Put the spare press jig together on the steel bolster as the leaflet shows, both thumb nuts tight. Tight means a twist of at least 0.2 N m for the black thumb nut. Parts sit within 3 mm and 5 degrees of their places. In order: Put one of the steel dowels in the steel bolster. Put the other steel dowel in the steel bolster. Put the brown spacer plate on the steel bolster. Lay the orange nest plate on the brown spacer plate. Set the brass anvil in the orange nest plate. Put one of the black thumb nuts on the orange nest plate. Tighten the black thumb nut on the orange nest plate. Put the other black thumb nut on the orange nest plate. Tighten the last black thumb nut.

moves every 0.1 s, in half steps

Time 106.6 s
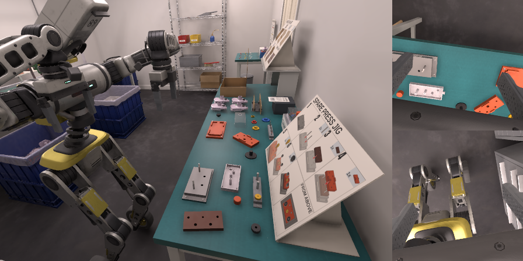C530 R412558375500600500468500405110e392525309 L471567422500600500532500595110e470523493

hold
B504500497
B516500489
B531499479
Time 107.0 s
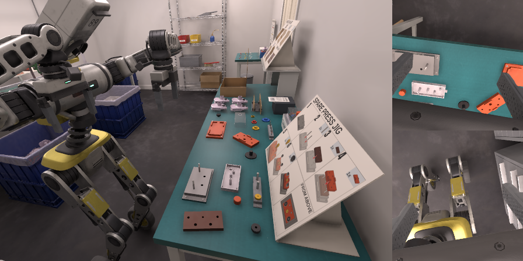C530 R414557373500600500466500406110e393525308 L474566419500600500534500594110e473523491

B545499470
L504502496 B554498464
B559498461
B559498461
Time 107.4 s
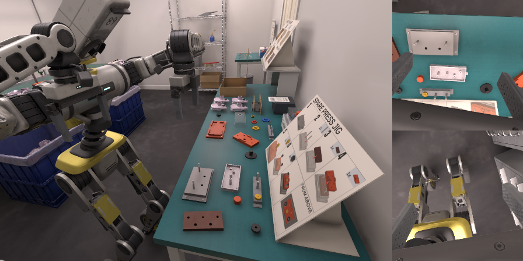C530 R429558360500600500456500410110e401525298 L494567398500600500544500590110e498523472

B554498464
R498500500 B544499470
B530499479
B515500489
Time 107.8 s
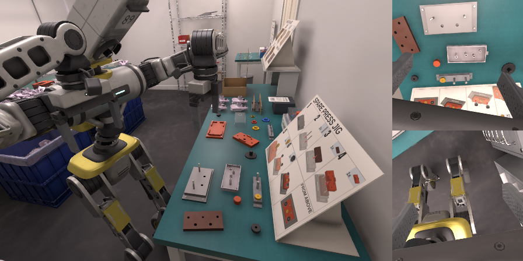C530 R440558349500600500449500414110e406525289 L507567382500600500551500586110e519523453

R498498504 L496498504
hold
L500500502
hold
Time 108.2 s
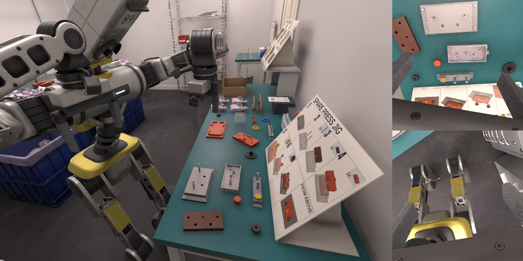C530 R439557350500600500449500414110e407525289 L506567383500600500551500586110e520523453

hold
hold
L508508500
L520520498500500500460
L538540496500498500460
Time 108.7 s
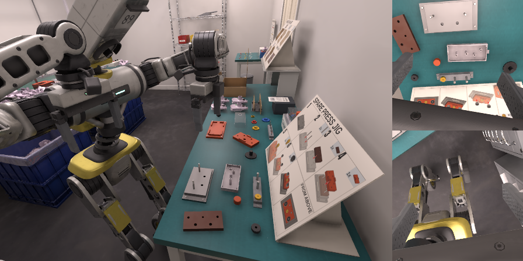C530 R439558349500600500449500414110e407525289 L508569382500600500551500586104e521525453

L554558492500498500460
L568574491500500500460
L576584491500500500460
L580588491500498500487
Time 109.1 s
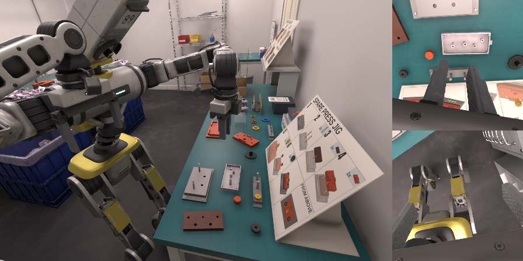C530 R439558349500600500449500414110e407525289 L522583381499600500550500586024e523533453

L582588491
L582588491500498498500
L580586491
L572578491498498498500
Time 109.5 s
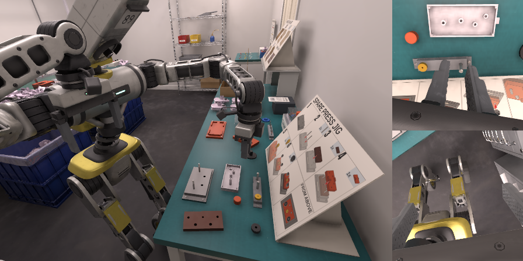C530 R439558349500600500449500414110e407525289 L539602379499600501549500587022e524543449

L562566492
L542548494
L520532496
L506516498
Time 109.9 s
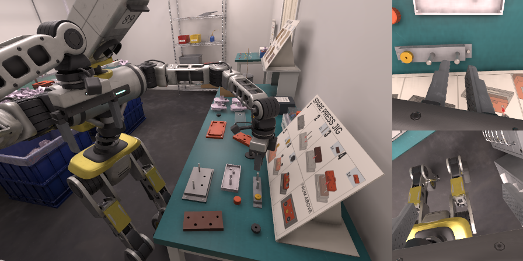C530 R439558349500600500449500414110e407525289 L548613378500600500549500587022e523549445

hold
hold
hold
hold
L502508498
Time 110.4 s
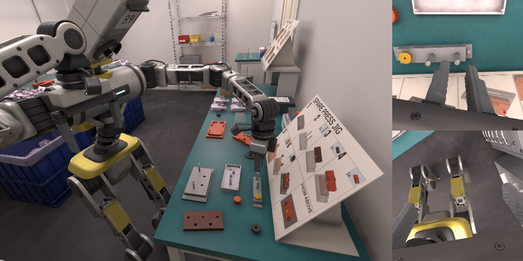C530 R439558349500600500449500414110e407525289 L549614378500600500549500587022e523549445

L502518498
L500532498e498508494
L500538498
L500534500
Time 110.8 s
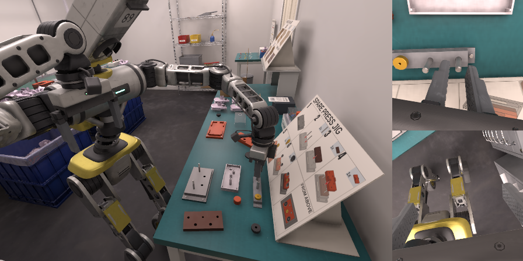C530 R439558349500600500449500414110e407524289 L549621377500600500549500587022e523551443

L500524502
L500512500
L500506500
hold
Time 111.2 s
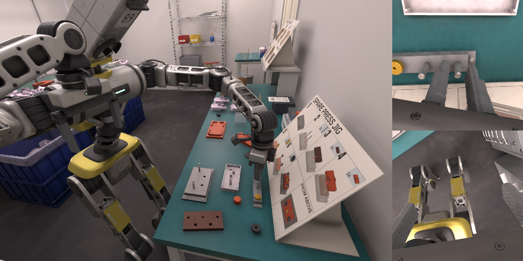C530 R439558349500600500449500414110e407524289 L549623378500600500549500587022e523553443

hold
L500500500500500500478
hold
hold
hold
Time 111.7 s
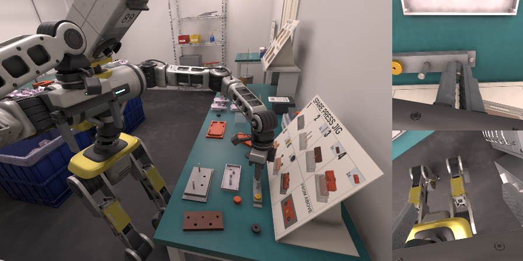C530 R439558349500600500449500414110e407524289 L549623378500600500549500587006e523553443

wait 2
L500488500
L498474500
L496450500
L490436502
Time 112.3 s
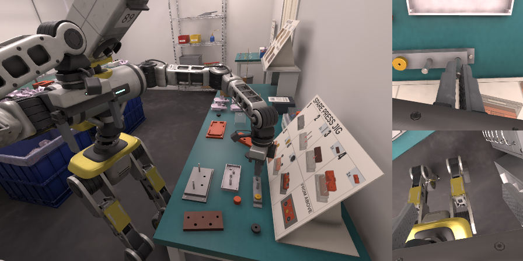C530 R439558349500600500449500414110e407524289 L548618378500600500549500587006e523550444

L470430504
L442440508
L412462511
L390484515
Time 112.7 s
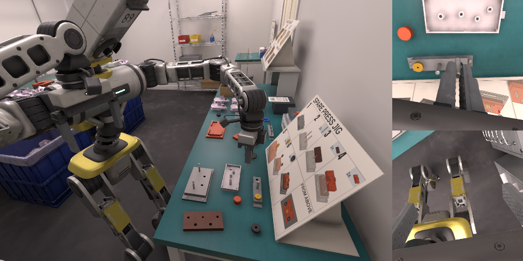C530 R439558349500600500449500414110e407524289 L537606379501600500549500587006e524544450

L378496517
L376502517e500488516
L386506515
L402514513
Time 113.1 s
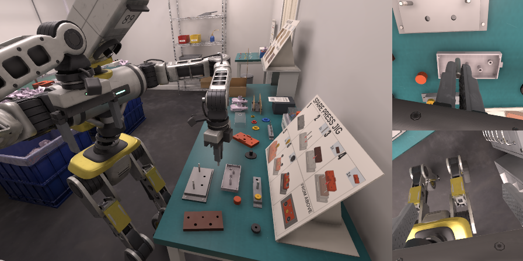C530 R439558349500600500449500414110e407525289 L512606383501600500549500587006e524542453

L432536509
L462556506
L484554502
L494538500
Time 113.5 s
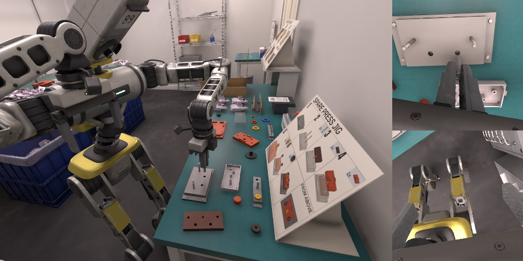C530 R440557349500600500449500414110e407525289 L502615384500600500548500587006e524546451

L498518500
L500506500
hold
hold
L500506500
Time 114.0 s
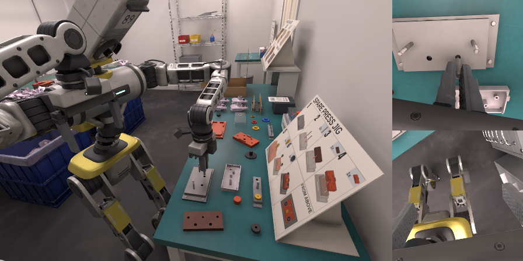C530 R439558349500600500449500414110e407525289 L502617384500600500549500587006e524548451

L500512500
L500514500
L502514500
L500514500
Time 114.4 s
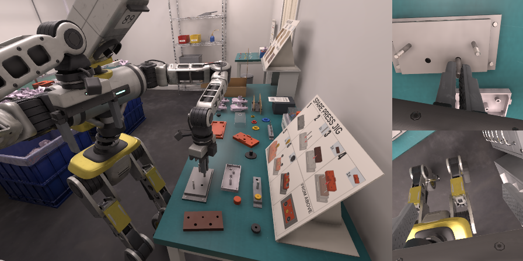C530 R439557349500600500449500414110e407525289 L502620384500600500549500587006e524549451

L500518500
L500522500
L502522500
hold
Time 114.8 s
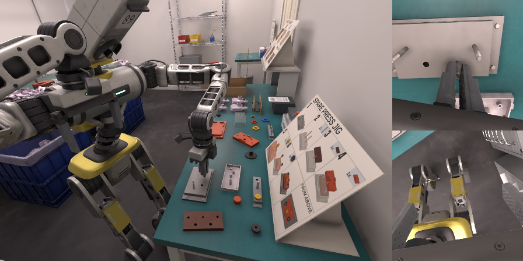C530 R439558349500600500449500414110e407525289 L502622384500600500549500587006e524550451

L502504500
hold
hold
L502502500500500498513
L502498500
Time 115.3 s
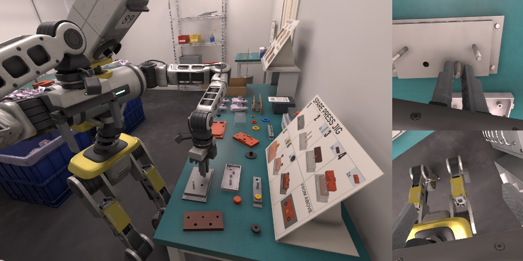C530 R439558349500600500449500414110e407525289 L502623384500600500549500587019e524550451

L500488500
L500472498
L510458496500498500500
L526452490500494500500
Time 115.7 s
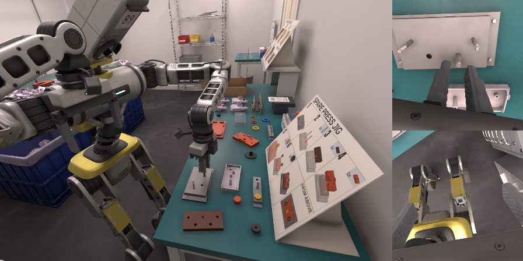C530 R439557349500600500449500414110e407525289 L503616383501600500548500588019e524548451

L552464480500490500500
L576482471500488500503
L594494465500484502500
L606498461500482500500
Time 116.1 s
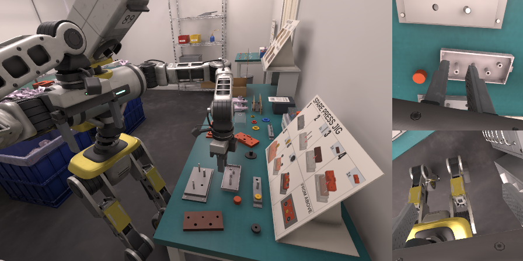C530 R439558349500600500449500414110e407525289 L520612377500600500538500592022e524546449

L608500459500482500500
L606502459500482500500
L592502465500484500500
L574500473500488498500
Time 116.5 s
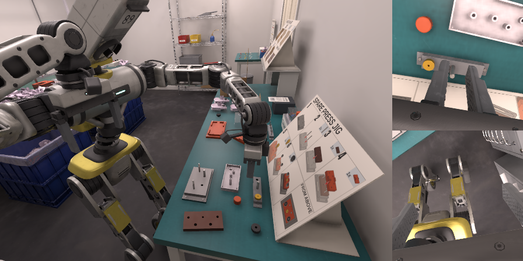C530 R439558349500600500449500414110e407525289 L541612369499600500527500596022e522548439

L548504482498492498500
L526510490498496498500
L510510496
hold
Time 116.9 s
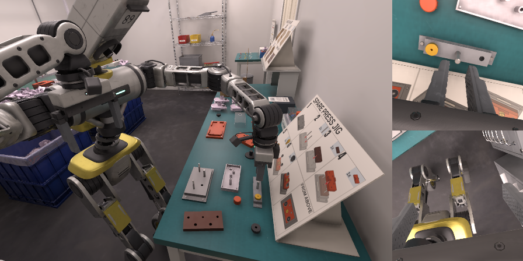C530 R439558349500600500449500414110e407525289 L546614367500600500524500597022e521549435

hold
hold
L500510500
L500520500
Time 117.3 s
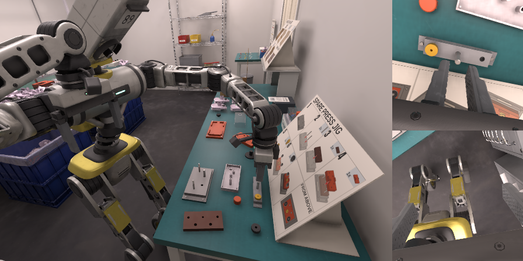C530 R439558349500600500449500414110e407525289 L546615368500600500524500597022e521550435

L500534500
L500540500
L500536500
L500524500
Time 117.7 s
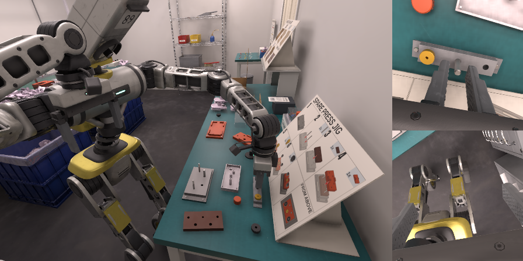C530 R439558349500600500449500414110e407525289 L546622367500600500524500597022e521553434

L500514500
hold
hold
L498500498500500500477
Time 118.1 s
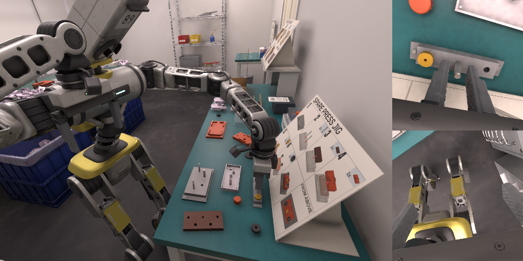C530 R439558349500600500449500414110e407525289 L546623368500600500524500597022e521554433

hold
L500500500
hold
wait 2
L500488500
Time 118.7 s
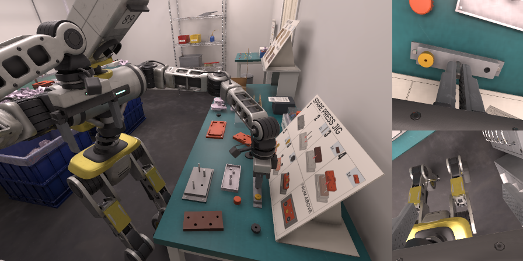C530 R439558349500600500449500414110e407525289 L546623367500600500524500597006e521554433

L500474500
L496450500
L490436502e506460508
L468432504
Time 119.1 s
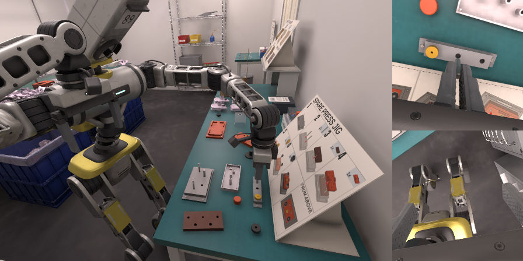C530 R439558349500600500449500414110e407525289 L545612368500600500524500597006e521549435

L440440508
L410462511
L390484515
L378498517
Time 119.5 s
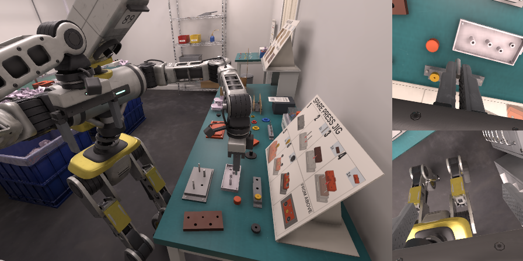C530 R439558349500600500449500414110e407525289 L525606370501600500524500597006e523543441

L376500515
L386506513
L402514511
L432536509
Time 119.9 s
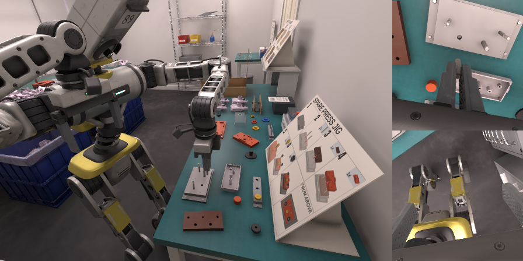C530 R439558349500600500449500414110e407525289 L502608373500600500524500597006e523543442

L462554506
L484554502
L494540500
L500520500
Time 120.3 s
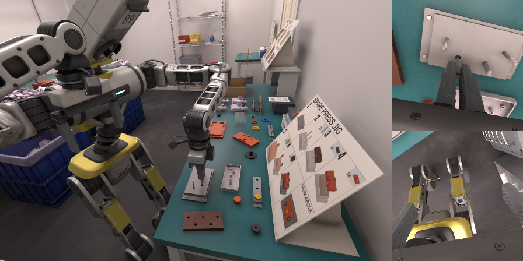C530 R439558349500600500449500414110e407525289 L499617373500600500524500597006e523548440

Le500498500
hold
hold
L498506498
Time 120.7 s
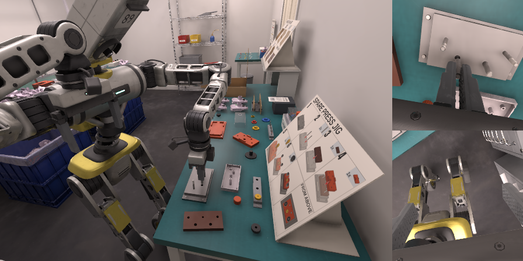C530 R439558349500600500449500414110e407525289 L499618374500600500524500597006e523548440

L498510498
L500514498
L500514500
L500514500
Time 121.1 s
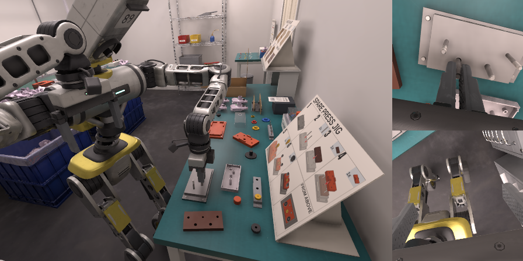C530 R439557350500600500449500414110e407524289 L499620373500600500524500597006e522549440

L500518500
L500522500
L500524500
hold
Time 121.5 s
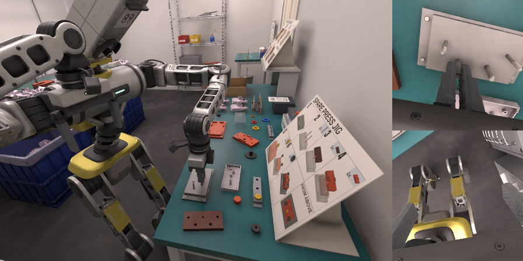C530 R439558350500600500449500414110e407524289 L499622373500600500524500597006e522550439

L500522500
hold
hold
L500502500500500500514
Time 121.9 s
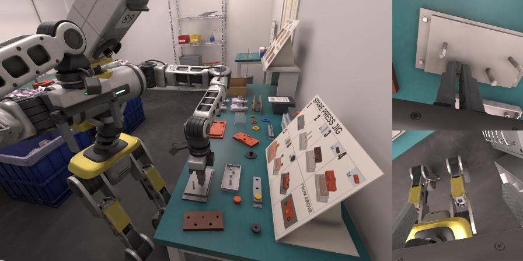C530 R439557349500600500449500414110e407525289 L499623373500600500524500597006e522551439

L500498500
L500486500
L500470496
L500456484500496500500
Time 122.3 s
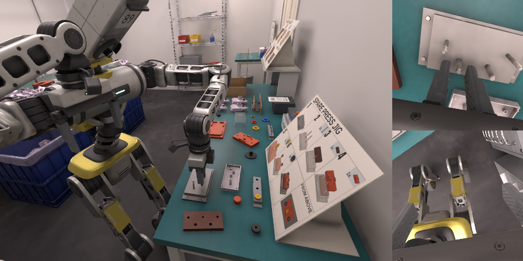C530 R439557350500600500449500414110e407525289 L499619373500600500524500597020e522549439

L498450466500492500540
L499464436500488500540
L499484406500482500521
L499500390500478500500
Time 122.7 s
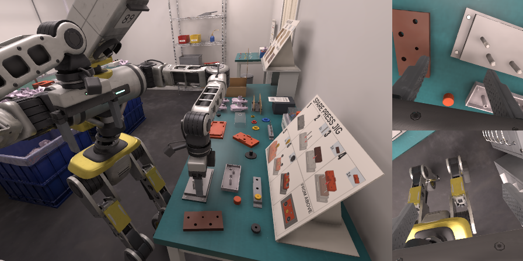C530 R439557349500600500449500414110e407524289 L499612357500600500513500599072e519547428

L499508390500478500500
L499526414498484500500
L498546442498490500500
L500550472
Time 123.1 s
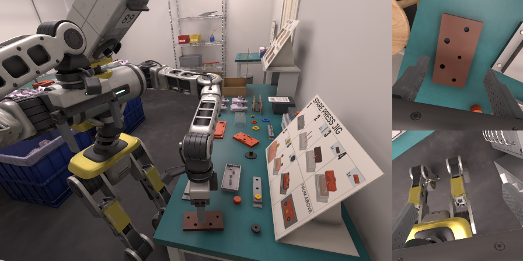C530 R439557349500600500449500414110e407524289 L499619341499600500503500600072e511551412

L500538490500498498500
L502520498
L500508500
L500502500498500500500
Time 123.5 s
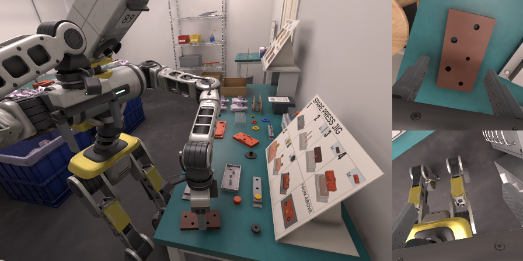C530 R439558349500600500449500414110e407524289 L499623341500600500502500600072e509554410

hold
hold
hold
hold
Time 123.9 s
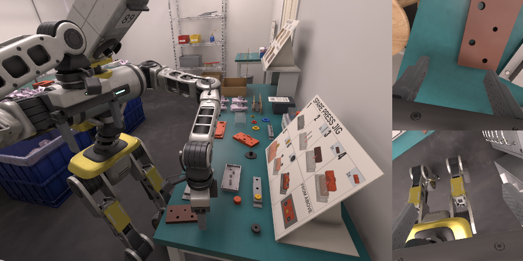C530 R439558349500600500449500414110e407525289 L499623341500600500502500600072e509554411

hold
hold
L500486500
L498472502
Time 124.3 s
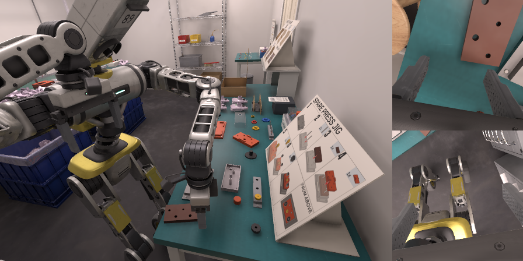C530 R439558349500600500449500414110e407525289 L499621341500600500502500600072e510553411

L490456506
L476450514500498500500
L452464526500494500500
L434492533500494500500
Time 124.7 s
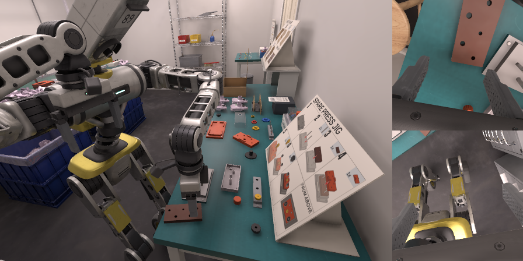C530 R439558349500600500449500414110e407525289 L491613345500600499500501600072e511548413

L440526530502496500500e502506504
L458548522502496502500e498516498
L476548512
L492536504
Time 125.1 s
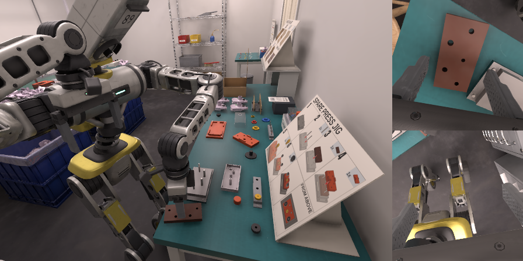C530 R439558349500600500449500414110e407525289 L483621349500600500497500600072e511551413

L500518500
L500506500
L500500500
hold
L500502500
L500514500
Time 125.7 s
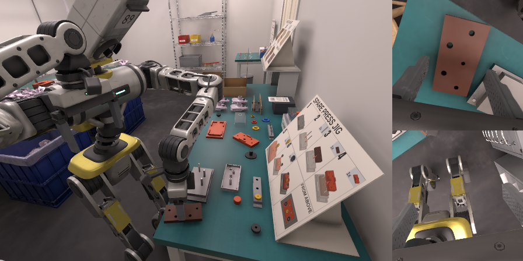C530 R439558349500600500449500414110e407525289 L483623349500600500498500600072e511552413

L500526500
L500534500498500498500
L500534500
L500522500
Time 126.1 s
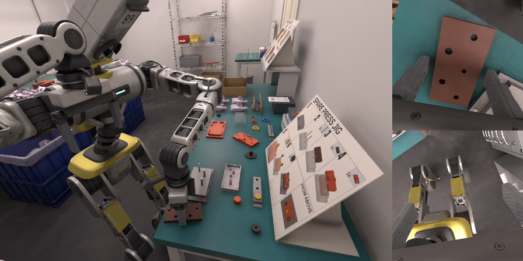C530 R439558349500600500449500414110e407525289 L483629349500600499497501600072e511556413

L500510500
L500504500
hold
hold
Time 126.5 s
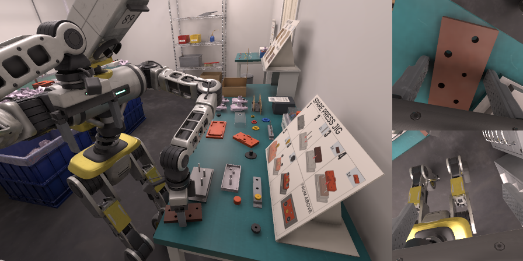C530 R439558349500600500449500414110e407525289 L484631349501600499497501600072e510556413

L500500500500500500460
L500500500500500500460
L500500500500500500460
L500500500500500500490
L500500500500500500490
L500500500500500500490
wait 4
L500488500
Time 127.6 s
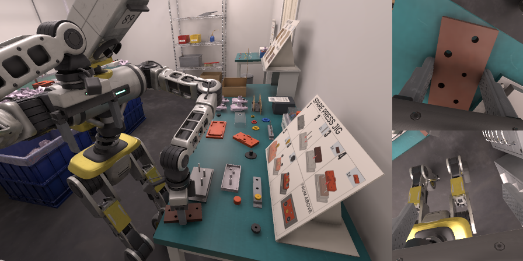C530 R439558349500600500449500414110e407525289 L484631349501600499497501600057e511556413

L500470500
L502442502500496500500
L504420508502490500500
L508424520500472500500
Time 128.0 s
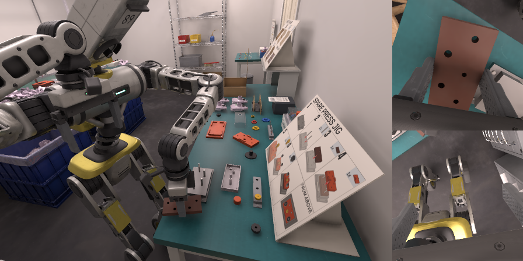C530 R439558349500600500449500414110e407525289 L484620349501600500494500600057e512550414

L514442536500452500500
L522468552500430502500
L527486564500414502500
L531498570502404500500
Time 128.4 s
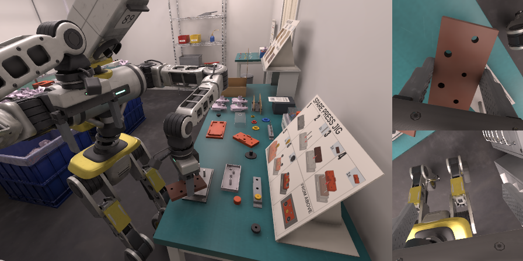C530 R439558349500600500449500414110e407525289 L488612359500600499449501586057e518546425

L531502572502404500500
L531506574502412500500
L529508572500422500500
L524508556500444500500
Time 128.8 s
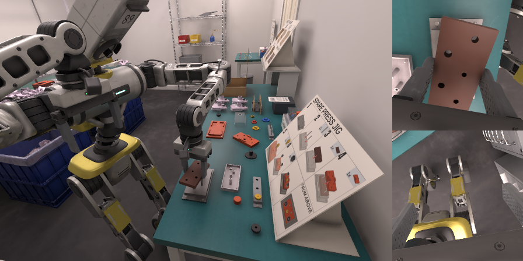C530 R439558349500600500449500414110e407525289 L495613375500600500407500538057e523546440

L516508536502468500500
L506504518502486500500
hold
hold
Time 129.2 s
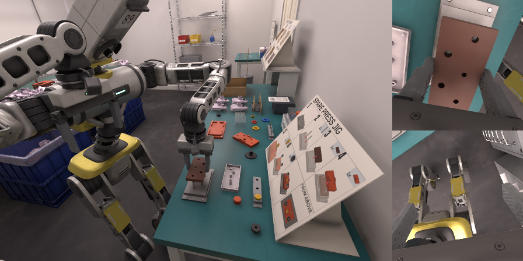C530 R439558349500600500449500414110e407525289 L496614380500600500403500523057e523546445

hold
L500506498
L500510498
L500512498
L500512500
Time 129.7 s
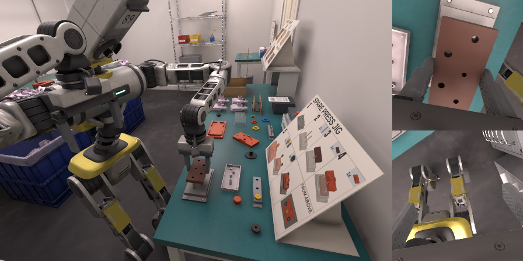C530 R439558349500600500449500414110e407525289 L497615380500600501403500523057e523547445

L500516500
L500520500
L500518500
L500514500
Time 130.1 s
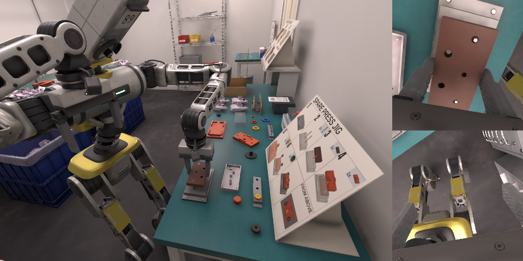C530 R439558349500600500449500414110e407525289 L497619380500600501403500523057e523549445

hold
hold
hold
hold
L500504502502500498500
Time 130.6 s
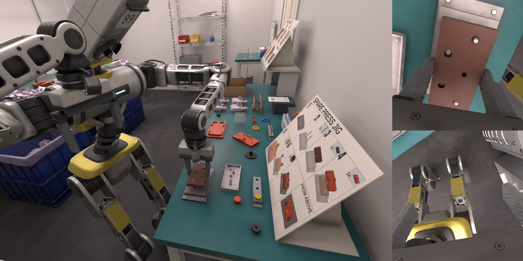C530 R439558350500600500449500414110e407525289 L497620380500600500403500524057e523550445

Le500494496
L500506502
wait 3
L498504502
hold
L498506502
hold
hold
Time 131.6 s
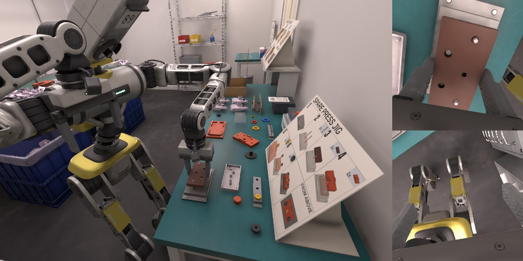C530 R439557350500600500449500414110e407525289 L497620380501600500403501523057e523549445

hold
L498504504
L498506504
hold
L500502500
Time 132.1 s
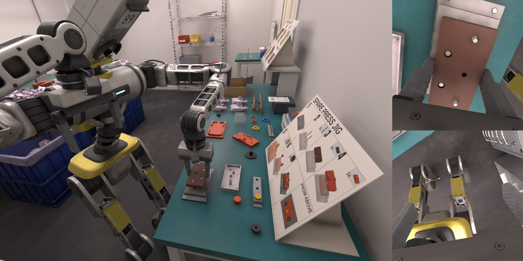C530 R439558349500600500449500414110e407525289 L496620380501600501403501524057e523549444

hold
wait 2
L502506500
L502514500
L500520500
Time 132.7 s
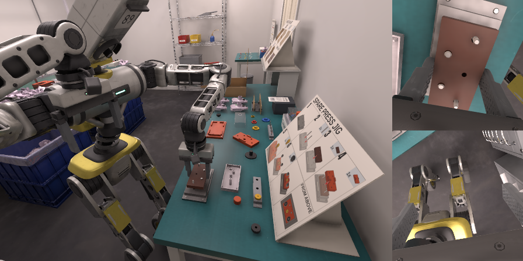C530 R439557349500600500449500414110e407525289 L497622380501600501403501523057e523550444

L500522500
L500520500
L500514500
hold
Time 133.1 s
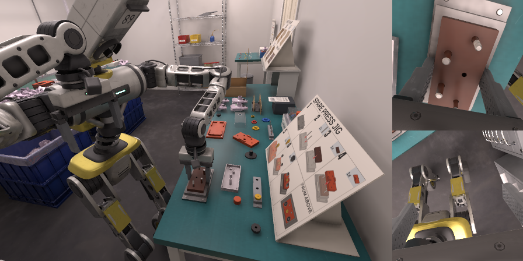C530 R439557349500600500449500414110e407525289 L496626380501600501403501524057e523552444

hold
L502502500500500500512
L502498500
L502486500
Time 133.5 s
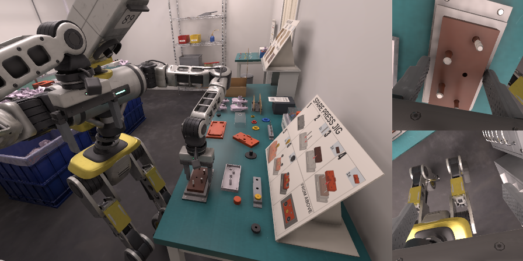C530 R439558349500600500449500414110e407525289 L497625380501600501403500524069e523552444

L500468500
L504448506500498500500
L514436516500494500500
L534450538500486500500
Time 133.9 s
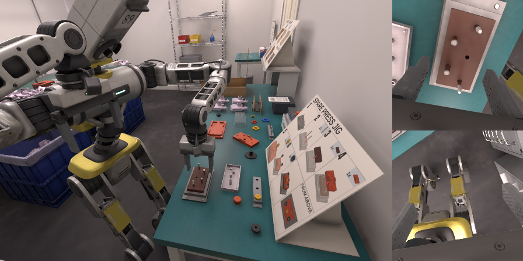C530 R439558349500600500449500414110e407525289 L499614382501600500402501521069e524547447

L554474562500476500503
L571490585500468500500e497488608
L581496597500464500500e487488618
L587500601500462500500
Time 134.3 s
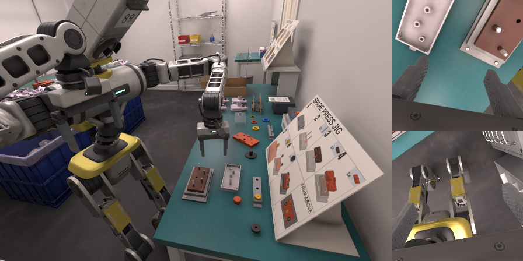C530 R439558349500600500449500414110e407524289 L514612401501600500400501497072e523544468

L585502599500462500500
L587500599500462500500
L587502601500462500500
L587500601500462500500
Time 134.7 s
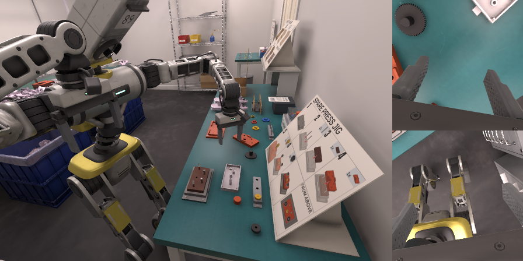C530 R439557349500600500449500414110e407525289 L533612422500600500405500469072e515545489

L585500601500462500500
L583502597502462500500
L579506593502464500500
L563524573500472500500e488502518
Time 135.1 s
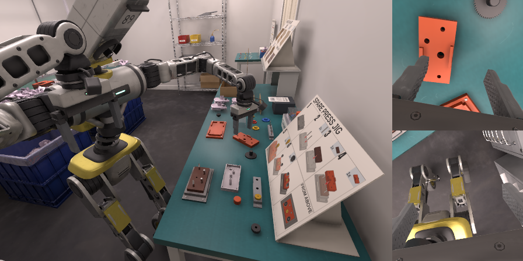C530 R439558349500600500449500414110e407525289 L550613442500600500417500445072e509546499

L544542550500480500500e498502508
L524546524
L510536508
L502520500500500498500
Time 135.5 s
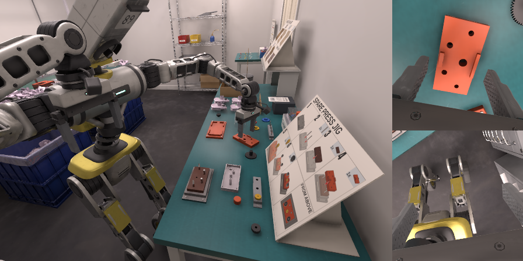C530 R439558349500600500449500414110e407525289 L554622447499600500420499440072e509547499

L498508500
L498502500
hold
L500502500
L500514500
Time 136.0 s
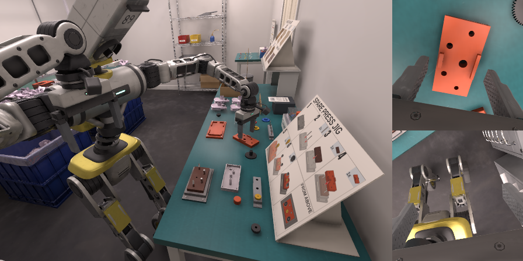C530 R439558349500600500449500414110e407525289 L554622447500600500420500440072e509548500

L500528500
L498536500502500500500
L498536500
L500524500
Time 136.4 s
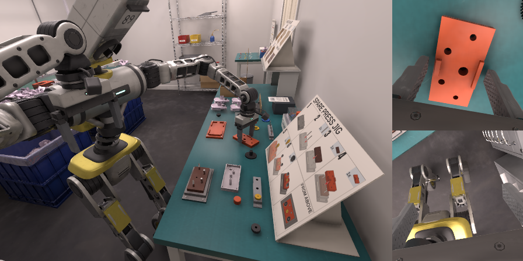C530 R439558349500600500449500414110e407525289 L554629447500600501420500440072e510549498

L502512500
L500504500
hold
hold
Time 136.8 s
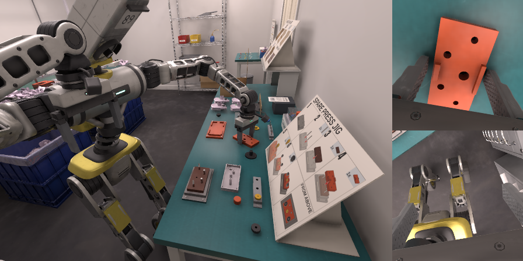C530 R439558349500600500449500414110e407525289 L554631447500600501420500440072e510550498

L500500500500500500460
L500500500500500500460
L500500500500500500460
L500500500500500500490
L500500500500500500490
L500500500500500500490
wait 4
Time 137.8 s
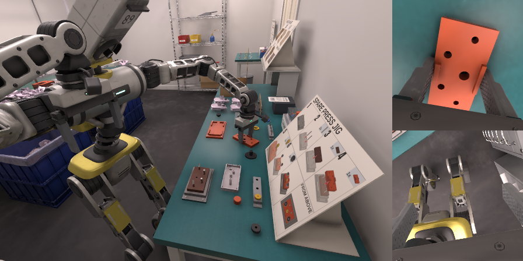C530 R439558349500600500449500414110e407525289 L554631447500600501420500440058e510550498

L500486500
L500470498
L498442496
L492424490500504500500
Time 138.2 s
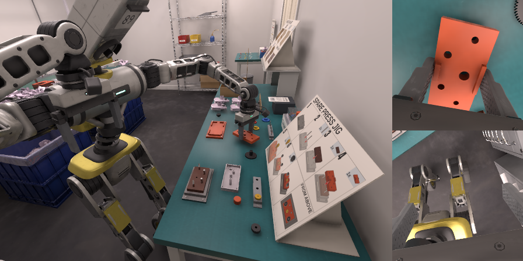C530 R440558349500600500449500414110e407525289 L553622446500600500420501440058e509548499

L476424472500512500500
L458440452500520502500
L441466430500528502500
L427486413500534500500e522490466
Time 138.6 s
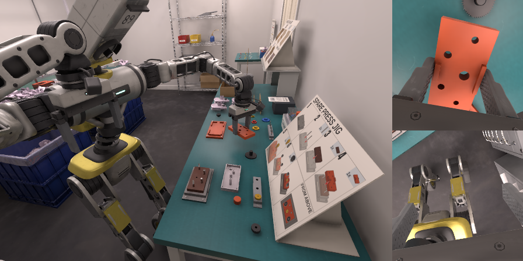C530 R439558349500600500449500414110e407525289 L543612435500600500411500454058e510546498

L419498405500538500500e530492454
L419500405500538500500e532492446
L419502405500538502500
L419498405500538500500
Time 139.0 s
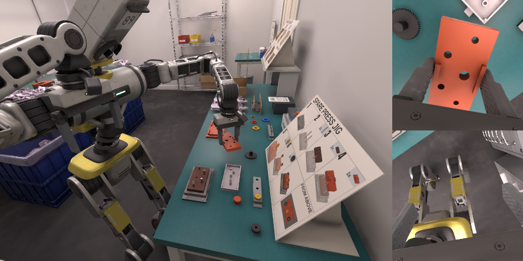C530 R439558349500600500449500414110e407525289 L526612414500600501402500481058e517544487

L419498405498540500500
L419500405498538500500
L419500405500538502500e525496396
L421502407500536500500e517496390
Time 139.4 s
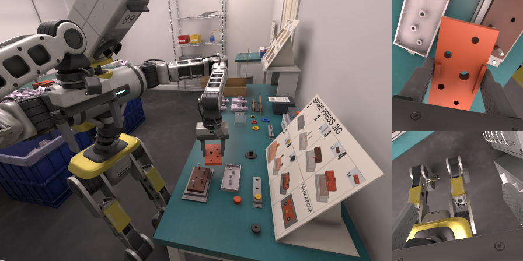C530 R440557349500600500449500414110e407525289 L509612394500600501400500509058e523544466

L429506415500530500500e509502398
L439510428500522500500e501510408
L454506448498514500500e497506434
L472504468e496504462
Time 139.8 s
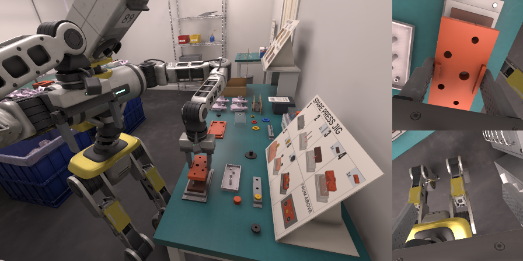C530 R439558349500600500449500414110e407524289 L497614381501600501403501523058e524545447

L488502486498502502500e498500486
Le500502498
hold
hold
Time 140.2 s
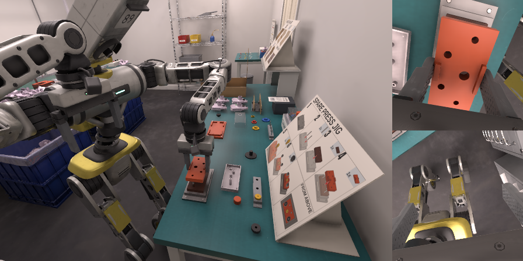C530 R439557349500600500449500414110e407524289 L496614380500600500403500524058e523546445

L500506500
L500510500502500498500
L500512502
L500512500
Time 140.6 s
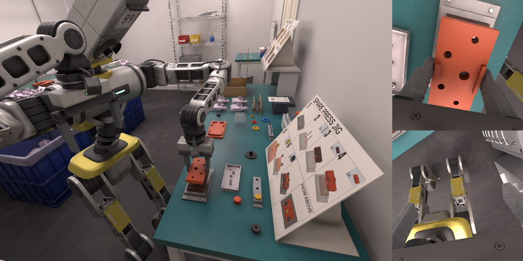C530 R439558349500600500449500414110e407525289 L496616380501600501403501524058e523546444

L500516500
L500520500
L500518500
L500514500
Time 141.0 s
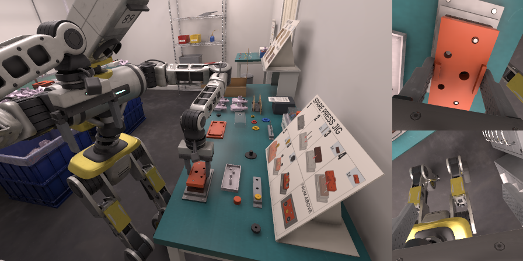C530 R439558349500600500449500414110e407525289 L497620380501600501403501524058e523548444

hold
L500502500
hold
hold
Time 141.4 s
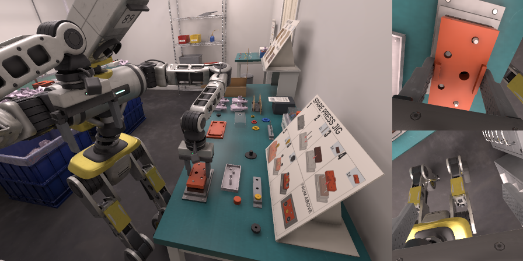C530 R439558349500600500449500414110e407525289 L497620380501600501403501524058e523549444

L500506500
L500512502
L500514502
L502512500
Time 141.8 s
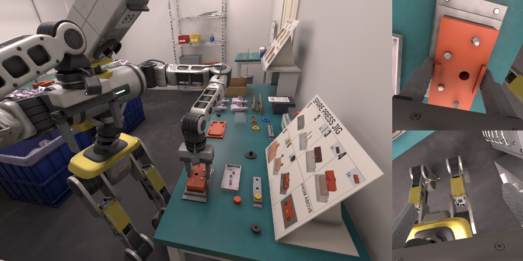C530 R439558349500600500449500414110e407525289 L497623380501600501403501524058e523550444

hold
hold
hold
L500504500500500500512
L500500500
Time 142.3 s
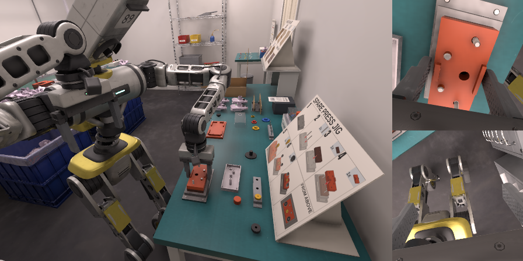C530 R439558349500600500449500414110e407525289 L496623380500600500403500524070e523551444

L500486502
L502468500
L514454492
L532448484500500500463
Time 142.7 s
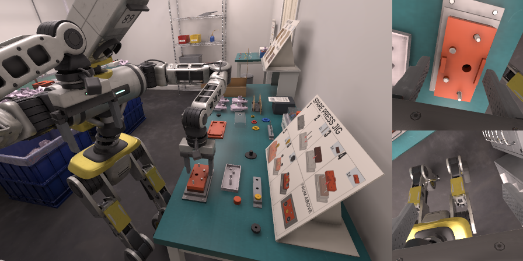C530 R439558349500600500449500414110e407525289 L498616379501600500403500524068e523548445

L562464470
L590484457
L608498447
L616500445
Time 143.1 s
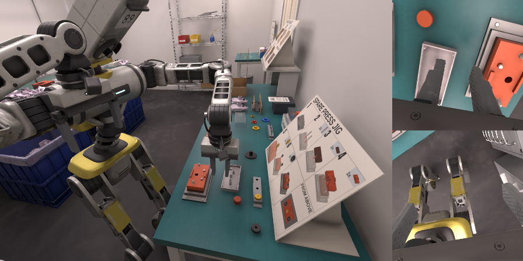C530 R439558349500600500449500414110e407525289 L518612370500600500403500524033e523546442

L618500445
L612502445
L594514453
L572528465
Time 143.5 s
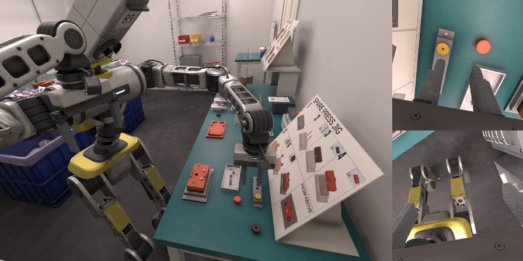C530 R439558349500600500449500414110e407524289 L540614359500600501403499524033e519549429

L542536480
L518534492
L504522498
hold
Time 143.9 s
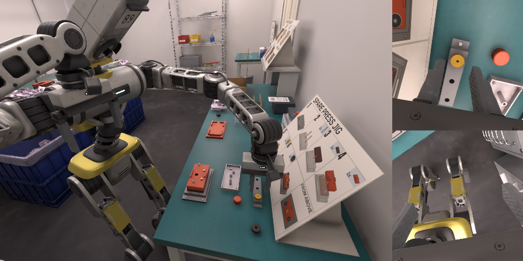C530 R439558349500600500449500414110e407525289 L544619358500600500403500524033e517553423

hold
hold
hold
L502512500
L502526498500500502500
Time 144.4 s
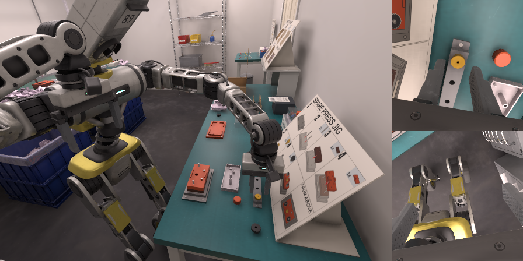C530 R439558349500600500449500414110e407525289 L544621358500600500403500524033e517553423

L500534498
L500530498
L500520500
L500510500
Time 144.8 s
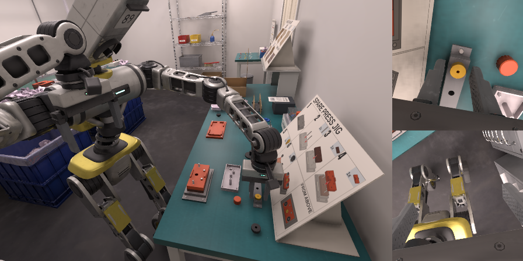C530 R439558349500600500449500414110e407525289 L544627357500600500403499524033e516556422

hold
hold
L500500500498500500467
hold
hold
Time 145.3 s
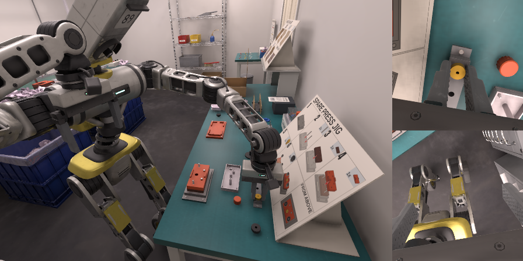C530 R439558349500600500449500414110e407525289 L544627357500600499403500524019e516557422

hold
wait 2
L500488500
L500472500
L498450502500496500500
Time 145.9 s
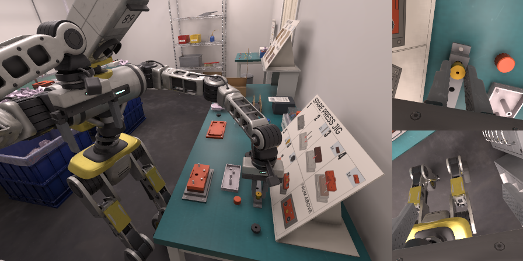C530 R439558349500600500449500414110e407525289 L544623357500600499403500524019e516555423

L490436506502492500500
L470432514502476500500
Re498500500 L446440526500458500500e522456548
L422462537500438500500
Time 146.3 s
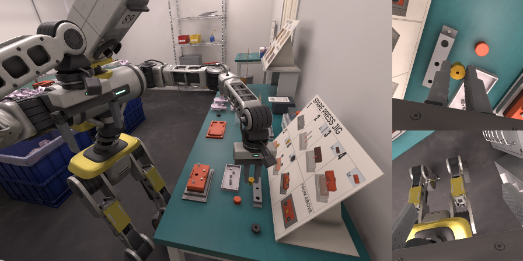C530 R439558349500600500449500414110e407525289 L536610361501600499400501501019e520547430

L402484547500422502500
L390498551500412502500
L388502555500408502500
L388502553502410502500
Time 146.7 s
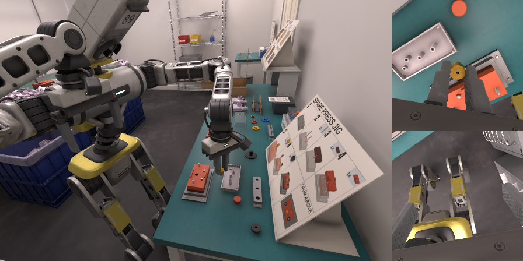C530 R439558349500600500449500414110e407525289 L513609372501600499419500442019e523543442

L392502551502414502500
L410508543502428500500
L434516531500446502500
L462526518500468502500e500508500
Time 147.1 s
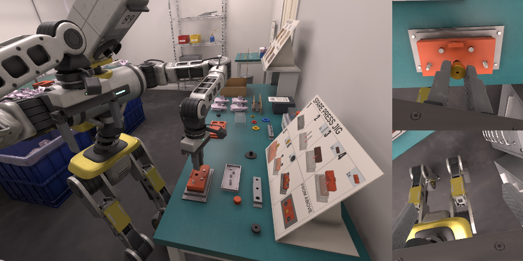C530 R439558349500600500449500414110e407525289 L496611380501600499454500411019e523543445

L482530508e500510496
L494520502500496500500e500504496
Le500504500
hold
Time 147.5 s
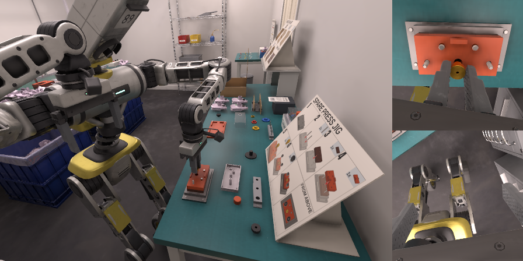C530 R439558349500600500449500414110e407524289 L495614380501600500457500410019e523544445

hold
hold
hold
L500506500
L500512498
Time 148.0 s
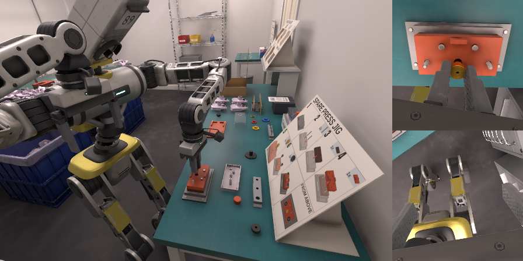C530 R439557349500600500449500414110e407525289 L495615380501600500457500410019e523545445

L500514498
L500514500
L500516500
L500516500
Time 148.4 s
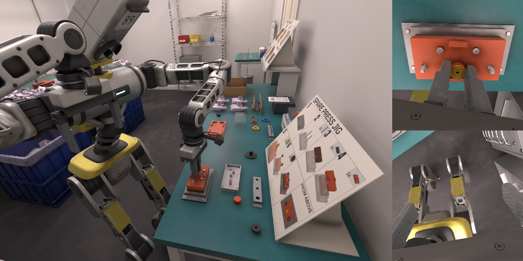C530 R439558349500600500449500414110e407525289 L495618380500600500457500410019e523547444

L500512500
L500508500
L500506500
hold
hold
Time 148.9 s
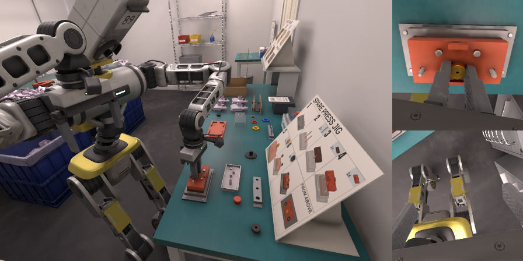C530 R439557350500600500449500414110e407525289 L495619380501600499457500410019e523548444

L500502500500500502513
L500498500
L500486500
L502472498
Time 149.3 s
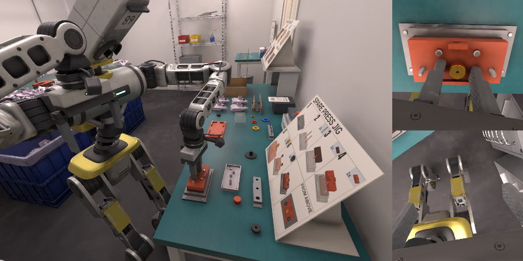C530 R439558349500600500449500414110e407525289 L495618380500600499457499410032e523547445

L512466484500502498500
L528468466498502494507
L550480440496502492500
L567494421496502492500
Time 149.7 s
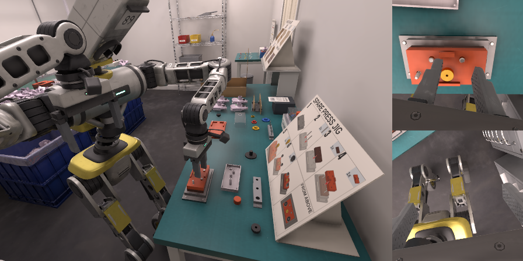C530 R439557349500600500449500414110e407525289 L501612373503600498456500410039e523544441

L577500409494502490500e485496436
L583500403494504488500e481500432
L585498401492504486500e477506430
L583500401492502488500
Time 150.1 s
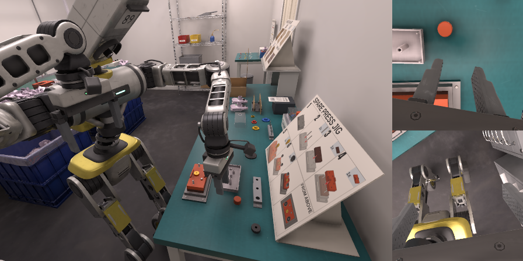C530 R439557349500600500449500414110e407524289 L518612353510599494454500411039e519545427

L581504405494502488500
L575506411494504488500
L559522428494504490500
L542538450496502492500
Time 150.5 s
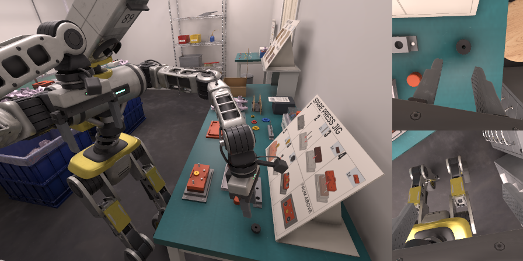C530 R439558349500600500449500414110e407524289 L533614335517598491452500412039e510549410

L526544472496500494500
L512536488
L504522496
hold
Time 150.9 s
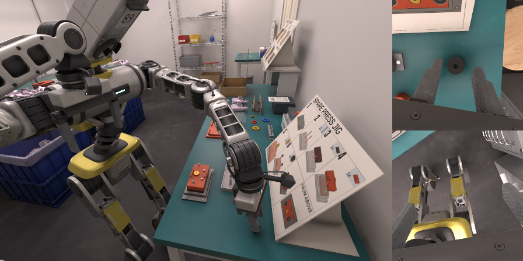C530 R439557349500600500449500414110e407524289 L536621332519598489452500412039e505554405

hold
hold
L500514504
L498526504
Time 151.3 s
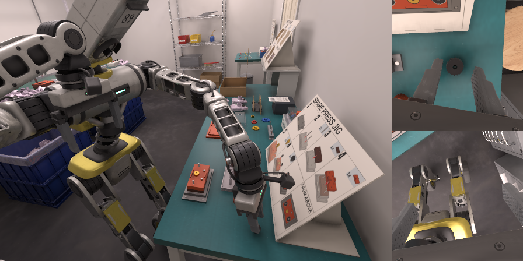C530 R439558349500600500449500414110e407524289 L536622332520597489452500412039e505555405

L498534504
L498530502
L498522502
hold
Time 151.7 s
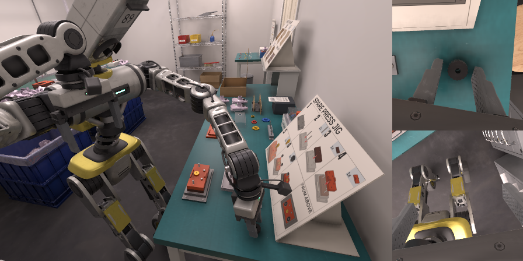C530 R439558349500600500449500414110e407524289 L536628332520597489452500412039e504558405

L500504500
hold
L500502500500500500461
hold
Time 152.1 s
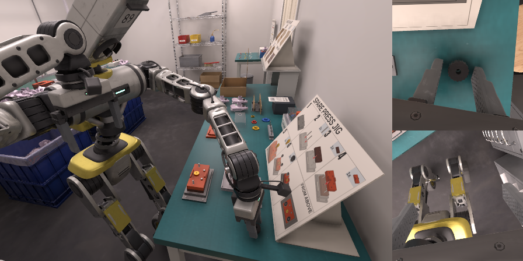C530 R439558349500600500449500414110e407524289 L536629332520597489452500412033e504558405

hold
hold
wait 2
L500484500
L498464500
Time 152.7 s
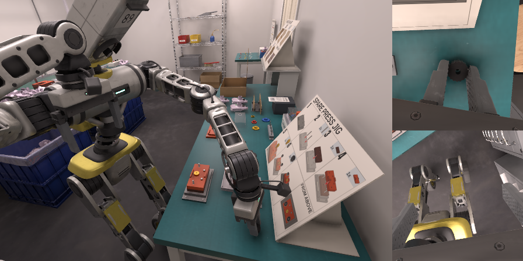C530 R439558349500600500449500414110e407524289 L536628332520597489452500412024e505558406

L494436504500496500500
L486418512502488502500
L462424534502472504500
L438446556502452504500
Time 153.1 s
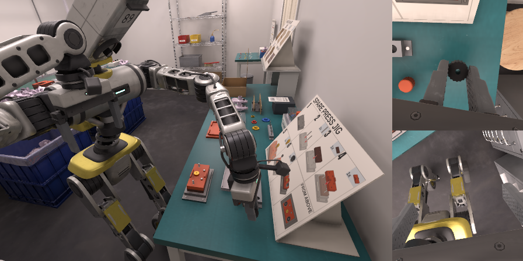C530 R439558349500600500449500414110e407524289 L532613335520598491461500408024e510548411

L415474575502436504500
L401492587502426502500
L395502593502422500500
L395504591504422500500e512484526
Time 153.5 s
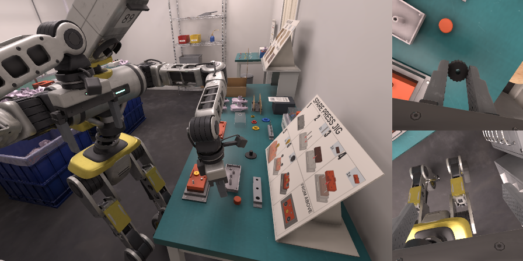C530 R439558349500600500449500414110e407524289 L512610352521598501510499401024e516543421

L403510585504434500500
L415514575502450498500
L438514554502468498500
L460512534502482500500
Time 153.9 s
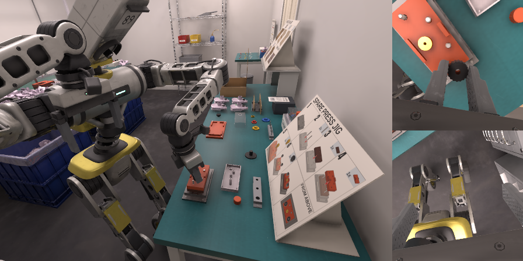C530 R439557350500600500449500414110e407525289 L495612368520597510546499411024e517542424

L480508516502492502500
hold
hold
hold
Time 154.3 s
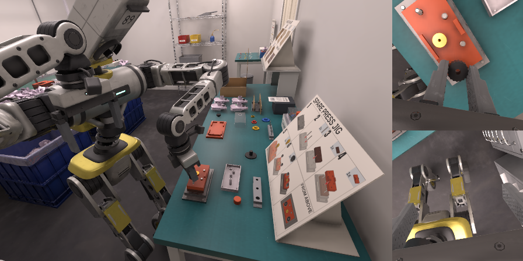C530 R439558349500600500449500414110e407525289 L492612370519597511549500413024e517542424

L498506498
L498512498500500498500
L500516498
L500518500
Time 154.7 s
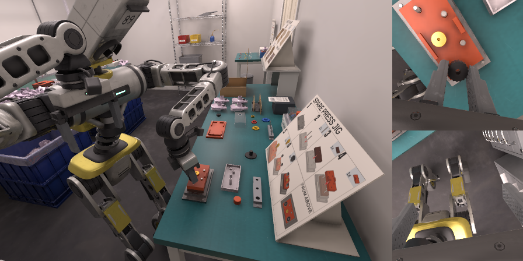C530 R439558349500600500449500414110e407525289 L492615369520597511549500413024e517543423

L500516500
L500512500
hold
hold
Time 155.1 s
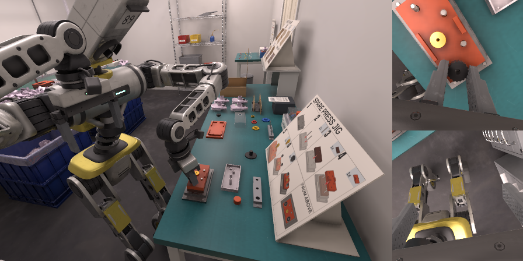C530 R439557350500600500449500414110e407525289 L492617370520597511549500413024e517545423

hold
L500502500486480522510
L500500500474462540500
L502498500478470530500
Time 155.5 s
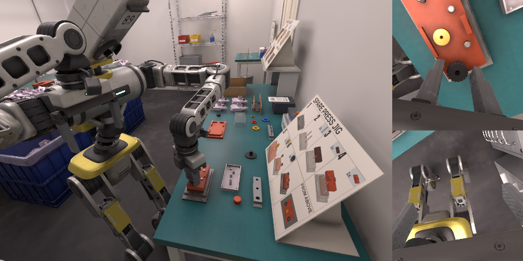C530 R440558350500600500449500414110e407525289 L492617370502600502563500422034e520547431

L500498500490496512466
L498500498498546502500
L498500498500590500500
L498500498500612500500
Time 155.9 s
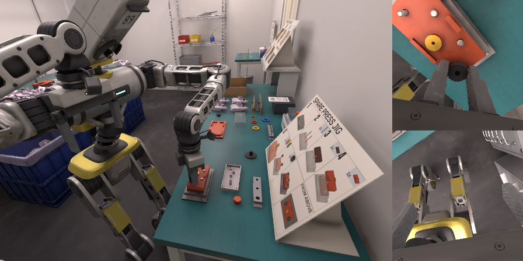C530 R440558350500600500449500414110e407525289 L492616370500600500527500404024e521548434

L498500500500618500500
L498502500500618500500e500488498
L498502500502618500500
L498502500502618500500
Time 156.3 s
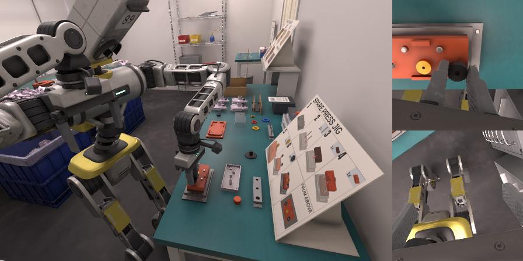C530 R439557349500600500449500414110e407525289 L492616369500600500445500417024e521547434

L498502500500618500500
L500502500500616500500
L500502500502616500500
L500502502502616500500
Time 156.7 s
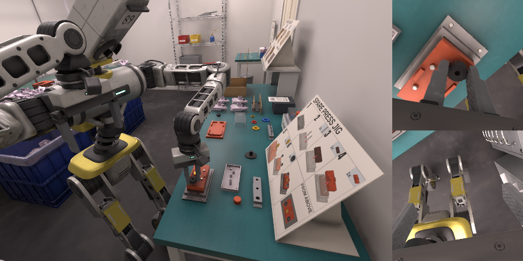C530 R439558349500600500449500414110e407525289 L492617369500600500401500486024e521547434

L500502502500618500500
L500502502500618500500
L500502500500616500500e500492500
L500502500500616500500
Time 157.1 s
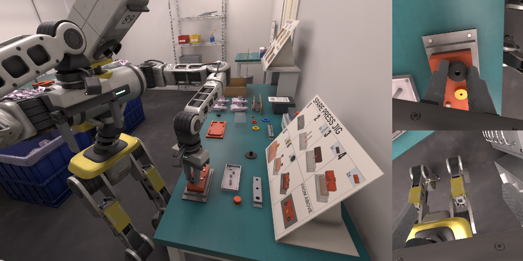C530 R439557349500600500449500414110e407524289 L492617369500600500425500566024e521546434

L500502500500616500500
L502502500500616500500
L502502500500616500500
L502502500500616500500
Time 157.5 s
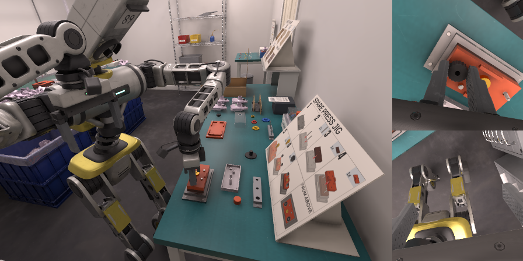C530 R439558350500600500449500414110e407524289 L492617370500600500500500600024e521545433

L502502500500616500500
L502502500500616500500
L502502498500616500500e500492500
L502502498500618500500
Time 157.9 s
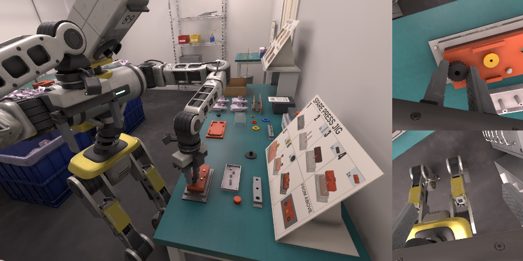C530 R439558350500600500449500414110e407525289 L492617370500600500575500566024e521545433

L502502498500618500500
L500502498500616500500
L500502498500608500500
L500502498500570500500
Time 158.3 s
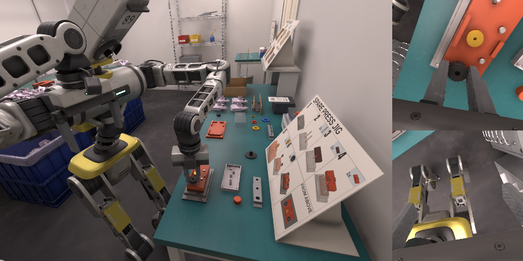C530 R439557350500600500449500414110e407525289 L492617370500600500600500493024e521545433

hold
hold
hold
L500502498500452500510
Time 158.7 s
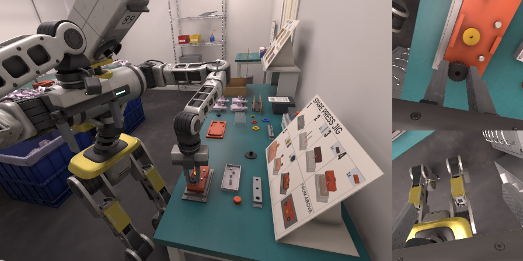C530 R439557350500600500449500414110e407525289 L492617370500600500600500491024e521545433

L500502498500402500500
L500500498500380500500e500496500
L500498500498380500500
L500500500500380498500
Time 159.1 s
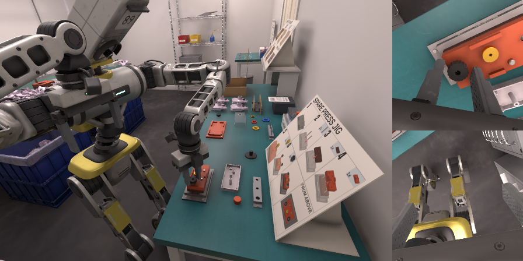C530 R439558349500600500449500414110e407525289 L492617370500600500572500569034e521544433

L500500500500380500500
L500500498500380500500
L500500500500380500500
L500500500500380500500
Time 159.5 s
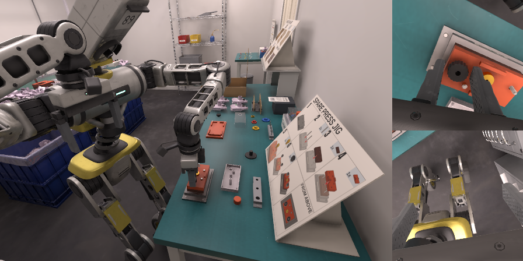C530 R439557349500600500449500414110e407525289 L492617369500600500493500600034e521546433

L500500500500380500500e500498500
L500500500500380500500
L500500500500380498500
L500500500500380500500
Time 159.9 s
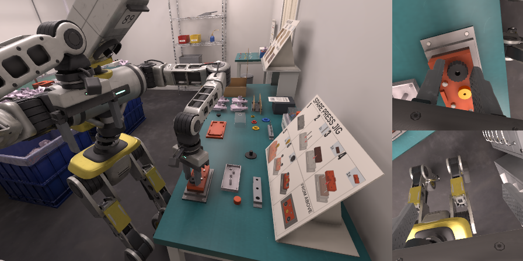C530 R439558349500600500449500414110e407524289 L492617370500600501419500558034e521546433

L500500500498382500500
L502500500500380500500
L500500500500380500500
L500500500500380500500e500498498
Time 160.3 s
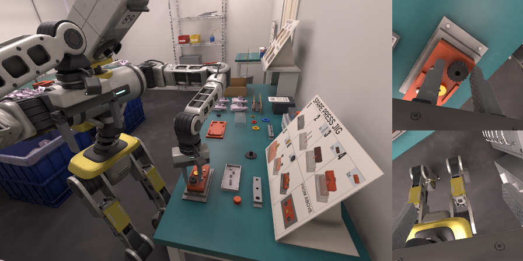C530 R439558349500600500449500414110e407524289 L492617369500600500403500475034e521547434

L500500500500380500500
L500500500500380500500
L500500500500380500500
L500500500500380500500
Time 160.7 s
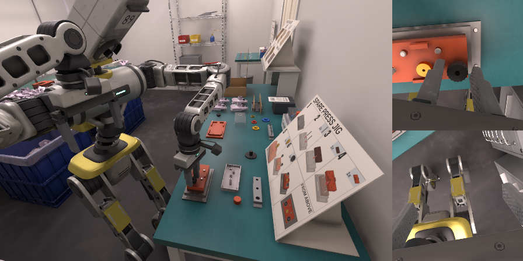C530 R439557349500600500449500414110e407525289 L492617369500600500457500410034e521548434

L500500500500380500500
L500500500500382500500e500500500
L500500500500382500500
L500500500502380500500
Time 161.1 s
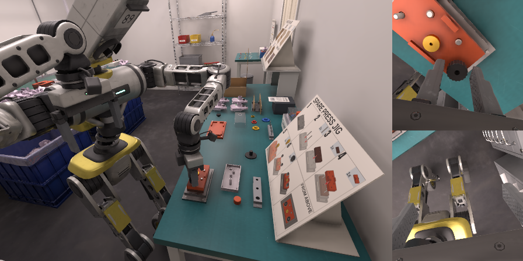C530 R439557349500600500449500414110e407524289 L492617369500600500542500409034e521548434

L500502500502388500500
L500500500500428500500
L500500500500480500466
L500500500500546500500
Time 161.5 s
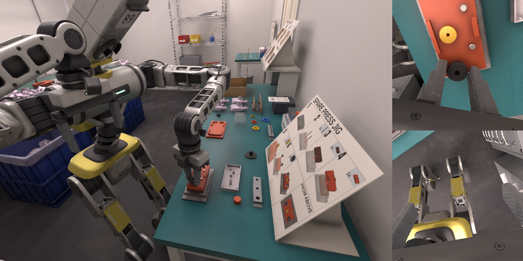C530 R439558350500600500449500414110e407524289 L492617370500600500572500431025e521549434

L500500500500596500500
L500500500500618500500e500488498
L500500500500622500500
L500500500500622500500
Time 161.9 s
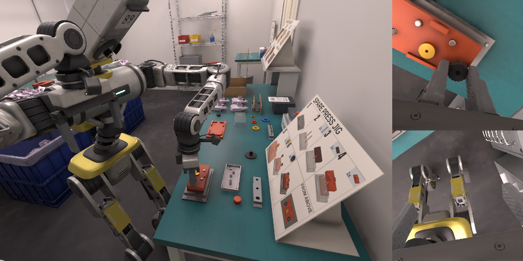C530 R439558349500600500449500414110e407524289 L492617370500600500496500400024e521548434

L500500500500622500500
L500500500500622500500
L500500500500624500500
L500500500500624500500
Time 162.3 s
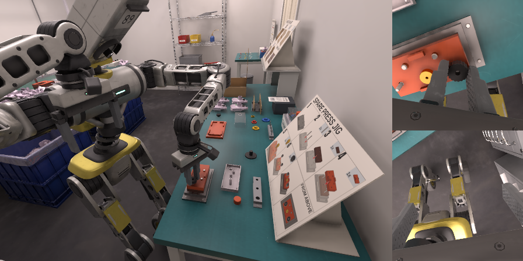C530 R439557349500600500449500414110e407524289 L492617370500600500419500441024e521547434

L500500500500622500500e500492498
L500500500500622500500
L500500500500622500500
L500500500500622500500
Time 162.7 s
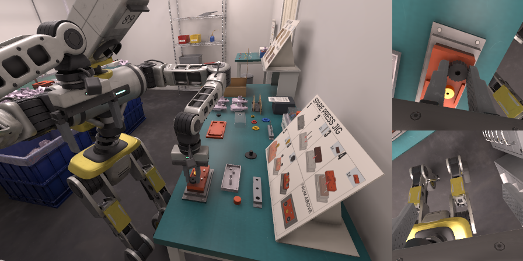C530 R439558349500600500449500414110e407525289 L492617370500600500403500526024e521546434

L500500500502622500500
L500500500500624500500
L500500500500624500500e500492500
L500500500500622500500
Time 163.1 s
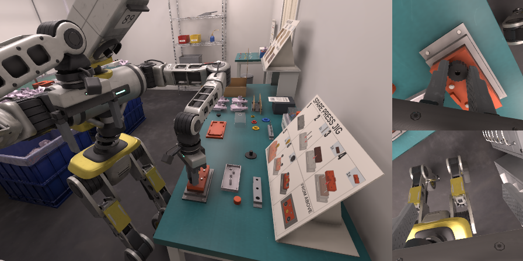C530 R439557349500600500449500414110e407524289 L492617370500600500460500592024e521546434

L500500500500622500500
L500500500500622500500
L500500500500622500500
L500500500500622500500
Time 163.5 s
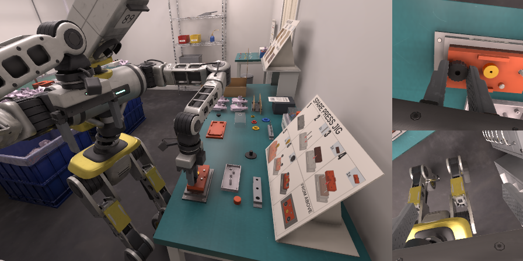C530 R439558349500600500449500414110e407524289 L492617370500600500546500589024e521545433

L500500500500622500500
L500502500500624500500e498492496
L500502500500624500500
L500502500500622500500
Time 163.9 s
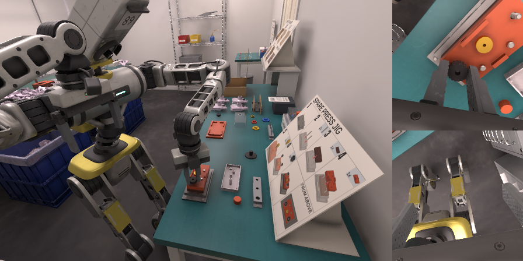C530 R439558349500600500449500414110e407525289 L492617370500600500598500519024e521544433

L500502500500614500500
L500502500500572500500
L500500500500528500500
hold
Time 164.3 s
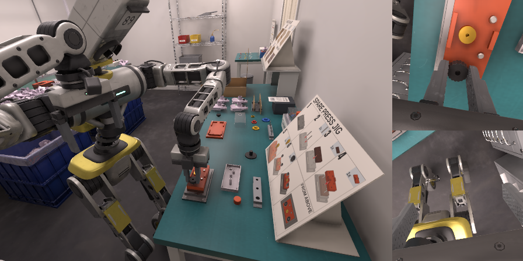C530 R439558349500600500449500414110e407525289 L492617370500600500597500476024e521545433

hold
L500500500500450500510
L500500500500400500500
L500500500500378500500
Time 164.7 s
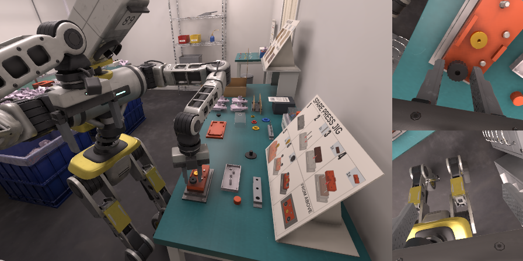C530 R439558349500600500449500414110e407525289 L492617370500600500598500521034e521545433

L500502500500378500500e500498500
L500502500500378500500
L500500500500378500500
L500498500500378500500
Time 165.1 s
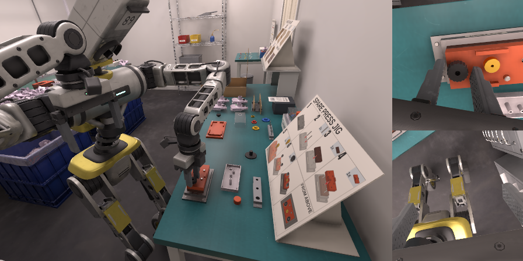C530 R439558349500600500449500414110e407525289 L492617370500600500545500590034e521545433

L500500500500378500500
L500500500500378500500
L500500500500378500500
L500500500500378500500e500498500
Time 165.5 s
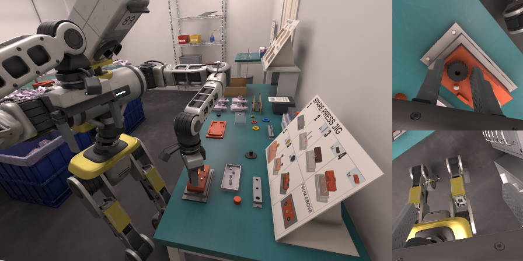C530 R439557349500600500449500414110e407525289 L492617370500600500458500591034e521546433

L500500500500376500500
L500500500500376498500
L500500500500378498500
L500500500500378500500
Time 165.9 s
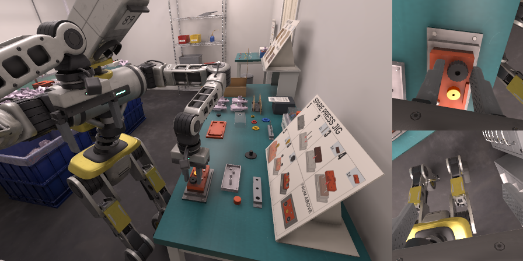C530 R439558349500600500449500414110e407525289 L492617370500600500403500524034e521546433

L500500500498378500500
L500500500500378500500e500500500
L500500500500378500500
L500500498500378500500
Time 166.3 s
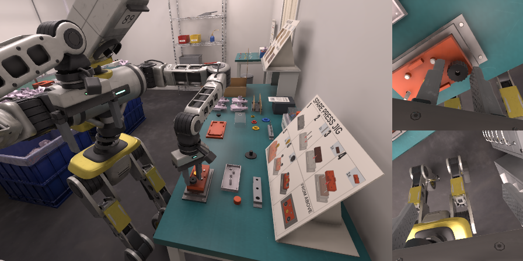C530 R439558349500600500449500414110e407524289 L492617370500600500420500439034e521547434

L500502500500378500500
L500500500500378500500
L500500500500378500500
L500500500500378500500e500500500
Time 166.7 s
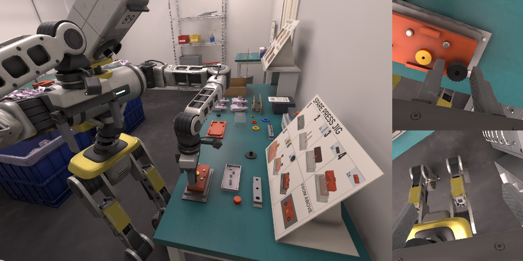C530 R439558349500600500449500414110e407524289 L492617369500600500497500400034e521549434

L500500500500378500500
L500500500500378500500
L500500500500386500500
L500500500500426500500
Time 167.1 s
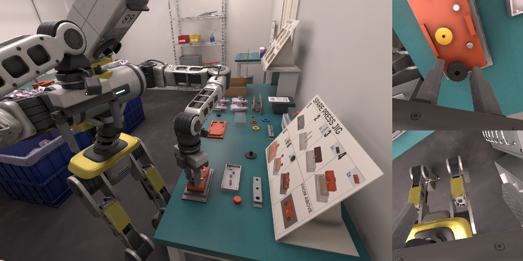C530 R439558349500600500449500414110e407524289 L492617369500600500572500431034e521549434

L500500500500480500466
L500500500500544500500
L500500500500594500500
L500500500500618500500e500488498
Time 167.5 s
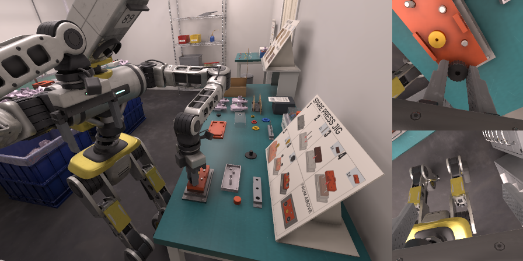C530 R439558349500600500449500414110e407524289 L492617370500600500539500408024e521550434

L500500500500622500500
L500500500500624500500
L500500500500624500500
L500500500500622500500
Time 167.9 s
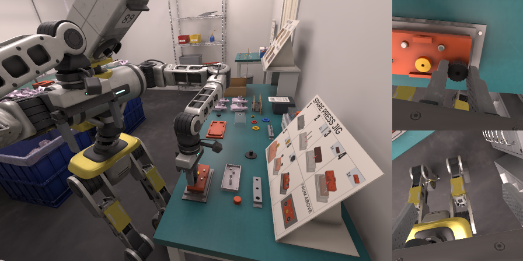C530 R439558349500600500449500414110e407524289 L492617370500600500453500412024e521548434

L500500500500622500500
L500500500500622500500
L500500498500622500500
L500500498500622500500e500490496
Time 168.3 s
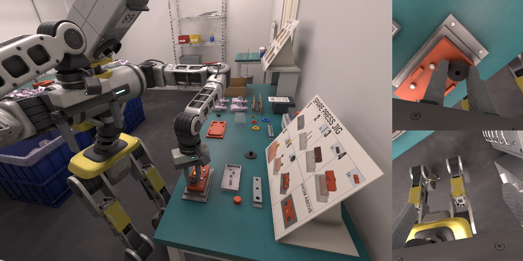C530 R439558350500600500449500414110e407524289 L492617370500600500402500481024e521548434

L500500498500624500500
L500500498500624500500
L500500498500622500500
L500500498500622500500
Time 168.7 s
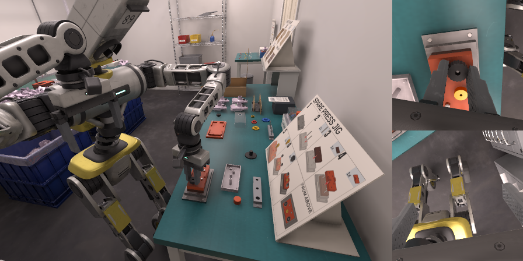C530 R439557350500600500449500414110e407525289 L492617370500600500424499565024e521546433

L500500498500622500500
L500500500498624500500e498492496
L500500500498624500500
L500500500500622500500
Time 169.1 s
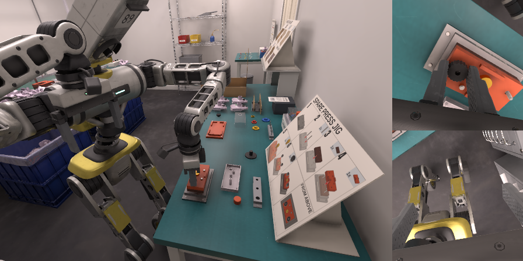C530 R439558349500600500449500414110e407524289 L492617370500600501504499600024e521545433

L500500500500622500500
L500500500498622500500
L500500500500622500500
L500500500500622500500
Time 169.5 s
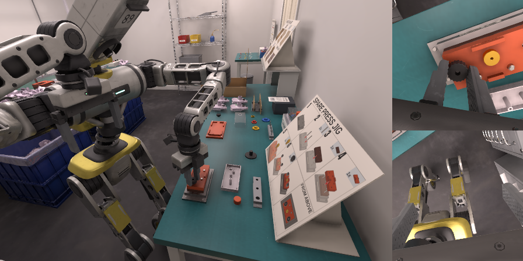C530 R439558349500600500449500414110e407524289 L492617369500600500580499560024e521545433

L500500500500622502500
L500500500500624502500
L500500500500616500500e500492500
L500500500500572500500
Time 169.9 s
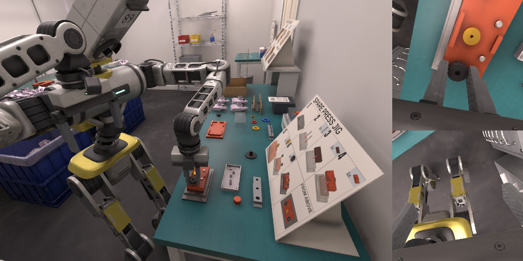C530 R439557349500600500449500414110e407524289 L492617369501600500598499481024e521544433

L500500500500526500500
hold
hold
L500500500500452502510
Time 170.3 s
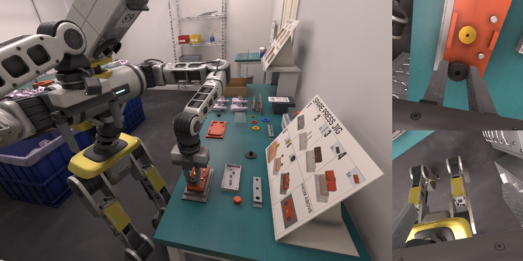C530 R439558349500600500449500414110e407524289 L492617369500600500598500479024e521544433

L500500500500402500500
L500500500500380500500
L500500500500378500500
L500500500500376500500e500498500
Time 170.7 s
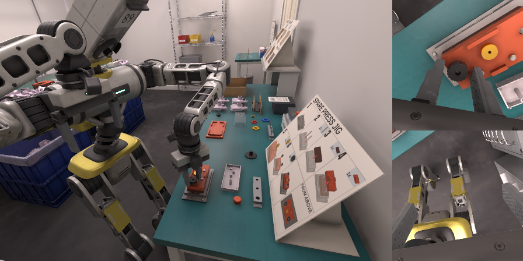C530 R439558349500600500449500414110e407524289 L492617369500600500579499561034e521545433

L500500500498378500500
L500500500498378500500
L500500500500378500500
L500500500500378500500
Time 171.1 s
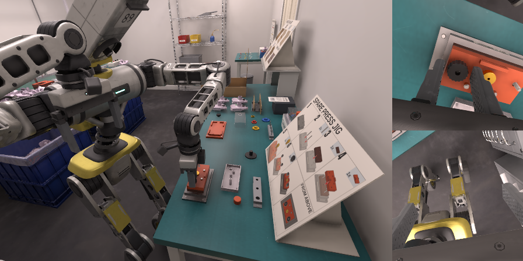C530 R439558349500600500449500414110e407524289 L492617369500600500502500600034e521545433

L500500500500378500500e502500502
L500500500500378500500
L500498500500378500500
L498500500498378500500
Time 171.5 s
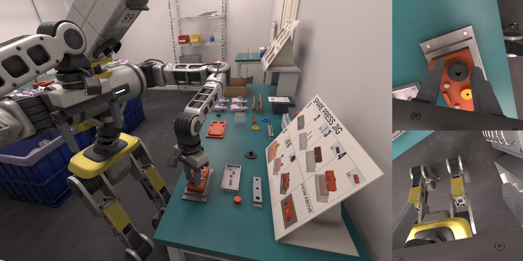C530 R439558349500600500449500414110e407524289 L492617369500600500423500564034e521546433

L500500500498378500500e502500502
L500500500500378500500
L500500500500378500500
L500500500500378500500
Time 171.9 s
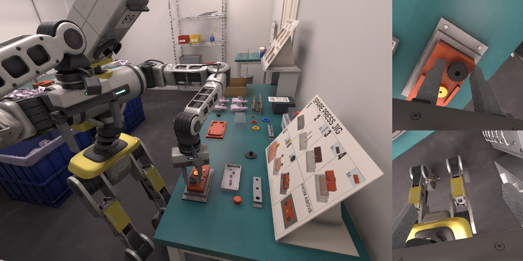C530 R439557349500600500449500414110e407524289 L492617369500600500402500480034e521547433

L500500500500378500500
L500500500500378500500e500498498
L500500500500378500500
L500498500500378500500
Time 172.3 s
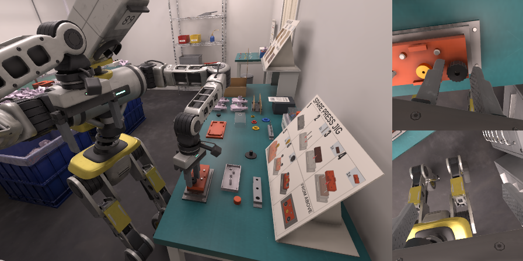C530 R439558349500600500449500414110e407525289 L492617369500600500454500411034e521547434

L500500500500378500500
L500500500500378500500
L500500500500378500500
L500500500500378500500
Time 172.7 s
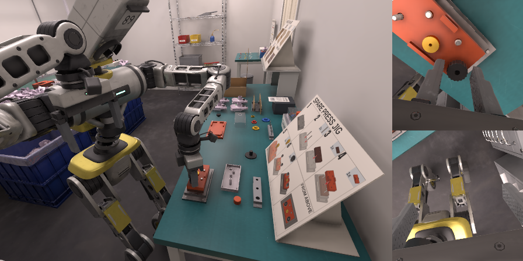C530 R439557349500600500449500414110e407525289 L492617369500600500540500408034e521549434

L500500500500386500500
L500500500500426500500e500498500
L500500500500480500465
L500500500500546500500
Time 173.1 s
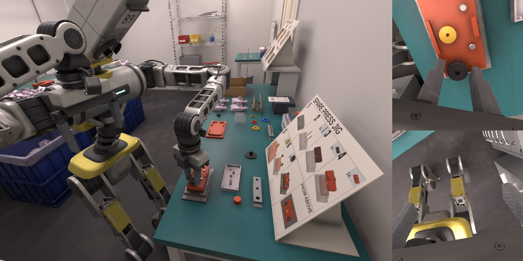C530 R439557349500600500449500414110e407524289 L492617369500600500571500430025e521549434

L500500500500596500500
L500500500500618500500
L500500500500622500500
L500500500500622500500
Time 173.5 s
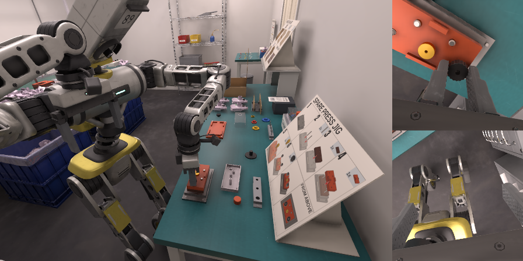C530 R439558349500600500449500414110e407524289 L492617370500600500494500400025e521548434

L500500500500622500500
L500500500500622500500e500488498
L500500500500622500500
L500500500500622500500
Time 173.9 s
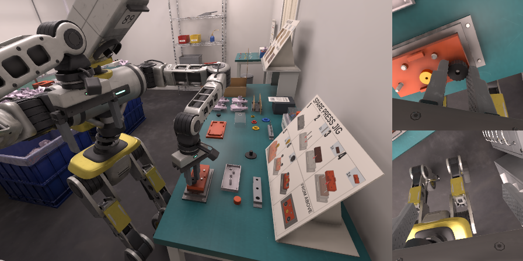C530 R439558349500600500449500414110e407525289 L492617370500600500419500441025e521547434

L500500500500624500500
L500502498500624500500
L500502498500622500500
L500502498500622500500
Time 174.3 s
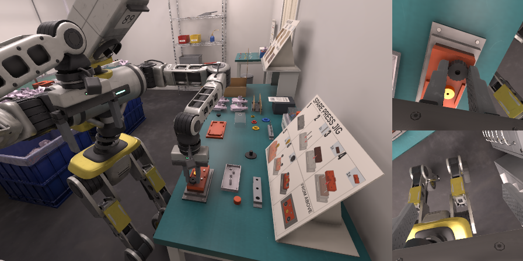C530 R439557350500600500449500414110e407524289 L492617370500600500404500527025e521547434

L500502498500622500500
L500502500500622500500e498492496
L500502500500622500500
L500502500500624500500
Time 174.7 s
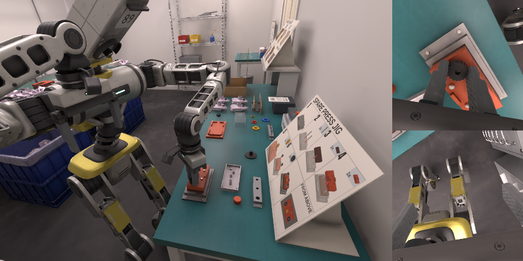C530 R439558349500600500449500414110e407524289 L492617370500600500460500592025e521545433

L500502500500624500500
L500502500500622500500
L500502500500622500500
L500502500500622500500
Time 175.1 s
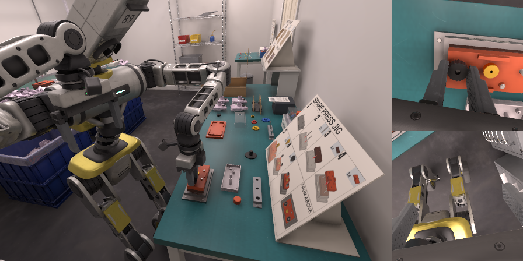C530 R439558349500600500449500414110e407524289 L492617370500600500547500588025e521545433

L500502500500622500500
L500502500500622500500
L500502500500624500500e498494496
L500502500500624500500
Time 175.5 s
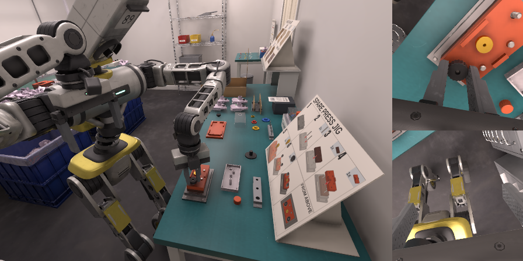C530 R439558350500600500449500414110e407525289 L492617369500600500598500518025e521545433

L500502500500614500500
L500502500500572500500
L500502500500528500500
hold
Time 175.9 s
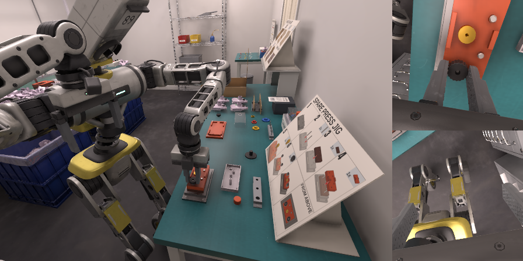C530 R439557349500600500449500414110e407525289 L492617369500600500597500475025e521545433

hold
L500502500500452500510
L500502500500404500500
L500500500500384500500e500498500
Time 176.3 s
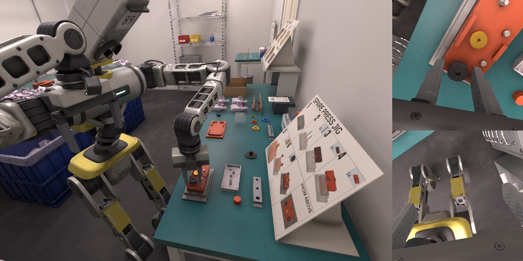C530 R439558349500600500449500414110e407525289 L492618369500600500598500518035e521545433

L500500500500384500500
L500500500500384500500
L500500500500384500500
L500500500500384500500
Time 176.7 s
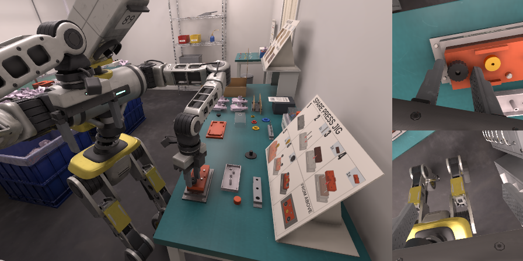C530 R439558349500600500449500414110e407525289 L492617369500600500551500586035e521545433

L500500500500384500500
L500500500500384500500e500498500
L502500500500384500500
L500500500500384500500
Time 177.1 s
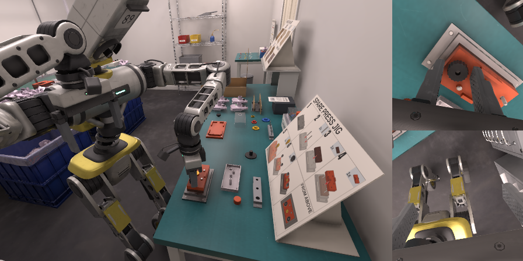C530 R439557349500600500449500414110e407524289 L492618370500600500470500595035e521545433

L500500500500384500500
L500498500500386498500
L500500500500386498500
L500500500500384500500e502500500
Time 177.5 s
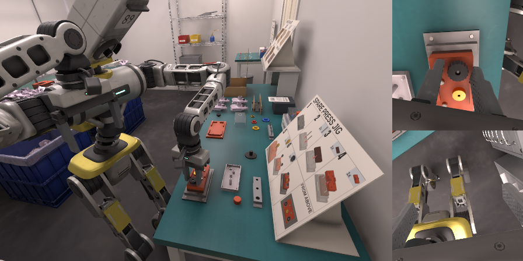C530 R439558349500600500449500414110e407524289 L492617370500600500409500541035e521547433

L500500500498384500500
L500500500500384500500
L498500500500384500500
L500500500500384500500
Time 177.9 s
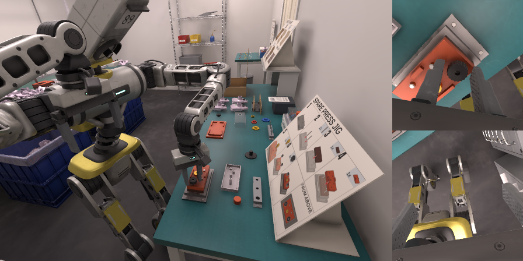C530 R439558349500600500449500414110e407525289 L492617369500600500409500458035e521547434

L500500500500384500500e500500500
L500500500500384500500
L500500500500392500500
L500500500500432500500
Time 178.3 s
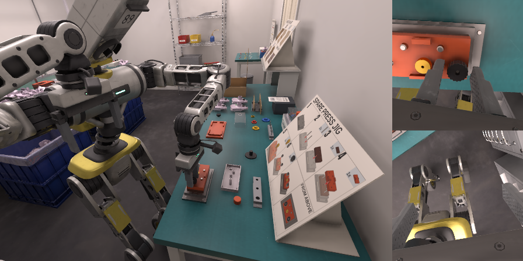C530 R439558349500600500449500414110e407524289 L492617370500600500465500406035e521548434

L500500500500482500465
L500500500500540500500
L500500500500586500500
L500500500500608500500
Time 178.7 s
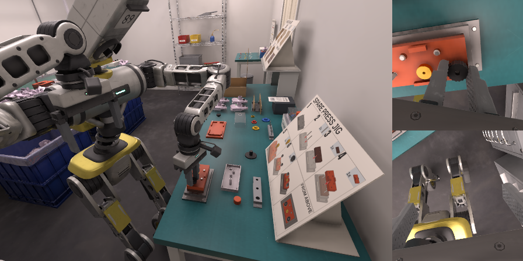C530 R439558349500600500449500414110e407524289 L492617370500600500434500425024e521548434

L500500500500612500500
L500500500500612500500e500490498
L500500500500612500500
L500500500500612500500
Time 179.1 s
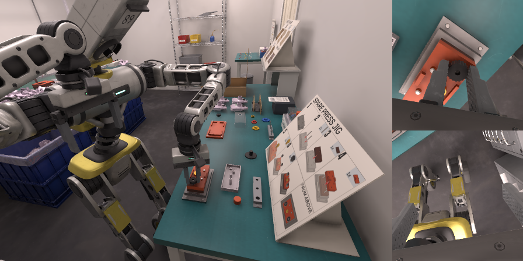C530 R439558349500600500449500414110e407524289 L492617370500600500400500497024e521547433

L500500500500612500500
L500500500500612500500
L500500500500612500500
L500500500500612500500
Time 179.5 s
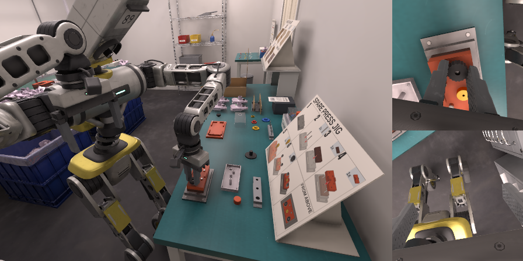C530 R439558349500600500449500414110e407524289 L492617370500600500429500571024e521546433

L500500500500612500500e498492496
L500500500500612500500
L500500500500612500500
L500500500500612500500
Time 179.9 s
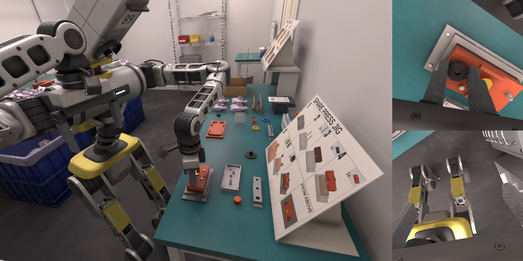C530 R439558349500600500449500414110e407524289 L492617370500600500503500600024e521545433

L500500500500612500500
L500500500500614500500
L500500500500614500500
L500500500500616500500
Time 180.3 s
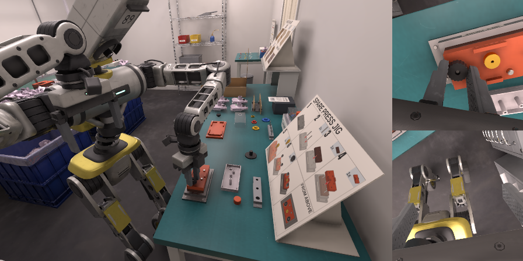C530 R439558349500600500449500414110e407524289 L492618370500600500574500568025e521545433

L500500500500608500500
L500500500500570500500e498492496
L500500500500530500500
hold
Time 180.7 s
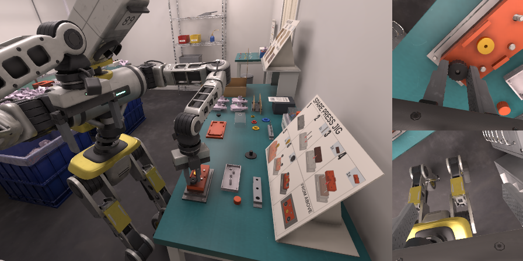C530 R439558349500600500449500414110e407525289 L492618369500600500594500533025e521544433

hold
L500500500500532500500
L500500500500562500500
L500500500500574500500
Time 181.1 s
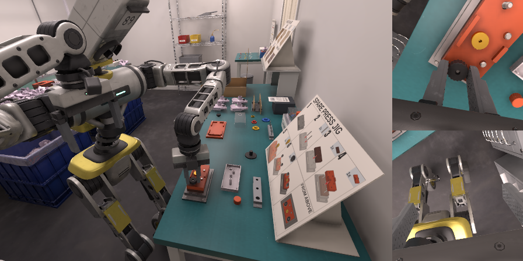C530 R439557349500600500449500414110e407525289 L492618369500600500600500507025e521544433

L500500500500570500500
L500500500500546500500
hold
hold
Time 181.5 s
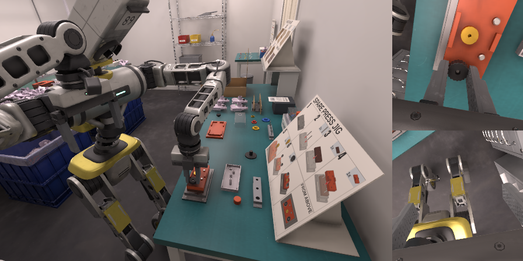C530 R439558349500600500449500414110e407525289 L492618369500600500598500482024e521545433

L500500500500504500500
hold
hold
L500500500500464500510
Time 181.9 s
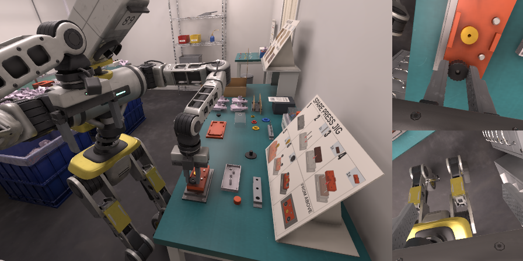C530 R439558349500600500449500414110e407525289 L492618369500600500599500483027e521545433

L500500500500426500500
L500500500500408500500
L500500500500406500500
L500500500500406500500e500496500
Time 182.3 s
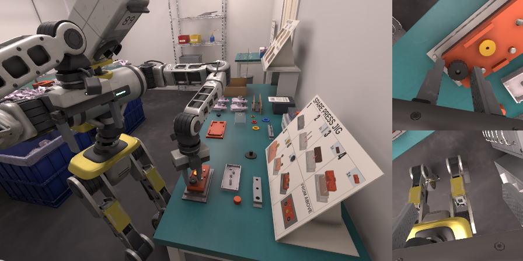C530 R439558349500600500449500414110e407525289 L492617369500600500588500548034e521545433

L500500500500414500500
L500500500500446500500
L500500500500484500466
L500500500500526500500
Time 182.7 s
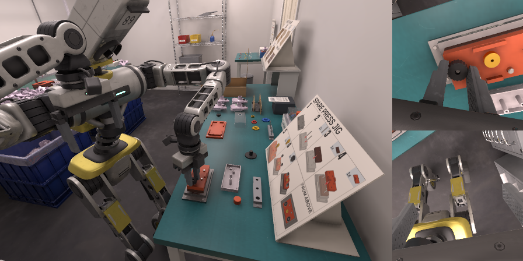C530 R439558349500600500449500414110e407525289 L492617369500600500570500572025e521545433

L500500500500556500500
L500500500500572500500
L500500500500570500500
L500500500500546500500
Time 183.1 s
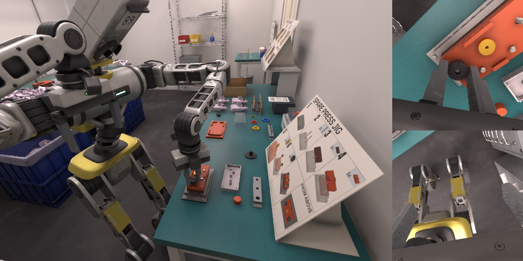C530 R439558349500600500449500414110e407525289 L492617369500600500594500535025e521545433

hold
hold
L500500502
L500500502500508500500
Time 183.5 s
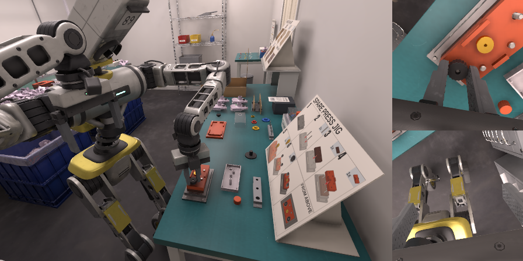C530 R439558349500600500449500414110e407525289 L492617369500600500595500531025e521545433

L500500502500532500500
L500500502500558500500
L500500500502572500500
L500500500502570500500
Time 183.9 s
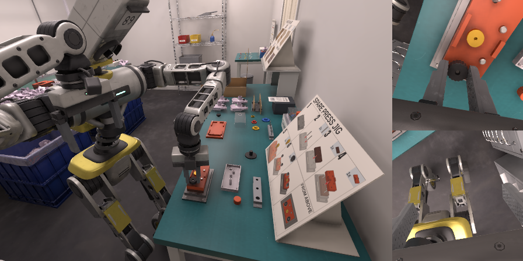C530 R439558349500600500449500414110e407525289 L492617370500600500600500493025e521545433

L500500500500546500500
hold
L500500500500506500500
hold
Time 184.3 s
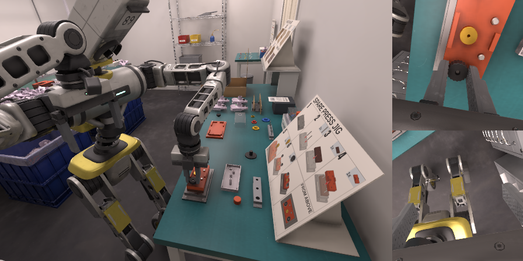C530 R439558349500600500449500414110e407525289 L492617370500600500598500480024e521545433

hold
L500500500500502500514
hold
hold
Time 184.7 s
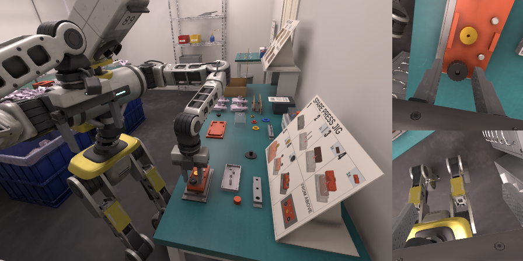C530 R439558349500600500449500414110e407525289 L492617370500600500598500479038e521545433

hold
L500498500
L500486500e500486500
L502474506500496500500e502480508
L508474526500484500500e506480526
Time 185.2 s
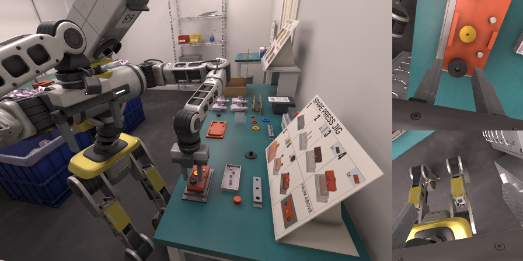C530 R439557349500600500449500414110e407524289 L492615370500600500598500480038e521543434

L514484552500470500500
L521492584500450500500
L527496608500436500500
L531500622500426500500
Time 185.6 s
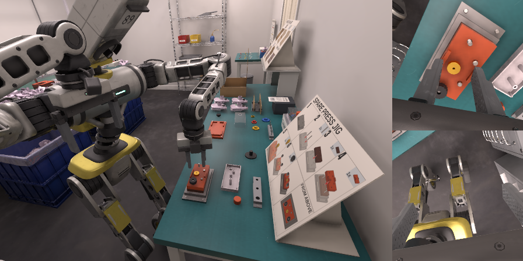C530 R439558349500600500449500414110e407525289 L496612386500600500599500513038e524541451

L531500626500424500500
L531500628500422500500
L533500628502422500500e457504648
L533500630502422500500e437506650
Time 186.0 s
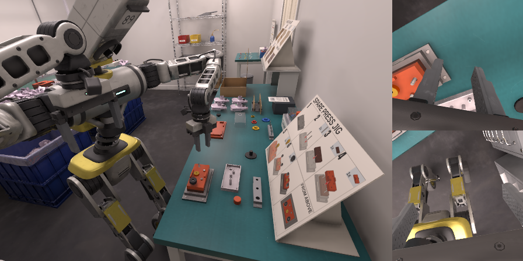C530 R439558349500600500449500414110e407525289 L503612413500600499576500565038e518541482

L533500628502422500500e421512643
L533500628502422500500
L533502630502424500500
L533502630500424500500
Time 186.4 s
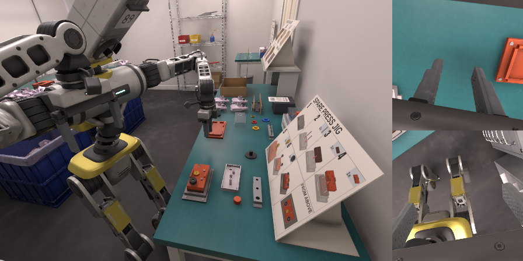C530 R439558349500600500449500414110e407524289 L509612440500600500529500596038e498546511

L533500630502422500500
L533500630502422500500
L535500628502422500500e392524545
L535500630502422500500e406528529
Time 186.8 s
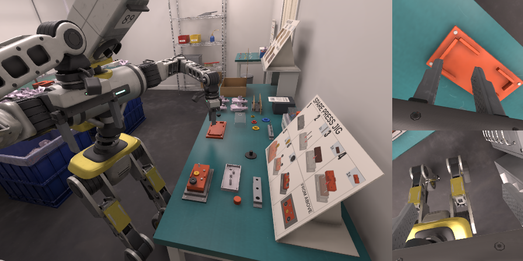C530 R439558349500600500449500414110e407525289 L516612468500600499472501596038e472551525

L533500630502424500500e424520517
L533498630502424500500e438514512
L535498628502422500500e458512506
L535500626502424500500e470510504
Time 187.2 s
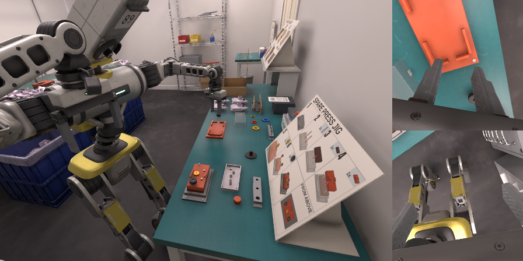C530 R439557349500600500449500414110e407524289 L523612495500600500425500566038e459555528

L533504622502428498500
L527520600502442498500
L519536572502458500500
L512542538502476500500
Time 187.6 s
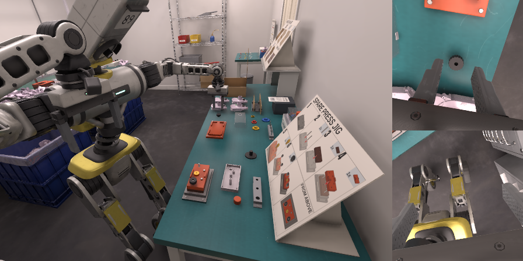C530 R439558349500600500449500414110e407525289 L528616516500600500404500528038e457555528

L508536514e506508498
L504520502
L502506500500500498500
hold
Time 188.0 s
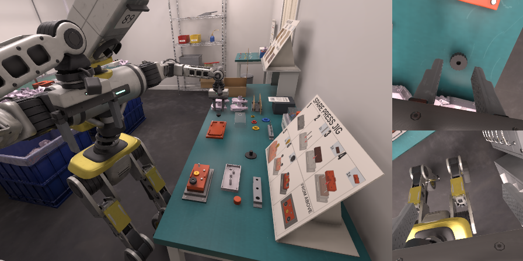C530 R439558349500600500449500414110e407524289 L529621518500600500403500524038e458556528

hold
L500514502
L500526502500500502500
L500532502
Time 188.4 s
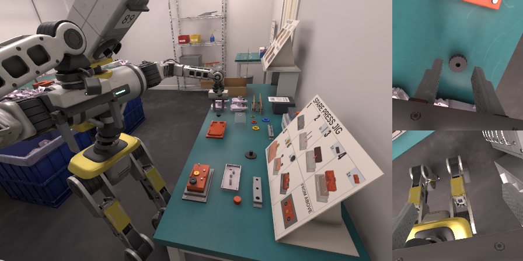C530 R439558349500600500449500414110e407524289 L529624518500600500403500524038e458556528

L498530502
L498522502
L500510500
L500504500
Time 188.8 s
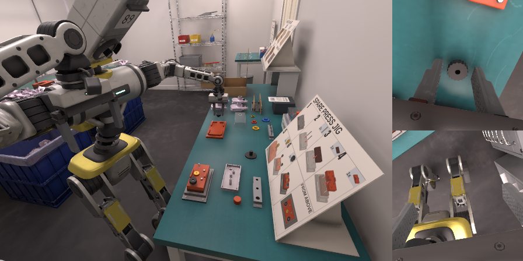C530 R439558349500600500449500414110e407524289 L528629518499600500403499524038e459556527

hold
hold
L500500500500500500462
hold
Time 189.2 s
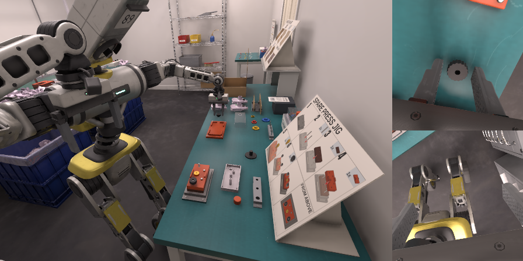C530 R439558349500600500449500414110e407524289 L528629518499600500403499524032e459556527

hold
hold
hold
hold
L500486500
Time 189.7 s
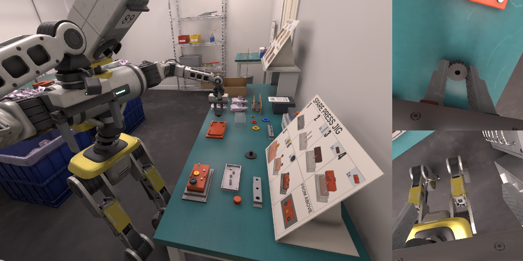C530 R439558349500600500449500414110e407524289 L528629519499600500403499524024e459556527

L500468498
L500442494500498500500e486500502
L498424486500492500500e486500502
L490426462500476500500e488498502
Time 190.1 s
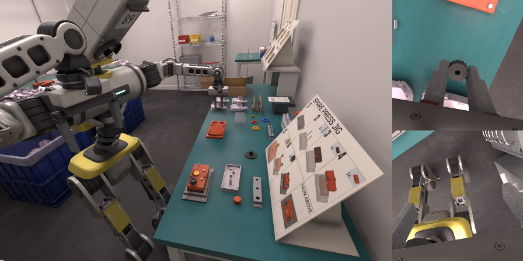C530 R439558349500600500449500414110e407524289 L528616516500600500402500519024e457556528

L483444434500458500500e496500500
L477468406500442500500e506504498
L473488386500430502500e518500498
L469500378498424502500e528500496
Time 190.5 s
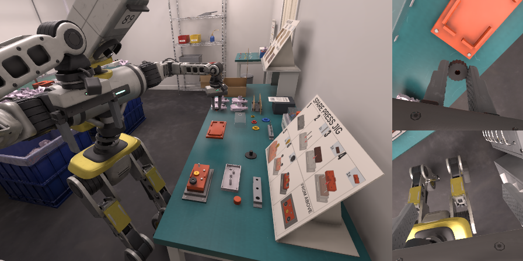C530 R439558349500600500449500414110e407524289 L523610495500600501403500475024e458556528

L469502376498422500500e538498494
L469500376498422500500e550494492
L471500376498422500500e570486485
L471500376498422500500e586482475
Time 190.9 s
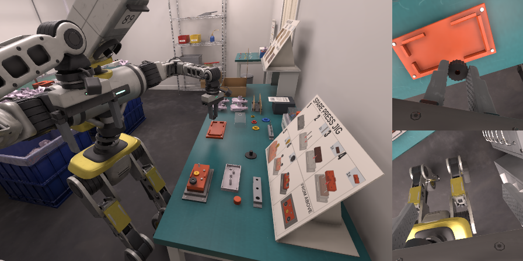C530 R439558349500600500449500414110e407524289 L516610469500600500431500427024e469554526

L469500374500422500500
L469500376498424500500
L469502380498424500500
L471502380498424500500
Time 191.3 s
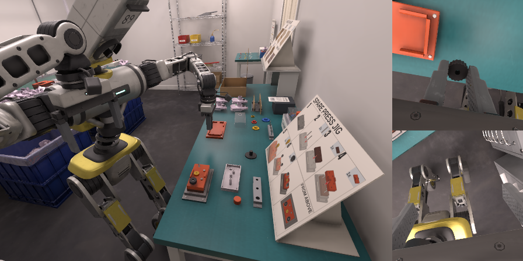C530 R439558350500600500449500414110e407524289 L510610444501600501480501402024e491547516

L469502376498424502500
L469500374498422502500e607460375
L469500374498422500500e591466361
L471500374498422500500e573474357
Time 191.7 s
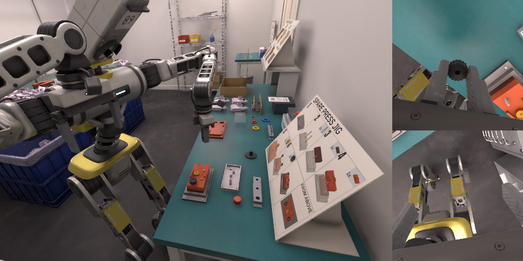C530 R439558349500600500449500414110e407525289 L504610418501600500535500406024e514539490

L471502376498424500500
L473506384498438500500
L475512398498452500500
L483512426498468500500
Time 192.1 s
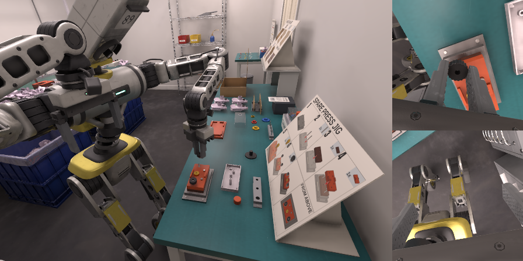C530 R439558349500600500449500414110e407525289 L498612395501600500570500429024e523538462

L488508454498482500500
L496504478498492500500
hold
L500500498
hold
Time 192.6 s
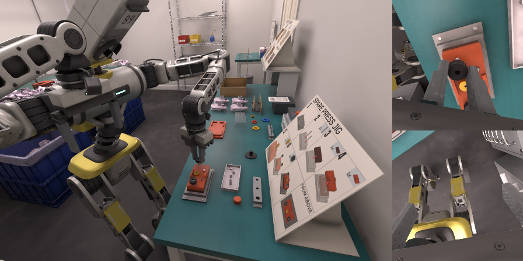C530 R439558349500600500449500414110e407525289 L497612391501600500574499433024e524539455

L500500500
L502506500500500502500
L502512500
L500516500
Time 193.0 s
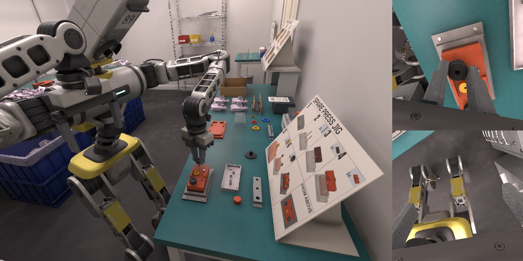C530 R439558349500600500449500414110e407525289 L497614391500600500574500433024e524539455

L500516500
L500514500
L500512500
L500508500e500496496
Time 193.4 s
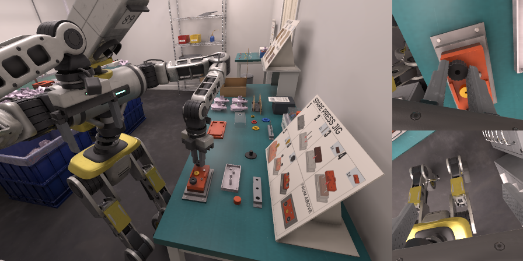C530 R439557349500600500449500414110e407525289 L497616391500600500574500433024e524541455

hold
hold
hold
L500504500500548498500
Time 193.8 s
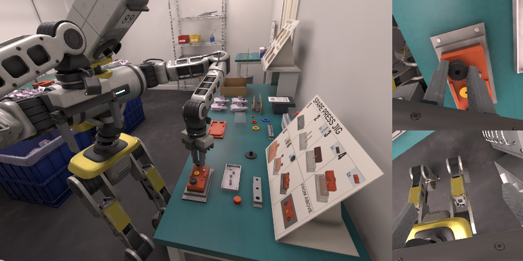C530 R439558350500600500449500414110e407524289 L497616391500600500572500430024e524540455

L500504500500598498500
L500504500500622500500
L500504500500624500500e500494498
L500504500500622498500
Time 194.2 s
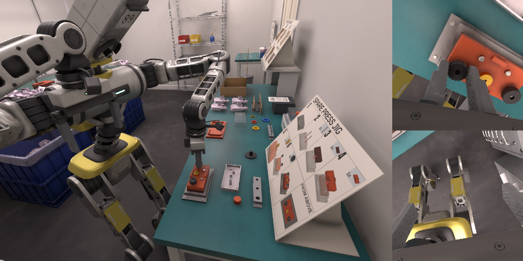C530 R439557350500600500449500414110e407524289 L497616391500600500494500400024e524540454

L502504500500622498500
L502504500500624500500
L502504500500624500500e500494500
L502504500500624500500
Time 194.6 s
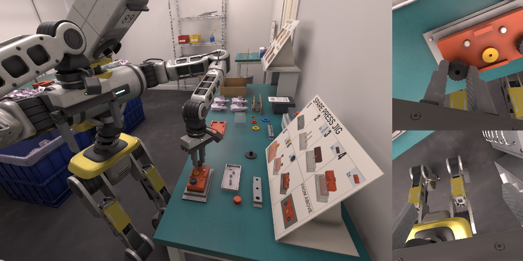C530 R439558350500600500449500414110e407524289 L497616391500600500419500442024e524539454

L500504498500624500500
L500504498500624500500
L500504498500624500500e500494498
L500504498500624500500
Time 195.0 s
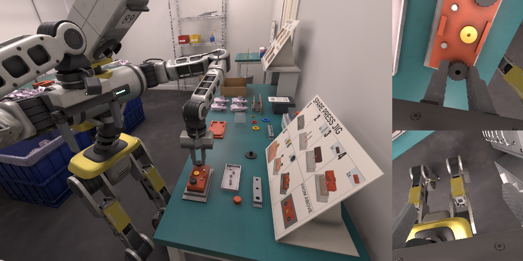C530 R439558350500600500449500414110e407524289 L497616391500600500404500527024e524538454

L500504498500624500500
L500504498500622500500
L500504498500622500500e500496498
L500504498500624500500
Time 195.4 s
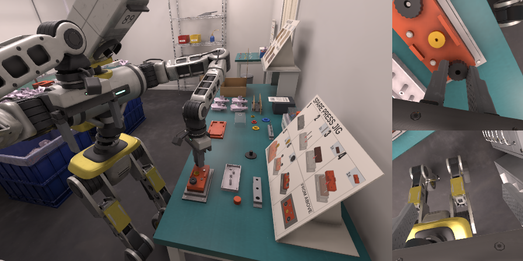C530 R439558350500600500449500414110e407525289 L497617391500600500460500592024e523537453

L500504500500624500500
L500502500500624500500e500496500
L500502500500624500500
L500502500500624500500
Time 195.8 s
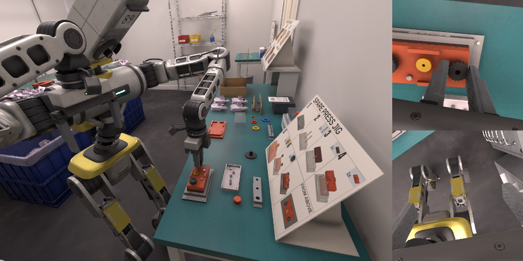C530 R439557349500600500449500414110e407524289 L497617391500600500547500588024e523537453

L500502500500622500500e500496500
L500502500500622500500
L500502500500622500500
L500502500500622500500
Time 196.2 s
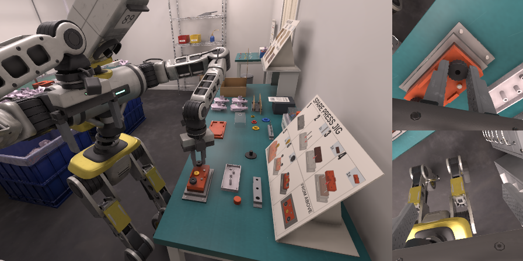C530 R439558349500600500449500414110e407524289 L497617391500600500598500519024e523536453

L500502500500614500500e500496500
L500502500500572500500
L500502500500528500500
hold
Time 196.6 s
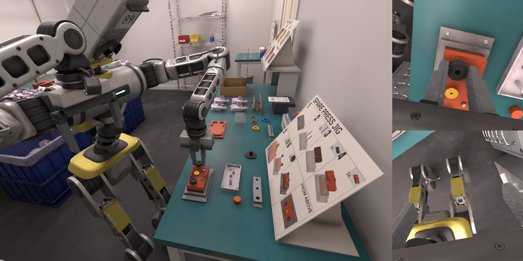C530 R439558349500600500449500414110e407525289 L497617391500600500597500475024e523536453

hold
L500502500500452500510
L500502500500406500500
L500502500500386500500e500500498
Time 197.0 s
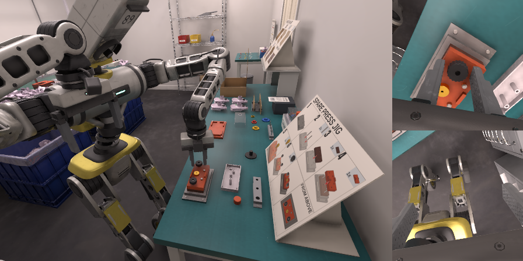C530 R439558349500600500449500414110e407525289 L497617391500600500598500518034e523537453

L500500500500386500500
L500498500500386500500
L500500500500386500500
L500500500500386500500e500498500
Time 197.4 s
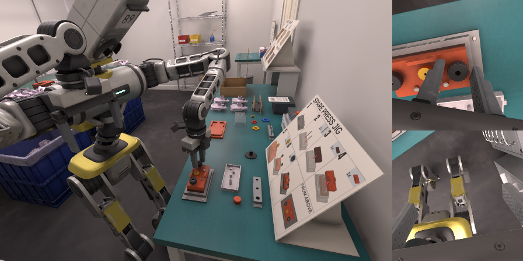C530 R439558349500600500449500414110e407524289 L497617391500600500553500585034e523537453

L500500500500386500500
L500498500500386500500
L500500500500386500500
L500500500500386500500e500500500
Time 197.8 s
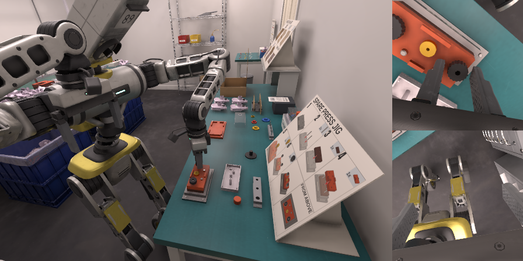C530 R439558349500600500449500414110e407524289 L497617391500600500473500596034e523537453

L500500500500386500500
L500500500500386500500
L500500500500386500500e500502500
L500500500500384500500
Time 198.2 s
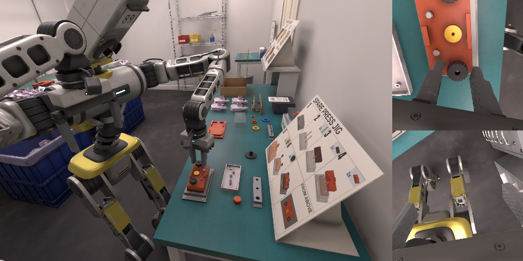C530 R439557349500600500449500414110e407524289 L497617391500600500410500544034e523538453

L500500500500386500500
L500500500500386500500e500500502
L500500500500386500500
L500500500500386500500
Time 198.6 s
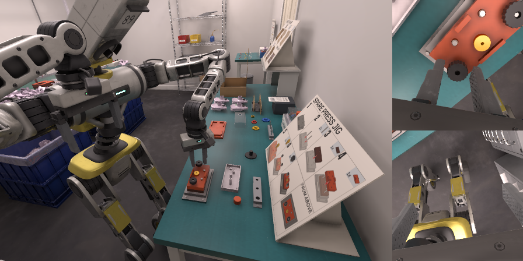C530 R439558349500600500449500414110e407525289 L497617391499600500407500463034e523538454

L500500500500386500500
L500500500500386500500e500498500
L500500500500386500500
L500500500502386500500
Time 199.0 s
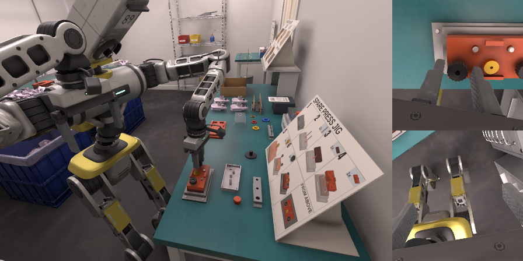C530 R439557349500600500449500414110e407524289 L497617391500600500465499406034e524538454

L500500500502386500500
L500500500500386500500e500498500
L500500500500384500500
L500500500500384500500
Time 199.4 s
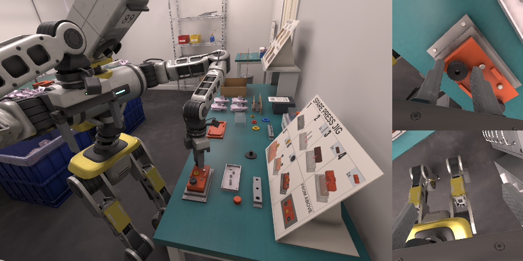C530 R439557349500600500449500414110e407524289 L497617391500600500547500412034e524539454

L500500500502394500500
L500500500502434500500
L500500500500482500466
L500500500500544500500
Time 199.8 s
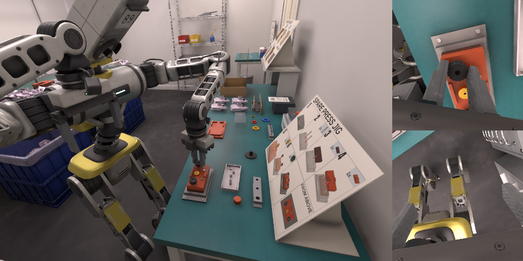C530 R439558349500600500449500414110e407524289 L497617391500600500574500433025e524540454

L500500500500594500500e500492500
L500500500500618500500
L500500500500624500500
L500500500500624500500e500494498
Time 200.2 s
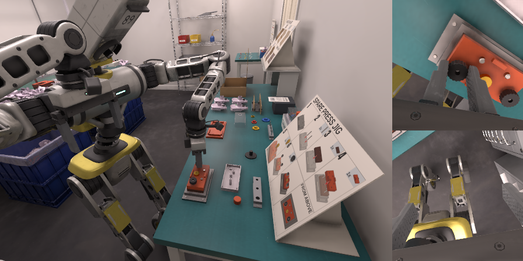C530 R439557349500600500449500414110e407525289 L497617391500600500498500400025e524539454

L500500500500622500500
L500500500500622502500
L500500500500622502500e500496502
L500500500500622500500
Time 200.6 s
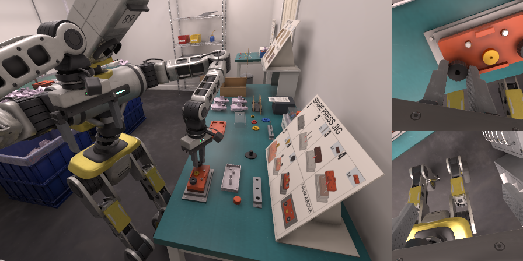C530 R439558349500600500449500414110e407524289 L497617391500600501421500438025e524538454

L500500500498622500500
L500500500500624502500e500496500
L500500500500624502500
L500500500500622502500
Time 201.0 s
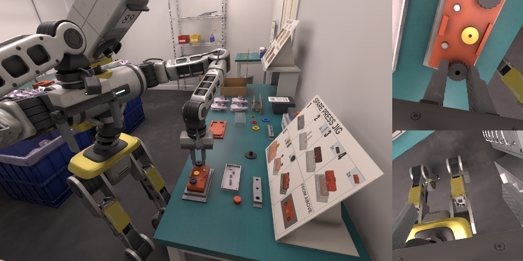C530 R439557349500600500449500414110e407524289 L497617391500600500403500523025e524538453

L500500500500622502500e500496502
L500500500500622502500
L500500500500622502500
L500500500500622502500e500496500
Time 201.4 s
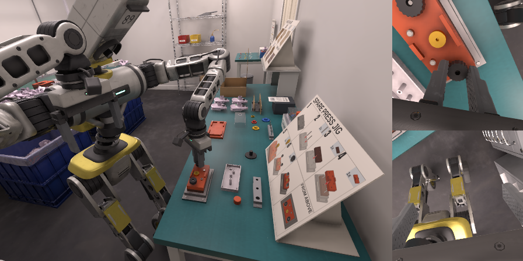C530 R439557349500600500449500414110e407525289 L497617391500600500457500590025e523538453

L500500500500622502500
L500500500500622500500
L500500500500622500500
L500500500500624500500e498494496
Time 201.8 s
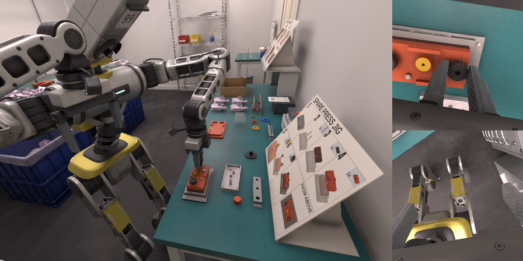C530 R439558349500600500449500414110e407524289 L497617391500600500543500590025e523537453

L500500500500624500500
L500500500500622500500
L500500500500622500500
L500500500500622500500e498496494
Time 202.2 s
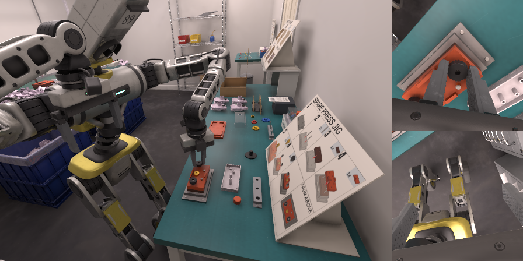C530 R439557349500600500449500414110e407525289 L497617391500600500597500522025e523537453

L500500500500614500500
L500500500500574500500
hold
hold
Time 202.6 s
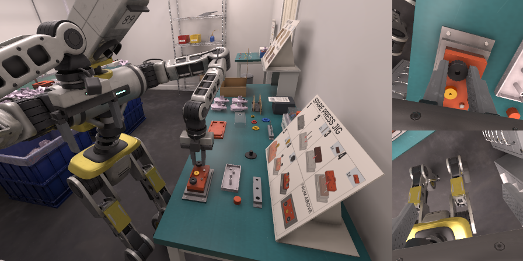C530 R439557349500600500449500414110e407525289 L497617391500600500598500479025e523536453

L500500500500500500500
L500500500500492500510
L500500500500450500500
L500500500500406500500
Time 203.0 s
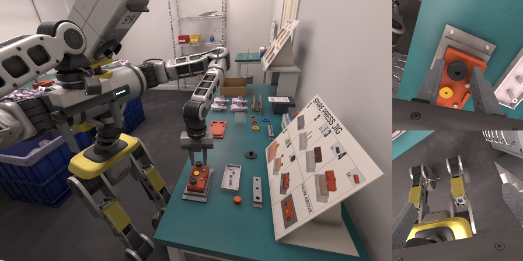C530 R439558349500600500449500414110e407525289 L497617391500600500600500503035e523536453

L500500500500384500500e500498500
L500500500500378500500
L500500500500376500500
L500500500500378500500
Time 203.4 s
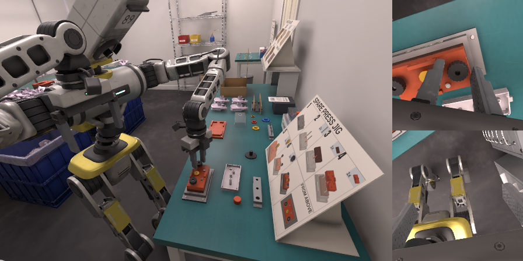C530 R439558349500600500449500414110e407524289 L497617391500600500561500579035e523537453

L500500500500378500500e500498500
L500500500500378500500
L500500500500378500500
L500500500500378500500e500502500
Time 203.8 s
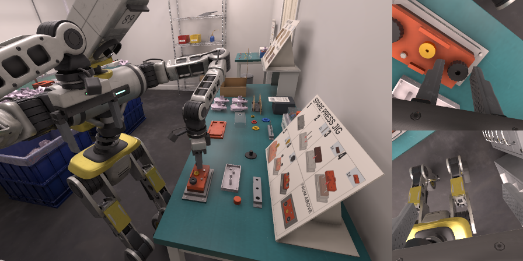C530 R439558349500600500449500414110e407524289 L497617391500600500476500597035e523537453

L500500500500378500500
L500500500500378500500
L500500500500378500500e500502500
L500500500500378500500
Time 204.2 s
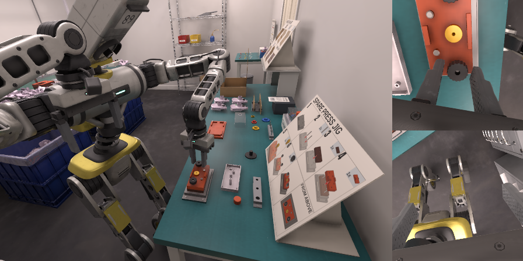C530 R439558349500600500449500414110e407525289 L497617391500600500410500543035e523538454

L500500500500378500500
L500500500500376500500e500502500
L500500500500376500500
L500500500500378500500
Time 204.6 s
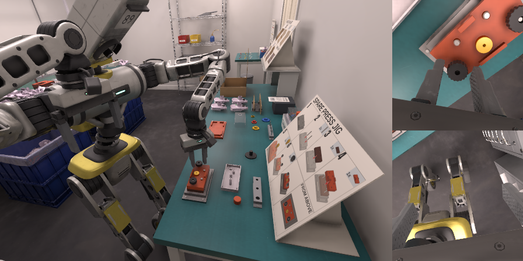C530 R439558349500600500449500414110e407524289 L497617391500600500410500456035e524538454

L500500500500378500500e500502500
L500500500500378500500
L500500500500378500500
L500500500502378500500e500502498
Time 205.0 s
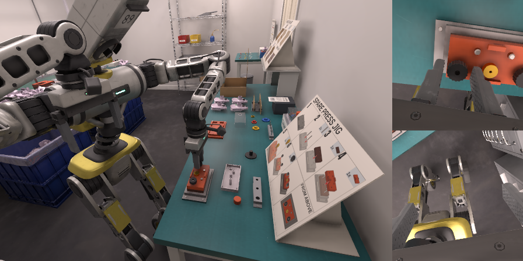C530 R439558349500600500449500414110e407524289 L497617391500600500478500402035e524539454

L500500500502378500500
L500500500500378500500
L500500500500378500500e500502500
L500500500500386500500
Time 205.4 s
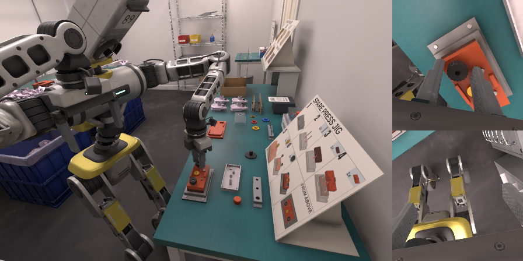C530 R439557350500600500449500414110e407524289 L497617391500600500562500421035e524540454

L500500498500428500500
L500500500500480500465
L500500500500544500500
L500500500500594500500
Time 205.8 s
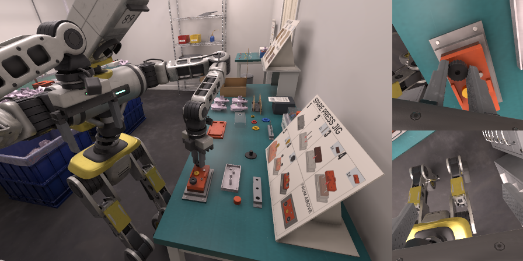C530 R439558349500600500449500414110e407524289 L497617391500600500561500420024e524540454

L500500500500618500500e500492500
L500500500500622500500
L500500500500624500500
L500500500500624500500e500494498
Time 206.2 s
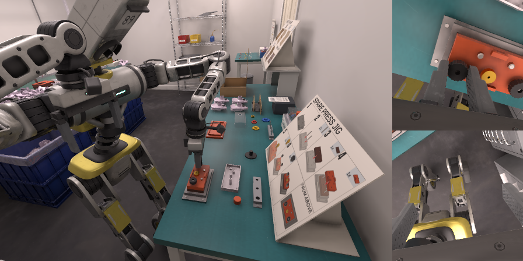C530 R439557349500600500449500414110e407525289 L497617391500600500476500403024e524540454

L500500500500622500500
L500500500500622500500
L500500500500622502500e500496502
L500500500500622502500
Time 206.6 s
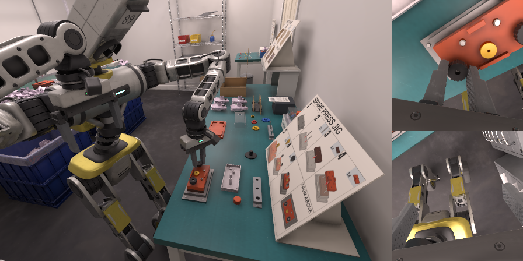C530 R439558349500600500449500414110e407525289 L497617391500600500409500458024e524539453

L500500498500622502500
L500500498500622502500e500494498
L500500498500624502500
L500500498500624502500
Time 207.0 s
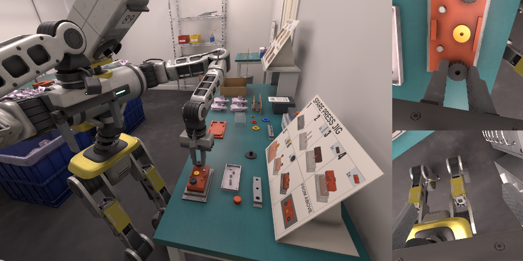C530 R439557350500600500449500414110e407524289 L497617391500600500410500545024e523538453

L500500500500622502500
L500500500500622502500e500494502
L500500500500622502500
L500500500500622502500
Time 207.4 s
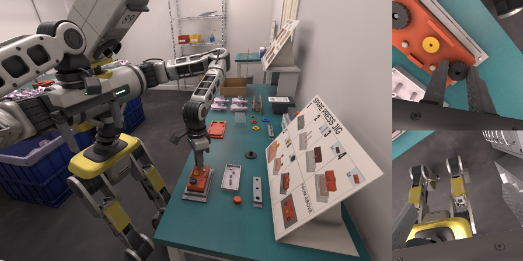C530 R439558349500600500449500414110e407524289 L497617391500600500478500598024e523537453

L500500500500622502500
L500500500500622502500e498494496
L500500500500622500500
L500500500500622500500
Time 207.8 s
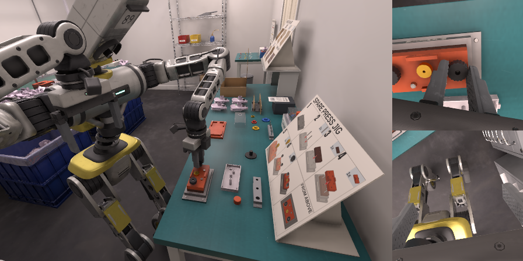C530 R439558349500600500449500414110e407525289 L497617391500600500562500578024e523536453

L500500500500624500500
L500500500500624500500
L500500500500622500500e498494494
L500500500500614500500
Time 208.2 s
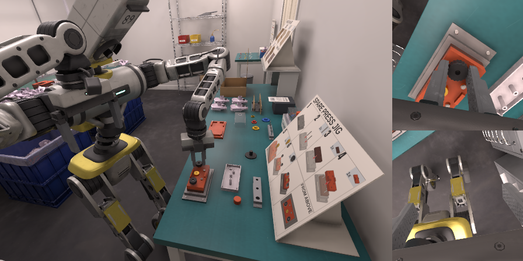C530 R439558349500600500449500414110e407525289 L497617391500600500600500501024e523536453

L500500500500574500500
hold
hold
L500500500500500500500
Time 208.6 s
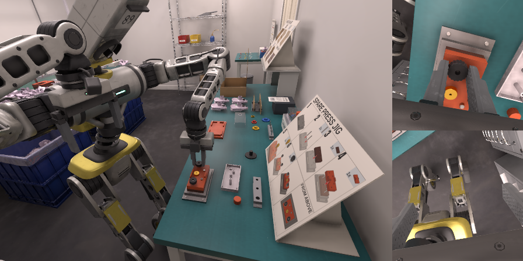C530 R439557349500600500449500414110e407525289 L497617391500600500598500479024e523536453

L500500500500492500510
L500500500500450500500
L500500500500406500500
L500500500500382500500e500498500
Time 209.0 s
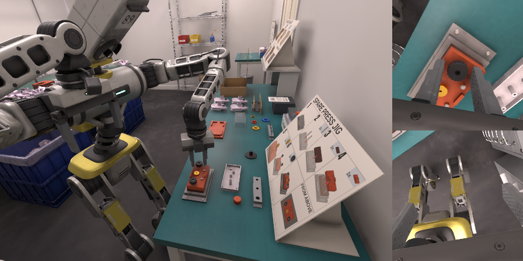C530 R439558349500600500449500414110e407525289 L497617391500600500597500524034e523537453

L500500500500378500500
L500500500500378500500
L500500500500378500500
L500500500500378500500e500498500
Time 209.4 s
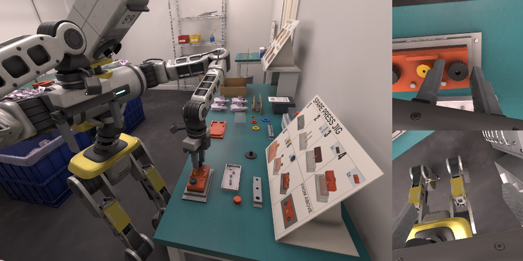C530 R439558349500600500449500414110e407524289 L497617391500600500542500591034e523537453

L500500500500378500500
L500500500500378500500
L500500500500378500500
L500500500500378500500e500500500
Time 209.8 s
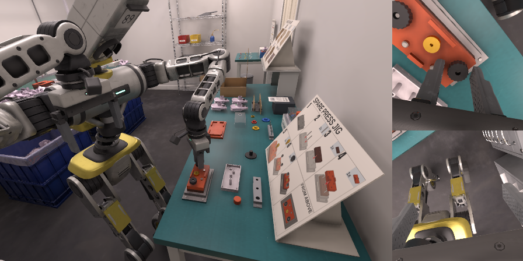C530 R439558349500600500449500414110e407524289 L497617391500600500456500590034e524538453

L500500500500376500500
L500500500500376500500
L500500500500378500500e500502500
L500500500500378500500
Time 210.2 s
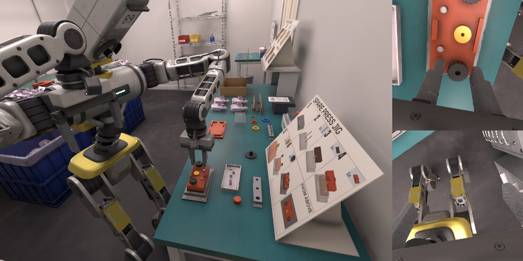C530 R439558349500600500449500414110e407524289 L497617391500600500402500521034e524538454

L500500500500378500500
L500500500500378500500e500502500
L500500500500378500500
L500500500500378500500
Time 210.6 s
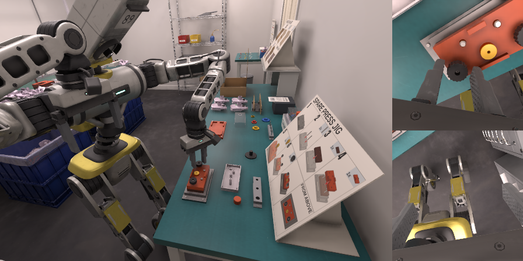C530 R439558349500600500449500414110e407524289 L497617391500600500422500437034e524539454

L500500500500378500500e500502500
L500500500500378500500
L500500500502378500500
L500500500502378500500e502502502
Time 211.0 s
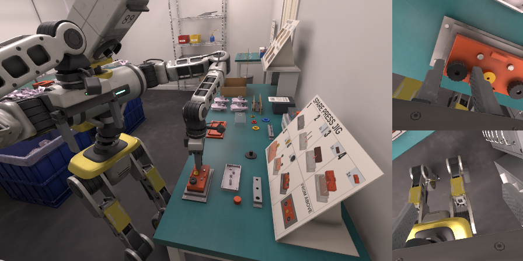C530 R439557349500600500449500414110e407524289 L497617391500600500500500400034e524540454

L500500500500378500500
L500500500500376500500e500500502
L500502500500384500500
L500500500500428500500
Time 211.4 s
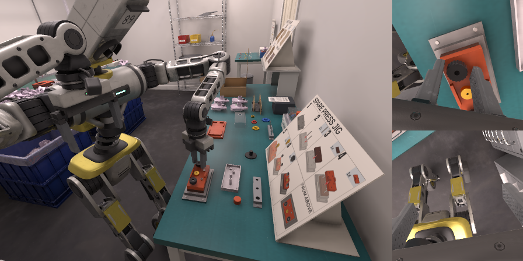C530 R439558349500600500449500414110e407525289 L497617391500600500574500433034e524540454

L498500500500482500466
L500500500500546500500
L500500500500594500500
L500500500500618500500e500492500
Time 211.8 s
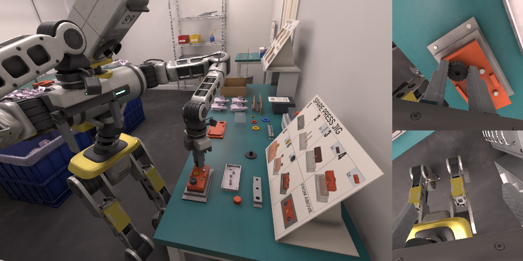C530 R439558349500600500449500414110e407525289 L497617391500600500542500409024e524541454

L500500500500622500500
L500500500500622500500
L500500500500622500500e500494498
L500500500500624500500
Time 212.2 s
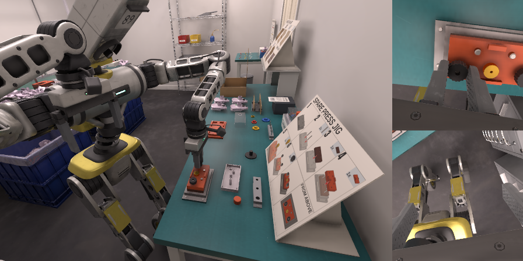C530 R439557349500600500449500414110e407524289 L497617391500600500455500411024e524539454

L500500500500624500500
L500500500500622500500
L500500500500622502500e498494496
L500500500500622502500
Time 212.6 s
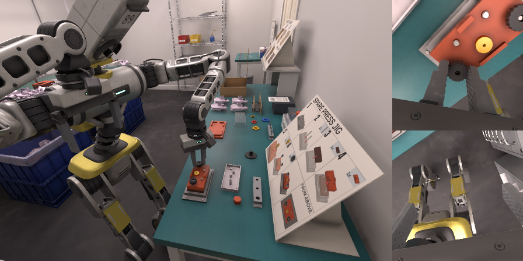C530 R439558349500600500449500414110e407525289 L497617391500600500402500479024e524539453

L500500500500622502500
L500500500500622502500e500496500
L500500500500622502500
L500500500500622502500
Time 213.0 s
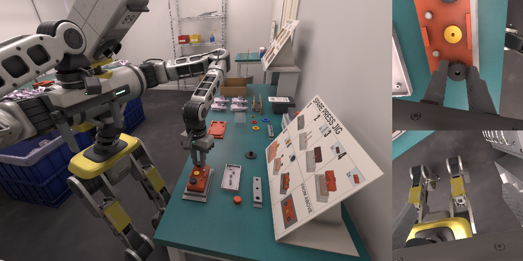C530 R439557349500600500449500414110e407524289 L497617391500600500422500563024e523538453

L500500500500622502500e500496500
L500500500500622502500
L500500500500624500500
L500500500500624500500
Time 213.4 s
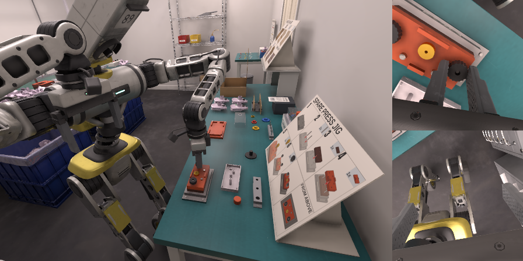C530 R439558349500600500449500414110e407524289 L497617391500600500501500600024e523537453

L500500500500622500500e498494496
L500500500500622500500
L500500500500622500500
L500500500500622500500
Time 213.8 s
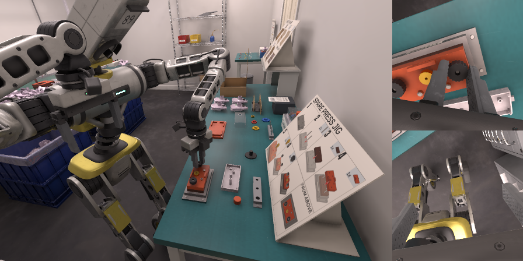C530 R439558349500600500449500414110e407525289 L497617391500600500578500562024e523537453

L500500500500622500500e498494494
L500500500500624500500
L500500500500616500500
L500500500500572500500
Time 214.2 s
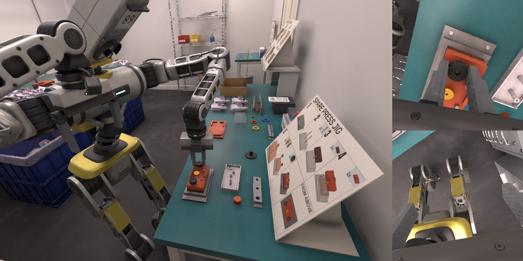C530 R439558349500600500449500414110e407525289 L497617391500600500599500484024e523536453

L500500500500528500500
hold
hold
L500500500500452500510
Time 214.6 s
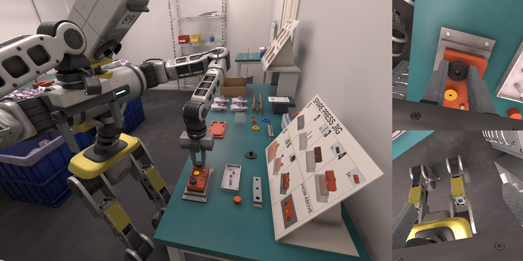C530 R439558349500600500449500414110e407525289 L497617391500600500598500482027e523536453

L500500500500404500500e500498500
L500500500500384500500
L500500498500382500500
L500500500500382500500e500502500
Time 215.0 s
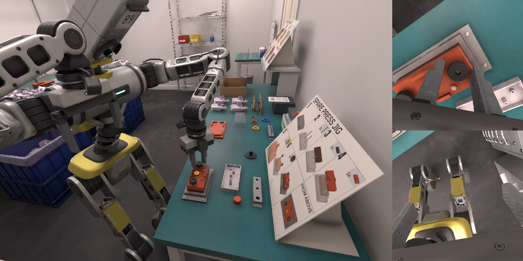C530 R439558349500600500449500414110e407524289 L497618391500600500579500561034e523537453

L500500500500382500500
L500500500500382500500
L500500500500382500500e500502500
L500500500500382500500
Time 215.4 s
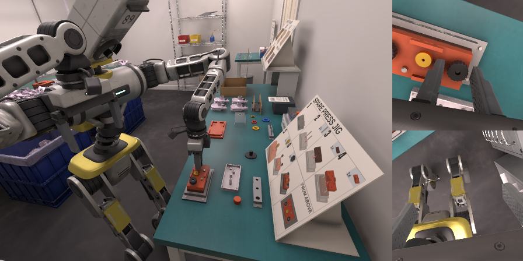C530 R439558349500600500449500414110e407525289 L497617391500600500505500600034e523537453

L500500500500384500500
L500500500500384500500e500500500
L500500500500382500500
L500500500500382500500
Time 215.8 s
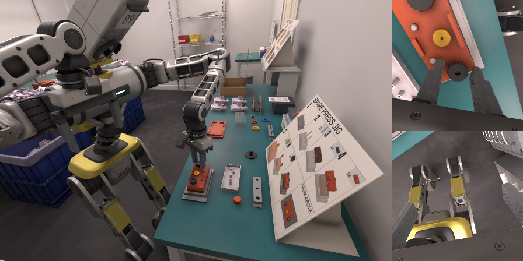C530 R439557349500600500449500414110e407524289 L497617391500600500428500569034e523537453

L500500500500382500500
L500500500500382500500e500500500
L500500500500382500500
L500500500500384500500
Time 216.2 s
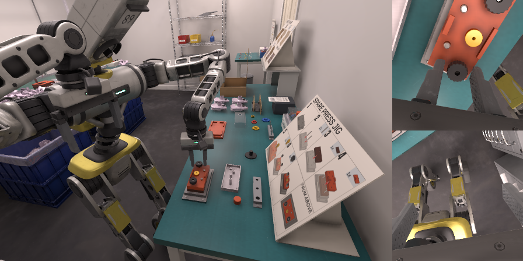C530 R439558349500600500449500414110e407524289 L497617391500600500400500491034e524538453

L500502500500384500500
L500500500500382500500e500500500
L500500500500390500500
L500500500500430500500
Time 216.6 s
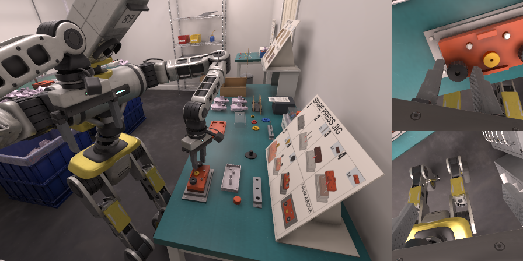C530 R439558349500600500449500414110e407524289 L497618391500600500437500422034e524539454

L500500500500480500466
L500500500500542500500
L500500500500588500500
L500500500500610500500e498492494
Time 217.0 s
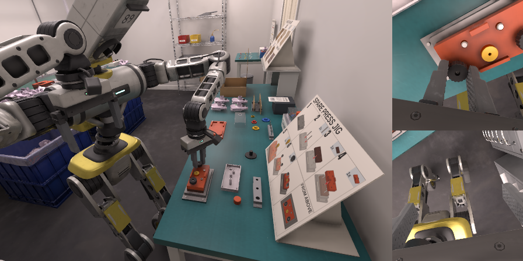C530 R439558349500600500449500414110e407524289 L497618391500600500413500450025e524539454

L500500500500614500500
L500500500500614500500
L500500500500614500500
L500500500500614500500e500494498
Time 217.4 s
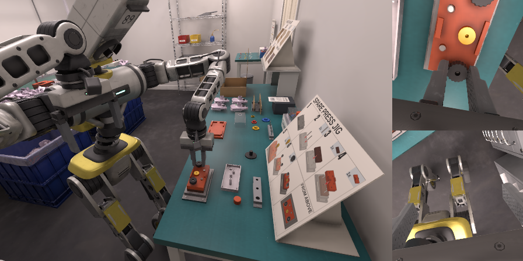C530 R439557349500600500449500414110e407525289 L497618391500600500405500531025e524539453

L500500500500614500500
L500500500500614500500
L500500500500612500500
L500500500500612500500e500494500
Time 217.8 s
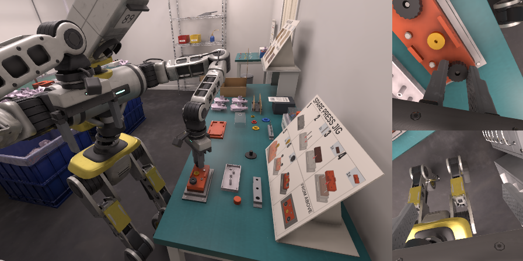C530 R439558349500600500449500414110e407524289 L497618391500600500458500591025e524538453

L502500500500614500500
L502500500500616500500
L502500500500616500500
L502500500500616502500e500494502
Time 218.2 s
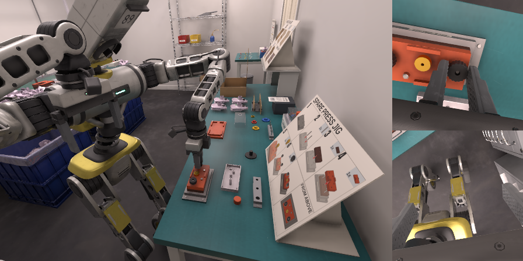C530 R439558349500600500449500414110e407524289 L497618391500600500538500592025e523538453

L500500500500616502500
L498500500500616500500
L498500500498610500500
L500500500500572500500e500494500
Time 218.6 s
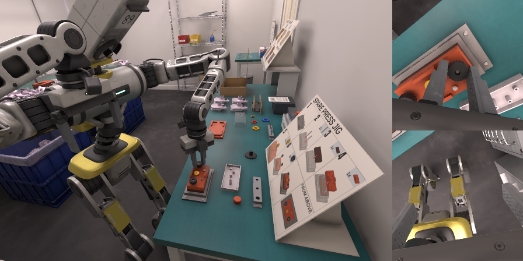C530 R439557349500600500449500414110e407524289 L497618391500600500591501541025e523537453

L500500500500530500500
hold
hold
L500500500500534500500
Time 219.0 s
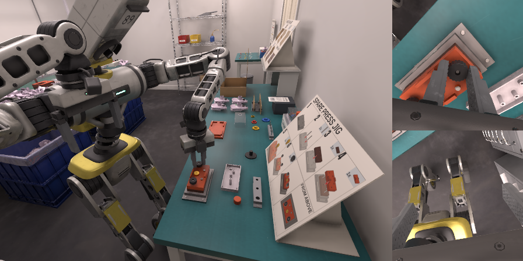C530 R439557349500600500449500414110e407525289 L497618391500600500594500534025e523536453

L500500500500562500500
L500500500500574500500
L500500500500568500500
L500500500500546500500
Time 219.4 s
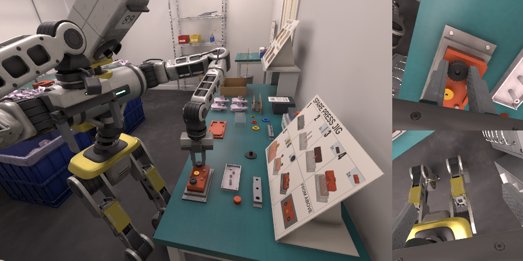C530 R439558349500600500449500414110e407525289 L497618391500600500599500487025e523537453

hold
hold
hold
L500498500500464500510e500494500
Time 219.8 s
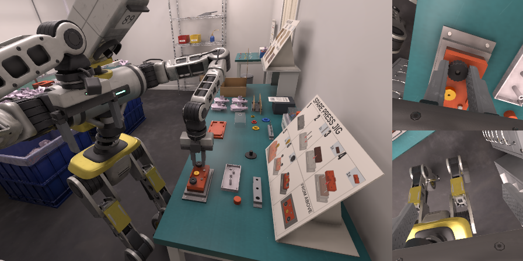C530 R439558349500600500449500414110e407525289 L497618391500600500599500486024e523537453

L500498500500426500500
L500500500500408500500
L500502500500406500500e500500500
L500500500500406500500
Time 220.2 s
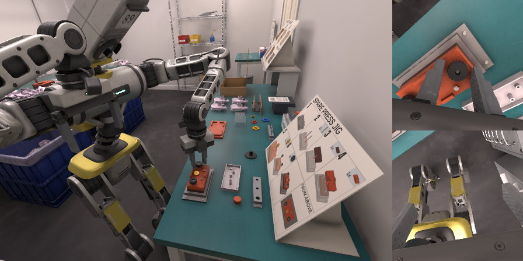C530 R439558349500600500449500414110e407524289 L497618391500600500587500550034e523536453

L500498500500414500500
L500500500500444500500
L500500500500484500466
L500500500500526500500
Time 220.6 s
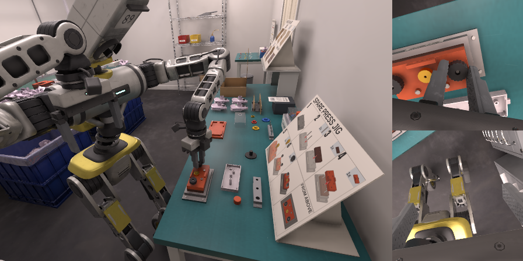C530 R439558349500600500449500414110e407524289 L497617391500600500568500574025e523537453

L500500500500556500500
L500500500500572500500
L500500500500570500500e500494500
L500500500500546500500
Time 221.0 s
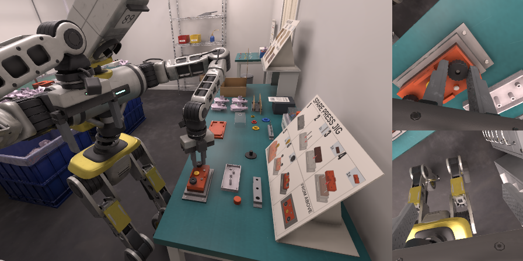C530 R439558349500600500449500414110e407524289 L497617391500600500593500537025e523537453

hold
hold
L500500500500504500500
L500500500500508500500
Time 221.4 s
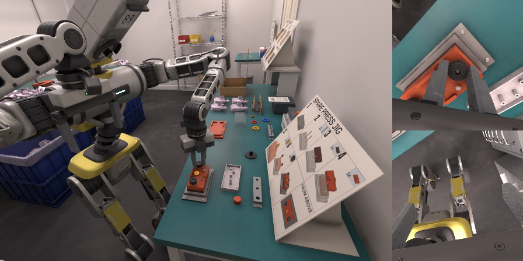C530 R439558349500600500449500414110e407524289 L497617391500600500594500534025e523536453

L500500500500532500500
L500500500500560500500
L500500500500572500500
L500500500500570500500
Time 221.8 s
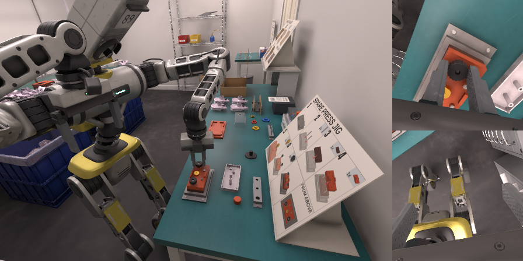C530 R439558349500600500449500414110e407524289 L497617391500600500600500496025e523537453

L500500500500546500500
L500500500500520500500
hold
hold
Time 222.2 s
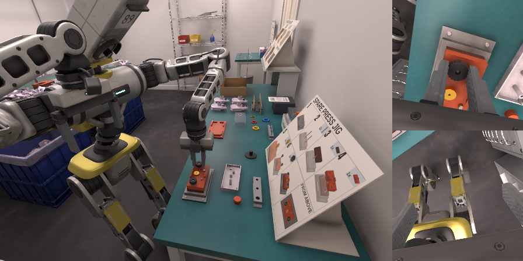C530 R439558349500600500449500414110e407524289 L497617391500600500598500482024e523537453

L500500500500502500514
hold
hold
hold
L500492500
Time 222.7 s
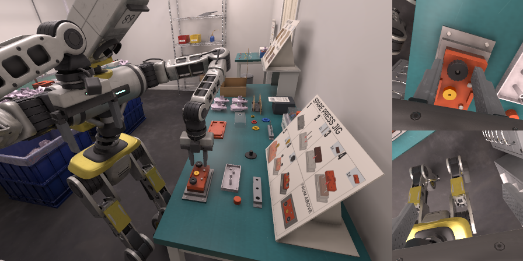C530 R439558349500600500449500414110e407524289 L497617391500600500598500481038e523537452

L500482500
L500460500e496472508
L500434500e494460516
L500416500e492456520
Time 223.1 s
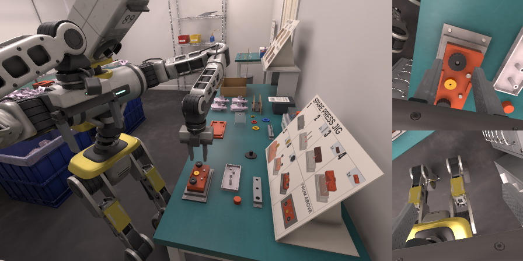C530 R439558349500600500449500414110e407525289 L497609391500600500598500481038e523532454

L500412500e490456520
L500426500e490464512
L500450500e494476510
L500472500
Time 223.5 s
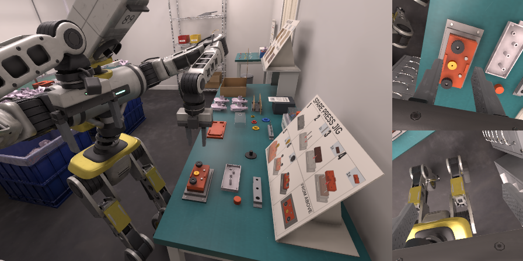C530 R439557349500600500449500414110e407524289 L497594391500600500598500481038e521524457

hold
hold
hold
hold
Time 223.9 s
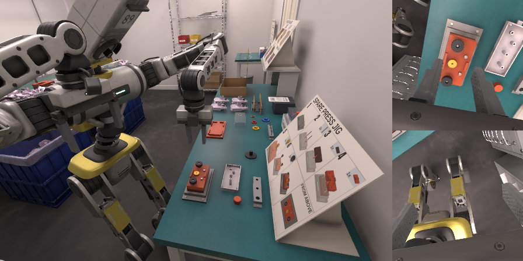C530 R439558349500600500449500414110e407524289 L497592391500600500598500481038e520523457

hold
hold
hold
hold
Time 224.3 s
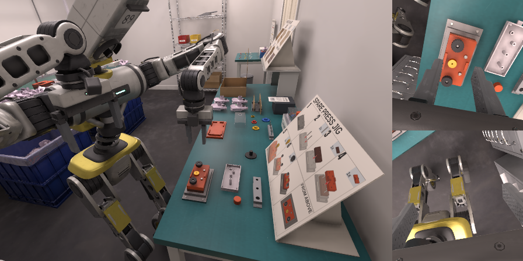C530 R439558349500600500449500414110e407524289 L497592391500600500598500481038e520524457

hold
hold
hold
hold
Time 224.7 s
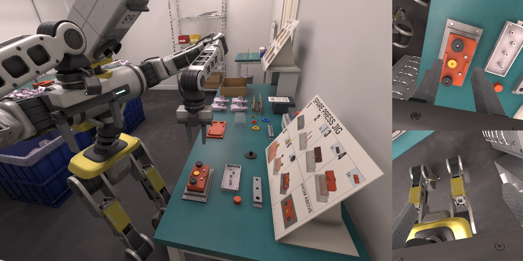C530 R439558349500600500449500414110e407524289 L497592391500600500598500481038e520524457

done
